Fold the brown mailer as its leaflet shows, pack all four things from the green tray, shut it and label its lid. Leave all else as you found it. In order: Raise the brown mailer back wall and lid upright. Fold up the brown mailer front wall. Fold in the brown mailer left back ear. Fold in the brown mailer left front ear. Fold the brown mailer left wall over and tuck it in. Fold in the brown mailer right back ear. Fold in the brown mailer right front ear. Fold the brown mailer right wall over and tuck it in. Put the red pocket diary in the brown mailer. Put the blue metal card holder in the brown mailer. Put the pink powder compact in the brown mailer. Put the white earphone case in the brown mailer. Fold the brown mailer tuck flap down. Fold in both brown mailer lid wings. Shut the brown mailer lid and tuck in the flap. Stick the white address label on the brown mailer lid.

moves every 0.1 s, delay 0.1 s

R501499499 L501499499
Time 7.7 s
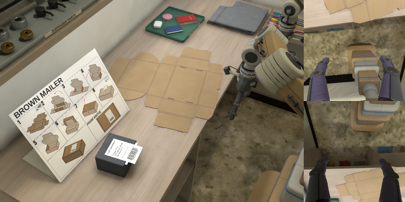C544 R628705525500600500445500417126t500426646i500574647e678623545 L581712467500600500555500583126t500575646i500426647e581629413

R501496499e496505504 L501496499
R501488499e491508510 L501488499e497497502
R501480499e489505511 L501480499e496492502
R501476499e492494506 L501476499e497488502
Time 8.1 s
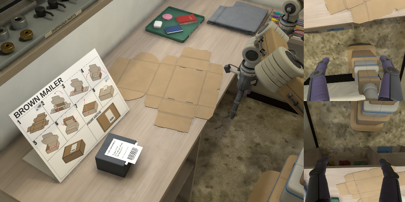C544 R628701525500600500445500417126t500426646i500574647e676625548 L581708467500600500555500583126t500575646i500426647e580627413

R501478499e496485500 L501478499e497488503
R500481498e497482499 L501481498e497490503
R501490499 L500490498e496498503
L500497499e497504503
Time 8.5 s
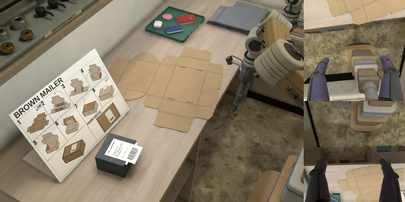C544 R628694525500600500445500417126t500426646i500574647e675619548 L581701466500600500555500583126t500575646i500426647e578623414

R501499499
hold
hold
R487507510503499505500t500502500i500498500e500498498 L494502498504487501500t500498500i500502500e497497492
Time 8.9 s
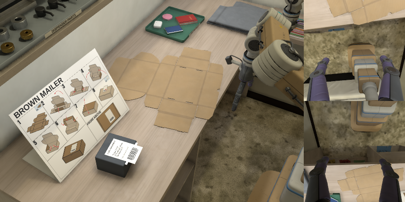C544 R628694525500600500445500417126t500426646i500574647e675619548 L581701467500600500555500583126t500575646i500426647e578624414

R473516522505497510500t500512500i500488500e499501499 L486507497507474502500t500488500i500512500e494495483
R466520528506496512500e496508503 L482509496508468503500t500488500i500512500e494495481
R466520528506496513500t500510499i500489499 L482509496508468503500t500490500i500511500e492501484
R467520528507497513500t500507499i500490499 L483508496509468503500t500493500i500511500
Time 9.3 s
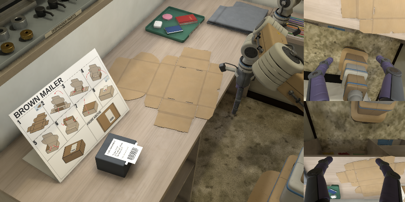C544 R614702536485599507449498414107t500438646i500561647e674621549 L574705466494599509516492598107t500562646i500439647e576622407

R468521528507497513500t500506500i500489500 L483509497509468503500t500494500i500511500
R467521528507496513500t500506500i500488500 L483509497509468503500t500495500i500510500
R467521529507496514500t500506500i500487500 L483509497508468502500t500494500i500504500
R466521529507497514500t500507500i500488500 L484508497508469502500t500493500i500503500
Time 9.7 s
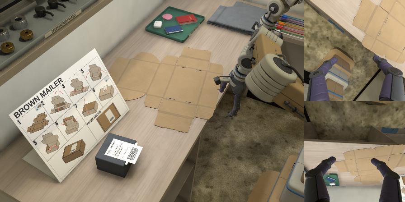C544 R600711548468594514454498411085t500446646i500547647e672629553 L566709465485597517470479593089t500555646i500450647e571627402

R467521529507497514500t500508500i500495500e493523506 L484509497509469502500t500497501i500511500
R466521529507496514500t500508500i500495500 L483509497510468502500t500500499i500501500
R466521528507496514500t500508500 L482509497511468501500t500499499
R467521529507497513500t500499500i500499500 L483509497511469500500t500498499
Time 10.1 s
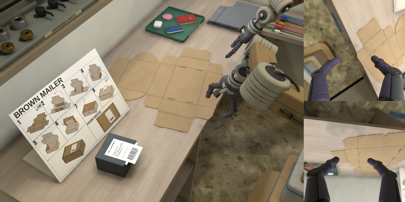C544 R585720560451585520459498409068t500455646i500540647e669639555 L558713464474594521433467567082t500551646i500453647e568632400

R467521529507497513500t500505500i500487498 L483509497512470500500e495510496
R466521528507496514500i500499500 L483509497513470500500
R470519526506496513500t500509500i500489499 L484508497514471500500
R482512517504498509500t500502500i500506501 L484509497514471499500
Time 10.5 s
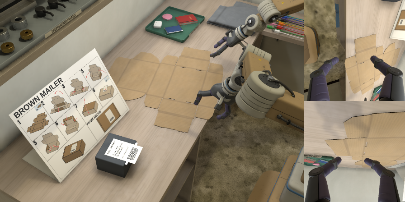C544 R570730572437573524464500407057t500461646i500534646e665653555 L550718464465590524412459525082t500550646i500451647e566637397

L483509497515471499500
L483509497516472500500
Ri500503500 L483509497517472500500
L484509497518473499500
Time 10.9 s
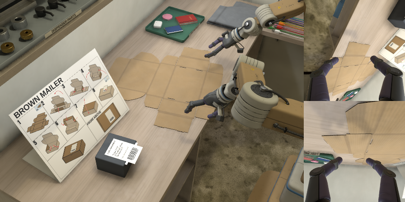C544 R568731574434571525464500407061t500461646i500539647e665655555 L542722463455585528411460478082t500550646i500451647e564643395

R501499500 L483509497519473499500
L483509497519472499500
L484508498518473499500
L484509498518473499500
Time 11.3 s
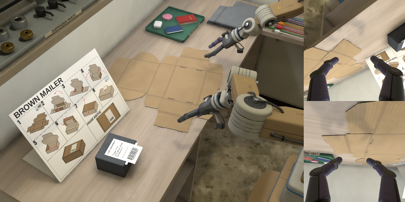C544 R568731574434570525464500407061t500461646i500539647e665655555 L534726462445578530429475435082t500550646i500451647e562651393

L484509498519473500500
L484509498519473500500
L485508498517475499500
L491505499511484499500
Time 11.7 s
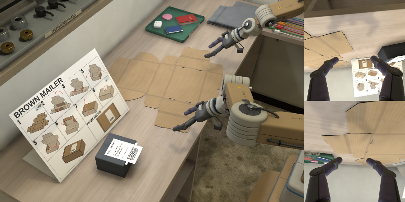C544 R568731574434570525464500407061t500461646i500539647e665655555 L526730462435572526460497408082t500550646i500451647e562659394

hold
hold
hold
L501498499
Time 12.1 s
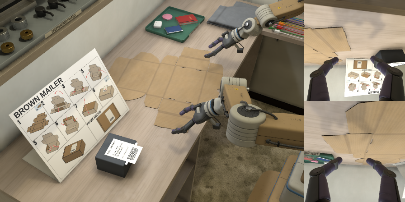C544 R568731574434570525464500407061t500461646i500539647e665655555 L526731462434571525464500407082t500550646i500451647e562660395

hold
R502498499 L501497499
R502497498 L502496499
hold
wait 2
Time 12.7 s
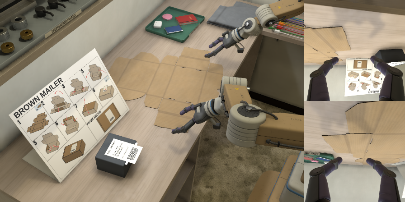C544 R568730574434570525464500407061t500461646i500539647e665655556 L526730461434571525464500407082t500550646i500451647e562659394

B502499501
B507495502
R501499500 B515490505
B523485508
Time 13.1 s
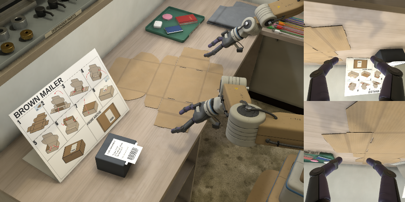C544 R566730576433570525465500406061t500461646i500539647e663655559 L524730463434571525465500406082t500550646i500451647e561659397

B530481510
B534478511
B537476512
B537477512
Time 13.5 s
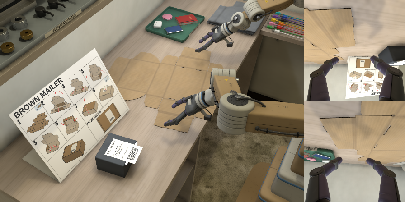C544 R555730588433570523468500405061t500461646i500539647e652655573 L516731474433571522468500405082t500550646i500451647e555659409

B534479510
B529482509
B522486507
B514491505
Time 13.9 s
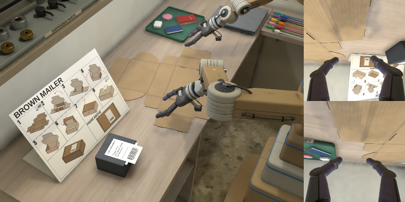C544 R544731598432570521471500404061t500461646i500539647e643654586 L509731483433571521471500404082t500550646i500451647e550659418

hold
hold
hold
hold
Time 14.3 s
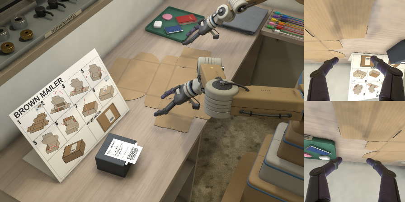C544 R543730599432570521471500404061t500461646i500539647e642654588 L509730483432571520471500404082t500550646i500451647e549659419

hold
hold
hold
R493514505 L491514499
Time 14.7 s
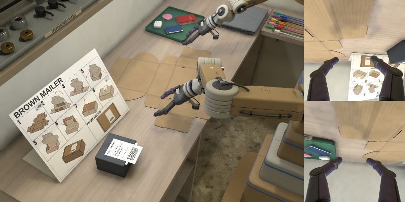C544 R543730599432570520471500404061t500461646i500539647e641655587 L509730484432571520471500404082t500550646i500451647e550659419

R485529510 L481530498
R482536511 L478537497
R485532509 L482534497
R494526504 L491527499
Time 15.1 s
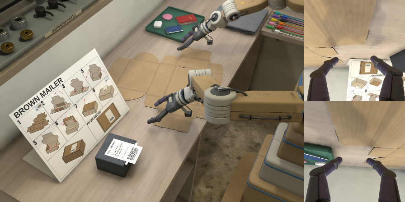C544 R536744603432571520471499404061t500461646i500539647e634669578 L500744483433571520471499404082t500550646i500451647e550667419

R501519499 L500519500
R507509493 L509509499
R514504487500501500500 L516505496500501500500e500501499
R527504482500503499500 L520505493499504499500
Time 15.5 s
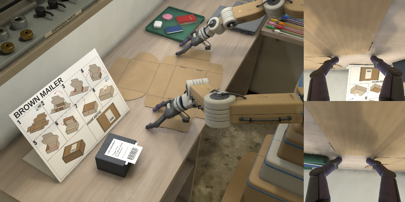C544 R538748601432570521470500404061t500460646i500538646e635672579 L502749483432570521471501404082t500550646i500451647e550670419

R540504478500505499500 L522505491499506499500
R547504475500505498500 L524505489499507499500
R549504475499505498500i500503501 L524505488499507499500
R547504477499506498500i500505501 L522505489498508498500
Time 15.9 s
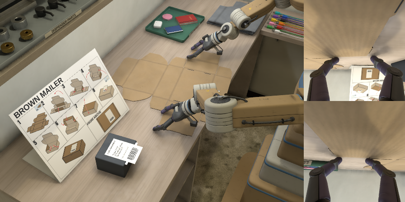C544 R555748592433570527463500407058t500460646i500536646e645666590 L510749479433569527463501407081t500550646i500453647e550669411

R545504480500506498500 L521505491498508498500i500498500
R541504483500506498500i500506501 L519505494498507499500t500499501
R538504487500506498500 L517505496498507499500i500497500
R533504490500505498500i500505501e506502504 L515505497498506499500i500496500
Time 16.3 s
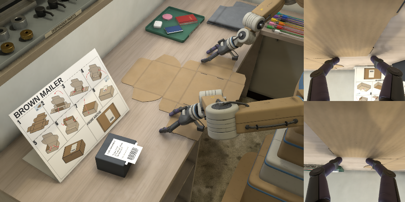C544 R572748586436569533454499411061t500461646i500539647e653666595 L517748477436570533455501411080t500550646i500454647e550668406

R529504491500504498500 L514505496499505499500i500495500e500498497
R523504493i500503500 L512505496i500495500e500498499
R518502494i500502500 L509503497t500498500i500495500e500500500
R510491498i500501500 L506492498498502498500e500495499
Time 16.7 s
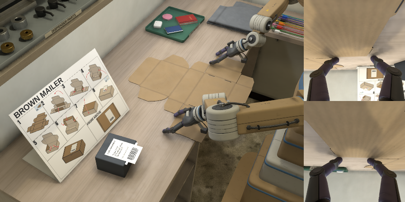C544 R580748583437570535450499413064t500461646i500542647e655666597 L520748476437570535451500413082t500550647i500452646e550667404

R503480502498500499500t500502500i500496500 L505481500498503498500e498488497
R493476505489501503500t500507500i500490499 L513476509497510499500i500498500e498485499
R488481506480501506500t500511499i500483498 L526481518495519499500t500501499i500502500e499485504
R484485506474501508500t500497500i500501500 L534486525494525498500
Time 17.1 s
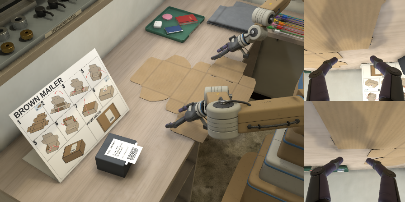C544 R578741585435572525450484415050t500467646i500533646e662662601 L526741480445573541438498421083t500549646i500449646e550661404

R482486506471501509500i500506500 L537489528493528497500t500501500
R482487507471501510500 L538489529493529497500
R482487507471501511500 L538490528493529497500
R482488507470502511500i500501500 L537493527493530497500e500487520
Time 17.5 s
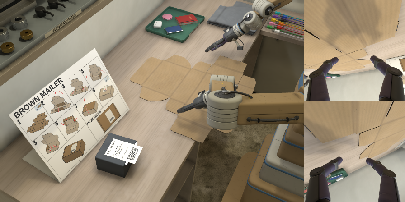C544 R570736587426567497452445431061t500460646i500539646e671665604 L543738492467579551412494454083t500550646i500450647e549656409

R482489507471502510500 L533495526493529498500
R482489506471501510500 L529499525493529498500
R481489506470501511500 L528503524493529497500
R481489505470502511500 L527505524493529497500
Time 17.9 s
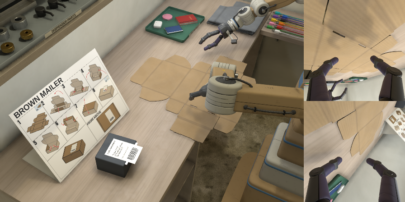C544 R562732589417550474461416463062t500460646i500539646e672672603 L556738503492585551400494495083t500550646i500451647e550653419

R483490505472502510500 L527505524493529497500
R490494502483501506500 L526505523493529497500
R497497500 L524504521494527497500
L516502513496517498500
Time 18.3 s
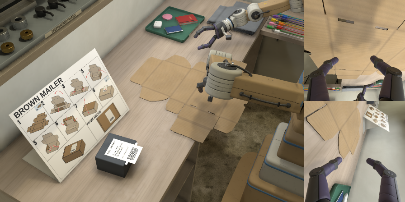C544 R557729591413534464468406487062t500460646i500539646e669679600 L568741514515590540407499537083t500550646i500451647e553653435

hold
hold
hold
hold
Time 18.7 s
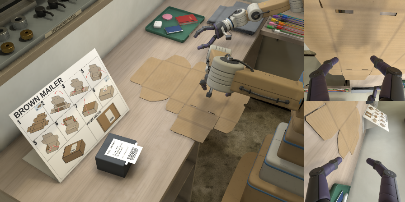C544 R557729590413534464468406487062t500460646i500539646e669679600 L569741515518591538409501541083t500550646i500451647e554653437

hold
hold
L500500499
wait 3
R495506495t500499500i500501500 L500507498
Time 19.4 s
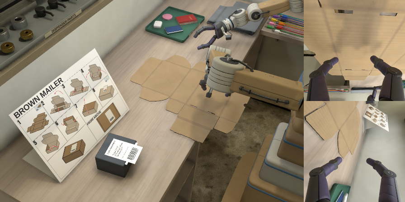C544 R557729590413534464468406487062t500460646i500539646e669679600 L569741515518591538409501541083t500550646i500451647e554653438

R489515492 L499516498500500501500
R486519491 L499519498
R487517492500500500500 L499517497501500502500
R493510494 L501509497503500505500e500503501
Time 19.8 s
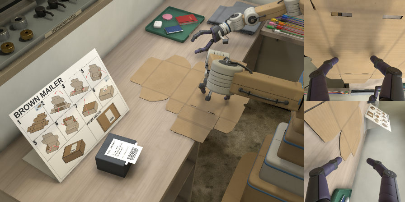C544 R552736588413534464468406487063t500459646i500539646e662685595 L568747515517591538409500541083t500549646i500450646e554657438

L502506496504500508500i500502501e499501498
L502506496504500510500
L502505496505500511500i500502502
L502505496505500511500
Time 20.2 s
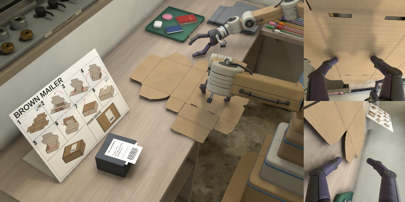C544 R551737587413534464469406487063t500459646i500540646e661686595 L569747514509589544409489541083t500550646i500450645e553656436

R499498498 L501505497505500511500
R492498493 L500506497503500508500
R484498489 Li500502503
R480498486 Lt500499500
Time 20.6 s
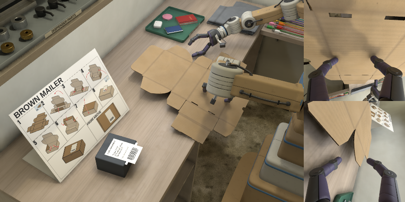C544 R549737586413534464469406487063t500459646i500540646e658686593 L570746514500587549411477540083t500550646i500450646e553656435

R480498485
R480498486 Li500503502
R482497486502499501500
R493490487508494506500 L498509499498499498500
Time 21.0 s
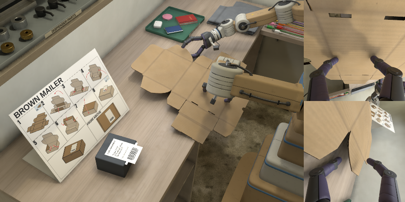C544 R540737580413534463469406487063t500459646i500540646e650687587 L570746514500587549411478540083t500550646i500450647e553656435

R505482488515488511500 L497509499496499494500
R513480491519485514500e507488511 L497510500495499493500
R514481490520484515500 L497510500494500493500
R514483490519485515500 L498510499494500493500t500499500
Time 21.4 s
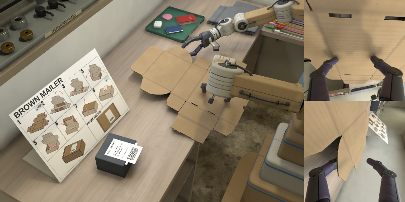C544 R542731576415529456488408462064t500458646i500540646e652683590 L569747514509589544410489541083t500550646i500450647e554656437

R515483490519484515500t500502500 L498510499494499492500
R515485490519484515500 Lt500497500i500504500
R517487491520484515500t500504500 Lt500494501i500510500
R518488490520484515500t500505500 Lt500490500i500516499
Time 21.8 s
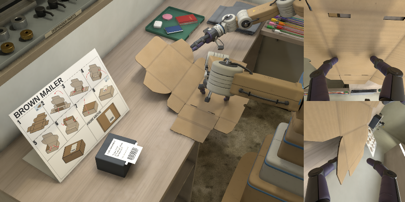C544 R548726571420525445518423439066t500456646i500540646e655679594 L568747515517590539409499542083t500548645i500449647e554657438

R518490490520484514500 Li500517500
R517493490519484514500t500505500 Lt500491500i500515500
R518495490519484514500t500505500 Lt500494501i500511501
R519497490519484515500t500506499 Lt500497501i500508501
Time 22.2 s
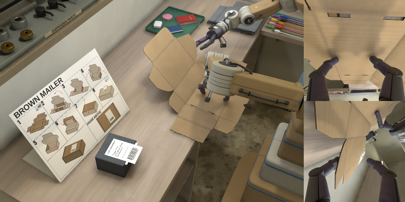C544 R555723568429527435547450427065t500457646i500540646e656674596 L568747515517590539409499541079t500547645i500451646e554657438

R518498489520484514500 L501508497499500500500t500498501i500506501
R517500489520484514500 Lt500499500i500504501
R516502490519484514500t500505500 Li500503501
R514505490519484514500t500505500 Lt500501500
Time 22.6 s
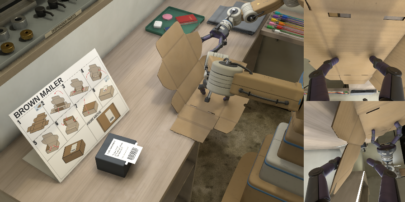C544 R563723564438532429571484431064t500459646i500540646e657669597 L568747515518590539409500541079t500547646i500452646e554657438

R514506490520484514500e498492500 Li500502501
R513507489520484514500e500494501
R511507489520484514500e499495500 Li500501501
R508508490520484514500t500504500e495496498
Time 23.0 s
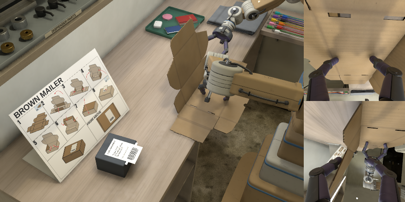C544 R569726561447541426584519450063t500460646i500540646e657665598 L568747515518590539409500541079t500548646i500452646e554657438

R505508490519485513500e494495497
R502513488517486512500e489498494
R500518485515488510500t500503500e486503492
R497522484511492507500e486509491
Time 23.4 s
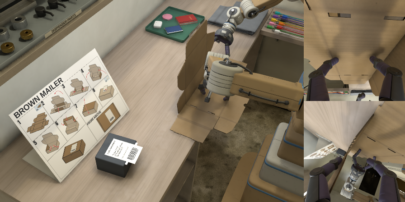C544 R570731557453550427586545476062t500461646i500540646e654664596 L568747515518590539409500541079t500547646i500452646e554657439

R494525483508494505500t500502500
R493523486
R494519488
R496515492t500501500
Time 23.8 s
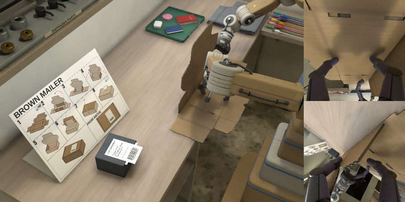C544 R568741552456554428584553487062t500461646i500540646e649669592 L568747515518590539409500541079t500547646i500451646e554657439

R499512496501501500500
R501507498
Rt500501500i500503501
Ri500505501
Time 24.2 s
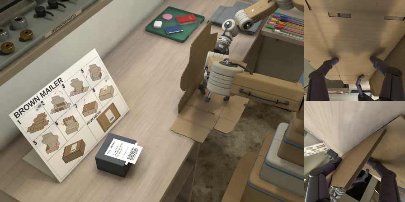C544 R568744550456554428584553487060t500459646i500536645e648671592 L568747515518590539409500541079t500548646i500452645e554657439

R499505499
Ri500507502 L501505497
Ri500508502 L501494497
Ri500509502 L502482496500498499500
Ri500509502 L505477495504492494500
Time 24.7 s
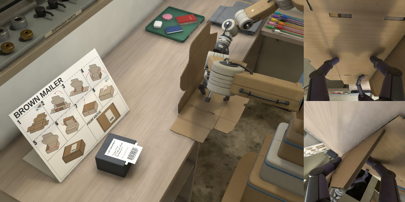C544 R567744550456554428585552487060t500459646i500536646e648671591 L568746514518591538409500541079t500548646i500452646e554655438

Ri500510502 L510482490506486488500t500501500i500499500
L514490488508481483500e490514462
Ri500511501 L516494487509478480500t500495500i500506500e492521458
Ri500512501 L519496486510477479500t500488500i500512500e495526456
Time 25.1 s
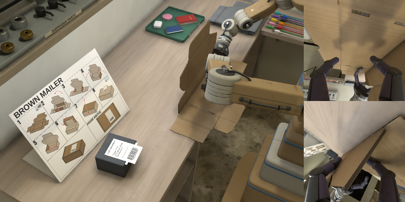C544 R567743550456554428585551487060t500459646i500537646e648670591 L573740511524583551403515520080t500549646i500452647e550660423

L522497486510477479500i500512500
Ri500513501 L525498487510477479500t500489500i500512500
L526497488510476479500t500497500i500506500
Ri500514501 L527498488510477480500t500487498i500520496
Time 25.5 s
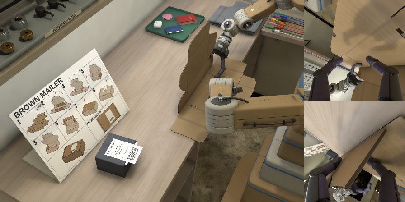C544 R567743550456554428585551487061t500460646i500537646e648671591 L582738506525567570410543491053t500535646i500465647e551672405

L528498487511477480500t500496499i500507499
Ri500515501 L528498487511477480500t500485497i500520495
Ri500516501 L528498488510477479500t500503501i500492502
Rt500501500 L528498489510477479500i500491502e529544478
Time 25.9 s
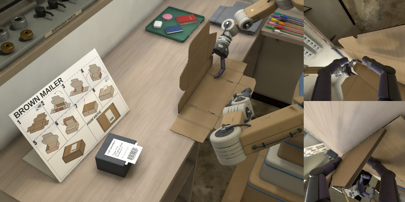C544 R567743550456554428585552487061t500460646i500537647e648671591 L594737502516549585434569472027t500524644i500481644e559689392

Ri500517501 L527499489511476480500t500508502e537549482
L523504490511476480500
Ri500518500 L518511492510476480500
L510521495510475480500
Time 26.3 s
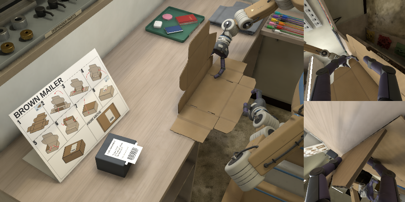C544 R567743550456554428585552487061t500460646i500538647e648671591 L603738498498535594470589466045t500531646i500470646e576708385

Ri500518500 L502527500510476482500
Ri500519500 L497524507508481485500
L494516515506487490500
Ri500520500 L491508523503492495500
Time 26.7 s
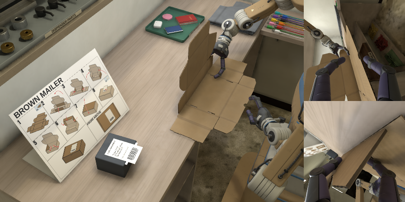C544 R567743550456554428585552487061t500460646i500538647e647671591 L603747499478527594503596473046t500532646i500469646e590720389

L489500527
Rt500499500i500520500 L492486520
Ri500521500 L496475512498500500500e489498512
L494469508493500498500
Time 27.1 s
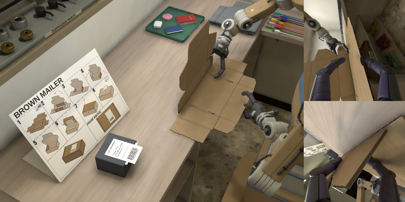C544 R567743550456554428585552487062t500460646i500538647e647671591 L599745508474527593507596474046t500532646i500469646e589722396

L489466510489500497500
Ri500522499 L484467515487501496500t500495499
L480471518487501496500t500492499
Rt500501500i500523499 L480480517489500497500t500490499
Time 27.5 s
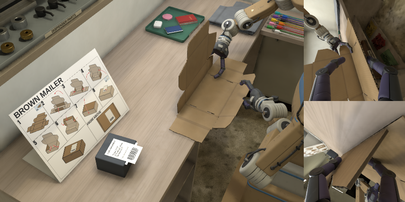C544 R567743550456554428584552487062t500459646i500538647e648671591 L594734512476543587512590459052t500538646i500469646e578716405

L484488515491500498500t500490499e454458523
Ri500523499 L486494511493501499500t500489499e461458522
L483496509493500499500t500489499e471462526
L478502511491500498500e482470531
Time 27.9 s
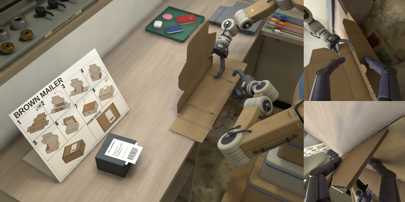C544 R567743550456554428584552487062t500459646i500539646e648671591 L587730518478554581514584448048t500534646i500469646e563701415

Ri500524499 L471507515488500497500t500491498e488474534
L477507511490500498500
L489502503t500497499
Ri500525499 L503495490
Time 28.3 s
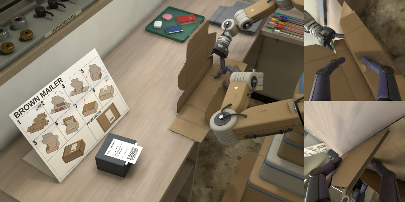C544 R567743550456553428584552487062t500459646i500539647e648671591 L579732523479564574517577439039t500525645i500469646e560694424

L513489479499500500500t500502501
Rt500500499 L513483472t500504501e491481505
L508479469t500498501i500503500e483463506
Ri500526498 L493478467498503501500t500489501i500512500e481456485
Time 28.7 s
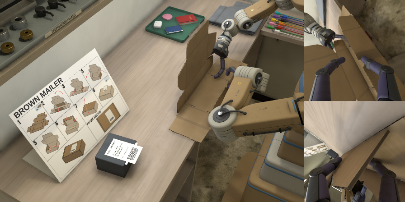C544 R567743550456554428584552487063t500459646i500539647e648671591 L583726514480564574517577439042t500527645i500469646e556686425

L479479465495507502500e484463460
Rt500501500 L470485462492513504500t500489500i500512500
L465494459491518506500t500495500i500511500
Ri500526498 L462499458490521507500t500495498i500507498
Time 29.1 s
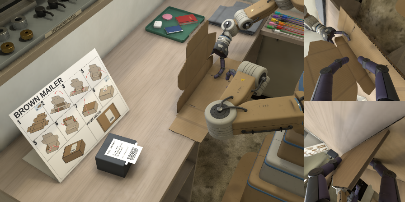C544 R567743550456554428584552487063t500459645i500539646e648671591 L574720499486568572505573432016t500514646i500481647e552676402

L463502459491521506500t500499500i500502500
Rt500501501i500527498 L464504460492520506500t500494498i500508497
L465508460492519506500t500487494i500520491
L465511460492518505500t500500501i500501500
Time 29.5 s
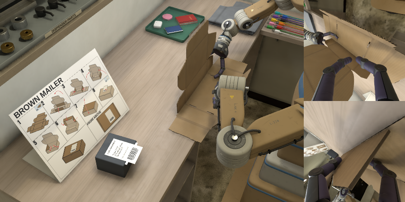C544 R567743550456554428584552487063t500459646i500539646e648671591 L558722482499576565477563426003t500509645i500489645e557671382

L466511461492516505500t500496499i500507498
L478507474495511504500t500505502i500495503
L491502489
Rt500499500i500527498
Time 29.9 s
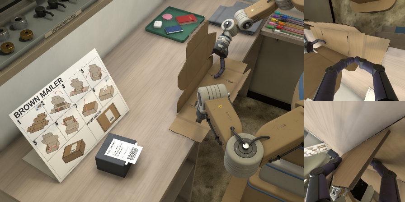C544 R567743550456554428584552487063t500460646i500540646e648671591 L547726469507581558459555427000t500509645i500492645e559669377

Lt500502501
hold
hold
hold
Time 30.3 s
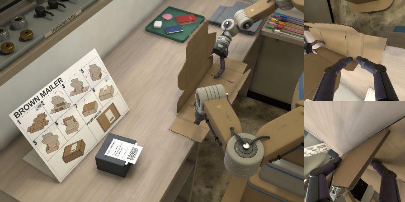C544 R567743550456554428584552487064t500459646i500540646e648671591 L547726468507582557459554427006t500512646i500489646e559669377

Rt500500499 L502499502
Ri500528498
hold
Rt500501500
hold
L495503503499500500500
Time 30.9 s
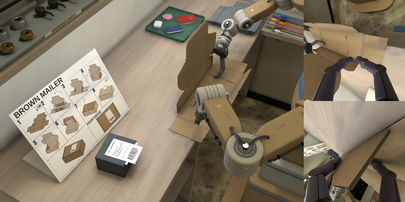C544 R567743550456554428584552487064t500459646i500540646e648671591 L547726469507582557459554427006t500512646i500489646e558669378

L480513511
L467523518500501500500e488507529
L462528520500501500500
Ri500528498 L462525520
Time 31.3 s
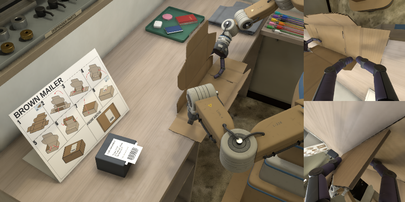C544 R567743550456554428584552487064t500459646i500540646e648671591 L537733474508582557458554427007t500512646i500489646e554672388

Rt500501501 L465520522
L468513523500500501500
L473509524
L485506526
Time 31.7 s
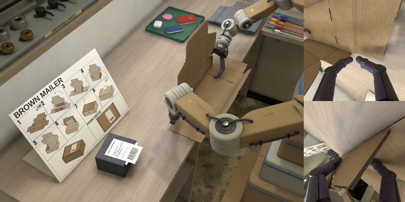C544 R567743550456554428584552487063t500460647i500540647e648671591 L522741484509582557458555428007t500512646i500489646e551673405

Ri500528498 L503504530
L518503525
Rt500500499 L527501508
L532499494
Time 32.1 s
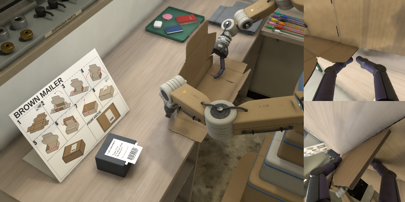C544 R567743550456553428584552487063t500460647i500540647e648671591 L525744494508582556458554427006t500512646i500489646e551676410

L537499492
Ri500528498 L538500500
L536500512
L531499523i500499501
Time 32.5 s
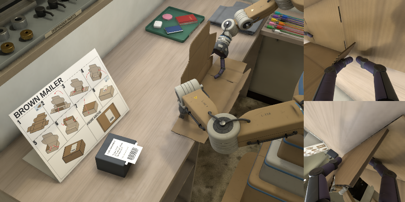C544 R567743550456554428584552487064t500460646i500541647e648671591 L539744493507582556458554427006t500512646i500490646e553680403

L523499532
L513498537e499500536
L501498538i500498501e499495540
L498498525
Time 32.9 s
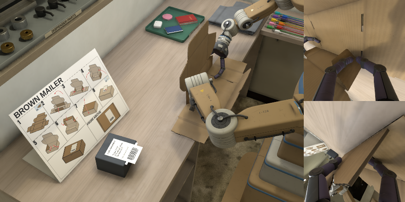C544 R567743550456554428584552487064t500460646i500541647e648671591 L547744507508582556458554427006t500512646i500490647e553680417

L509499496
Ri500527498 L517498470
Rt500499501 L512499454
L503498449i500499500
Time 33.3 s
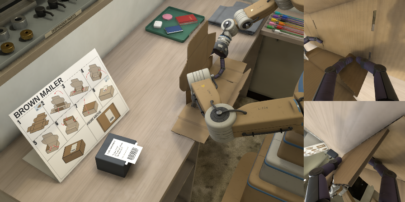C544 R567743550456554428584552487064t500459646i500541647e648671591 L550743503507582557458554427007t500512646i500488647e553681407

L500497446i500500499
Ri500526498 L501496446
Rt500501500 L504494445
L508493447
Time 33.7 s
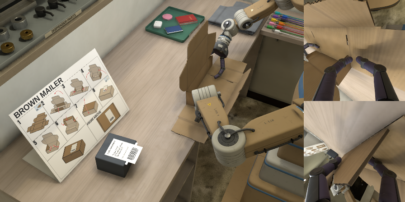C544 R567743550456554428584552487065t500458647i500541647e648671591 L551743481507582557458554427007t500512646i500488646e557679385

L512495448
L518502456
Rt500501499 L530513468
L538520484
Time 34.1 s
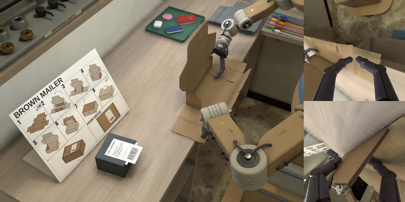C544 R567743550456554428584552487065t500459647i500541647e648671591 L557743460507582557458554427007t500512646i500488646e566675368

L534516505
Ri500525498 L528509521e491512517
L520503532e484514529
L508496532e484512531
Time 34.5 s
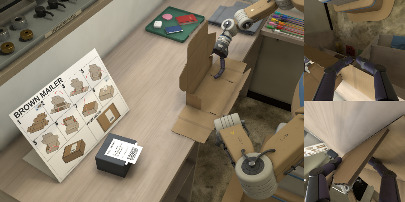C544 R567743550456554428584552487064t500460646i500541647e647671591 L570749464508582557458554427007t500512646i500488646e564680373

L488488522
Rt500499500 L474481515
L474479519
L482480528
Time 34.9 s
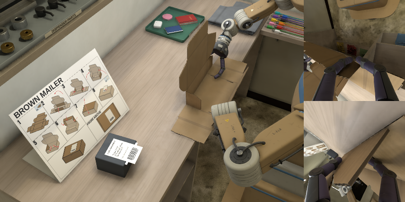C544 R567743550456554428584552487064t500459646i500541647e648671591 L564744473508582557458554427007t500512646i500489646e559679381

L493484535
Ri500524498 L505489538i500499501
Rt500500501 L517496537
L526503531i500497502
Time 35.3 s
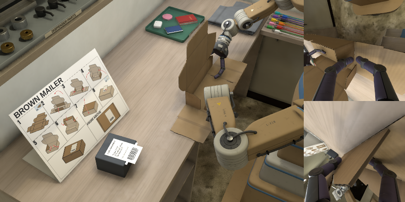C544 R567743550456554428584552487065t500459646i500541647e648671591 L562739488508582557458554427005t500512646i500490646e554680397

L532508522
L525507513
L501496505
L476488499
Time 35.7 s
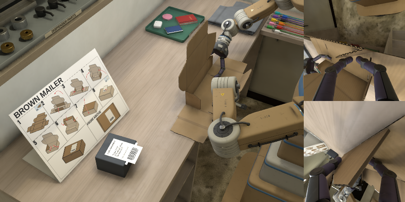C544 R567743550456554428584552487065t500459647i500541647e648671591 L572741496508582556458554427007t500512646i500489647e554683404

L465489492i500499500
Rt500501499 L464495485
L463500478i500500499e501490479
L468503473t500509500i500492499
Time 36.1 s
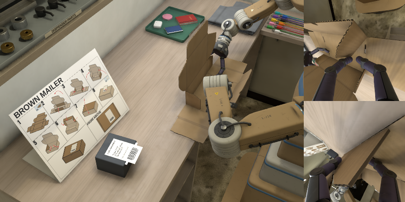C544 R567743550456554428584552487064t500459646i500541647e648671591 L558738492508582557458554427008t500512646i500488647e553679397

L479499467t500516500i500484500
Ri500523498 L491495461i500485500
L500491458
L505489456t500503500
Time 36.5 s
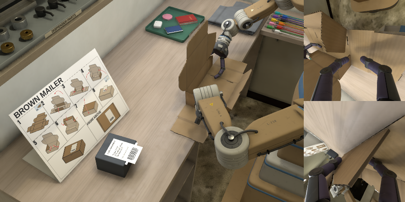C544 R567743550456554428584552487064t500460646i500540646e648671591 L550738477508582557458554427036t500527646i500475647e557675383

L507488455
L507489463
Rt500500501 L505494480
hold
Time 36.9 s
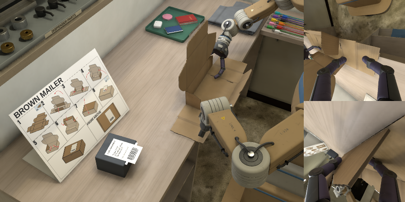C544 R567743550456554428584552487064t500460646i500541646e648671591 L552733460507582557458554427040t500528646i500472647e564670369

L501499501
hold
L504502497501499505500
L512511491506498516500
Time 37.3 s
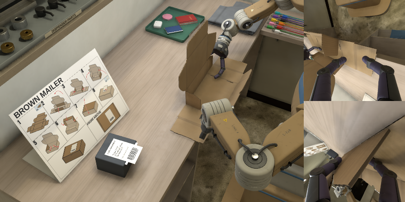C544 R567743550456554428584552487064t500459647i500541646e648671591 L552734460507582557458554427040t500528646i500472647e565670368

Ri500522499 L519516486510496524500
L521515485511496525500
Rt500500499 L519513486510496523500
L512517488508496520500
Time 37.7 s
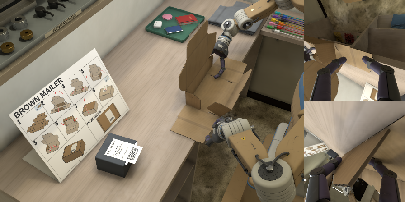C544 R567743550456554428584552487064t500459647i500541646e648671591 L559740455481572566444548432040t500528646i500472647e577669355

L504524491506496515500
L495527496504497510500
L488523504
L484515511500500502500
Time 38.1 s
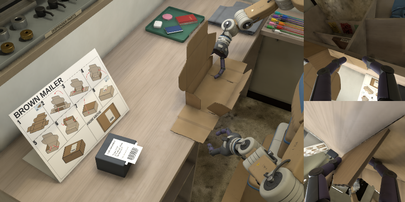C544 R567743550456554428584552487064t500459646i500541646e648671591 L558750453466562570439542433040t500528646i500472647e579677355

L482504515500501501500
Ri500522500 L487492514500506503500
Rt500500501 L496482510499512505500
L503476507498516507500t500504500i500496500
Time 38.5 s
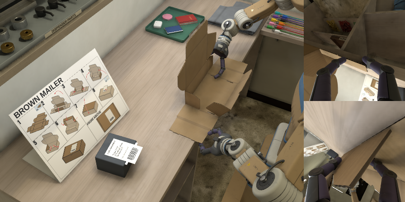C544 R567743550456554428584552487065t500459646i500541646e648671591 L552750458468561572434540437040t500528646i500472647e577678358

L506474505498518508500t500505500
Rt500501500i500522499 L507476504498520511500i500497500
L507482503497520517500t500503499
L508486502497521521500
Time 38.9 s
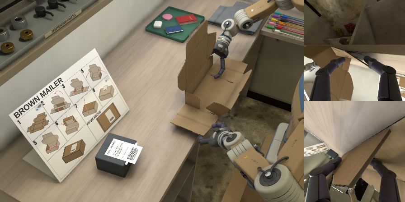C544 R567743550456554428584552487064t500459646i500540647e648671591 L555741460479560577414527456048t500533646i500468647e577672356

Ri500521499 L509487502497522523500
L509488504498520525500t500505500i500494500
L510488507501517526500t500505500
L512488511506514527500t500505500
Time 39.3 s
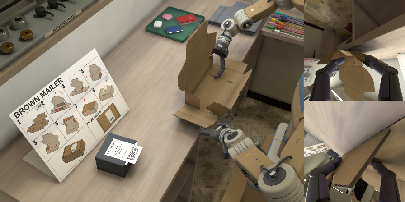C544 R567743550456554428584552487064t500459646i500540647e648671591 L558736461482556581402493483055t500538646i500466647e578671355

L514488513510511528500
L516491515512512528500t500513500i500488500e499517505
L518496516511515527500t500521499i500482500
Rt500501499 L518499518511517526500t500514500i500488500
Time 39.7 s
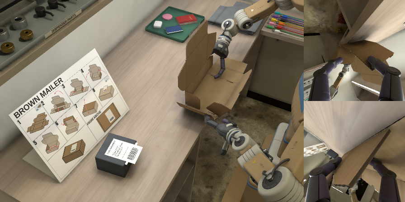C544 R567743550456554428584552487064t500459646i500540647e648671591 L564731467480536591410456498074t500548646i500458647e578677356

L518501521511516524500t500515499i500488500
L516500525512512520500t500490501i500504500
L512498528513505513500t500486501i500509500
L505496526510502507500t500481501
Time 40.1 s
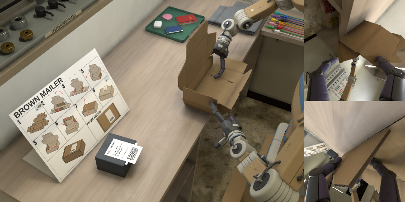C544 R567743550456554428585552487064t500459645i500540647e648671591 L570731477490515598429430504093t500558646i500448647e577689363

L498494519505501505500t500494500i500503500
L493494514500502505500t500495500i500504500
Rt500500501 L492494512498503505500i500505500
L494494513492507504500t500496500i500506500
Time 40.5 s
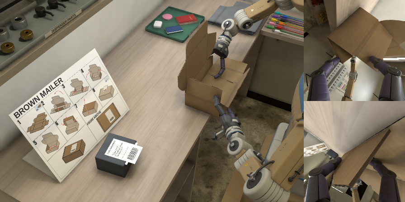C544 R567743550456554428584552487064t500459645i500540647e648671591 L569729484492508599435424501075t500546646i500455647e575692368

L498496514482514503500t500495500i500507500
L500497514474519503500t500493499i500509499
Rt500501500 L500499513470520503500t500493499i500509499
L500500511470516502500t500493499i500509499
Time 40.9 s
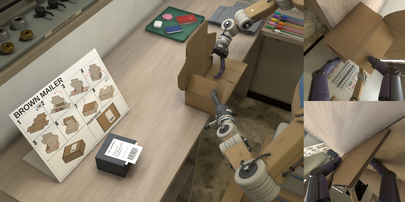C544 R567743550456554428584552487064t500459646i500540647e648671591 L569729490512533594442426533064t500540646i500460646e565682374

L500501509469511500500t500494500i500510499
L499501505474505499500t500493500i500511499
L499500502486502500500t500493500i500512499
Lt500492499i500513498
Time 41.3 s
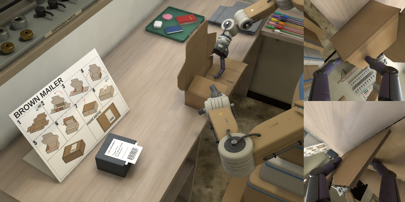C544 R567743550456554428584552487064t500459646i500540647e648671591 L569730492523564573448444565052t500534645i500466646e556675386

L500500499498500500500t500491499i500512498
Lt500493499i500508499
Rt500501499 Lt500495500i500504500
Li500502500
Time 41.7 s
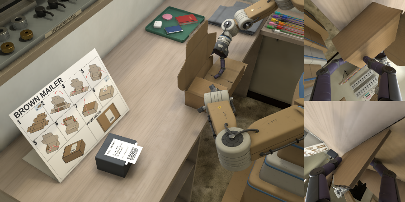C544 R567743550456554428584552487064t500459646i500540647e648671591 L569730492523565572448445566040t500530645i500473645e555675387

Lt500497500i500501500
Lt500498500i500501500
L501501501493501500500i500500501
Rt500501500i500521498 L501503504482503499500t500499500e485481539
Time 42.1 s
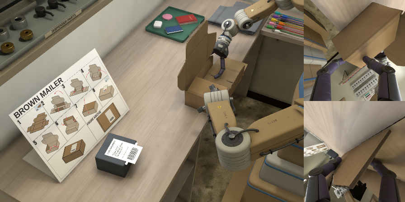C544 R567743550456554428584552487064t500459645i500540647e648671591 L569730492523566571448446567040t500530646i500473646e555674389

L501503503477507504500t500500501i500499500
Rt500501501 L501501497481512515500t500505500i500494500
Ri500521499 L502501491487516522500t500511500i500489500
L503500489489519524500t500511500i500488500
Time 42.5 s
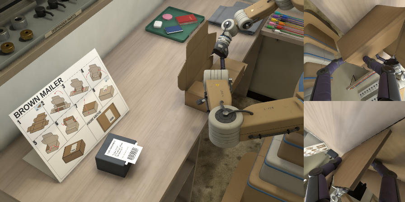C544 R567743550456554428584552487064t500460646i500540646e648671591 L568731491520585549464460584048t500533646i500469647e550664405

L499501493493516524500t500505500i500493500
L493502501500512525500
L490503508505507520500t500495500i500504500
Rt500500499i500521500 L490505511508501513500t500495500i500504500
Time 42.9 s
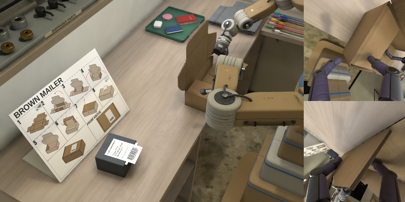C544 R567743550456554428584552487064t500460646i500540646e648671591 L566732490498590543496457590064t500541646i500461647e549661410

L491507511507502511500t500495500i500505500
L491507510504509516500t500495500i500505500
L491507509501516519500t500500501i500501500
L490507507500518521500t500496500i500508499
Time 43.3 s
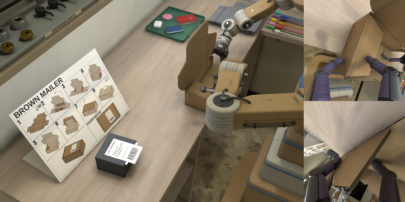C544 R567743550456554428584552487064t500459646i500540646e648671591 L562735494485585551514451586053t500535646i500466647e549665411

Rt500500501 L490507506499516520500
L491508506497511518500
L491508506495505515500t500493499i500507499
L493508506494500513500t500493499
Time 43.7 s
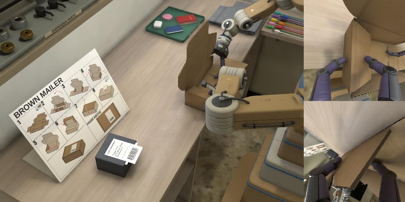C544 R567743550456554428584552487064t500459646i500540646e648671591 L557737497474581553543461581045t500534646i500472646e550667415

L494508506493498512500t500493499i500505499e503496537
L494507505493498512500t500494499i500506499
L494507504492498511500t500494500i500508499
L494506504492499511500t500494500i500509499
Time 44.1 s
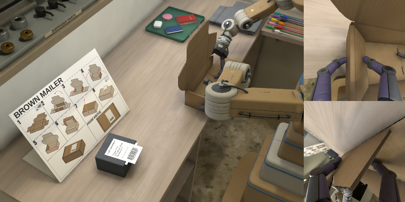C544 R567743550456554428584552487064t500459646i500540646e648671591 L554741499459580545548477585036t500528645i500476645e552666430

L494506504492499510500t500494499i500510498e511493536
L494506504492498510500t500493498i500512497e514489539
Rt500501499 L495505502496498507500t500492499i500513497e510492525
L497502500503499501500t500493499i500513497
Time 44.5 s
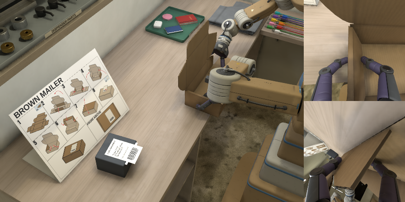C544 R567743550456554428584552487064t500459646i500540646e648671591 L551743500447577535549494587025t500522644i500480644e556662442

L498501498508500497500t500494499i500514496
L499501497510500495500t500493498i500515495
L500500497510500494500t500492498i500515495
L500500498510500494500t500491498i500514496
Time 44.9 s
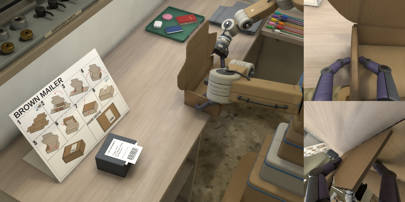C544 R567743550456554428584552487063t500459646i500540646e648671591 L550744499450575542548484586014t500517644i500486643e552664432

Ri500522500 L500499498510500494500t500491497i500515495
L501499498511500494500t500491497i500516495
L501499498511500494500t500490496i500516494
L500499497510500494500t500490496i500517493
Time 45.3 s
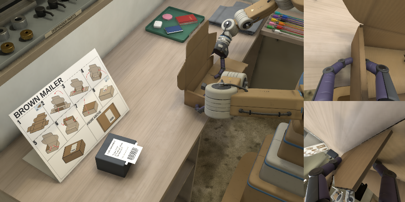C544 R567743550456554428584552487064t500459646i500540647e648671591 L549744498455572552546468583006t500513643i500490643e550666418

L500499498510501494500t500488495i500518492
L500498498510501495500t500486494i500519492
Rt500500501 L501498498510500495500t500484493i500520491
Ri500522499 L501498499509500495500t500483492i500521490
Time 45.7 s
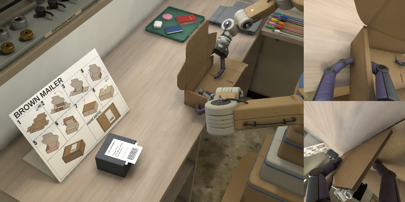C544 R567743550456554428584552487064t500459646i500540647e648671591 L549744497461568562543455578007t500515645i500491643e550670407

L500498499508500496500t500481491i500522489
hold
Lt500479489i500524488
Lt500478488i500525487
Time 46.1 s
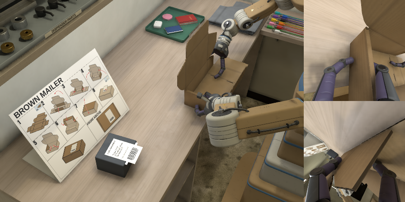C544 R567743550456554428584552487064t500459647i500540647e648671591 L549744497463565566542448575008t500515645i500491643e551672403

hold
Lt500476487i500527485
hold
Rt500501499 L500496500t500475486i500528484
Lt500474485i500529483
Lt500473485i500530482
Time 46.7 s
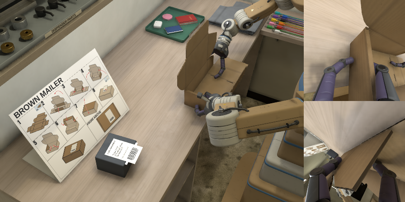C544 R567743550456554428584552487064t500459646i500540647e648671591 L549744497463565566541448575008t500515645i500491643e551671403

hold
Ri500523499
L501497499501500499500
L502498500496500502500
L503498502490500505500
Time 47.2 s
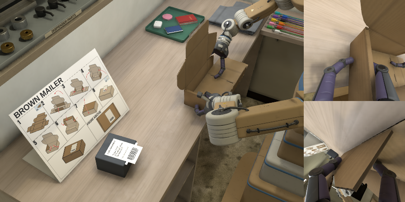C544 R567743550456554428584552487064t500459646i500540647e648671591 L549744497461567563542452577007t500514645i500491643e550670406

L502498502487500507500
L502499502485500509500
Ri500523498 L502499502485500509500i500532481
L502500502484500510500
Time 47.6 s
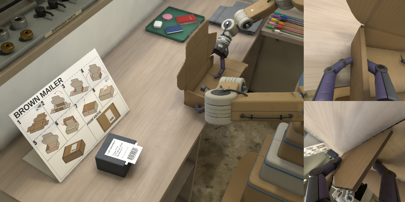C544 R567743550456554428584552487064t500459646i500540647e648671591 L549744498453573549547474584004t500511644i500491644e550665424

Rt500500501 L502500502484500510500e514492556
L502501502484500510500e520489556
L502501502483499510500t500479487i500532480e524487556
Rt500501500 L501501502484499509500t500484491i500526486e526489548
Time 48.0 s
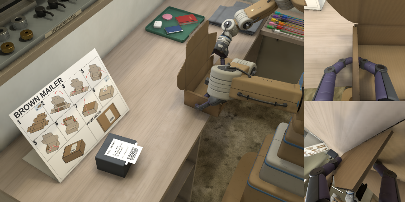C544 R567743550456554428584552487064t500459647i500540646e648671591 L549744499442575533549500587003t500509643i500490644e558661446

L501500501489499506500t500495498i500510496
Ri500523499 L501500500495500503500t500502501i500499500e510494515
Lt500504501i500498500
L500500499t500506500i500497499
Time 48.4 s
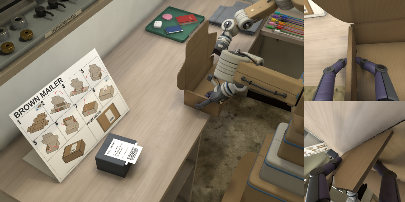C544 R567743550456554428584552487064t500459646i500540646e648671591 L549744499438574526549511587008t500511643i500487645e563658454

Lt500514502i500489500
Li500487501
Rt500501499 Lt500508502i500490502
Lt500503501i500496501
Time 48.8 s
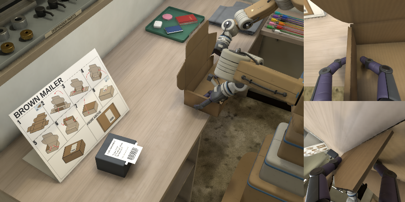C544 R567743550456554428584552487064t500459646i500540646e648671591 L549744499438574525549511587032t500524645i500476646e563658455

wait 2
L500499499
L499498499501500501500e503496502
L499498499e503492504
L498498499501500502500e502494504
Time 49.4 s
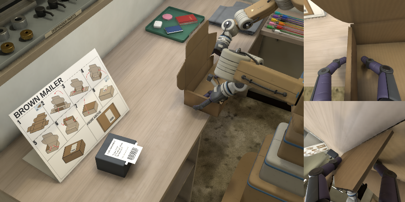C544 R567743550456554428584552487064t500459646i500540646e648671591 L549744499437574526549511587034t500525646i500475646e564656456

L496498499501500503500e501496504
Rt500500501 L495498500502500503500e502497503
L493498500502500503500e501498501
L491498500502501504500
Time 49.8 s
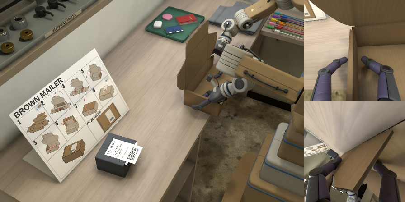C544 R567743550456554428584552487064t500459646i500540646e648671591 L547743499435571527548511587034t500525646i500475646e565655457

L490498501503501505500
Ri500523500 L490499501503500504500
L493504501
L498509499e497514495
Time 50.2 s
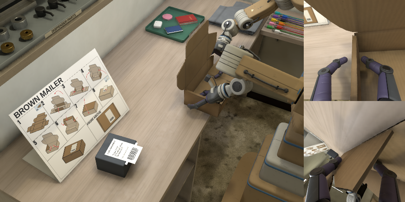C544 R567743550456554428584552487064t500459647i500540647e648671591 L542743500431566530548511587034t500525646i500475646e565657456

Rt500501499i500523499 L501510499e497512497
L501511498e499511499
L500512498
L499514498501500503500
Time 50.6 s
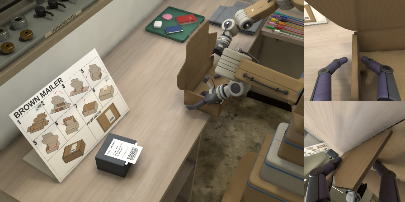C544 R567743550456554428584552487064t500459646i500540647e648671591 L542745500433568529549510587034t500525646i500475646e563658454

L499513498
hold
hold
Ri500524498
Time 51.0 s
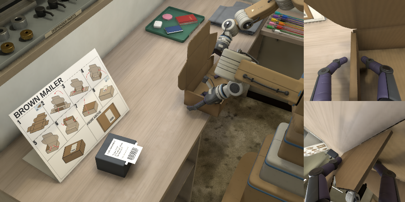C544 R567743550456554428584552487063t500460646i500540647e647671591 L543746500435570529550510586034t500525646i500475646e562657454

hold
Rt500500501
R501506500 L498508498503499507500t500503500i500497500
R501501501 L500497497506499503500
R502494504 L505483496508499498500t500507500i500494500
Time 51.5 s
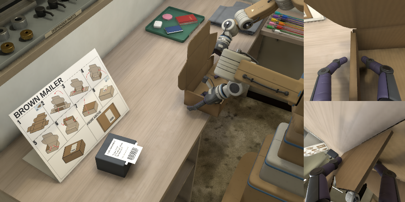C544 R567743550456554428584552487064t500460646i500541647e648671591 L543746500437571530550507586038t500527646i500473646e561657452

R510485516 L515468494506499496500t500517500i500483500e498474494
R519477527t500501500i500510499 L526459492502499494500t500521500i500479500e508457503
R524472535t500510498i500476499 L529457490500498495500e520446511
R524474535499502499500t500519496i500457496e525487515 L526460490500496496500i500491500e526446511
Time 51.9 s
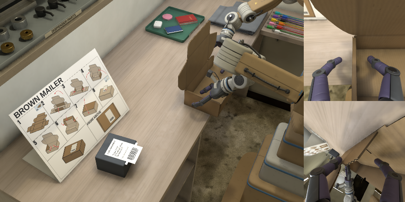C544 R573735561455554429584553487074t500462646i500553646e655663597 L552731498442575533548499588077t500547646i500454647e564640452

R519480527496508493500t500503500i500497500e524492512 L517473494502488491500t500502500e516463501
R515487516493514488500t500508501i500501501 L509488501504480484500e500483490
R510493507491520484500t500508502i500497502 L504496505506476480500e490498485
R509495504489523481500i500488500 L503497506507476479500e489501484
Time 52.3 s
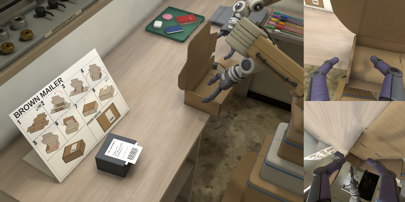C544 R579729569450555433586538466045t500475646i500538647e666660603 L556725498451584524524486596082t500549646i500451647e567630450

R510496503488525480500t500512500i500488500 L504497506507475478500
R509496502488525481500t500505500i500487500 L504497507507476479500
R509497502488525481500t500505500i500487500 L503497506507475479500
R509497502488524480500t500503500i500487500 L502498505507475479500
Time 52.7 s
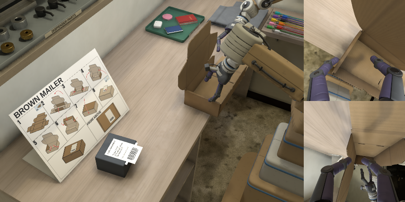C544 R583728571443559443573505432019t500485646i500521647e675659605 L558724501471594519483476595082t500549646i500451647e562632444

R508496502488525480500t500508497i500490496 L502498505508475479500
R508496501488525480500t500519492i500476489 L503498506508476479500
R509496502488525480500t500503499i500494498 L503498506507476479500
R509496502488525480500t500505498i500488496e501491501 L503498505507475479500
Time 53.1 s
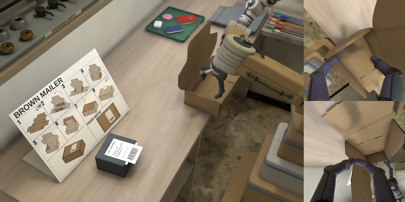C544 R586727573442567453541474413000t500495643i500508643e680657606 L560724504493597522443478579082t500549646i500451647e557638437

R508496502488525480500t500494503i500505503 L503499504507475479500
R508496501488524481500t500494502i500504503 L503500505507476479500
R508497502488524480500 L503503506507478481500
R508497502488525480500 L503509507506480483500
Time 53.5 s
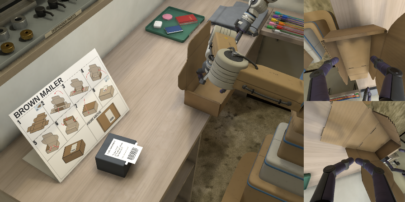C544 R590726574447575460498452412005t500489646i500511646e680654606 L561724507512594533415493552082t500549646i500451647e553646431

R508496502489525480500 L503525509504488490500
R507496502490523482500 L504536511502495496500
R504497502493515488500 L503527507501498499500
L502509502
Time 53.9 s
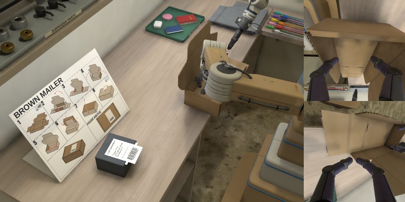C544 R593726576454582465460446426007t500488646i500511647e678652606 L562735511518591537409501541082t500549646i500451647e552656432

hold
L501499498
R501499498
hold
L500499498
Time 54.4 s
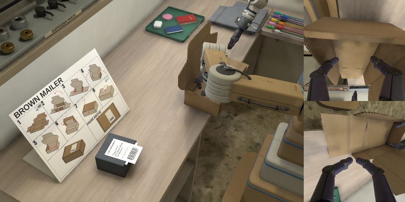C544 R593726576455582465459446427007t500488646i500511647e678652605 L563736511517591538409501541082t500549646i500451647e552656432

L500500497
hold
hold
hold
L498511500501502500500
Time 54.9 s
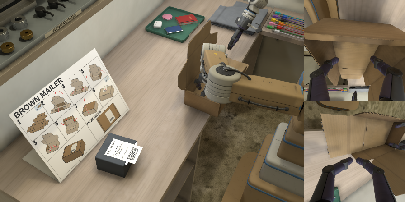C544 R593726576455582464459446427007t500488646i500511647e678652605 L562736511517591538409501541082t500549646i500451647e552656431

L497523501501504500500
L497526500
L498522500501502500500
L499517499
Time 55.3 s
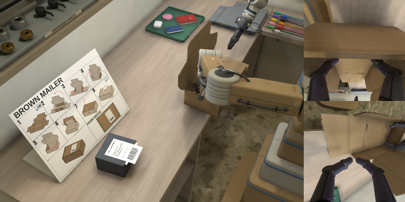C544 R593726576455582464459446427007t500488646i500511647e678652605 L561745511519591538410501544082t500549646i500451647e553662433

L500512499
L500508498500500501500
hold
hold
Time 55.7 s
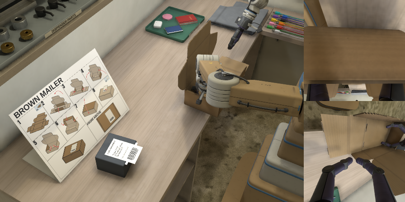C544 R593726576455582465459446427007t500488646i500511647e678652605 L561747512520590538411500545082t500549646i500450646e553664434

Lt500501501
R499502499 Li500502502
R491518501500502500500 Lt500502501
R482534503500503500500 Li500503502
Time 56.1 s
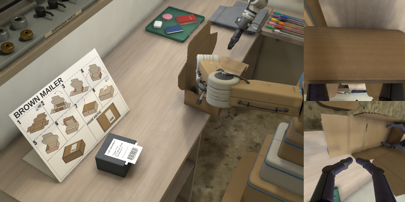C544 R592727576455582465459446427007t500488646i500511647e676654605 L561747512519590539411500545082t500548646i500450646e553664434

R475535506500503500500e471517493
R471526510e468512490 Le501501504
R468515510 Li500503502
R467508506501501501500 Lt500503501i500504502
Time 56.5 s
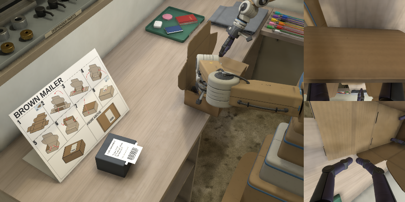C544 R581741579454582465456445428007t500488646i500511647e663660601 L561747512520590538411500545082t500548646i500450646e553663434

R472504490
R481502474 Lt500503500
R498501470 Lt500499500i500505501
R515500473 Lt500495499i500510500
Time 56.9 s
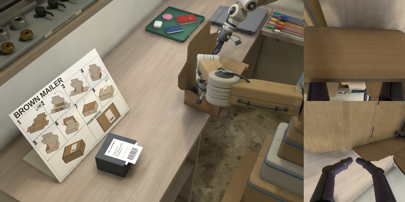C544 R571743574454582466456446428007t500488646i500511647e656662598 L561747512520590538411500545082t500549646i500450647e553662434

R523499473 Lt500492500i500514500
R521499468500500500500
R511499463e498499499 Lt500494500i500512500
R499499461 Lt500496500i500509500
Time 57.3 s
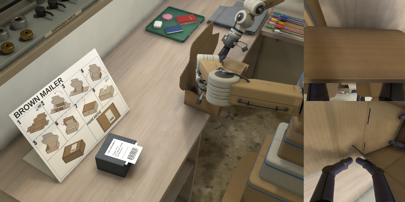C544 R579743562453582467456446429006t500488646i500511646e660662600 L561747512520590538411500545082t500548646i500450646e553663434

R486498463 Lt500497500i500508501
R476498469 Lt500498500i500506501
R468499478 Lt500499500i500505501
R470499486
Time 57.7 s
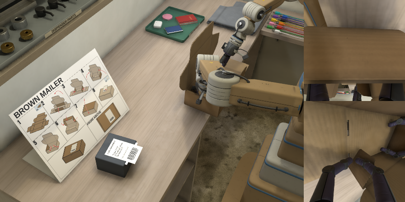C544 R572743548454582466456446429005t500488646i500510646e649664593 L561747512520590538411500545082t500548646i500449646e553663434

R496498492i500502500 Lt500500501i500504501
R528498496i500502501e516498512
R543498507e532496522 Li500504501
R544499518e538496523
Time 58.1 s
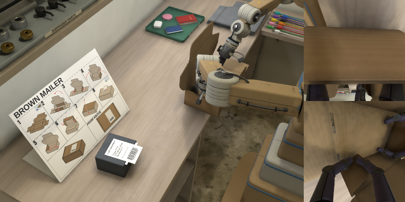C544 R575743545453582467456446428007t500488646i500512647e653663596 L561747512519590539411500545082t500548646i500449645e553663434

R544499526 Li500503501
R544498528i500499499
R547497528
R547496525
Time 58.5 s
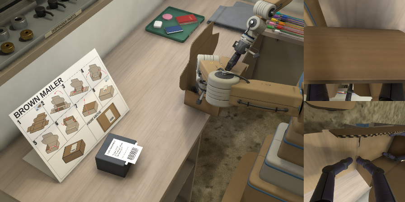C544 R593743556453582467456446429007t500488646i500512647e673662605 L561747512519590539411500545082t500548646i500449645e553663434

R546496518
R546498508
R545500490
R539502474e525502500
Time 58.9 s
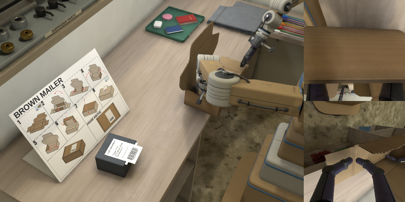C544 R613742562453582467456446429006t500488646i500511646e693662607 L561747512519590539411500545082t500548646i500449645e553663434

R518503466e496502500
R496502465
R482502468
R476501477
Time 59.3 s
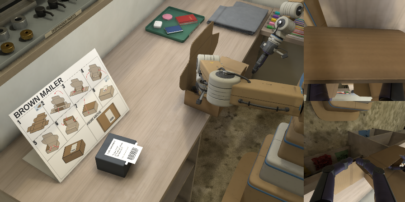C544 R618743549453582466456446428006t500488646i500511646e686663606 L561747512519590539411500545082t500548646i500449645e553663434

R473499497
R472496516
R468496517
R463496508
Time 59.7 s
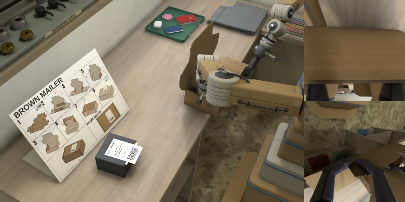C544 R607743549454582466456446429006t500488646i500511646e676663605 L561747512519590539411500545082t500548646i500449645e553663434

R462496494e464497490
R466497482i500501501e461497487
R474498471
R483499464
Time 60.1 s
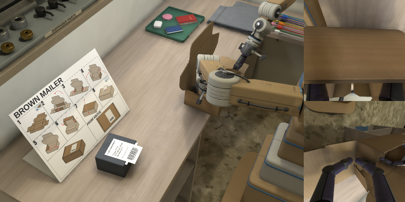C544 R591743546454582466456446428005t500488646i500510646e661662600 L561747512519590539411500545082t500548646i500449645e553663434

R496500461i500502501
R504500465i500502501
R497498492
R486497522
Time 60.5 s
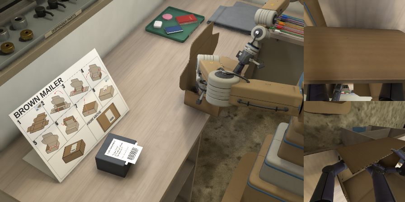C544 R589743532454582466456446429006t500488646i500511647e653664596 L561747512519590539411500545082t500548646i500449645e553663434

R491495540i500501500e518491511
R505493544t500494500i500506499
R518490544t500484500i500516499
R528489540
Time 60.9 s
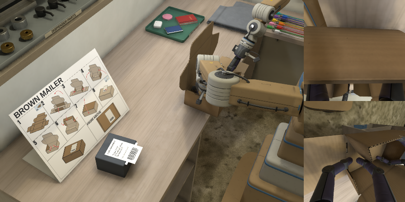C544 R588741548453582466456446429013t500485646i500514647e664661602 L561747512519590539411500545082t500548646i500449645e553663434

R538488531
R545487522
R548487518
R546487516
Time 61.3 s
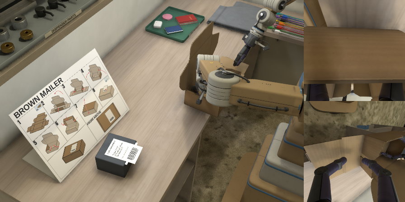C544 R604736561453582467456445429038t500472646i500528646e687658607 L561747512519590539411500545082t500548646i500449645e553663434

R530492509
hold
hold
hold
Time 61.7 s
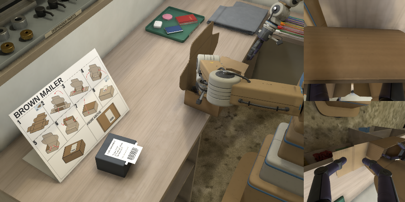C544 R615733564453582466456445429039t500472646i500528646e696658607 L561747512519590539411500545082t500548646i500449645e553663434

hold
hold
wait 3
R509509499508501511500t500511500i500489500
R519519498516501521500i500488500
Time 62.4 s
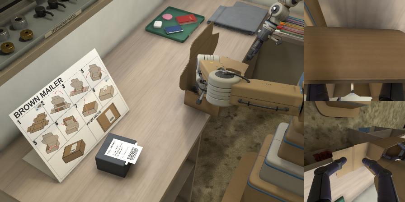C544 R614734564452581467457446428038t500472646i500528646e699660606 L561747512519590539411500545082t500548646i500449645e553663434

R523520498518502523500t500511500i500488500
R521519498517503521500t500502499i500496499
R516519502514503517500t500502500i500498500
R511525506511502513500t500502500i500497499
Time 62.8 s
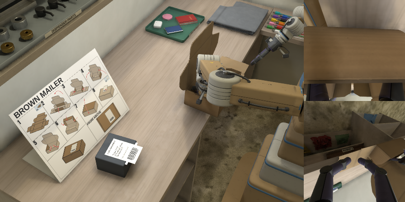C544 R622743564428569487471453416016t500483645i500516646e713668603 L561747512519590539411500545082t500548646i500450645e553663434

R501527509508502509500t500513495i500481492
R490524509t500504500i500496500
R483515508502500502500t500501500i500499500
R479502507502497501500t500494503i500508504
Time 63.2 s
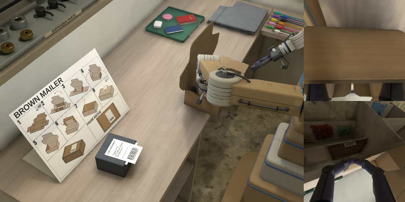C544 R621753568422562494474458413000t500490644i500507644e707675603 L561747512519590539411500545082t500548646i500449645e553663434

R480489504503491501500
R485473498506483503500i500505502
R490464492509477504500t500497500i500507501
R492461489511473504500t500497500i500508501 L502508497
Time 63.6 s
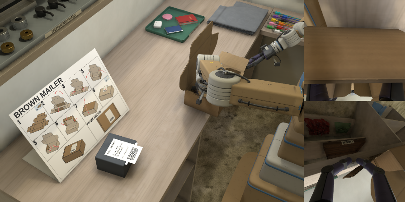C544 R614747569421560484491464407010t500485646i500512646e708670604 L561747512519590539410500545082t500548646i500450645e553663434

R493463488511471504500t500495500i500510501
R492464487511469504500i500509501
R491466485512469504500t500495500i500510500
R489469483512468504500
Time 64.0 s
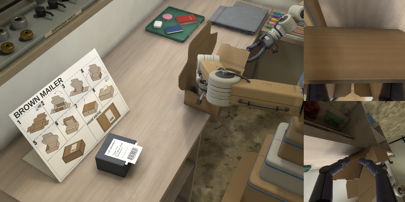C544 R611732564429560462532480407024t500480646i500521647e707664605 L561747512519590539411500545082t500549646i500450645e553663434

R487472481512469504500t500492500i500511500
R486475480512469505500t500493500i500504500
R486481482514470509500t500493500i500500499
R487491487519472516500i500497500
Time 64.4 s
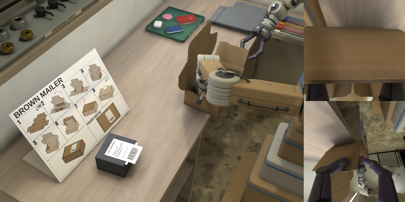C544 R606722556445563445570499429040t500473646i500530647e695660607 L561747512519590539411500545082t500549646i500450645e553663434

R489499491523475521500
R490502494524476524500
R489502494523475525500t500493500i500504500
R488503495523475524500i500505500e487500500
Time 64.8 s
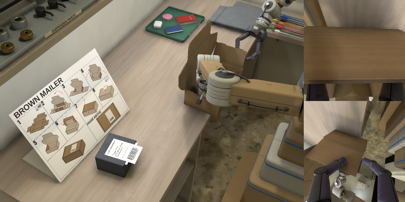C544 R601721553446565446584542466040t500471646i500528647e689660607 L561747512519590539411500545082t500549646i500450645e553663434

R485503496524475525500t500493500e487498499
R483503497524476525500
R481504498524476526500
R480505498524476525500
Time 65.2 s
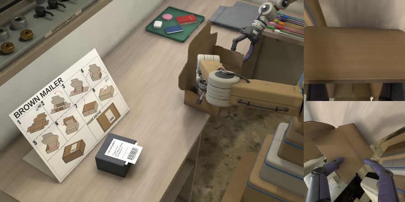C544 R594723552442563448566573515051t500464646i500532647e683660606 L561747512519590539411500545082t500549646i500450645e553663434

R481504497522478522500t500491500i500508500
R484504496517485515500t500491500
R486505495512492509500t500491500
R489506493509498504500
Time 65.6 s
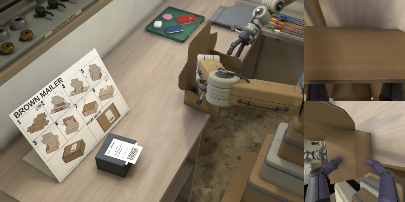C544 R586725551440561449536578551064t500457646i500538647e677661605 L561747512519590539411500545082t500549646i500450645e553663434

R490507493507502500500t500503501i500497500
R491507492505503499500i500497500
R491508493505503500500t500505500
R492508495506504500500t500505500
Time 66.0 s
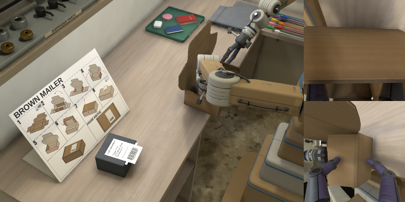C544 R582729549438564455535574557063t500457646i500537647e671662604 L561747512519590539411500545082t500549646i500450645e553663434

R493508496506504500500t500505500i500495500
R493508495506504500500t500505500
R494507496508504500500t500505500
R495506496511504498500t500505500e479494492
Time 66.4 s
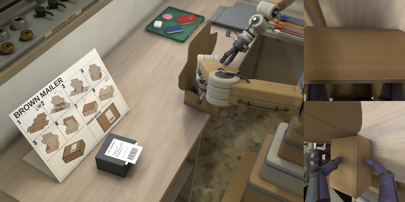C544 R579732547436567464538569561055t500461646i500533647e665663602 L561747512519590539411500545082t500549646i500450645e553663434

R495506497513504497500t500501500i500498500e473487489
R495506498515503496500t500506499i500491498e470487486
R496506498515503496500
R496506498516504497500t500506499i500492498
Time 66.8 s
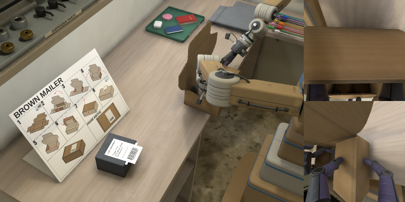C544 R577736547437575480544555571048t500464646i500530646e655658597 L561747512519590539411500545082t500549646i500450645e553663434

R496506498517504498500t500506499i500493499
R496507498517504498500
R497508498517504498500
R497508498516503499500
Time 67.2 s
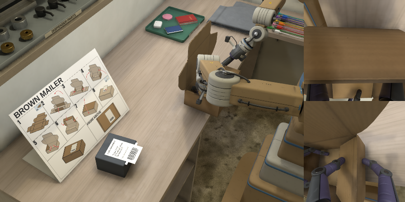C544 R576738547439579502549536580039t500469645i500526645e641655587 L561747512519590539411500545082t500549646i500450645e553663434

R498508498516502498500t500503500i500494500
R499508499515502497500t500504500i500493499
R500508499514501497500t500505500i500491499
R501508499514501497500t500506500i500490499
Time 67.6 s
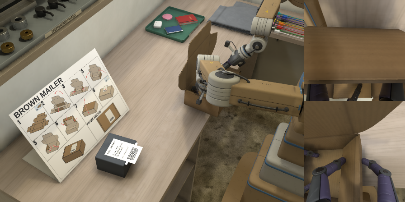C544 R575741548441578520551517584035t500472645i500524645e630656574 L561747512519590539411500545082t500549646i500450645e553663434

R501506499510501499500t500506499i500489498
R502504500502501502500t500507499i500487497
R502502501495501504500t500507499i500485496
R503502502491501504500t500507499i500485496
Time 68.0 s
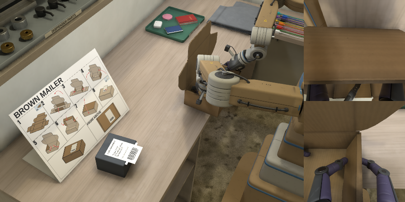C544 R576743549441575528552509585026t500477644i500519645e628657571 L561747512519590539411500545082t500549646i500450645e553663434

R503501502490500505500t500508498i500484496
R503501501490500506500t500510497i500484495
R503501501490500506500t500511497i500484495
R503501501490500505500t500513496i500484495
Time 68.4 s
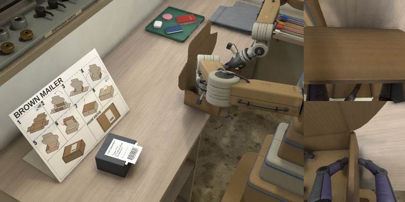C544 R576743550435574519551524583019t500479645i500515644e635659581 L561747512519590539411500545082t500549646i500450645e553663434

R503500501489499505500t500513495i500484494
R503500501489499506500t500515494i500484494
R503500501489500506500t500516494i500483494
R503500501490500506500t500518493i500483493
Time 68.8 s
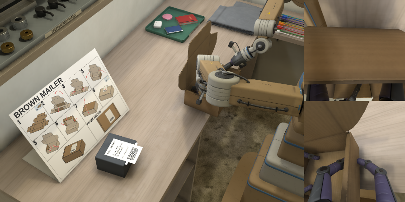C544 R577743550429570509549538579018t500478645i500513644e645661590 L561747512519590539411500545082t500549646i500450645e553663434

R503499500490500506500
R502499500490500506500t500521491i500481492e525514517
R502498501491500505500
Rt500521490i500479491
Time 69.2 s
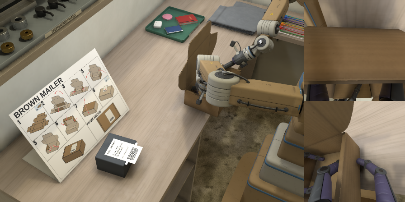C544 R577744551425566502546550573017t500479646i500512644e653666596 L561747512519590539411500545082t500549646i500450645e553663434

R501497499
Rt500521490i500478490
Rt500521490i500477489
Rt500522490i500476488
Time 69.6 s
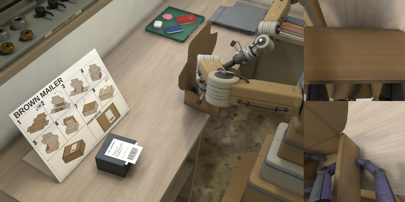C544 R577744551424565500545553572014t500481645i500511644e654666596 L561747512519590539411500545082t500549646i500450645e553663434

Rt500522489i500475487
Rt500523488i500474486
Ri500473485
hold
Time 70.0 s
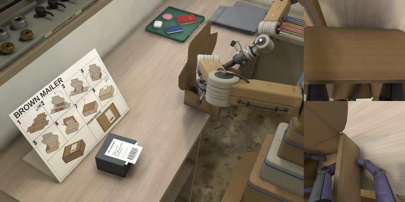C544 R577744551424565500545553572013t500481645i500511644e654666596 L561747512519590539411500545082t500549646i500450645e553663434

Rt500524487i500471484
Rt500527486i500468482
R501497498497499502500e509507504
R501497499494499504500
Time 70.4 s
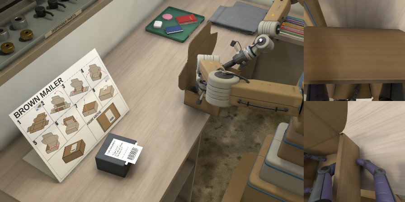C544 R577744551424565500545553572011t500483644i500511644e655667597 L561747512519590539411500545082t500549646i500450645e553663434

R501497499492499505500e519514508
R501497499492500506500
R501497499492500506500e518515506
hold
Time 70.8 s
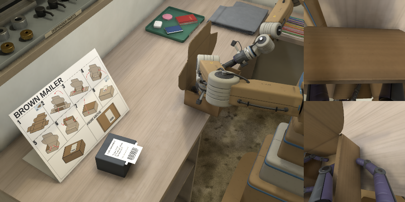C544 R577744551421561496543559568011t500484644i500511644e660672599 L561747512519590539411500545082t500549646i500450645e553663434

hold
hold
R500497498499498500500t500523487i500469483
R500497497503498497500t500521489i500472486
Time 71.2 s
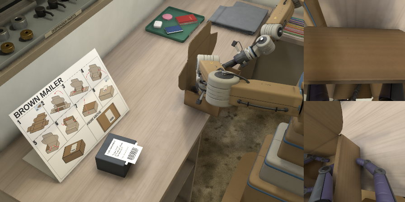C544 R578744551421561497543560568011t500484644i500511644e659672598 L561747512519590539411500545082t500549646i500450645e553663434

R499497497505499496500t500519490i500474488
R499497497506499496500t500517491i500477489
R499498496507499495500t500516492i500479490
R499498497508499495500t500514493i500481491
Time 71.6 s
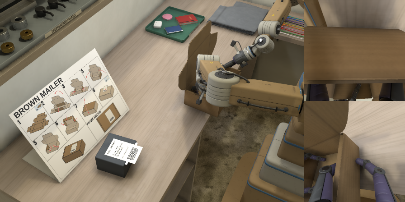C544 R577744551426567503546548574008t500485643i500510644e652667595 L561747512519590539411500545082t500549646i500450645e553663434

R499498497505500497500t500512495i500483493
R500498498t500510495i500484493
Rt500509496i500486494
Rt500511495i500481492
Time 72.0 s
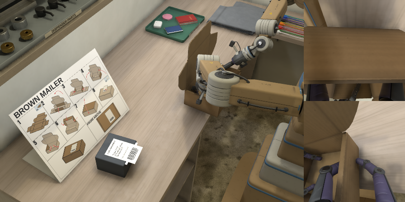C544 R577743551429570507548542577007t500487643i500510645e649666593 L561747512519590539411500545082t500549646i500450645e553663434

Rt500517491i500473485
Rt500521489i500468481
Rt500521488i500468480
Rt500524487i500466479
R500499498497499502500
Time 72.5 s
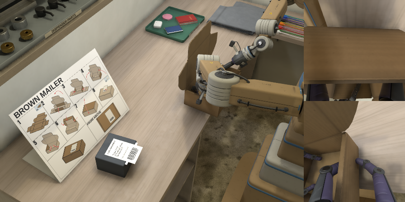C544 R577744551429570507548541577006t500487643i500510645e649666593 L561747512519590539411500545082t500549646i500450645e553663434

R500498498495499504500
R501498498493500504500t500523487
R501498499493500504500
hold
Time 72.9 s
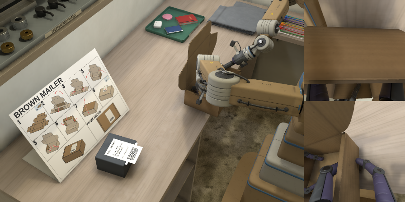C544 R577743551426567503547548574007t500486644i500510645e653668596 L561747512519590539411500545082t500549646i500450645e553663434

R500498498
R500498498498500502500
hold
hold
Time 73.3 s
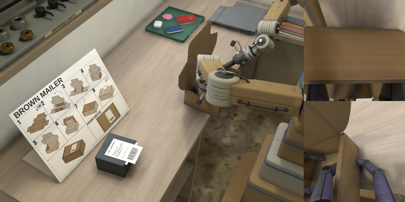C544 R577743551425566502546549574007t500486644i500510645e654668596 L561747512519590539411500545082t500549646i500450645e553663434

R499499497504499497500
R499499496510499494500
R499499496513500492500
R499499496514500492500
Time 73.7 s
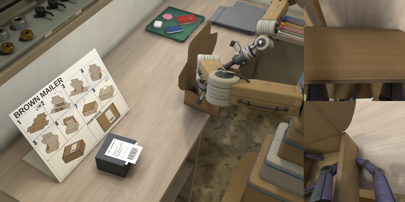C544 R577744551429570509548539578006t500487643i500509645e646665591 L561747512519590539411500545082t500549646i500450645e553663434

R499499496515500492500
R499500496516500491500
R500500496516501491500e464491458
R500501497516501491500e467486452
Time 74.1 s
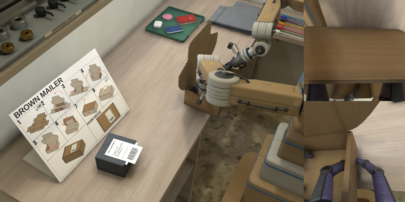C544 R577744551438574524551515584003t500489642i500509645e632662576 L561747512519590539411500545082t500549646i500450645e553663434

R500501497516501491500t500520490i500466478e472487453
R500501497516500492500t500514493i500473485e477490455
R500500498510500495500t500505498i500490496
Rt500498501i500501500e495494485
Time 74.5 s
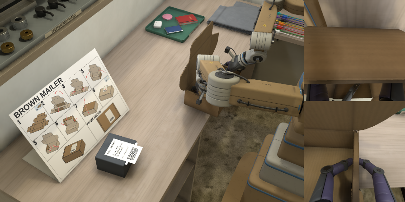C544 R577744550446574540552492585003t500491642i500510645e623658560 L561747512519590539411500545082t500549646i500450645e553663434

R501500500501500499500t500496501i500502500
Rt500494500i500503499
Rt500486502i500512500
Rt500487503i500515500
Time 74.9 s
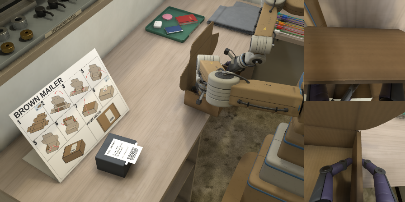C544 R577744550447574541552490585011t500485642i500514645e622657558 L561747512519590539411500545082t500549646i500450645e553663434

Rt500492503i500511501
Ri500504501
hold
R500498501501500501500
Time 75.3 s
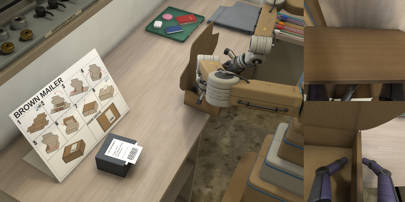C544 R577744550447574541552490585034t500475646i500526647e622657558 L561747512519590539411500545082t500549646i500450645e553663434

Rt500499500
R499498502501500502500
R499498504502500503500
R498498505502500503500
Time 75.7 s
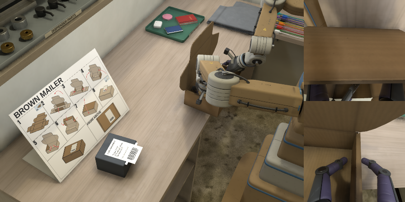C544 R576743551445572543552489585034t500474646i500525647e622657558 L561747512519590539411500545082t500549646i500450645e553663434

R496498505502500503500
R495498507502499504500
R494498508503499505500
R494499508503499504500
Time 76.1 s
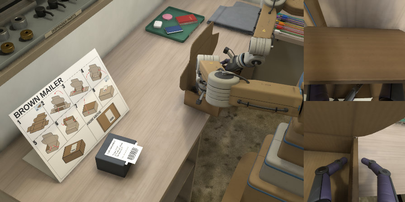C544 R574743554441567545552489585034t500474646i500525647e622658558 L561747512519590539411500545082t500549646i500450645e553663434

R496504505502500503500
R499509502
R501510500
R501511500
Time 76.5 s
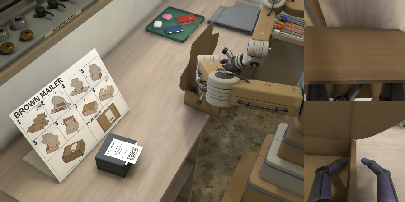C544 R572745555440566545552489585034t500474646i500525647e622659559 L561747512519590539411500545082t500549646i500450645e553663434

R501513500
R501514501
hold
hold
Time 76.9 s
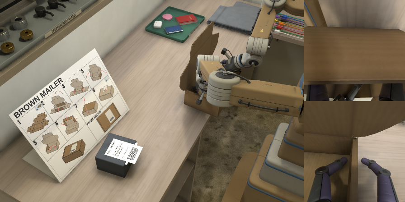C544 R572746555442569543551490585034t500474646i500525647e623659560 L561747512519590539411500545082t500549646i500450645e553663434

R500512503504501505500
hold
hold
R502497501499501506500
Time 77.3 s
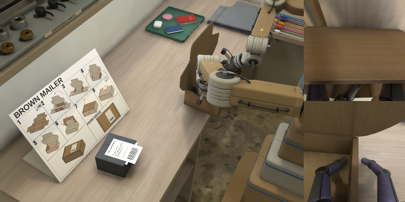C544 R572746554442570542551491586034t500474646i500525647e623658561 L561747512519590539411500545082t500549646i500450645e553663434

R504483498494501506500
R506469496495500504500
R509463493496498500500
R510462492497497497500e508462504
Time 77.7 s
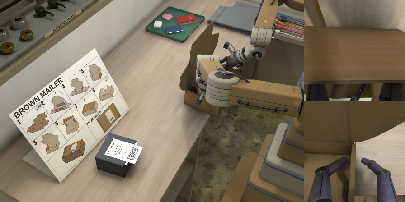C544 R575736552441573535550500586034t500474646i500525647e626650567 L561747512519590539411500545082t500548646i500450645e553663434

R510463493496499496500t500494500i500506500e509459500 L501508498
R509472500493508499500t500482500i500518500e509468501 L497508504
R508483510489518503500t500471500i500529500e508477501 L492508511
R507490518487525505500e507486504 L487508519499499500500
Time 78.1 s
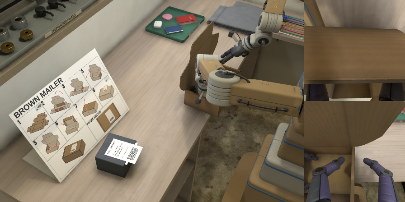C544 R578725553445576533559509580066t500457646i500540647e630636567 L559747514519590539411500545081t500544646i500446645e554663437

R506494524485530506500e507495509 L484508523t500501500i500511501
R504495527484532507500t500496500e509498513 L483508525499498500500t500498500i500517501
R504496527485531507500e509493510 L483509525t500498500
R504495527485531507500e510494511 L482509524499498500500t500499501i500515501
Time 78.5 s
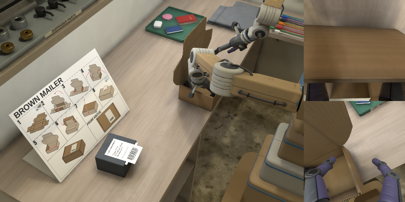C544 R581723563453580538586530542094t500444646i500555647e634633572 L552747524519590539410500544077t500542645i500448645e560663449

R505495526485531507500i500501500e511498514 L483510523t500502501i500511501
R507496523484532507500e511501515 L485510520499498500500t500504501i500507501
R510495519484532507500 L490506516t500504500i500503501
R516495511485532507500e510495509 L496493509500499501500t500505501i500501501e513505511
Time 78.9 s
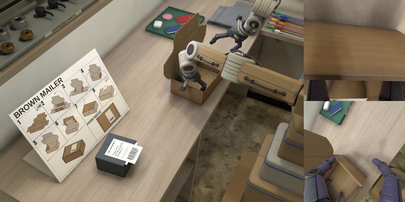C544 R584722574463584539590543491094t500444646i500555647e639633578 L544748533519590538409501542072t500542645i500454646e574670465

R521495504486533507500e509490505 L501478501t500505500i500500501e493482496
R523495499486533507500e509493505 L501460494t500505500i500497500e483466488
R525497499486534507500e509497508 L501450490t500494500i500507500e482461484
R525499499487534507500e508494505 L502450487500499500500t500488500i500512500
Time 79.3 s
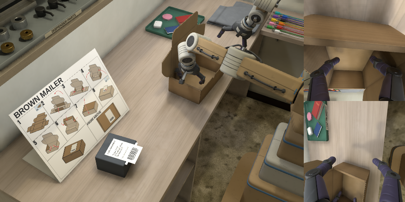C544 R593721575472589536569545443095t500444646i500555647e643629581 L544735533517590539409500542076t500547646i500454646e568658461

R523501500488534507500e507494503 L503456483501496499500t500488500i500512500
R522503499489535507500 L504469475502491498500t500488500i500512500
R522505498490536507500 L504479469504487498500t500497500i500505500
R522506498491535506500e502502503 L505486466505485498500t500487498i500519496
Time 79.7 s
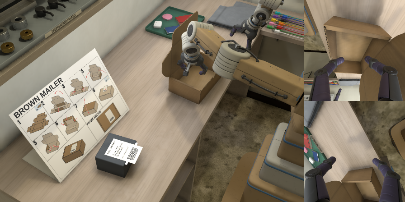C544 R603722575480592534525538411095t500444646i500555647e646628583 L544721524513589544405499530048t500532646i500468646e557648442

R522507498492535505500e501498500 L506488466506484498500t500497499i500505499
R522507498492536506500e502501502 L506489466506483498500t500485497i500519495
R522508498493535506500e503506506 L506490467505483498500t500502501i500495502
R522509499492536506500e505509509 L506489467505483498500
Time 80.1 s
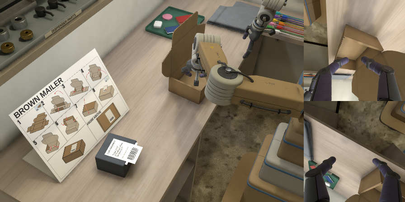C544 R612726574488594531474528407095t500444646i500555647e648628584 L546716510502585553400499506023t500522644i500482644e550651419

R522508499492536506500e508509511 L505490469505485499500
R522508499492535506500e510509512 L504494481503491499500
R522508499492535506500 L502498493501497499500
R522509500492536506500
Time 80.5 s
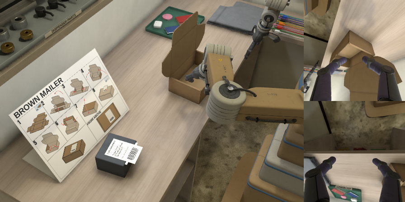C544 R621730574494597524429513431095t500444646i500555647e653632590 L547713502495582558400500491039t500528646i500473646e550651408

R522509500493535505500
R521507499493533504500 L502499500
R518506499493529503500
R512503499495518501500
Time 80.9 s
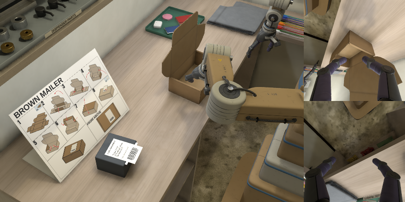C544 R629733574498599516404502471095t500444646i500555647e660636596 L547714502495582557400500491039t500528646i500473646e550651408

hold
R501499499500501500500
R500499499
hold
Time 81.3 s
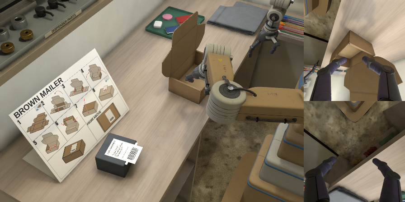C544 R630734573499599514403502478095t500444646i500555647e661637597 L547714502495582557400500491039t500528646i500473646e550651408

hold
hold
hold
L501499500
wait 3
R501497499 L501496499
R501490499e503505505 L501489499e500503502
R501481499e505507508 L501481499e500502503
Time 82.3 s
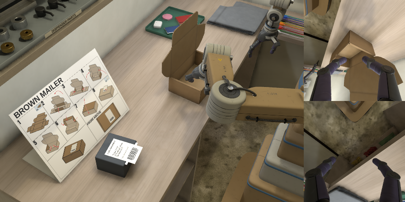C544 R630733573499599514403502477095t500444646i500555647e662637598 L547713502495582557400500491039t500528646i500473646e550652408

R501475500e505504507 L501475500e500497504
R501477500e503499504 L501476500e501494504
R501482499e500495502 L501482499e501493504
R500481499e499487500 L501481499e501491504
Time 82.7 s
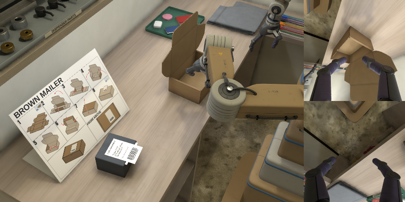C544 R630724574498599514403502477095t500444646i500555647e664637600 L547704502495582557400500491039t500528646i500473646e550649409

R500480499e499483499 L501480500e501490504
R501483499e499484499 L501483499e501492504
R501485499e499485500 L501485499e501494503
R501490499e499489500 L501490500e502498503
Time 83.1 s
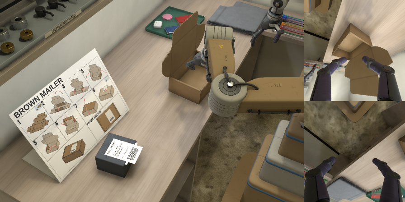C544 R630717574499599514403502477095t500444646i500555647e664630599 L547696502495582557400500491039t500528646i500473646e550646410

Le501501503
L501499499
hold
hold
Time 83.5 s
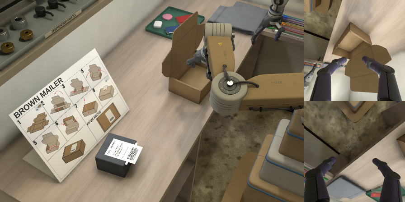C544 R630715573499599514403502477095t500444646i500555647e663628599 L547695502495582557400500491039t500528646i500473646e550646410

hold
B500498503
B500494510
B499489521
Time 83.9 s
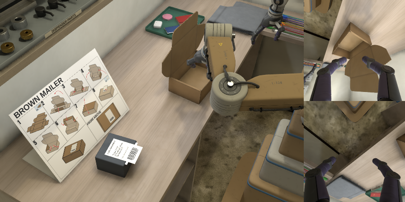C544 R629715574498599514403502476095t500444646i500555647e662628600 L547695501495582557400500490039t500528646i500473646e552646410

B498484532
B497479542
B497474551
B497470559
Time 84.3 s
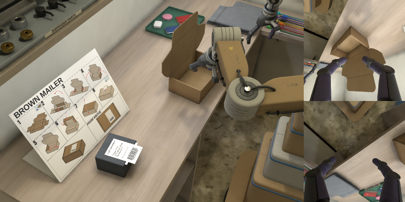C544 R622715576497599514406502465095t500444646i500555647e652628606 L549695495488582556402500478039t500528646i500473646e565646404

B497466566
B497462572
B497460576
B497459580
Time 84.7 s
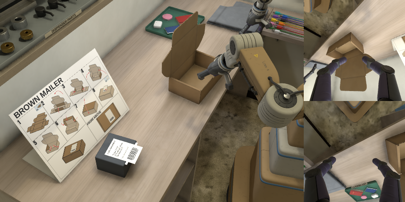C544 R609715579494599513416502446095t500444646i500555647e632628614 L554695484476582552409500459039t500528646i500473646e588646398

B497457583
B497458581
B496458582
B496461576
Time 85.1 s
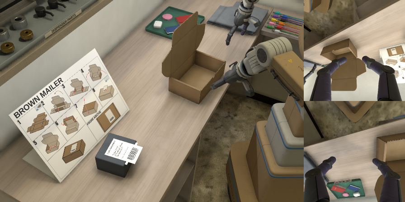C544 R594715578491599511431502428095t500444646i500555647e607628618 L563695473465582545421500438039t500528646i500473646e617646398

B497462572
B497465567
B497469560
B498474550
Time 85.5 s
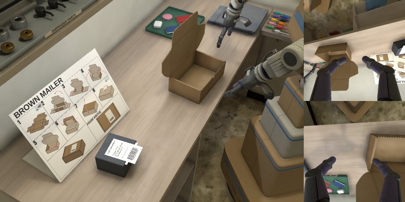C544 R581715575489599509447502415095t500444646i500555647e587628617 L572695466456582537435500424039t500528646i500473646e639646403

B498478542
B498484531
B498490520
B499495510
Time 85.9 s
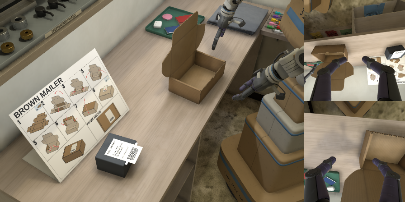C544 R576715573488599508455502411095t500444646i500555647e577628614 L577695463453582533443500418039t500528646i500473646e650646406

hold
hold
hold
hold
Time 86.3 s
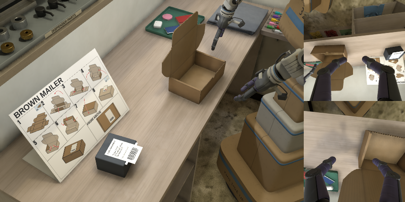C544 R575715572488599508456502410095t500444646i500555647e576628614 L578695463453582533443500418039t500528646i500473646e651646407

R507506520499500500500t500498500i500502500e506502520
R512514539
R513517548498498499500
R509516549499495499500
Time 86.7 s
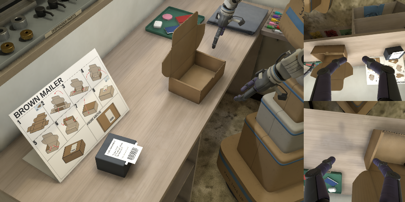C544 R579720585489599506457501410098t500442646i500557647e582632629 L578695463453582533443500418039t500528646i500473646e651646407

R502514548499491500500
R496513547500487501500
R490510548500484501500
R486508548501482501500
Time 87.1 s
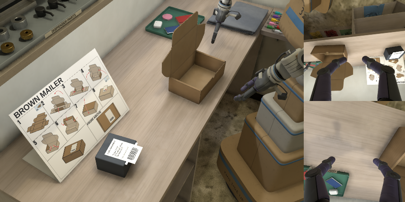C544 R577726605488599503473499404098t500442646i500557647e599639650 L578695463453582533443500418039t500528646i500473646e651646407

R483504548501483502500
R482500548501486502500
R482498548500488502500
R482497548500489501500
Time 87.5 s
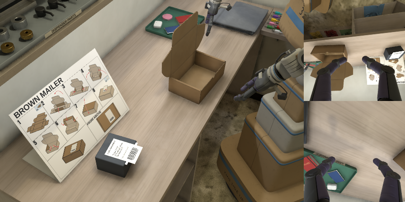C544 R569728626486599500494499400098t500442646i500557647e615641661 L578695463453582533443500418039t500528646i500473646e651646407

R481496548501490501500
R481496548501490502500
R481496548501490502500
R481496548501490502500
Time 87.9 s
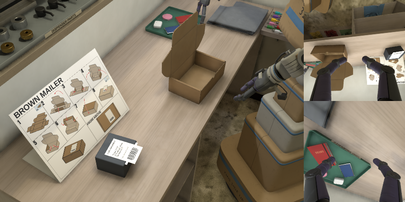C544 R561727647485599497508499400098t500442646i500557647e621642663 L578695463453582533443500418039t500528646i500473646e651646407

R481496548501490502500
R481496547501489502500
R481496546501490501500
R483497543501491501500
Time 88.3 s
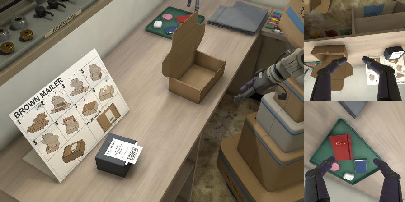C544 R553726668484599495523499403098t500442646i500557647e615641660 L578695463453582533443500418039t500528646i500473646e651646407

R488497526501494501500
hold
R500497499
hold
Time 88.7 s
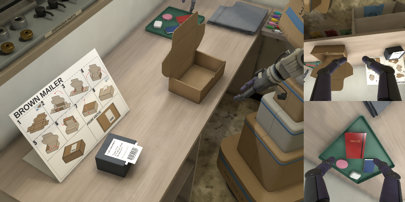C544 R550726675484598494528499404098t500442646i500557647e609641657 L578695463453582533443500418039t500528646i500473646e651646407

hold
hold
hold
R501498498
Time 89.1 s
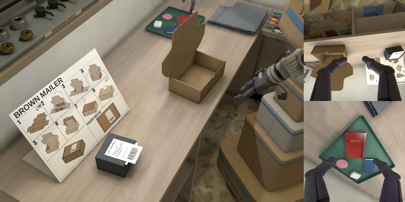C544 R550726675483598495528499404098t500442646i500557647e609641657 L578695463453582533443500418039t500528646i500473646e651646407

hold
R502498498
hold
hold
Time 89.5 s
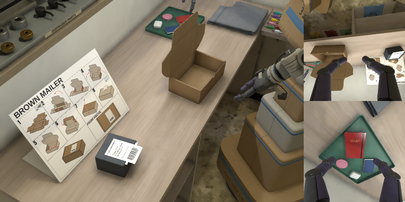C544 R550726674483598495528500404098t500442646i500557647e609641658 L578695463453582533443500418039t500528646i500473646e651646407

hold
R501519498501499500500t500501500i500499500
R502538498
R502540498
R502531499
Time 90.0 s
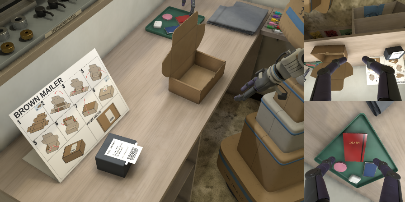C544 R550736674484599495529500404097t500443646i500556647e607645656 L578695463453582533443500418039t500528646i500473646e651646407

R502525499500499501500
R502520500
R502511500500500501500
hold
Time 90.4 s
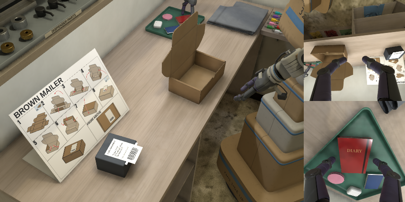C544 R550747674484599495530500405097t500443646i500556647e604648654 L578695463453582533443500418039t500528646i500473646e651646407

hold
Rt500505500i500494500
Rt500512500i500488500
hold
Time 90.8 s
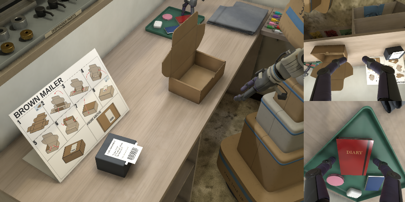C544 R550747674483598495530500404090t500447646i500554646e604648654 L578695463453582533443500418039t500528646i500473646e651646407

Rt500509500i500487500
Rt500505500i500487500
Rt500504500i500487500
Rt500506500i500494501
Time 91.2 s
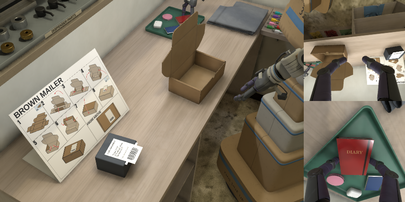C544 R550747674483598495529500404072t500454646i500543646e604648654 L578695463453582533443500418039t500528646i500473646e651646407

Rt500498500i500494500
R502500500t500504500i500486499
Rt500511499i500476496
R502498500t500514499
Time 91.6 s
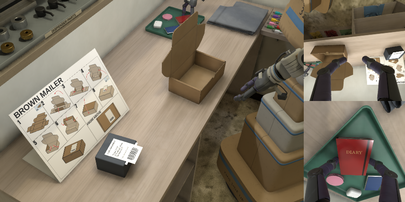C544 R550747673483598494530500404069t500454646i500540646e604648654 L578695463453582533443500418039t500528646i500473646e651646407

R501490501t500518498i500475496
R501480500t500519498
R501471499
R502466499
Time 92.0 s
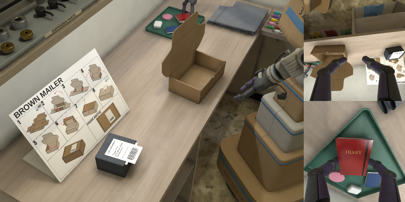C544 R550741674483598495529500404068t500455646i500539646e607645656 L577695463453582533443500418039t500528646i500473646e651646407

R502463498
R502466498
R502478499
hold
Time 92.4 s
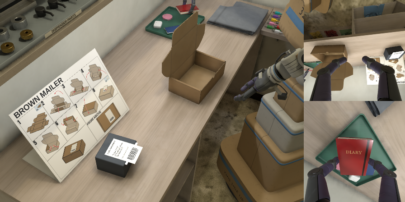C544 R550728674483598495529500404068t500455646i500539646e610642658 L578695463453582533443500418039t500528646i500473646e651646407

hold
hold
hold
R509498479500504499500
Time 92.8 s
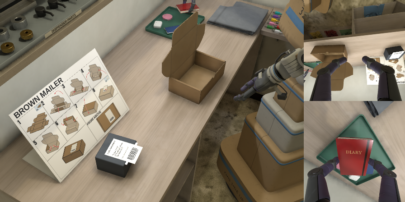C544 R550728674483598495529500404068t500455646i500539646e610642658 L578695463453582533443500418039t500528646i500473646e651646407

R518498458500509499500
R523497448500511500500
R522498448500510500500
R521499448499510499500
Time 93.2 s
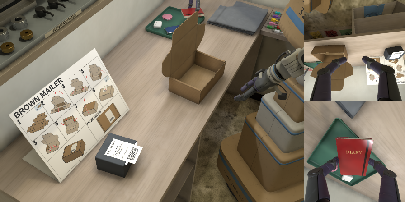C544 R558728655483599498516501401068t500455646i500539646e620641663 L578695463453582533443500418039t500528646i500473646e651646407

R521499448499511498500
R522498448499511498500
R522498448499510499500
R522499448499510499500
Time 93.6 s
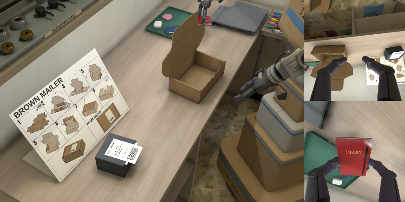C544 R566728633485599501500501400068t500455646i500539646e618641662 L578695463453582533443500418039t500528646i500473646e651646407

R521498449499511499500
R521497448499512498500
R521495448499514498500e458498475
R519492449499517499500e454493467
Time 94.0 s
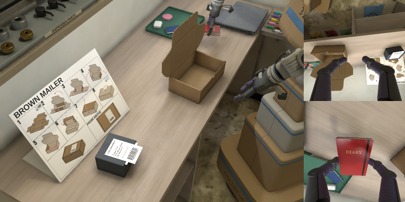C544 R575728611487599503482500402068t500455646i500539646e605642655 L578695463453582533443500418039t500528646i500473646e651646407

R517488449500519499500e450485456 Le499501501
R513489449500518499500e450478446 Le499502501
R507489448500516499500e454470436
R498491448500513500500e464469433
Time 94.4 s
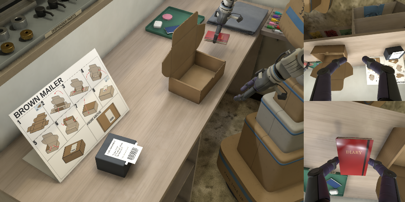C544 R580724590488599506458500409068t500455646i500539646e584633633 L578695463453582533443500418039t500528646i500473646e651646407

R491493448500510501500e474475432
R486496449500507501500e482487441
R481497449500505501500e487494448
R476498452500503501500e492499452
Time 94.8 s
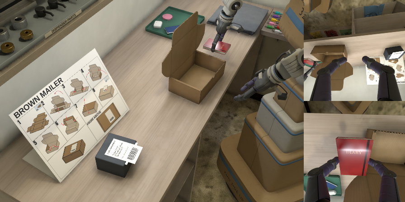C544 R573722568487599509448501415067t500455646i500539646e575626607 L578695463453582533443500418039t500528646i500473646e651646407

R473499455500502501500
R470499455499502501500
R469499456499502501500
R469499457500502502500
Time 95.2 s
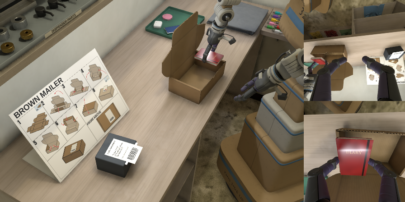C544 R561723549487599510445501416067t500455646i500539646e574627588 L578695463453582533443500418039t500528646i500473646e651646407

R470500459
R473505463500501502500
R478512470
R487525483
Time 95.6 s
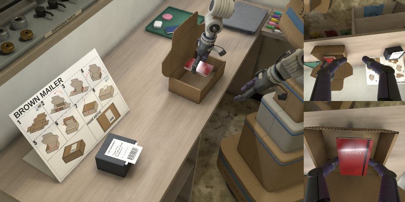C544 R549726533487599511443501418067t500455646i500539646e578632570 L578695462453582533443500418039t500528646i500473646e651646407

R495535496
R499540502499501501500
R500537503
R501530502
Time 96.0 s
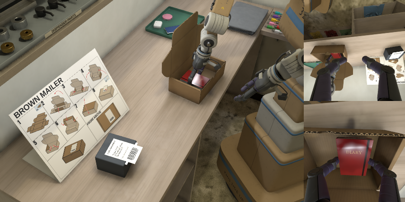C544 R547741531487599510442501418067t500455646i500540646e579644565 L578695463453582533443500418039t500528646i500473646e651646407

R501522502500499501500t500513499i500481497
R501512502t500504500i500493500
R501503502t500499500i500501500
Rt500497500i500504500
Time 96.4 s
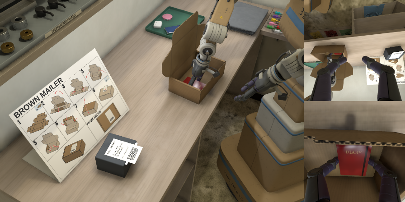C544 R547747531485598510443500418069t500453646i500539646e580649564 L578695463453582533443500418039t500528646i500473646e651646407

Rt500496500i500506500
Rt500493500i500514501
Rt500493500i500516501
Rt500499500i500517501
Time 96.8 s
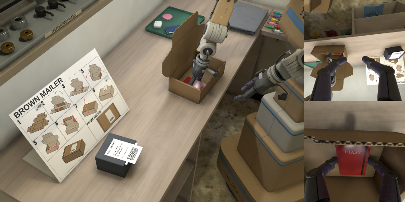C544 R547747531485598510443500418082t500446646i500545646e580648564 L578695463453582533443500418039t500528646i500473646e651646407

Ri500514500
Rt500503500i500511499
R502497502
R502479502
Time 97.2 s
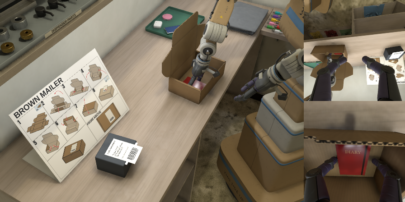C544 R547747531485598510443500418092t500448646i500557646e580648564 L578695463453582533443500418039t500528646i500473646e651646407

R501458501i500503500
R503448503i500499500e497463509
R506450507t500503500i500496500
R514463519i500494500
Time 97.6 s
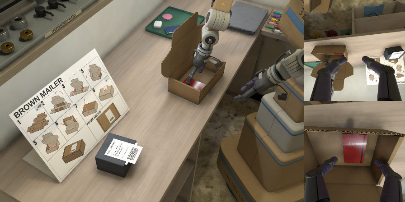C544 R548729532485598510443499418092t500449646i500558646e577635569 L578695463453582533443500418039t500528646i500473646e651646407

R522477531500499499500t500502500i500494501
R528489541500498499500i500493501e492483542
R532495545500498498500i500494500e495484542
R535496547500498498500t500501500i500496500e498487541
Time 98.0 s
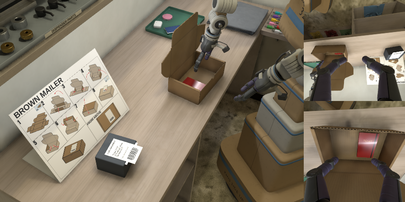C544 R559723547485598509445499416082t500451646i500550647e574627586 L578695463453582533443500418039t500528646i500473646e651646407

R534497546500498498500i500496500
R532497547500498498500t500507500i500488500
R531497547500498498500t500501500i500496500
R527498549500497498500t500499500i500503500
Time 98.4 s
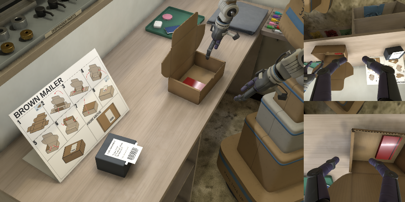C544 R572722566486599507448499415070t500455646i500542647e575625605 L578695463453582533443500418039t500528646i500473646e651646407

R523500551500495498500i500506500
R518502553500494498500
R512503552500492498500
R505505552501488499500
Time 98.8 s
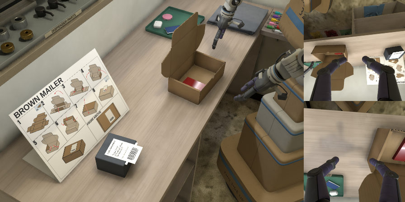C544 R579723588488599505456499410078t500452646i500547647e583628630 L578695463453582533443500418039t500528646i500473646e651646407

R498507551501484500500
R488508549501482500500
R481508547501481501500
R473505543501482501500
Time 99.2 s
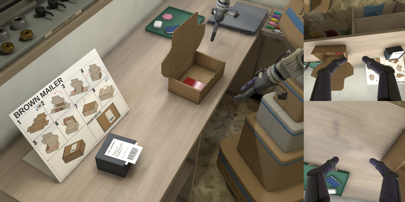C544 R575727609487599502479500402079t500452646i500547647e601636652 L578695463453582533443500418039t500528646i500473646e651646407

R467501540501483502500
R462497537501485502500
R459496536501487502500
R459495534501487502500
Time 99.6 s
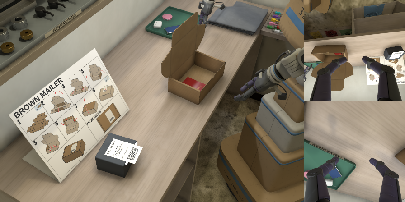C544 R559728625486599499501500400079t500452646i500547647e608639657 L578695463453582533443500418039t500528646i500473646e651646407

R458495534501487502500
R458495533501488502500
R457495534500488502500
R458495533500487502500
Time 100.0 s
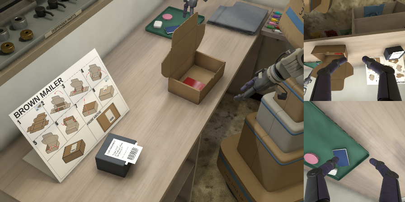C544 R541727640485599496519499402079t500452646i500547647e602638652 L578695463453582533443500418039t500528646i500473646e651646407

R461495531501488503500
R474495519501492502500
hold
hold
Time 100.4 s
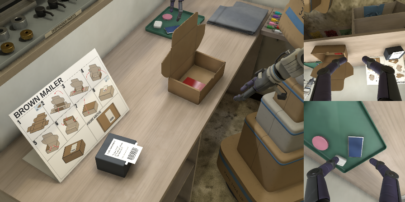C544 R530726649484599494531499405079t500452646i500547647e593637645 L577695463453582533443500418039t500528646i500473646e651646407

R501498498501500501500
R500501498t500502500i500498500
R499519497501500501500i500499500
R498537496
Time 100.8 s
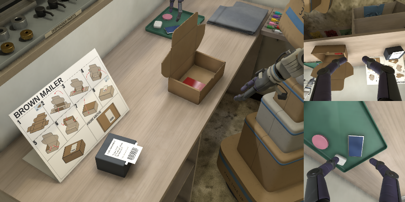C544 R530729649483598495531500405077t500453646i500547647e592639644 L578695463453582533443500418039t500528646i500473646e651646407

R499540497
R499532498
R500525499
R502520499
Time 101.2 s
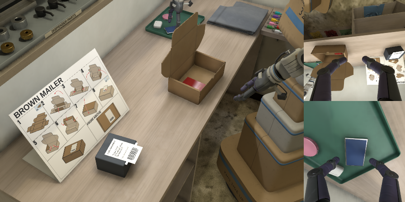C544 R529744648484599495531500405076t500453646i500546647e589647639 L578695463453582533443500418039t500528646i500473646e651646407

R502511499
hold
hold
Rt500504500i500493500
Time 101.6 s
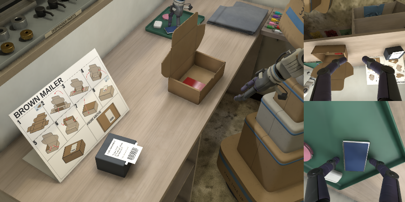C544 R529747648483598495531500405076t500453646i500546646e588649639 L578695463453582533443500418039t500528646i500473646e651646407

Rt500510500i500487500
Rt500510500
Rt500511500i500487501
Rt500512500i500488501
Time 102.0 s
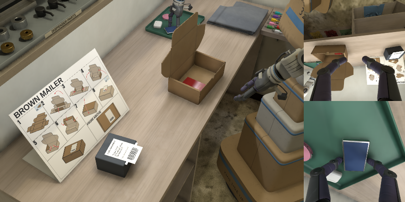C544 R529747648483598495531500405058t500463646i500538646e588649639 L578695463453582533443500418039t500528646i500473646e651646407

Rt500501500i500496501
Rt500504499i500490499
Rt500510497i500481496
R502499500t500516496i500475494
R502491500
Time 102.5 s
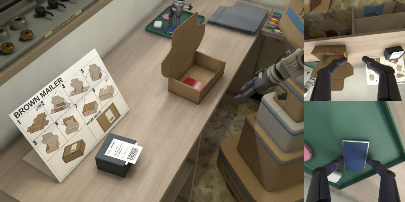C544 R529747648483598495531500405054t500465646i500537646e589649639 L578695463453582533443500418039t500528646i500473646e651646407

R502481500t500516496i500474494
R501471499i500475494
R502465499
R502463499
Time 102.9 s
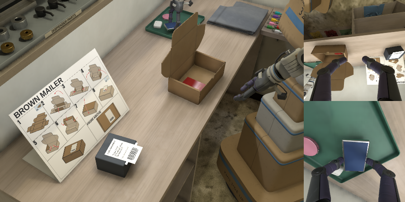C544 R529737648483598495531501405054t500466646i500536646e591643642 L578695463453582533443500418039t500528646i500473646e651646407

R502466499
R502477499
hold
hold
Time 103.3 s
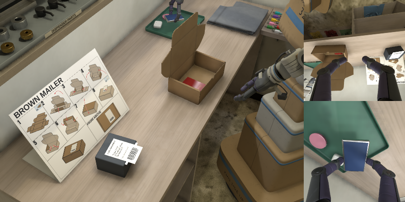C544 R529728648483598495531501405054t500466646i500536646e592639644 L578695463453582533443500418039t500528646i500473646e651646407

hold
R520499485500505500500
R537499470500510499500
R545497464500513500500
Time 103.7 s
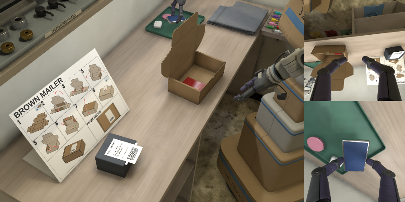C544 R536729642483599497524501403054t500466646i500536646e599639650 L577695463453582533443500418039t500528646i500473646e651646407

R545497463500513499500
R544498464499513498500
R545499464499513498500
R546500463499513498500
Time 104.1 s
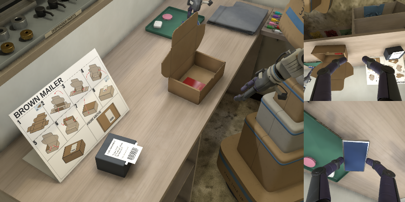C544 R554728627483599500505501400054t500466646i500536646e607640656 L578695463453582533443500418039t500528646i500473646e651646407

R545499464499512498500
R543498461499514498500
R538496460499515498500e477494485
R532493456499518498500e465490472
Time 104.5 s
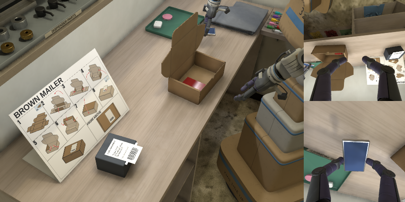C544 R572728611485599503485501401054t500466646i500536646e603640653 L578695463453582533443500418039t500528646i500473646e651646407

R525490452499520498500e456487460 Le499501501
R517489448499519499500e453481448
R509490448500517499500e455474436
R500491447501514500500e461476431
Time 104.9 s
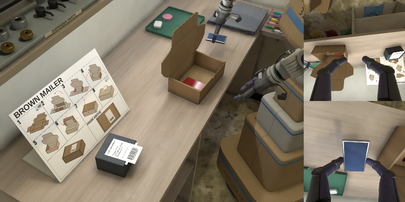C544 R579725591487599506459500409054t500466646i500536646e584632633 L577695463453582533443500418039t500528646i500473646e651646407

R493493447500510501500e473486434
R487496447500507501500
R481497450500506501500
R475498451500505501500
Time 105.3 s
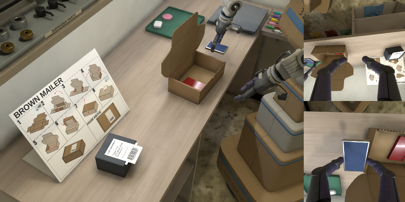C544 R573723569487599509448501415054t500466646i500536646e575628607 L578695463453582533443500418039t500528646i500473646e651646407

R473500454500504502500
R474505459500503502500
R478511467500503502500
R485523480
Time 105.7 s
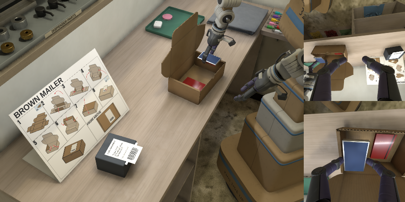C544 R562726551486598511443501418054t500466646i500536646e574631589 L578695463453582533443500418039t500528646i500473646e651646407

R493535493
R498540501
R500538503
R501532502
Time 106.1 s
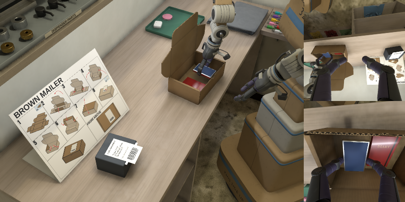C544 R560742549485598511442501418054t500466646i500536646e574642584 L578695463453582533443500418039t500528646i500473646e651646407

R501523502t500512498i500481496
R501512502t500504499i500493499
Rt500499500i500501500
Rt500497500i500504501
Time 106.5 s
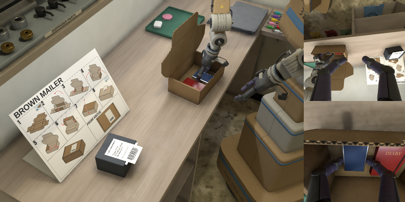C544 R559747549485598511443500418055t500464646i500537646e574646584 L578695463453582533443500418039t500528646i500473646e651646407

Rt500495500i500506501
Rt500493500i500506501
Rt500492500i500508501
Ri500509501
Rt500493500i500510501
Rt500493501i500510502
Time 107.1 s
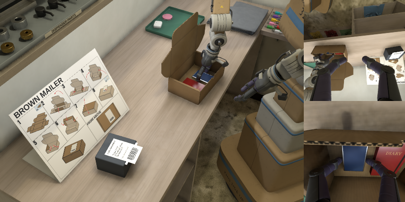C544 R559747548485598510443500418061t500460646i500538646e574646584 L578695462453582533443500418039t500528646i500473646e651646407

Rt500493501i500511502
hold
R502499503i500511501
R502482503i500511501
R502461503t500496499i500505500e498473504
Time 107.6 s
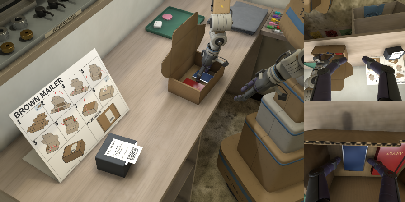C544 R559745549485598511443500418076t500454647i500548647e574644584 L578695463453582533443500418039t500528646i500473646e651646407

R503449502500499500500t500505499i500488499
R505450504501496499500i500487499e501465507
R510464512502486498500t500498500i500502500e502469512
R516479522503476497500e502479519
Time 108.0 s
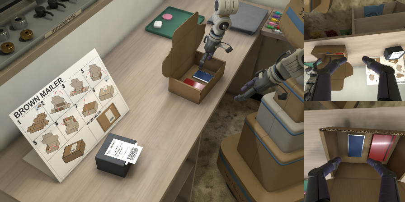C544 R562726551484598510451501413065t500457646i500539647e574630589 L578695463453582533443500418039t500528646i500473646e651646407

R520489529505468496500i500508500
R522494532505464495500
R523496534505463495500
R522497535504462495500
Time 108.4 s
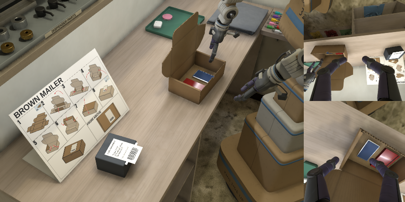C544 R570723564485599508499508400078t500452646i500547647e575626602 L578695463453582533443500418039t500528646i500473646e651647407

R519498537504462495500
R517499539504462495500e509499541
R514500540503463495500e513501544
R512501541503463494500e518505549
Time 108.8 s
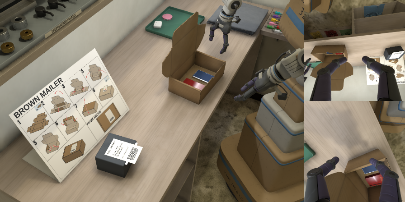C544 R577723580488599505552511416078t500452646i500547647e579625620 L578695463453582533443500418039t500528646i500473646e651646407

R508503542504463495500e521508547
R503505543505462497500e523510544
R495506544506463500500e524511538
R489508547508463503500
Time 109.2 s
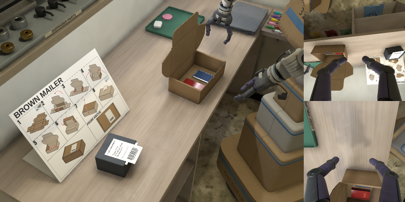C544 R578726598490599506589512456078t500452646i500547647e589630640 L578695463453582533443500418039t500528646i500473646e651646407

R484507546509467504500
R480505546510470504500
R474502545511473503500
R470499544511477502500e518513516
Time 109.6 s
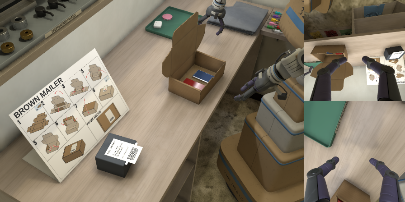C544 R569729618482598512598518500078t500452646i500547647e601636652 L578695463453582533443500418039t500528646i500473646e651646407

R468496544511479502500e516510512
R469496543510480502500
R469495542510480503500
R469496543511480503500
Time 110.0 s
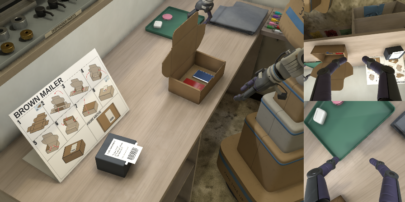C544 R556728637476595519593517532078t500452646i500547647e608639657 L578695463453582533443500418039t500528646i500473646e651646407

R468495543511481503500
R467495543510481502500
R468495543510480502500
R468495543511479503500
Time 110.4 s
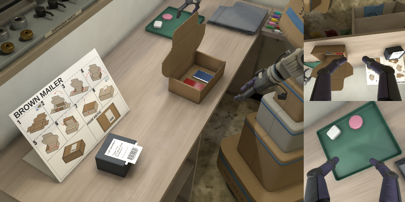C544 R542727655468592524580512559078t500452646i500547647e610641658 L578695463453582533443500418039t500528646i500473646e651646407

R467495543511480503500
R467495544510480503500
R468495542510480503500
R470495539510481503500
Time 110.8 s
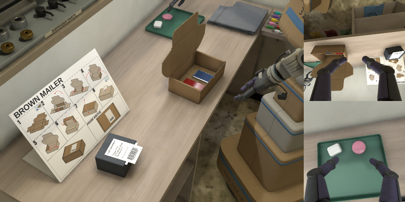C544 R529726674459588526559504580078t500452646i500547647e608641657 L578695463453582533443500418039t500528646i500473646e651646407

R480495524507488502500
R492496507
hold
hold
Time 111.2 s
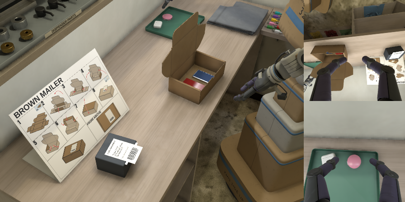C544 R523726681455585527550500586078t500452646i500547647e604641655 L578695463453582533443500418039t500528646i500473646e651646407

hold
hold
R501519500500499500500
R501539500e485520487
R501542500500499500500e484523485
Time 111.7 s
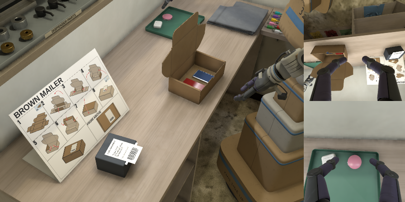C544 R523732681455585526550500587078t500452646i500547647e601645652 L578695463453582533443500418039t500528646i500473646e651646407

R501533499i500499500
R501525499
R502520499
R502511499
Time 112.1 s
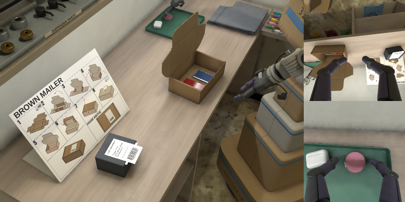C544 R523746681455586526550500587078t500452646i500547647e597652647 L578695463453582533443500418039t500528646i500473646e651646407

hold
R502501499499499500500t500501500
Rt500511500i500488500
hold
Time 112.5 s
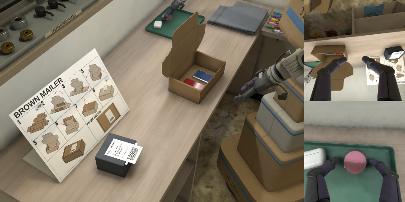C544 R523747681455585526549500587077t500453646i500547646e597653647 L578695463453582533443500418039t500528646i500473646e651646407

Rt500511500i500488500
Rt500511500i500488500
Rt500512500i500488500
Rt500511500i500488500
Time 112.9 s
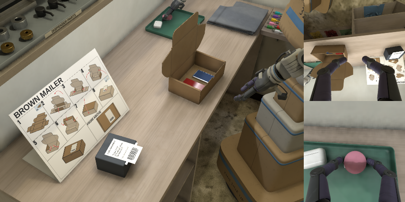C544 R523747681454585526549500587056t500465646i500537646e597653647 L578695463453582533443500418039t500528646i500473646e651646407

Rt500502499i500496500
Rt500507498i500487498
Rt500513496i500478495
Rt500516496i500476495
R502497498t500517496i500475494
R502487498
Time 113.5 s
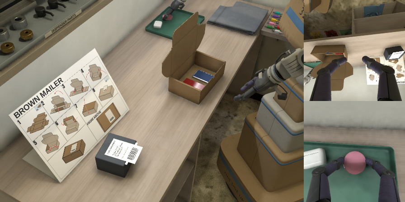C544 R523747681455585526549500587051t500467646i500535646e597653647 L578695463453582533443500418039t500528646i500473646e651646407

R501476499
R502468499
R503464499
R502462499
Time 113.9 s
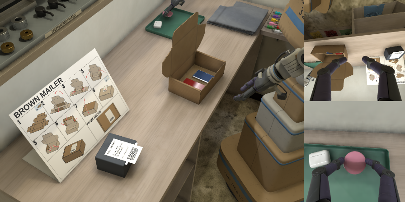C544 R523738681455585525549500587051t500467646i500535646e602646652 L578695463453582533443500418039t500528646i500473646e651646407

R501470499
R501484499
hold
hold
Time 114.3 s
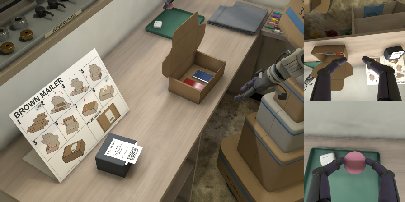C544 R523728681455586525549500587051t500467646i500535646e604643654 L578695463453582533443500418039t500528646i500473646e651646407

hold
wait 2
R502497500
hold
hold
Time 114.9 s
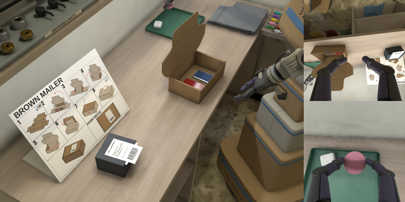C544 R523728681455586525549500587051t500467646i500535646e604643654 L578695463453582533443500418039t500528646i500473646e651646407

hold
R515498481499500498500
R529498463498500495500
R536496454497499494500
R536497453496499494500
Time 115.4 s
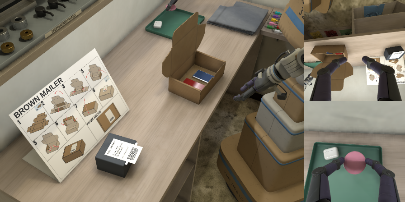C544 R531728671458588524549500587051t500467646i500535646e611642658 L578695463453582533443500418039t500528646i500473646e651646407

R535498455496499494500
R535499454496499493500
R535498454497499493500
R535498454497500493500
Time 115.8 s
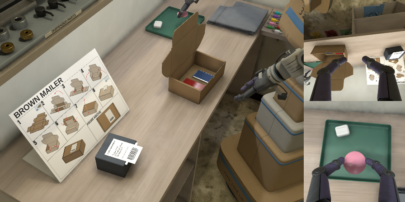C544 R545728652466592519548500588051t500467646i500535646e614642660 L578695463453582533443500418039t500528646i500473646e651646407

R535498455496500493500
R535499455496499493500
R536499454496499493500
R535498453496499493500
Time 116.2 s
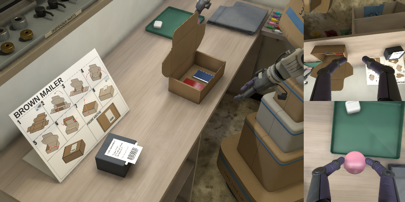C544 R560728633474595514547500588051t500467646i500535646e611641659 L578695463453582533443500418039t500528646i500473646e651646407

R534498453496499493500e474494485
R533497453497499493500e469493480
R529493452496499492500e466491475
R525491451496499492500e465489469
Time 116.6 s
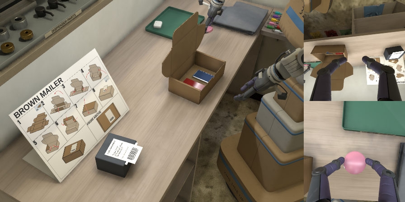C544 R573728613482598509545500589051t500467646i500535646e600639651 L578695463453582533443500418039t500528646i500473646e651646407

R519488447497499494500e460482459
R513488447499500497500e458476448
R505490446502502503500e456472428
R497492445505504508500e460472407
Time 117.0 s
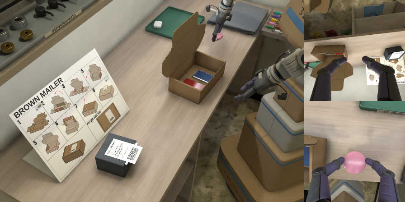C544 R580724591487599506545500589051t500467646i500535646e582629628 L578695463453582533443500418039t500528646i500473646e651646407

R490495445507505511500e472476398
R485497445507506513500e489480392
R481499448507505513500e502488408
R476500450506504513500
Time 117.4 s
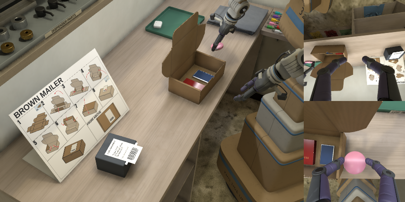C544 R574722569472594518552499585051t500467646i500535646e576621586 L578695463453582533443500418039t500528646i500473646e651646407

R474502452506503512500
R476505459506503510500
R483518472504502507500
R491530486
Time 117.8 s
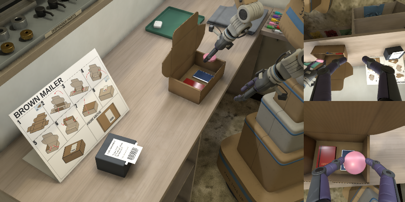C544 R563725550459587529557499582051t500467646i500535646e581628563 L578695462453582533443500418039t500528646i500473646e651646407

R496537496500499502500
R499537501
R501532502
R501524502t500512497i500481496
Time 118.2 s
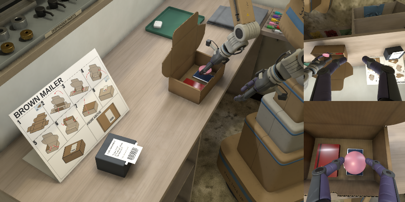C544 R561740547458585530557500582051t500467646i500535646e582641559 L578695463453582533443500418039t500528646i500473646e651646407

R501513502t500504499i500494499
Rt500499500i500501500
Rt500497500i500503500
Rt500495500i500504500
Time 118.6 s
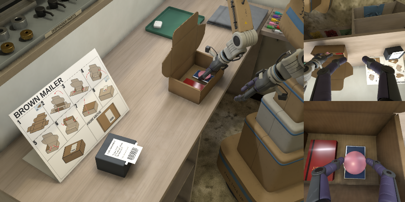C544 R561745547457585529557500582054t500466646i500537646e582644558 L578695462453582533443500418039t500528646i500473646e651646407

Rt500492500i500506500
Rt500494500i500503500
hold
R501495501
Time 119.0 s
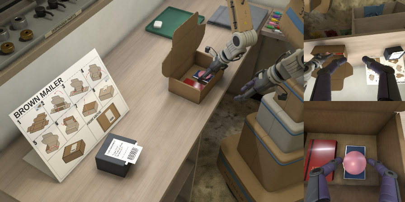C544 R561745548457585529557500582066t500459646i500541646e582644559 L578695463453582533443500418039t500528646i500473646e651646407

R501477501t500500501
R501458502t500494501i500506501
R503452505499500499500t500494500e499455508
R507456511499500498500e499455513
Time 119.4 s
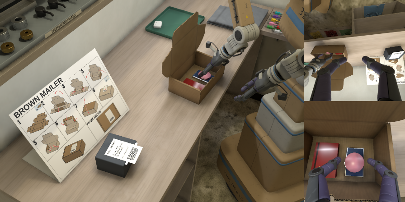C544 R561734548457586529556501583071t500455646i500544647e581632561 L578695462453582533443500418039t500528646i500473646e651646407

R516469524498499495500i500502500e493467528
R523483537496498492500e487479544
R526492546494497489500e487484556
R527495549493496488500e489491566
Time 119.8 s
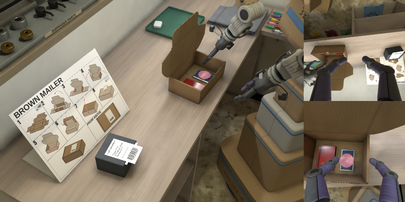C544 R568723559463590523554500584078t500452646i500547647e577620578 L578695462453582533443500418039t500528646i500473646e651646407

R525497551493496487500e493499580
R521498553493495486500
R516501554493494486500
R511503554494494487500e529523603
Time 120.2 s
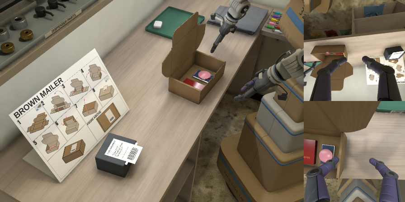C544 R578722580480597511548500588078t500452646i500547647e579621616 L578695463453582533443500418039t500528646i500473646e651646407

R504505552496494492500e537530585
R497507552499494498500
R488509549502494504500
R481509547504494507500
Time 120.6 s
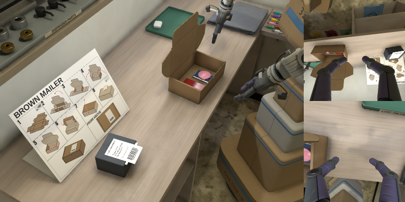C544 R578725602487599504540501592078t500452646i500547647e596632647 L578695463453582533443500418039t500528646i500473646e651646407

R473505541504495508500e529520527
R466501537503496508500e525516520
R460499534503497508500
R456497531503497509500
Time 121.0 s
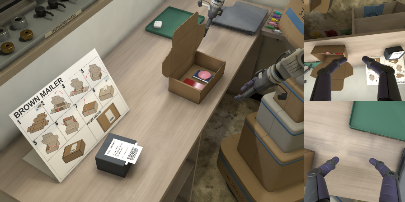C544 R565728619477597507533501594078t500452646i500547647e607639656 L578695463453582533443500418039t500528646i500473646e651647407

R456496530503497509500
R456495530503497508500
R455496530503498508500
R455496529503498509500
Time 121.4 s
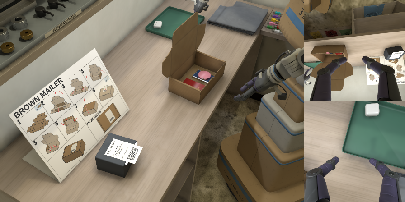C544 R546727633467594510529501596078t500452646i500547647e608640657 L578695463453582533443500418039t500528646i500473646e651647407

R455496529503497509500
R455495529502497509500
R455495529502497509500
R455495529503497509500
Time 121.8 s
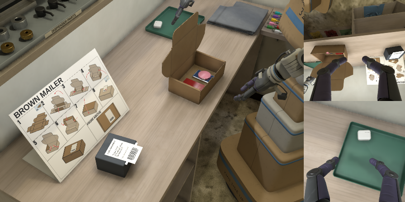C544 R527727646457590511526501597078t500452646i500547647e604640654 L578695463453582533443500418039t500528646i500473646e651647407

R454496529503497508500
R457496526502497508500
R473496515
R489496504501499503500
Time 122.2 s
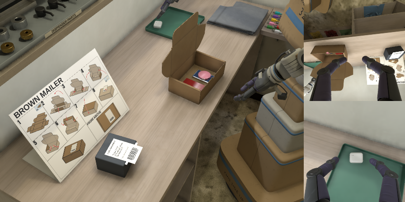C544 R509726659448585512522500597078t500452646i500547647e595641647 L577695463453582533443500418039t500528646i500473646e651647407

hold
hold
hold
hold
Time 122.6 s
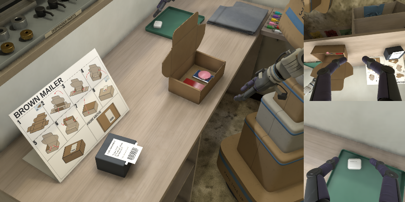C544 R507726659447584512522500598078t500452646i500547647e595641647 L578695463453582533443500418039t500528646i500473646e651647407

R501499498
hold
hold
hold
R505519500t500503500i500497500
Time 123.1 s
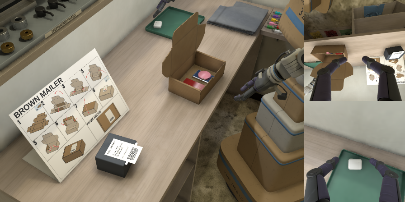C544 R507726659447584512522500598078t500452646i500547647e595641647 L578695463453582533443500418039t500528646i500473646e651647407

R508538500500499501500t500508500i500490499
R507539500t500503500i500496500
R505532500500499501500t500499500i500501500
R503525500500499500500
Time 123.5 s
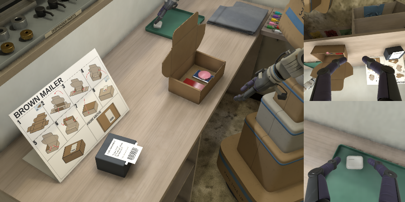C544 R509740659446584511521500598067t500457646i500541647e593649643 L577695463453582533443500418039t500528646i500473646e651647407

R502519499
R502511498
hold
hold
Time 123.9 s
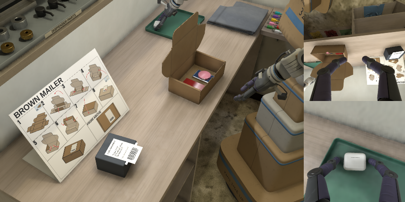C544 R509747659446584511520500598073t500455646i500545646e591654641 L578695463453582533443500418039t500528646i500473646e651647407

Rt500506500i500494500
Rt500512500i500488500
Rt500512500
Rt500512500i500488500
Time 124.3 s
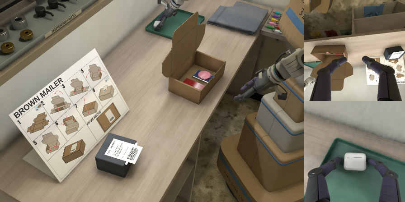C544 R509747659446584511520500598063t500461646i500541646e591654641 L578695463453582533443500418039t500528646i500473646e651647407

Rt500512500i500488500
Rt500507500i500488500
Rt500504499i500492499
R502501500t500510497i500483496
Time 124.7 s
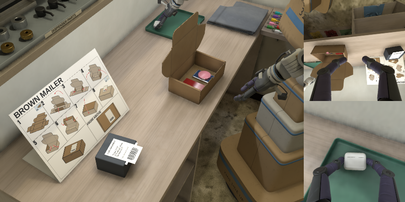C544 R509747659446584511521500598051t500467646i500535646e591654641 L578695463453582533443500418039t500528646i500473646e651647407

R502499500t500516496i500476494
R502491499t500516496
R502481499t500517495i500476494
R502471499t500517496
R502465499
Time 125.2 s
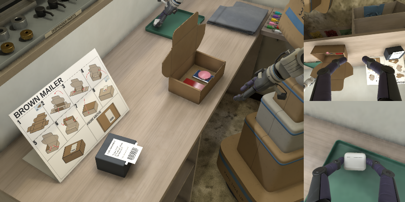C544 R509741659446584511520500598050t500468646i500535646e593649644 L577695463453582533443500418039t500528646i500473646e651647407

R502463500
R502465499
R501478500
R501490500
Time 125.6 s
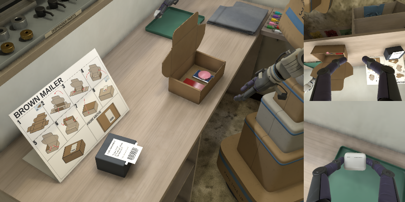C544 R510729659446584511520500598050t500468646i500535646e597643648 L578695463453582533443500418039t500528646i500473646e651647407

R501497499
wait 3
R502497500
hold
hold
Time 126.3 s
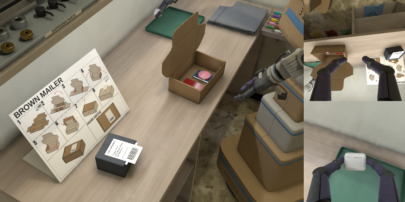C544 R510728659447584511520500598050t500468646i500535646e597642648 L578695463453582533443500418039t500528646i500473646e651647407

hold
R521498486499501497500
R540498472498503494500
R548496466498503493500
R547497465498503493500
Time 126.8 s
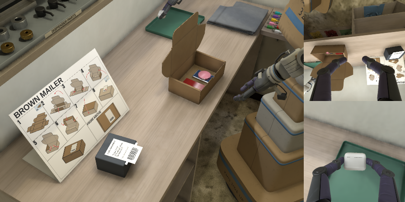C544 R520728652451587511523501597050t500468646i500535646e604641654 L578695463453582533443500418039t500528646i500473646e651647407

R547498466498503492500
R547498466497503492500
R547498466497503491500
R548498465498503491500
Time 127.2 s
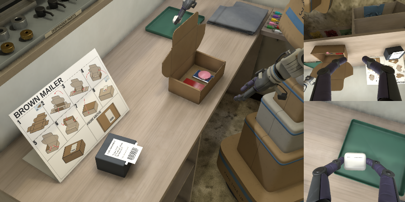C544 R539728638461591510527501596050t500468646i500535646e609641658 L578695463453582533443500418039t500528646i500473646e651647407

R547498465498503492500
R548499465497503492500
R547499466497503491500e488495493
R546498465498504491500e481493488
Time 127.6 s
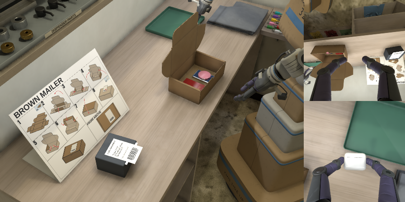C544 R559728623471595508531501595050t500468646i500535646e608641657 L578695463453582533443500418039t500528646i500473646e651647407

R542496462497504491500e474491483
R537494459497505491500
R529490455497506491500
R522488450497507492500
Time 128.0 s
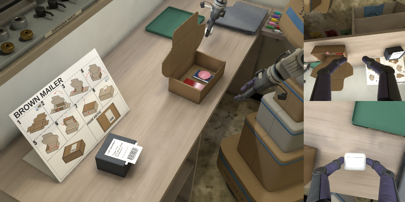C544 R575727607483598506537501593050t500468646i500535646e596637648 L578695463453582533443500418039t500528646i500473646e651646407

R512488447500508497500e454478441
R504490444502508503500e453474422
R496493444505507509500e460473406
R490496445507506512500e475475393
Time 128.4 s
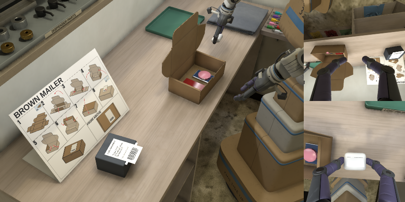C544 R578723585484598509547500588050t500468646i500535646e577627616 L577695463453582533443500418039t500528646i500473646e651646407

R483496447507505513500e491482399
R479497449506504512500e503488417
R473498450505503510500e509496432
R469499453504502508500e511504446
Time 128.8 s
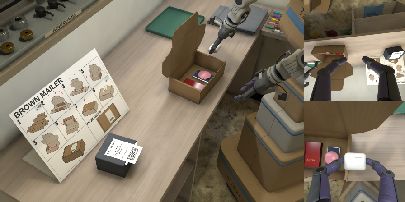C544 R570722563468592521553499585050t500468646i500535646e577621579 L578695463453582533443500418039t500528646i500473646e651646407

R467500454504502507500
R467500455503501507500
R468501456503501507500
R469503460503501507500 L503500501500501501500t500496500i500505500
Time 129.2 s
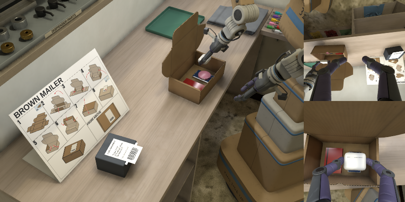C544 R555723543460587528556499583050t500468646i500535646e583626560 L578695462453582533443500418039t500528646i500473646e651646407

R477514470502501505500 L510508501497504504500
R486526482501500504500 L518517500494508507500t500496500
R494534493 L522522501493511509500t500496500i500505500
R498536500e504539496 L522522501493511509500t500496500i500505500
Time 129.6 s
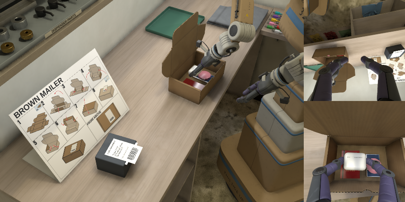C544 R547731532456584532558500581050t500468646i500535646e589639548 L582700462450580532437492422030t500524646i500477646e657651403

R500533503e502538501 L522523501492511509500t500496500
R500526504t500512497i500481496e503531501 L522523501492511509500t500496500i500505500
R500514504t500504499i500494499e502518500 L523523500493511509500t500496500i500505500
R501501503t500499500i500501500 L521521500493510509500t500496500
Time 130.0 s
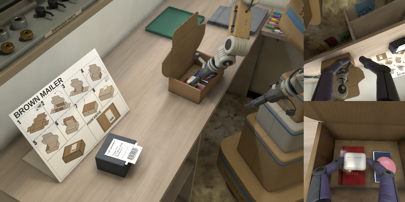C544 R546743532455584532558500582050t500468646i500535646e590651548 L591710462444577532428475435020t500519646i500483646e668659399

R501481502t500497500i500503500 L514513500496506506500t500496500i500505500
R501462502500500500500t500495500i500505500 Lt500496500i500505500
R501453503t500492500i500505500 Lt500496500i500505500
R501455503498501500500t500506500i500494500 L500498502500500500500t500496500i500505500
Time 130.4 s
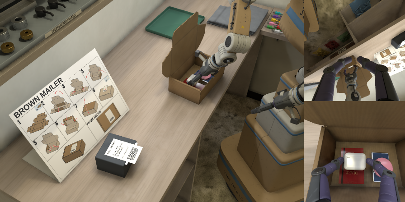C544 R546733532454583531557501582058t500463646i500539646e587641551 L596715461442574532426467442009t500514646i500488647e673662398

R506467505487503502500t500512500i500488500e486462526 Lt500496500i500505500
R512479508476506505500e479463543 Lt500496500i500505500
R516486510470508505500t500510500i500488500e478475554 Lt500496500i500505500
R516487509467509504500t500505500i500495500e480487558 Lt500496500i500503500
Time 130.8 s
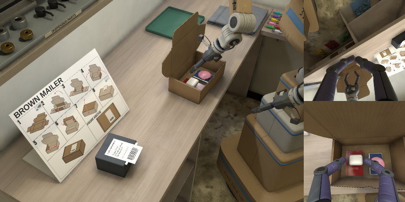C544 R549721533451586514561522576039t500473646i500529646e579627567 L596715462442574532426467442000t500509646i500493647e673662398

R516488507467509502500t500504500i500495500e484495558 Lt500499500i500503499
R515488507470509499500t500501500i500499500e488504559 Lt500496498i500507497
R514488507472509494500t500507498i500490498
R513489507473508489500t500501500i500497500
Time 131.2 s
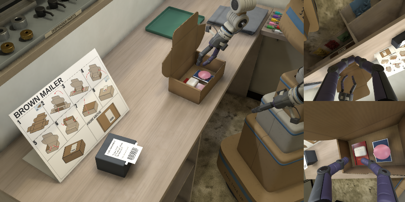C544 R555716535449584481569553550029t500478646i500524646e574627592 L596715462442574532426467442000t500508646i500495647e673662398

R513489507474507484500t500505499i500493498 L501499501
R512489507475505481500t500497501i500502501
R511488506476504477500
R511488506476504475500 Lt500497499
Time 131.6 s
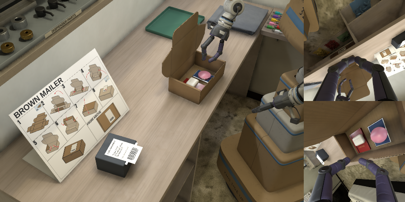C544 R561712536465582455585548523022t500481646i500519646e578633621 L596715462442574532426467442000t500508646i500495647e673662398

R511489505476504474500 Li500505498
R510490505478503476500
R506493504486501485500
hold
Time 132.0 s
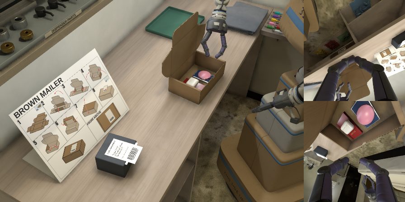C544 R565708538489572432598521506026t500478646i500521646e587640637 L596715462442575532426467442000t500508646i500495647e673662398

Lt500497499
hold
hold
hold
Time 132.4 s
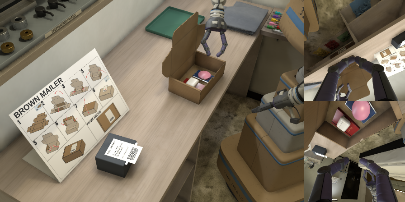C544 R565708538491571430598519506026t500478646i500521646e587640638 L596715462442575532426467442000t500508646i500495647e673662398

R501499501 Lt500498499
R501500501
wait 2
Li500504498
Lt500498498
R501496500e501504501 L501496500
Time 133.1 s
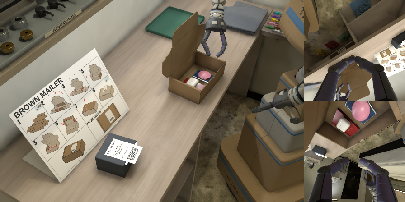C544 R565708538491571430598519506026t500478646i500521646e587640638 L596715462442575532426467442000t500508646i500495647e673662398

R501490500e503513502 L501490500e501503504
R501485500e505517503 L501485500e502505507
R501485501e506518501 L501485501e502505508
R501491500e505519499 L501491501e501507506
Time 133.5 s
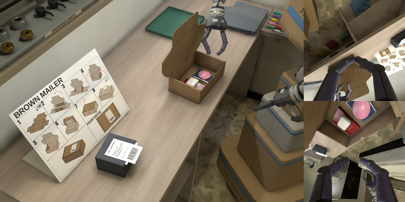C544 R565704538491571430598519506026t500478646i500521646e589646639 L596711462442574532426467442000t500509645i500495646e674663400

Re503516498 L501497500e500507504
Le499505502
hold
R501498500
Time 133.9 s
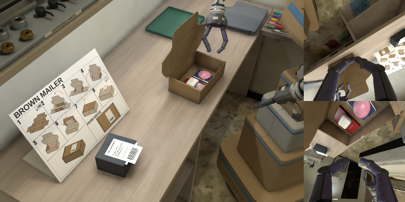C544 R565703538491571430598519506026t500478646i500521646e590650639 L595710462442575532426467442000t500509645i500495646e674665401

hold
B500501497
B501505490
B503510480
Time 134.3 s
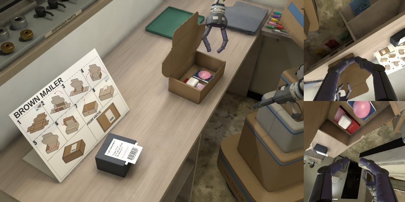C544 R566703539490571430598519505026t500478646i500521646e592650639 L595710462442575533425467443000t500509645i500495646e673664400

B504515469
B506520459
B507524451
B508528443
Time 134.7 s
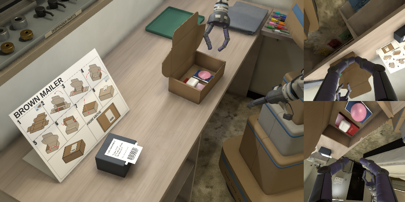C544 R568703543482571432598519494026t500478646i500521646e605650640 L588710464446575539419467452000t500509645i500495646e658664393

Li500503498 B509531436
B510533431
Lt500498499 B512536425
B513539420
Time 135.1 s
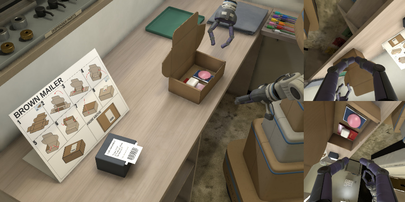C544 R573703550469571437595519474026t500478646i500521646e629650637 L577710469455575549411467469000t500509645i500495646e631664385

B512539419
B512540417
B513540416
B513539418
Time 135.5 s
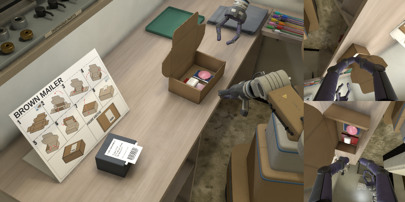C544 R581702557454571446586519452026t500478646i500521646e656650628 L565710477468575559406467491000t500509645i500495646e598664383

B513538420
B512536425
B511535429
B509532436
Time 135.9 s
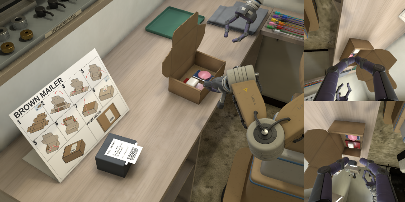C544 R589703562444571458573519434026t500478646i500521646e678650614 L555710487482575564406467513000t500509645i500495646e567664388

B508527444
B507523451
B505519460
B504515470
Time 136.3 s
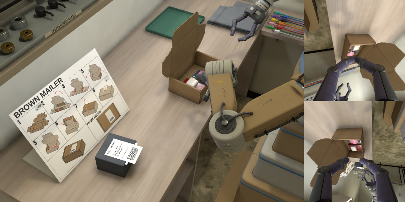C544 R595703564438571467563519424026t500478646i500521646e691650603 L551710494492575566409467526000t500509645i500495646e548664395

B503510480
B501505490
hold
hold
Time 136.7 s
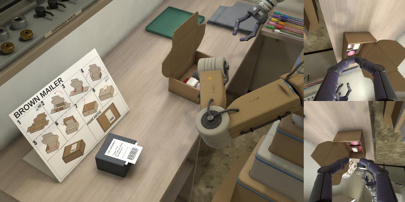C544 R597703564437571469560519422026t500478646i500521646e694650599 L550710496495575566410467530000t500509645i500495646e543664397

hold
hold
R486486504500496503500 L505503520502504502500
R472472510500492505500 L510508540504507505500
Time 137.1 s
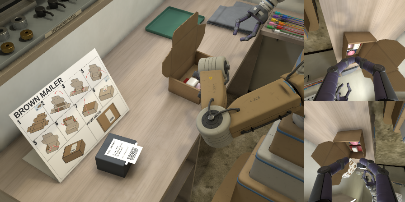C544 R595700564436570468561520423026t500478646i500521646e692650599 L551710499495574567411466531000t500509645i500495646e543666400

R465467514499491506500 L511511550504508506500
R465466513499491507500 L512510550504509506500
R466466512499490507500 L513510548505509506500
R466466511500490507500 L515512546505507506500
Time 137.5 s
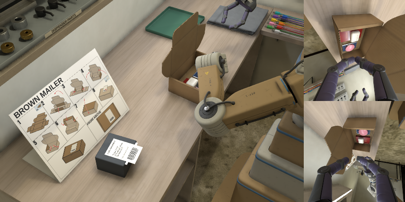C544 R580687570436563457569525432026t500478646i500521646e680646600 L556715521499570572419457540000t500509645i500495646e546673416

R465466511500491507500 L519519541503505504500
R466468511500492507500 L523524533502503502500
R466469511499492506500 L523527524
R466471507499492506500 L520527517
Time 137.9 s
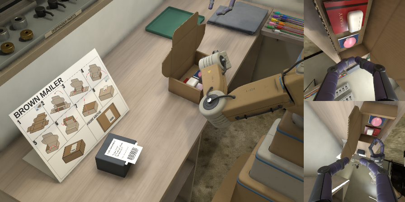C544 R565673576437557447576531442026t500478646i500521646e663638596 L564725536500568574423453543000t500509645i500495646e553680429

R465480495500495505500 L513525508
R466492483501498503500 L507522501
R470504477501499501500 L508520495
R476512478 L509519492t500494498i500496501
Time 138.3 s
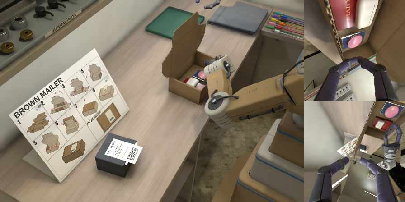C544 R551669570438554443578534447026t500478646i500521646e647632588 L568730539500566575422453542000t500515647i500504643e556683430

R482517480 L508518493i500493502
R486517482 Lt500492497
R488517483 Li500490503
R489516485 Lt500492497i500489503
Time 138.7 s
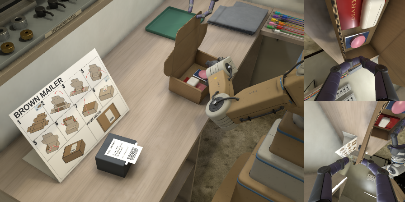C544 R544676562438554443578534447026t500478646i500521647e641636584 L569731538501566575422453542000t500517647i500507641e557684430

R494510490 Lt500492497
L502516497499500502500t500492497i500488504
Lt500492497i500487504
Rt500505500i500495500 Lt500492497
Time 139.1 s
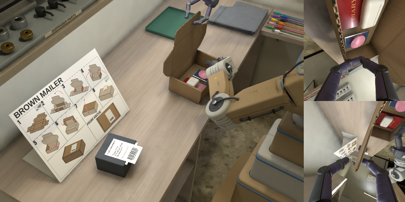C544 R542679560437554444577534447026t500478646i500521647e640638582 L569731538500567575422453542000t500518647i500508640e557684430

Lt500493498i500486505
Rt500505500i500495500 Li500486505
Rt500505500i500495500 Lt500493498
Rt500505500i500495500 L502515496i500485505
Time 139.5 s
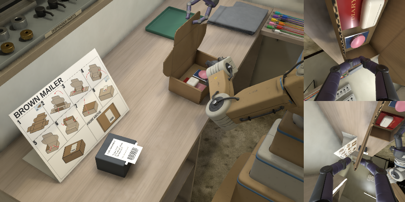C544 R542679560437554444577534447015t500484646i500516647e640638583 L569731538500567575422453542000t500518647i500508639e557684430

Rt500505500i500495500 Lt500493498
Rt500505500i500494500 Lt500494498
Rt500505500i500494500
Rt500505500i500494500
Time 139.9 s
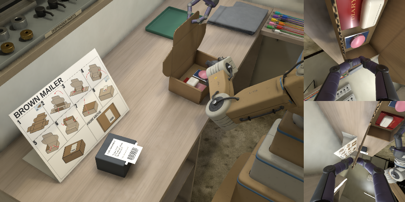C544 R542679560437554444577534447003t500491646i500511647e640638583 L569731538500567575422453542000t500518647i500508638e557684430

Rt500503500i500498499 Li500484506
Rt500508496i500486493
Rt500517490i500473484
Rt500523486i500465477
Rt500521487
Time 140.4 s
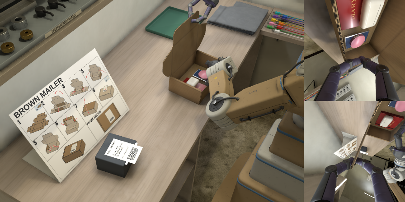C544 R542679560437554444577534447000t500494645i500508646e640638582 L569731538500567575422453542000t500518647i500508638e557684430

R501499500t500521487i500467479
hold
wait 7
R502499499501500502500
R505502497507500510500
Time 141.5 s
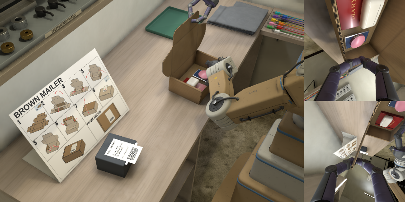C544 R542679560437554444577534447000t500494645i500508646e640638583 L569731538500567575422453542000t500518647i500508638e557684430

R509504494513500519500
R512505493516500524500
R513507492516500525500
R514514491517500526500
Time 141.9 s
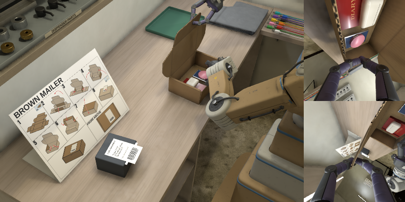C544 R545681558425545453565562456000t500493645i500508646e656651591 L569731538500567575422453542000t500518647i500508638e557684430

R515522490517501525500
R514530491517501525500
R511535493517500524500t500524486i500471482
R507534495517500524500
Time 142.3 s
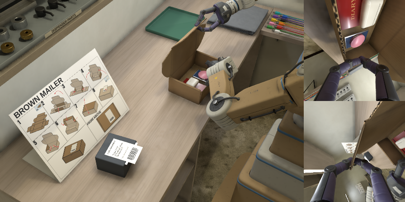C544 R550688554411525461537589474000t500492645i500505645e668666591 L569731538500566575422453542000t500518647i500508638e557684430

R504530498517501524500
R501526500517501524500
R498524501516501524500
R495523503516500524500i500470480
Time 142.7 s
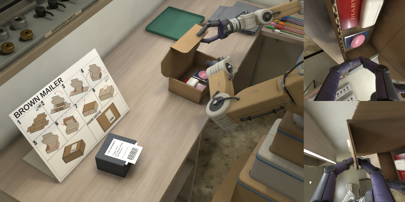C544 R551698554406502465503600498000t500493645i500506646e669679583 L569731538500567575422453542000t500518647i500508638e557684430

R494522505516500523500
R492520506514501520500
R490517507512501517500
R490515507511501514500
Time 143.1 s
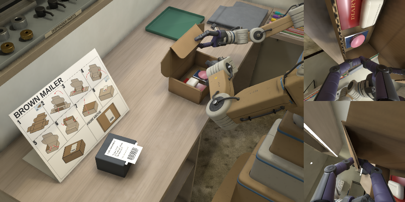C544 R548704556409479463471594519000t500493645i500506646e658687569 L569731538500567575422453542000t500518647i500508638e557684430

R498508502504500504500
R506500496495500492500
R512495493490500485500
R512495492490500485500t500514493i500480489 L500508496t500495498i500483506
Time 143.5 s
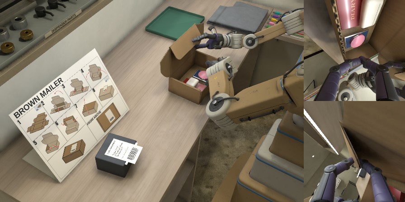C544 R547705556410478463469593521000t500493645i500507646e660686571 L569731538500566575422453542000t500518647i500508638e557684430

R508498495t500502499i500496499 L494490494t500502499i500475507
R510503499497499494500t500498500i500502500 L487475488t500511500i500466508
R524506504495499491500t500497500i500504500 L480468479t500514501i500468506
R539508507492500487500t500494499i500509499 L475474471t500510500i500482502
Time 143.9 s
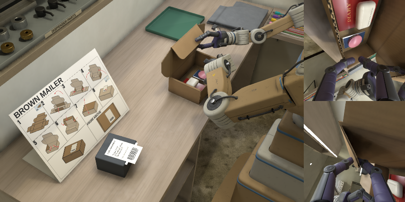C544 R551705555407487465481597513002t500489646i500508647e669684578 L565724535500567574423453543024t500524646i500483645e552680426

R546509509490500485500t500485499i500517499 L470482465t500503500i500493501
R541508510488499484500t500483499i500514500 L466488462t500499500i500499500
R527501513486500480500t500488500 L464490461t500498500i500501500
R517496516484501476500t500498501 L463490461500500499500t500498500i500502500
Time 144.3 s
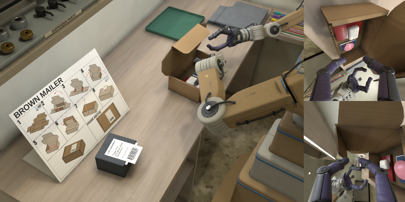C544 R568709560406502466504600497033t500473645i500523646e685677588 L552718520499567574423452542041t500529647i500471646e546674411

R513493517484501475500t500503501 L464490464501499498500t500498500i500502500
R513492518484501475500 L462489469502498494500i500502500
R513492517484502475500t500502500 L459488476503495488500
R513492518484502475500 L454487483505491482500t500499499i500501500
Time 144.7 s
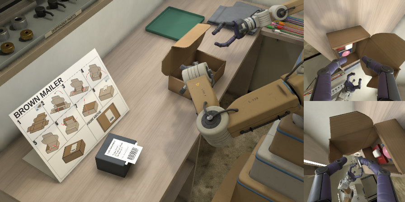C544 R574707567410527465537589473033t500474646i500524646e690664595 L536714507502566575419456540037t500527647i500474646e544667399

R513493518484501475500 L451486490507488477500i500501500
R512493519483501475500 L450485494508487473500t500499500
R510493520483503476500 L451486496508487473500t500499500i500501500
R507494521482505477500 L458487497507489477500
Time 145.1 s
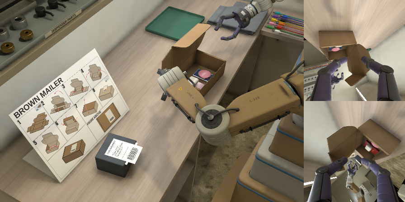C544 R579705575423548459563562453033t500475646i500524646e688655598 L515708503510556582404485522035t500526646i500474646e542663403

R501496522481508481500 L477492498504493487500
R494498524480511485500
R488499526480515489500
R485500528480519491500
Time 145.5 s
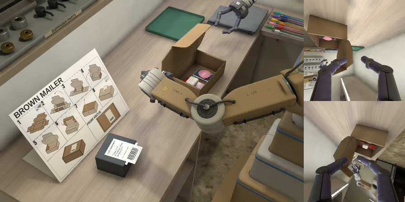C544 R578704585430554453567528431033t500475646i500524646e679653598 L507705503511550586401500513034t500525646i500475646e541662406

R483502528480520492500
R486502524483517493500
R493500513491510496500
R499499503
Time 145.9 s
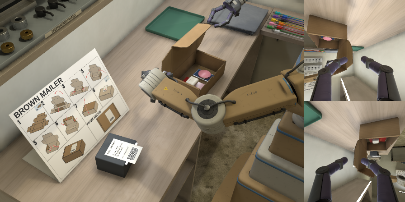C544 R572705597424550458549500413033t500475646i500524646e673655596 L506705503511550586401500513034t500525646i500475646e541662406

hold
hold
hold
R491498487500501501500 L503499516500501500500
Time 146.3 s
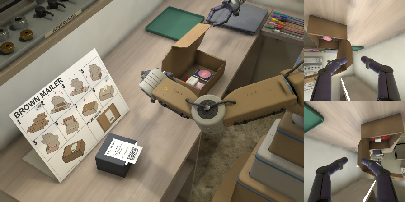C544 R572705597424550459547500412033t500475646i500524646e673655596 L507705503511550586401500513034t500525646i500475646e541662406

R481498477500502501500 L505499531500502499500
R479498474 L509499533500502500500
R484498479 L511499523
R492498486 L514498517
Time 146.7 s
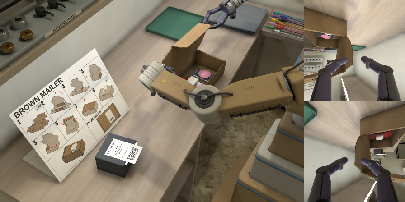C544 R564705589423550460546500411033t500475646i500524646e670658595 L509706514514550585401500516034t500525646i500475646e540661416

R498498494 L514498515500500500500
L510498509
hold
hold
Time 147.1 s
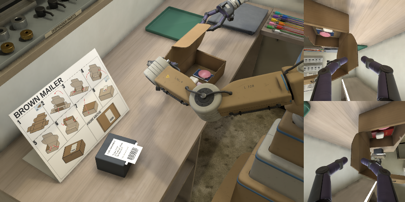C544 R563705587423550460546500411033t500475646i500524646e669658594 L513706519514550585401500516034t500525646i500475646e541663418

Rt500505500i500496500 Lt500495500i500504500
hold
Rt500505500i500495500 Li500504500
Rt500505500i500495500 Lt500495500i500504500
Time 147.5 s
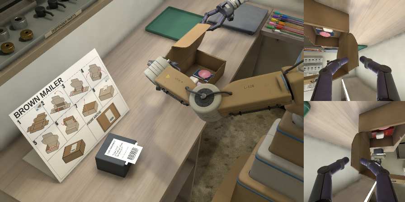C544 R563705587423550460546500411025t500479646i500521646e669658594 L513705519514550585401500515026t500521646i500478646e541663418

Rt500505500i500496500 Li500504500
Rt500505500i500495500 Lt500496500i500504500
Rt500505500i500495500 Lt500495500i500504500
Rt500505500 Li500504500
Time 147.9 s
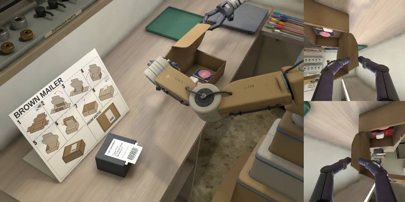C544 R563705587423550460546500411013t500486646i500516646e669658594 L513706519514550585401500515016t500515646i500483646e541663418

Rt500505500i500495500 Lt500495500i500504500
Rt500505500i500495500 Lt500495500i500504500
Rt500505500i500495500 Lt500495500i500504500
Rt500505500i500495500 Lt500495500i500504500
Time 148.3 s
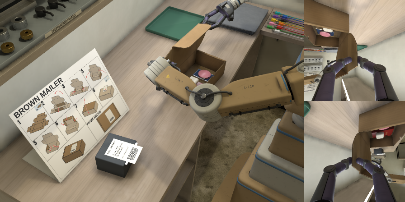C544 R563705587423550460546500411002t500491646i500511647e669658594 L513705519514550585401500515006t500510646i500487646e541663418

Rt500501499i500499499 Lt500495500i500504500
Rt500505497i500492496 Lt500500499i500504500
Rt500510494i500485492 Lt500497498i500504498
Rt500513494i500481491 Lt500492496i500511495
Lt500487494i500517491
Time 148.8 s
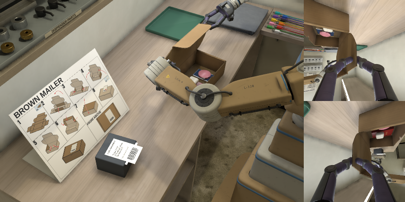C544 R563705587423550460546500411000t500493645i500509646e669658594 L513705519514550585401500516002t500508646i500490646e541663418

Ri500483492 Lt500487494i500517492
R502498498500501500500 L502499499500499500500i500518491
R506499494500506501500 L508500496501494500500
R510500489500511502500 L514500493501489500500
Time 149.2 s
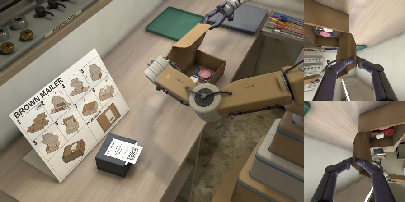C544 R563705586422550461545500410000t500493645i500508646e672659595 L513706519512550586401500514000t500506645i500491646e542665415

R512500485499514502500 L518500491502486500500i500517492
R511500484499515502500 L519500493503485500500
R508500483499514502500 L520500496503486500500
R507500481499514503500 L521500499502486500500
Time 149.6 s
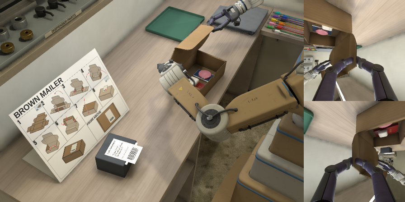C544 R567705582415548477526501403000t500493646i500508645e684665594 L519706516495548587400500494000t500506645i500491645e548674403

R505500479499514503500 L522501501503486500500
R504501479499514502500 L522501502503486500500
R502502479499514502500 L521502504502486501500
R501502479500514503500 L521502505502486501500
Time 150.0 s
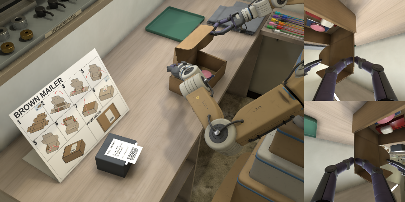C544 R569706575411545495505500400000t500494645i500508646e687672591 L527706516477546586403500474000t500505645i500491646e554682400

R500503480500514503500 L520503506503486501500
R498503480500514502500e489524482 L520503508503485501500
R497503480501514502500e485526478 L519503509502485501500
R497505480501514502500 L518505509502486501500
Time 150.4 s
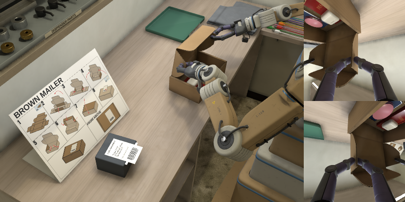C544 R569707568410542513485500401000t500494645i500509646e684682583 L534707518459542581411500454000t500505645i500491646e564692405

R502509483500510502500 L517509503501491501500
R507513485501505502500 L517513497501495501500
R509516488501502502500 L515516494502497502500t500491496i500519490
R510518490501501502500t500509496 L514518493502499502500
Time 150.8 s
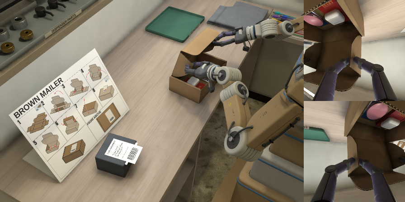C544 R571711562411539524473499404000t500495644i500509647e683690575 L540711519449540576417501444000t500505644i500490646e573698407

R511520492502500502500 L512520492501500502500
R509520492502500503500t500508496i500481490 L511520492501500502500
R508521493501500503500 L510522493502500502500
R507520495501500503500 L508520494502501502500
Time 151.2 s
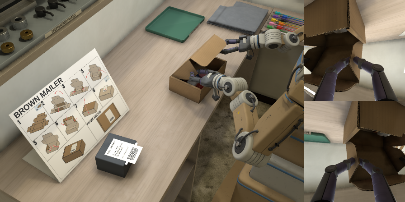C544 R575718559410536525473499404000t500495644i500509647e687694571 L544719515447537577417500444000t500505644i500490646e578700404

R505513497 L505514496501501501500
hold
hold
hold
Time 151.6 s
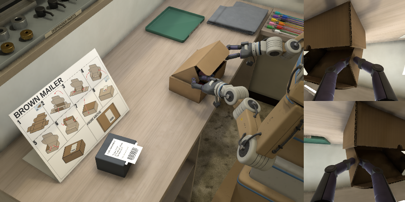C544 R577723558409534526473500404000t500495644i500509647e688695569 L545724514447535578417500444000t500505644i500490646e579701403

Rt500504498i500490495
R501499499t500501500i500499500 L502500500
R502498499t500498500i500502500
R506497497t500497500i500504500
R513496492 Lt500492497i500520489
R521495488500499500500i500502500
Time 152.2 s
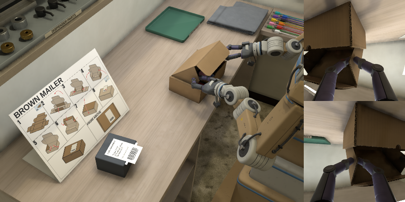C544 R579722557409534525473500404006t500490645i500513647e690695569 L545724514447535578417500444000t500505644i500490646e579701403

R525493493500496498500
R527492499500492496500t500501499
R527490509499487494500t500499500
R525487515499484492500t500501502i500495500
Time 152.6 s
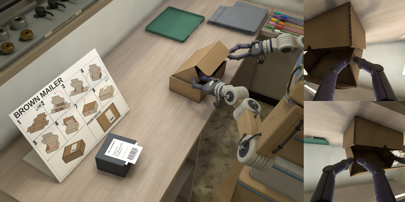C544 R590720556409539515483500401006t500491644i500513647e700687577 L545724514447535578417500444000t500505645i500491646e579701403

R518481517499483490500
R508473515499484489500t500502501i500494500
R497462515500484487500t500504500i500494500
R487458512500486486500t500502499i500497499
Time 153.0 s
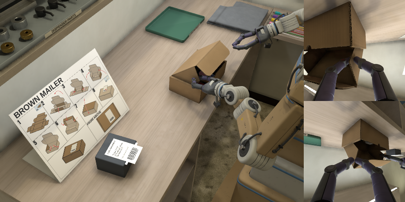C544 R593709562415552495507501400000t500492646i500508647e703663594 L545724514447535578417500444000t500505645i500491646e579701403

R476466504501491487500t500507497i500491495e454468517
R465478494501495490500t500507497i500490495e442484509
R455488484501497493500t500504499i500495498e434495500
R452495477501499495500e434501492
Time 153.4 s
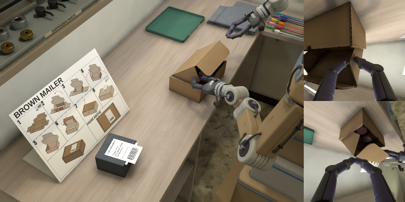C544 R580700560423563487516500401000t500494646i500506646e682655598 L545724514447535578417500444000t500505645i500491646e579701403

R452497475501500496500e436500486
R456499476501500497500i500495498
R471504482
R484509486500500499500t500503498
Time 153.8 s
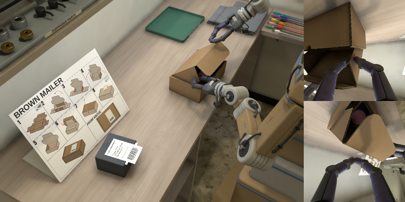C544 R562701551426566488517500401000t500494646i500507647e659656592 L545724514447535578417500444000t500505645i500491646e579701403

R493512490
R495512491i500496498
R497507494
R500502498t500502499
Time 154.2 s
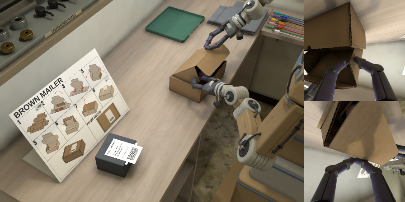C544 R559706547427567487516500401000t500494646i500507646e656659589 L545724514447535578417500444000t500505645i500491646e579701403

hold
L501499500
Lt500494498i500516492
Lt500498499i500506497
L501498499t500501500i500499500
L502497498t500503500i500497500
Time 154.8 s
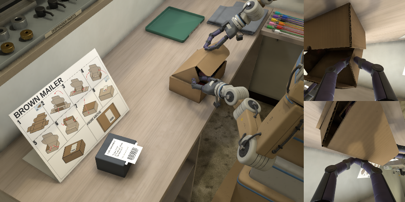C544 R559706547427567487516499401000t500493646i500507646e656659589 L545724514448535578417500444000t500506645i500489647e579701402

L505496495t500504500i500497500
L513496490
L521495484i500499500
L526495476500501500500t500499499e508499480
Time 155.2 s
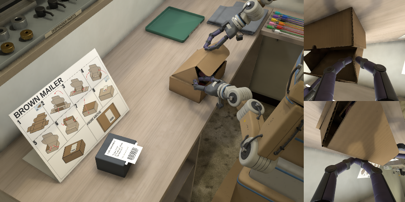C544 R560706547427567487517499401000t500493646i500507646e656659589 L550723510448535578417500444007t500511645i500487647e582701399

L529494472499504499500t500501501i500505500e506495473
L530490472497507498500t500502501e501491471
Ri500497499 L528483478496510498500i500505500
L525472496494513497500i500505500
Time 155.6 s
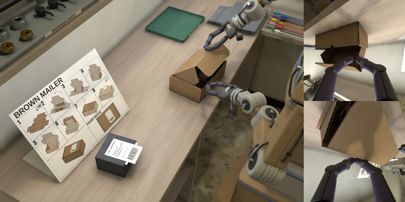C544 R560706547426567487516499401000t500493646i500507646e656659589 L562719499456539581412500452004t500512646i500491647e582698387

Rt500502499 L521464516493515497500t500499500i500501500
L513470533494509498500t500491497i500511495
L507483543497502499500t500495500i500503500
L504491551499497499500t500496501e508516565
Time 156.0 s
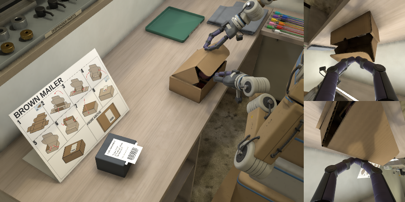C544 R559706547427567487516499401000t500493646i500507646e656659589 L568708511468547582407500464000t500508645i500495646e575698400

L502497549499494500500t500496501e515512564
R503500498 L503504532501496501500t500496498i500506497e514507539
R505502496 L503510514502498501500t500496498i500506497
R507503495 L502514503503499501500
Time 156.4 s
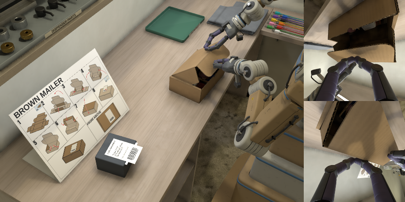C544 R560707547426567487516499401000t500493646i500507646e657660589 L569710525463546581409500458000t500507646i500495647e581702416

R506503495 L502514501503500501500t500495498i500507497
R506504495 L501516501503500502500
R505504496 L499516501504500502500
R505504497 L498515502504500502500t500496498i500506497
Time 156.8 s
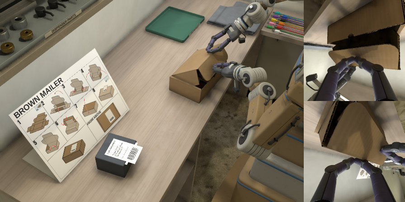C544 R563709545427567487516500401000t500493646i500507646e658661589 L569717526462541583409500458000t500507646i500495647e582703414

R504504497 L497514502503500501500
R504504496 L496511501503500501500t500497498
R504504496 L496510501i500506498
R504504496 L498508501502500501500
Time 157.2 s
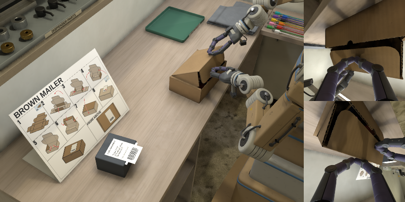C544 R564711544427567487516500401000t500493646i500506646e659663589 L567722527461537584409500458000t500507645i500494647e582703413

R504505497 L499506500t500498499i500505498
R505506497 L500504499
R505506496 L500503499
R505506496 L501501499
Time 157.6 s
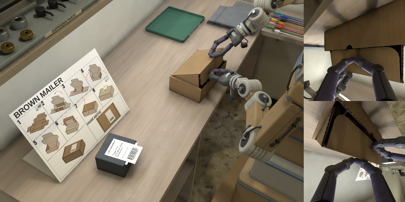C544 R565713543426567488516499401000t500493646i500506646e660665588 L567725527461536585409500458000t500507645i500494647e583703412

R505506496t500502499 L501500499t500499499
R504505497i500498499 L501500499
R504506497 L502500497499500500500i500504498
R505509497i500499499 L504497490t500504500i500498499
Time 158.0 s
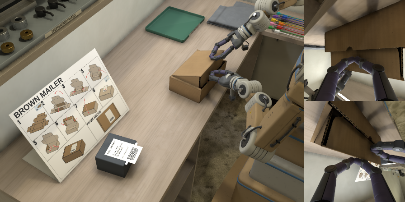C544 R567716542426566487516500401000t500492646i500506646e662667588 L568726527461537585409500458000t500507645i500494647e583703412

R506513496 L505494482t500513501i500487501
R506515496 L506494478t500519501i500480501
R505516496t500502499 L507495478i500482501
R504516496 L505496486
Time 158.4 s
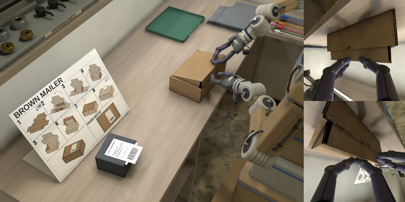C544 R568722541426567487516500401000t500493646i500506646e664670587 L570724519461537584409500458030t500524646i500478647e584703405

R504515497 Lt500502500
R503514498e502505497 Li500499500
R503513499e501504497
R502508499t500512494i500483491 Lt500499500
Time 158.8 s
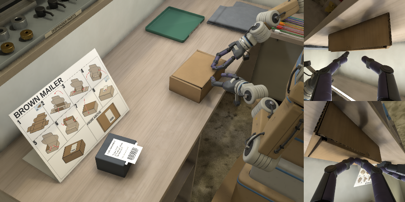C544 R569728540426567487517500401000t500493645i500507646e665673586 L570723518461537584409500458036t500527646i500474647e584703404

Rt500522487i500469480
Rt500527482i500463472 Lt500499500i500501500
Rt500526483 Lt500499500
hold
Rt500526484i500463473
R500497499t500523485i500467476 L500496498
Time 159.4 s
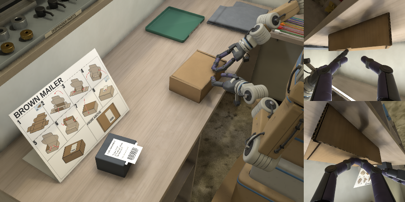C544 R570729540426567487516500401000t500495644i500505645e666673585 L570723518461537584409500458034t500525646i500475647e584703404

R500488501t500517490i500474484 L496484492499501502500
R500478505500499500500t500510494i500483490 L490474484497502504500
R499476519500495500500t500504497i500492496 L481480471495503508500
R498479535500490500500t500499500i500501500 L474491460493504512500
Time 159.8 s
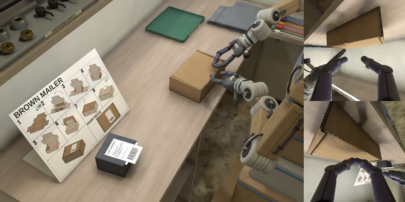C544 R569723544427566485519500402000t500494644i500505645e666669588 L566716511461538584408493461034t500525646i500475647e579700398

R498482546500487500500t500499500 L470498455492504513500
R499483551500486500500 L469500454492504514500
R499484551500485500500t500497501i500502502 L470500455493504514500e475460459
R499485548500486500500 L470499454492505513500e478456462
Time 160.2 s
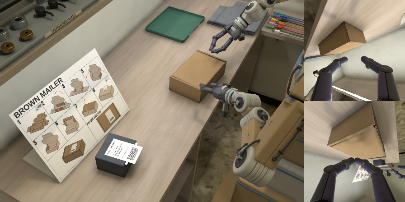C544 R569716564431567471538500408000t500492645i500508646e671659595 L553716492458540582410470469034t500525646i500475647e568685379

R499489530500492500500i500500501 L469499454492504513500e484455464
R500494510500497500500t500500501i500498500 L470500454492504513500
L470500454492504513500
Rt500502500i500498500 L471500454492505513500
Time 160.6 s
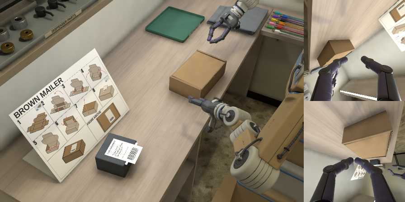C544 R568714572433567466545500411000t500490646i500507647e670655596 L539717473456542580416450479034t500525646i500475647e563666365

Rt500503500i500498500 L470500454492505514500
Rt500505498i500492496 L470500455492504514500
Rt500515492i500476486 L469500454491504514500
Rt500525484i500463473 L470499454492504513500
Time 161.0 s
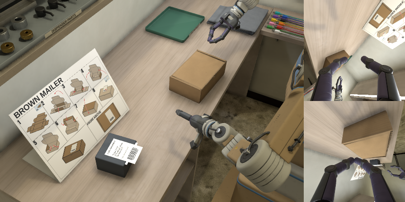C544 R568714572433567466545500411000t500493645i500505646e670655595 L526717453453542578427433492034t500525646i500475647e563650358

Rt500519488i500471480 L470499454492504513500
Rt500512493i500480488 L470500454492504514500
Rt500505497i500489494 L470500456492504514500
Rt500498500i500499500 L470499455492504514500
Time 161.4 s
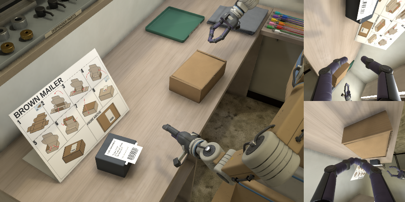C544 R568714572433567466545500411000t500493645i500504645e670655595 L512718434450541576441419505034t500525646i500475647e564641355

L470499455491504514500
Rt500499499i500500499 L473500458492504512500
Ri500499499 L483499472495502508500
hold
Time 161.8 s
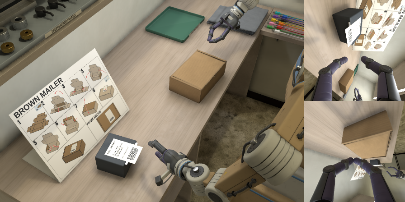C544 R568714572434567466545500411000t500490644i500505645e670655595 L501718417448541575456412517034t500525646i500475647e564640355

Rt500511495i500484491 L501499500
Rt500521488i500471480
Rt500523486i500468476
Rt500516491i500477485
Rt500508495i500486491
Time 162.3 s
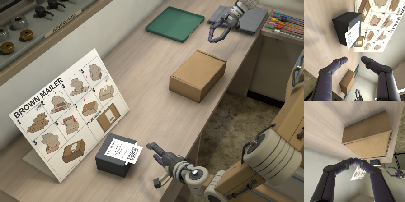C544 R568714572434567466545500411000t500493643i500503644e670655595 L501718417447541574456412517034t500525646i500475647e564640355

Rt500502499i500495498 L501498501
R502499501t500496501i500503501 L501497502
hold
L502498500
Rt500505498i500493497
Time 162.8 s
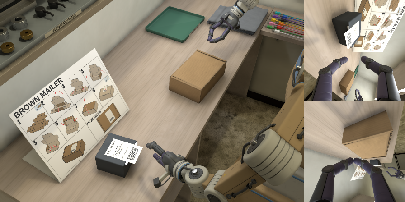C544 R568714572433567466545500411000t500489644i500506645e670655595 L501718417447541574456412517034t500525646i500475647e564640355

Rt500517492i500477487
Rt500525485i500466475
Rt500521487i500471478
Rt500514492i500479486
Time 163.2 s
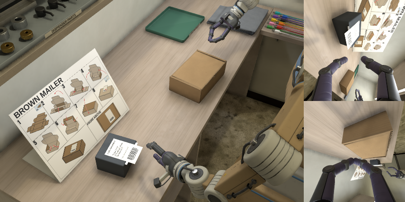C544 R568714572434567466545500411000t500493642i500503644e670655595 L501718417447541574456412517034t500525646i500475647e564640355

Rt500507496i500487493 L497508503501500503500t500498500i500504499
Rt500500499i500497498 L490524508503500509500t500493498i500511497
Rt500496501i500503502 L485533511504499512500t500497499i500505498
Rt500496501i500504502 L484532511503499511500t500493498i500510497
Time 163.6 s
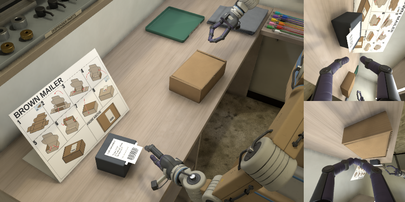C544 R568714572434567466545500411000t500490643i500504644e670655595 L497726420444533576465407513022t500520645i500482645e564655358

R502498500 L484522510502499508500t500501501i500497501
Rt500510496i500486492 L485510508i500496502
Rt500522489i500470480 L485502507
Rt500525485i500466474 L484500507
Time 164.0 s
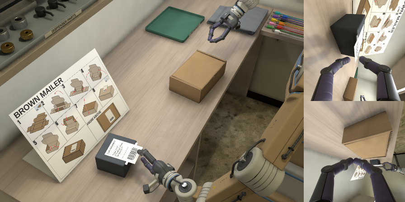C544 R568714572433567466545500411000t500492642i500503644e670655596 L490733424441527576471405511024t500521646i500480646e564668365

Rt500518490i500474482 L488500504
Rt500510494i500482489 L495499502
Rt500504498i500491496
Rt500497501i500501501
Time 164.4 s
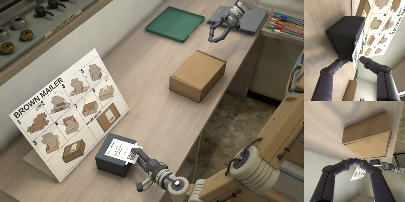C544 R568714572434567466545500411000t500492643i500503644e670655596 L486733425441527576471405511025t500521646i500479647e563669367

Rt500496501i500504502 Lt500495500i500505500
hold
R501499500t500503498i500496497 Li500505500
Rt500515492i500479486 Lt500495500i500505500
Rt500525486i500466475 Li500505500
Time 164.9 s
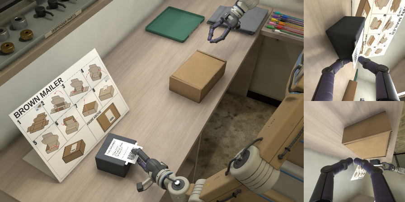C544 R568714572434567466545500411000t500490642i500504644e670655596 L486733425441527576471405512016t500516646i500484647e563669367

Rt500521488i500471479 Lt500496500i500505500
Rt500513493i500479487 Lt500495500i500505500
Rt500506497i500487494 Li500505500
Rt500500499i500497499 Lt500495500i500505500
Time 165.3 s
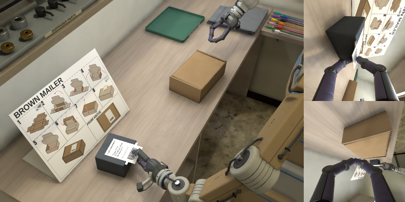C544 R568714572434567466545500411000t500493642i500503643e670655596 L486733425441527576471405512004t500510646i500490647e563669367

Rt500495502i500504503 Lt500501500i500506500
L503493500t500497499i500504498
L505484499t500493497i500509495
Rt500510496i500486492 L506476499t500490495i500511493
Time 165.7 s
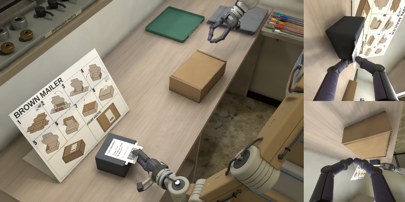C544 R568714572434567466545500411001t500488644i500507646e670655596 L487732425441527576471405511000t500509646i500494646e563666365

Rt500521489i500471480 L507472498t500492496
Rt500525485i500466473 L508469499t500490495i500514493
Rt500517490i500475483 L508465501t500490496
Rt500510494i500483490 L511467509
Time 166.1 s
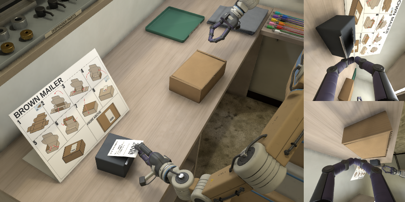C544 R568714572433567466545500411000t500493642i500503643e670655596 L489720424440528575471405512000t500507645i500495645e563653359

Rt500503498i500492496 L517475521500502500500i500515493
Rt500497501i500502501 L523486532500503500500t500489495i500517492
Rt500496501i500505502 L528493541500503500500
Ri500504502 L530497545500503500500
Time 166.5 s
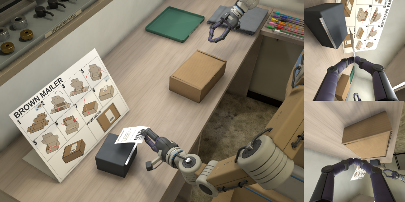C544 R568714572434567466545500411000t500490643i500504644e670655596 L497712434442528577471405513000t500507645i500495646e562648358

Rt500504499i500495498 L530498546500504500500
Rt500516493i500477487 L531499546
Rt500525486i500465474 L531499547500503500500e495520511
Rt500521488i500470478 L531498547500504500500
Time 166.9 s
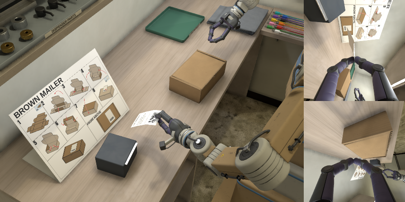C544 R568714572434567466545500411000t500492642i500503644e670655596 L509712454445528579471405514000t500507645i500495646e561655361

Rt500514493i500478486 L531498546500504499500
Rt500507496i500487492 L531499546500503499500
Rt500500499i500496498 L531498546500503500500
Rt500495502i500503502 L531498547500503500500
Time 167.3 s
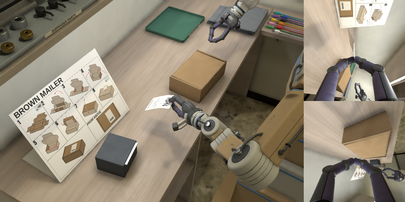C544 R568714572433567466545500411000t500493642i500504644e670655596 L522712473449529581471405515000t500507645i500495646e560667368

Ri500503502 L531498547500503499500
L530499545500503499500
Rt500510495i500486492 L531499546500503500500e501531538
Rt500522488i500471480 L530499545500503500500
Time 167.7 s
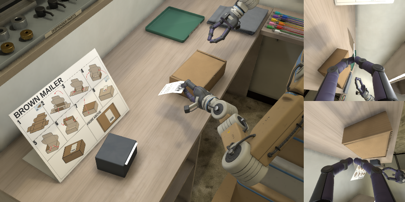C544 R568714572434567466545500411001t500489644i500506645e670655596 L534712494453529583471406516000t500507645i500495646e561681382

Rt500525485i500467474 L530498546500503500500
Rt500518490i500475482 L531498546500503499500
Rt500510494i500483490 L531498546500503499500
Rt500504498i500492496 L530499545499503500500
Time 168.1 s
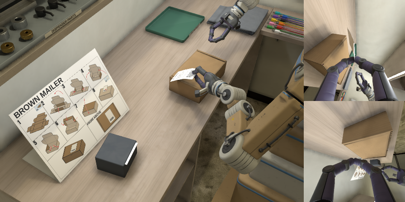C544 R568714572433567466545500411000t500493642i500503643e670655596 L547712513456529585471406518000t500507645i500495646e565692400

Rt500497501i500501501 L530499545499503500500
Rt500496501i500504502 L531498545500503499500t500488494i500516492
Rt500496501 L531498545500503499500
Rt500502499i500496498 L523498534500502500500
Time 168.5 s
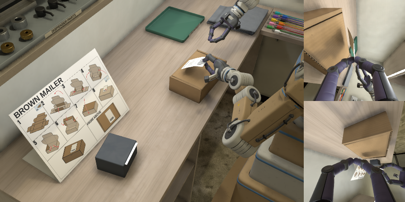C544 R569714572433567466545500411000t500489643i500506645e670655596 L560712533460530587472406519000t500507645i500495646e572698420

Rt500515493i500479487 L512498515
Rt500525485i500466474
Rt500521488i500471479 L500499498
Rt500514493i500479487
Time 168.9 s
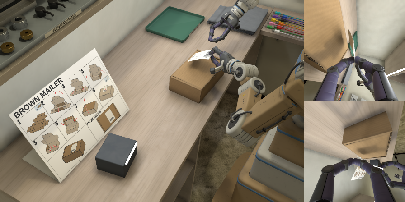C544 R569714572433567466545500411000t500493642i500503643e670655596 L564712540461530587472406520000t500507645i500495646e574698425

Rt500507497i500488494
Rt500500499i500497499
Rt500495501i500505502 L500499498
L499499496
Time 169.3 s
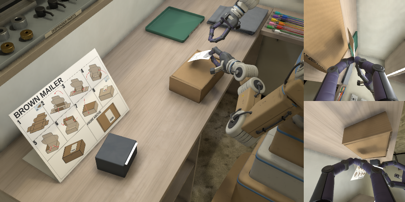C544 R569714572433567466545500411000t500490642i500504644e670655596 L564712540461530587472406520000t500507645i500495646e574698425

Ri500504502
Rt500509497i500488494
Rt500521490i500472482
Rt500526486i500465474
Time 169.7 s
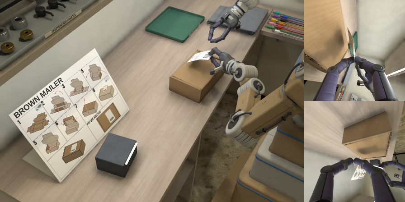C544 R569714572433567466545500411000t500492642i500503643e670655596 L564712540461530587472406520000t500507645i500495646e574698424

Rt500518490i500473482
Rt500511494i500481489
Rt500504497i500490495
Rt500498501i500499501
Rt500496501i500503502
Ri500503502
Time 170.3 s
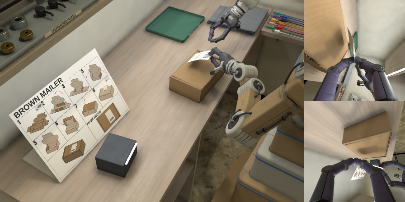C544 R569714572433567466545500411000t500490643i500505645e670655596 L564712540461530587472406520000t500507645i500495646e574698424

Rt500500499i500499499
Rt500513494i500482489
Rt500523487i500468476
Rt500522487i500470477
Rt500514492i500478485
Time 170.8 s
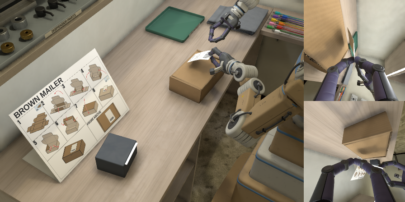C544 R569714572433567466545500411000t500493641i500503643e670655596 L564712540461530587472406520000t500507645i500495646e574698424

Rt500507496i500486492
Rt500501500i500495498 Lt500487494i500515493
Rt500495502i500504502
Ri500504502
hold
Rt500506498i500492496
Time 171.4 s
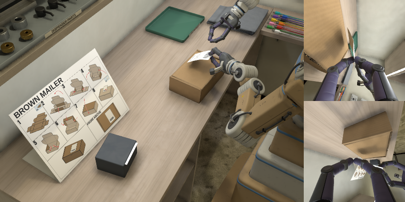C544 R569714572433567466545500411001t500488643i500506645e670655596 L564712540461530587472406520000t500506645i500495646e574698424

Rt500518492i500476486
Rt500526485i500465473
Rt500520489i500472481
Rt500512493i500480488
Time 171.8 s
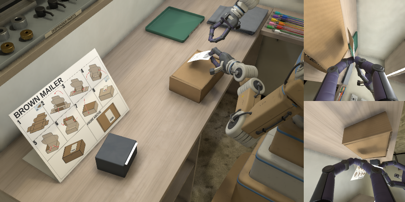C544 R569714572433567466545500411000t500493642i500503643e670655596 L564712540461530587472406520000t500506645i500495646e574698424

Rt500505497i500489494
Rt500499500i500498500
Rt500496501i500503502
Ri500503502
hold
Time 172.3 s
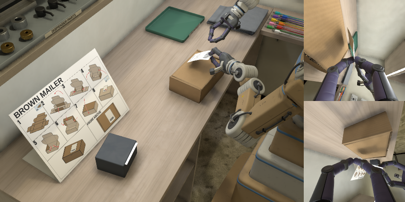C544 R569714572433567466545500411000t500489643i500506645e670655596 L564712540461530587472406520000t500506645i500495646e574698424

Rt500511495i500484491
Rt500522489i500470479
Rt500524486i500467474
Rt500517491i500475483
Rt500510495i500483490
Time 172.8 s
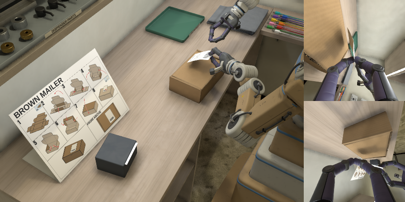C544 R569714572433567466545500411000t500493642i500504644e670655596 L564712540461530587472406520000t500506645i500495646e574698424

Rt500503498i500492496
Rt500496501i500502501
Rt500495501i500504502
hold
Rt500505498i500493496
Rt500518492i500476485
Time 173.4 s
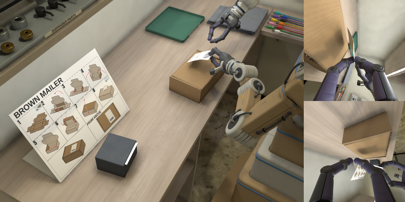C544 R569714572433567466545500411000t500489643i500506645e670655596 L564712540461530587472406520000t500506645i500495646e574698424

Rt500527485i500464473
Rt500521488i500471479
Rt500513493i500479487
Rt500506496i500487493
Rt500499500i500496499
Rt500495501i500503502
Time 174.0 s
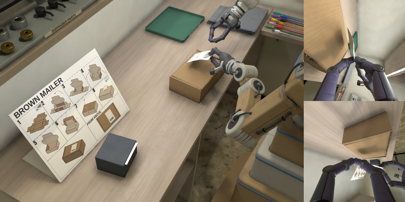C544 R569714572433567466545500411000t500492642i500504644e670655596 L564712540461530587472406520000t500506645i500495646e574698424

hold
Rt500498501
Rt500511495i500485491
Rt500523488i500470479
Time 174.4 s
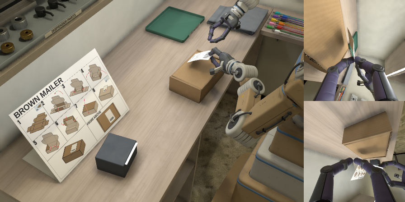C544 R569714572433567466545500411001t500489643i500506645e670655596 L564712540461530587472406520000t500506645i500495646e574698424

Rt500525485i500467474
Rt500517491i500476484
Rt500510495i500484491
Rt500503498i500493496
Rt500496501i500502501
Rt500495501i500504502
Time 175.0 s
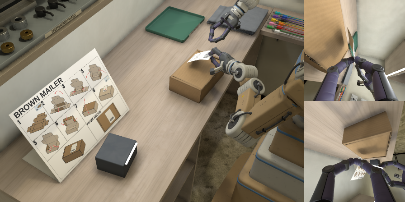C544 R569714572433567466545500411000t500492642i500504644e670655596 L564712540461530587472406520000t500506645i500495646e574698424

hold
Rt500502500i500497499
Rt500515494i500480489
Rt500525487i500467476
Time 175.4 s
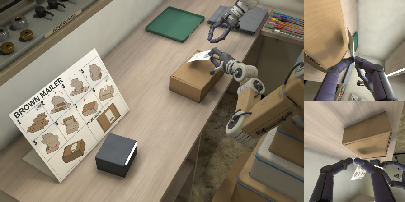C544 R569714572433567466545500411000t500490643i500505645e670655596 L564712540461530587472406520000t500506645i500495646e574698424

R497500496t500520488i500468476 L501502499t500483490i500522488
R489504488t500512493i500481487 L503514499500500499500t500475483i500533477
R480509481t500496500i500503499 L503523500499501497500t500473482i500536475
R476511477t500486503i500517504 L502522499497501494500t500473482i500536474
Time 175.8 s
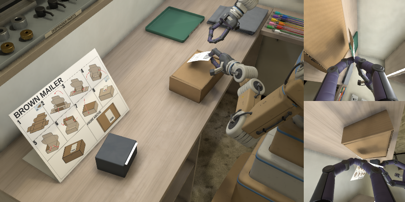C544 R565715570433566466545500411000t500493642i500503643e665657594 L565716540462531587471406520000t500505645i500495646e575699424

R478511477t500486503i500517504 L501517499495500492500
R485510481500500500500t500491503i500513504 L501511499493500490500
R492510484t500499501i500504501 L500507500492500489500
R495510485i500499500 L499504500491500488500
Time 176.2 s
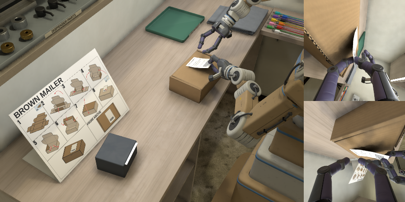C544 R557721561434567466546499411023t500479645i500519647e657661589 L565723540466542584460413527000t500505645i500495646e574698424

R495509487t500503501 L499502500491501487500
R497504492i500498500 L499501500490501486500
R500502496t500502500i500498500 L499501500491500488500
R502506496 L500500499495500493500
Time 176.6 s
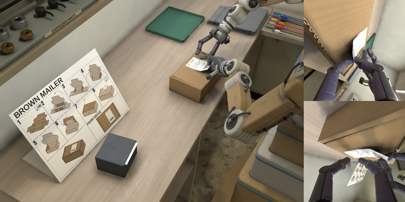C544 R555724557434566466546499411018t500482646i500518647e656663587 L564726540476558578445426538000t500505645i500495646e573697428

R503511495t500501500i500498500
R504513494t500501500
R503510495 L500498499t500482490i500526485
R503507497 L499497500498500498500t500496498i500507497
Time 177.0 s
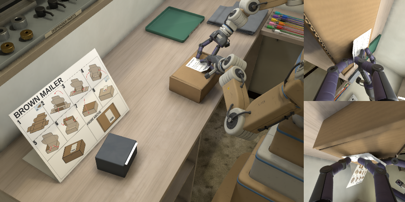C544 R556728556433566466545500411015t500483646i500515647e656665586 L564726540478561576442429540000t500505645i500495646e574697428

Rt500502500i500499500 L498497501497500496500t500502500i500499500
Ri500498500 L497497502497500496500t500503500i500497500
Rt500505499i500493498 L497497502497500496500t500506500i500492500
Rt500507498i500489496 L497497501497500495500t500517500i500482500
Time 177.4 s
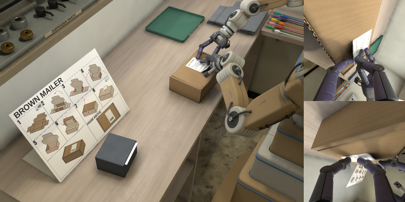C544 R556728556433565466545500411013t500484646i500514647e656666586 L563725541481565574439434543000t500508645i500493646e574697432

Rt500506498i500492497 L497497501497500495500t500514501i500480501
Rt500499501i500506502 L497497501497500496500i500481501
R504505496500499498500 L497497501497500496500i500487500
L498496501497500496500
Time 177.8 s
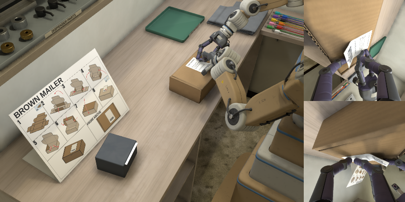C544 R556728556432565466545501411007t500486645i500509645e656666586 L562725542486569571434440545033t500523646i500474646e575696436

L499496501497500496500i500497500
R503506497t500499501 L501497499i500499500
L503498498i500501501
Ri500503501 Li500502501
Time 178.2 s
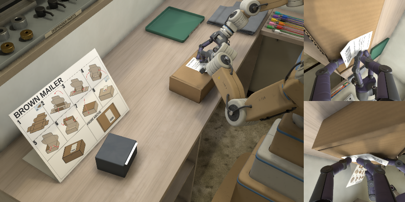C544 R556728556432565466546501411011t500485646i500513646e656666586 L562724542489572569432444547036t500523646i500471646e576695439

Ri500504501 L503499497i500503501
L504499497i500503500
Ri500504501 Li500503500
Rt500499502 L503498498i500502500
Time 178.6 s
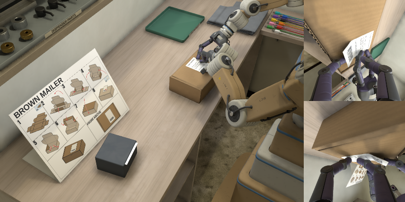C544 R556728556432565466546501411011t500485646i500514646e656666586 L563724541489572569432444547031t500523646i500476647e576695439

Ri500504501 L503498497
Rt500498502 L503498497i500501500
Rt500498501 L503498497
L504498497i500499499
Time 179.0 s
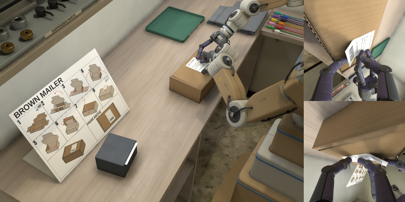C544 R556728556432565466545501411013t500486646i500516647e656666586 L563724541488572568432444547028t500523646i500479647e576696438

L504498497
Rt500498501i500501501 L502499497
L502500497
hold
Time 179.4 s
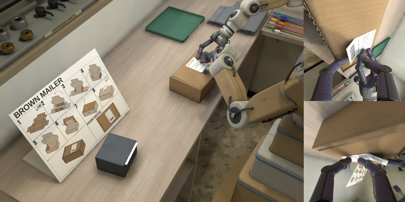C544 R556728556432565466546501411014t500485646i500516647e656666586 L565724540489572569432444547029t500523646i500477646e577696437

Ri500500501 L502499498
L502499498
Rt500498500 L503499497
L502499497
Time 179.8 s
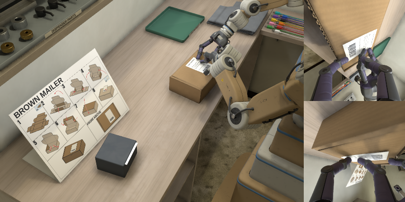C544 R556728556432565466546501411014t500484647i500515647e656666586 L565725540489572569432444547029t500523646i500477646e577696437

Rt500499500i500501500 L504499496
Ri500501500 L509498493
L512496487501500501500t500509500i500492500
Rt500500501 L505494478503500504500
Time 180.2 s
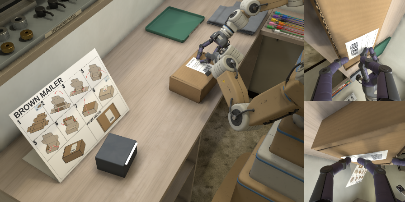C544 R556728556433565466546501411014t500484646i500515646e656666586 L568724538489572569432444547030t500523646i500477646e579698434

L494493470506500508500t500507500
Rt500500501 L484492462509500512500t500502500e487503443
L478490457511501515500e488498433
L476489456511501516500
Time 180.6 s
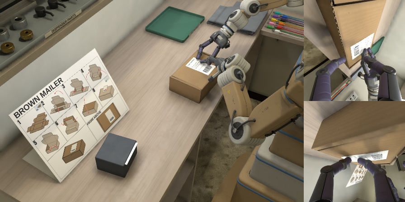C544 R556728556433565466546501411014t500485646i500515647e656666586 L564721524480563575440431541046t500532646i500470646e575699412

Ri500499501 L477490461510500514500
L486494477507499509500
hold
Rt500501500
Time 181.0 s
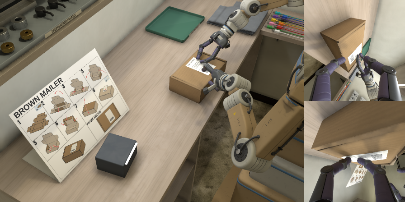C544 R556728556433566466546501411014t500484646i500515647e656665586 L557718512471550582453418533046t500532646i500469646e574697397

L500499500
hold
Ri500500499
R502499498
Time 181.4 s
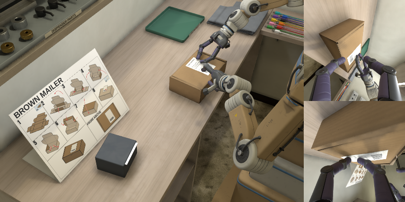C544 R556728556433566466546501411014t500484646i500515647e656665586 L557718512470550582453418533046t500532646i500469646e575697397

R502490497t500499500i500502500
R503487494t500494500i500507500
R506491489e501495503
R509496486
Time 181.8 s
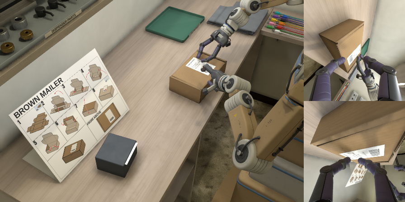C544 R557725553434567466546500411023t500479647i500519646e657664587 L557718512470550582453418533046t500532646i500469646e575697397

R509498486
R508499486
R507499486
R506506489
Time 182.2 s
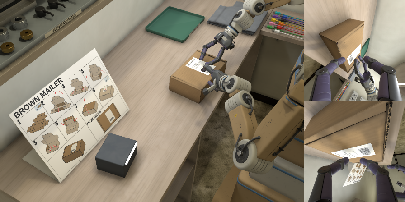C544 R560725547434567466546500411027t500478647i500521646e659665587 L557718512470550582453418533046t500532646i500469646e575697397

R503515495
R501514499
hold
R503505499t500499500
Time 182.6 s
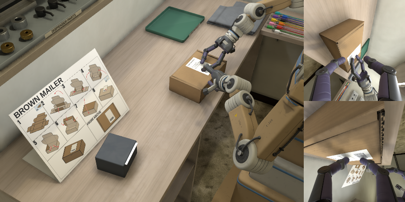C544 R561729546433566466546501411026t500479646i500522646e659667586 L557718512470550582453418532046t500532646i500469646e575697397

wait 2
Rt500498501
hold
R503504499t500495501i500503500
R504495501t500483501i500513500
R506483504t500481500
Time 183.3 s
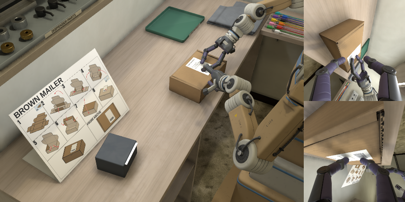C544 R561728546433566466546501411034t500474646i500525647e659667587 L557718512470550582453418532046t500532646i500469646e575697397

R513473514t500485500
R524474525t500498500 L501498499
R531476533t500504500
R533477536
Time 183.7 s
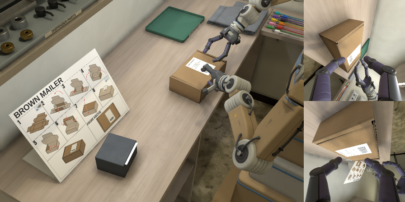C544 R570718556433567466545500411055t500462646i500534647e669660594 L557718512470550582453418532046t500532646i500469646e575697397

R532477535
R532478535
R523484525
R511492511
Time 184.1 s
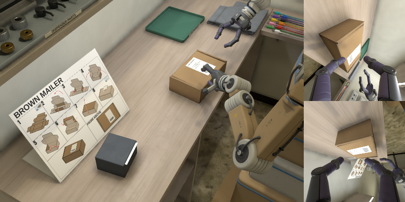C544 R582710570434566466546500411053t500465646i500534646e683653598 L557718512470550582453418532046t500532646i500469646e575697397

hold
hold
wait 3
R500498498
hold
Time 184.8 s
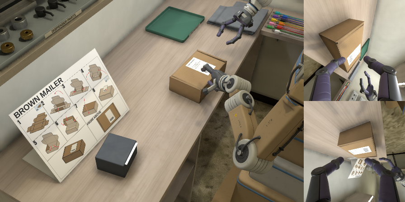C544 R582710570434567466546500411053t500465646i500534646e683653598 L557718512470550582453418533046t500532646i500469646e575697397

hold
hold
R505495501t500492500i500509500 L499492492t500508500i500491500
R510491504t500487500i500513500 L496484484t500513500i500486500
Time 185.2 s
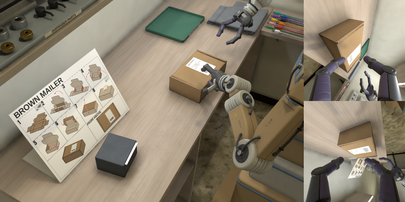C544 R583710570434567466546500411056t500463646i500536647e684653599 L556717511470550582453418532049t500533646i500468646e574697396

R513488505 L495481480
R513488505 L495481481
R512488506 L495481482
R511488505 L495482482
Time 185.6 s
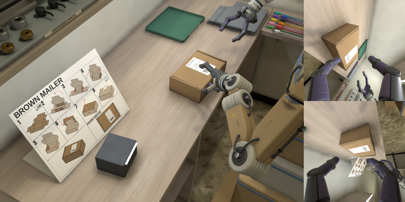C544 R588705573434566466546500411078t500452646i500547647e689650599 L554709503470550582453418532072t500544646i500456646e568691389

R512488505 L494481481
R511489504 L496483483
R508492503 L498489489
L499496495
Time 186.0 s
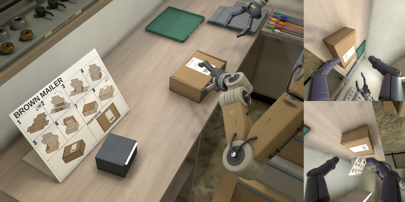C544 R592701575434566466546500411078t500452646i500547646e694647600 L552703497470549582453418532072t500544646i500456646e562683383

hold
hold
hold
hold
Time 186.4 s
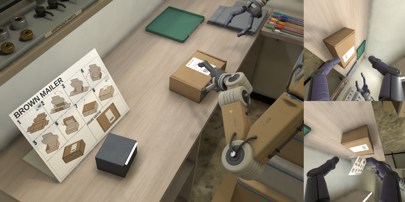C544 R592701575434567466546500411078t500452646i500547646e694647600 L552703497470550582453418533072t500544646i500456646e562683383

hold
hold
hold
hold
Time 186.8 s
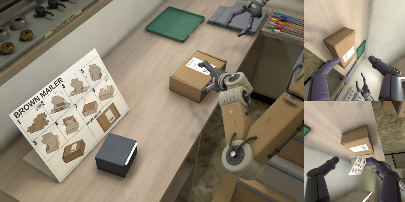C544 R592701575434567466546500411078t500452646i500547646e694647600 L552703497470550582453418533072t500544646i500456646e562683383

hold
hold
hold
hold
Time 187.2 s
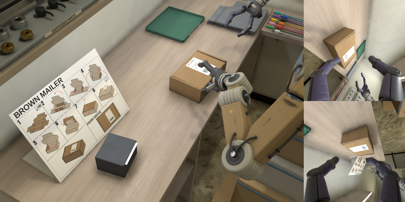C544 R592701575434567466546500411078t500452646i500547646e694647600 L552703497470550582453418533072t500544646i500456646e562683383

done
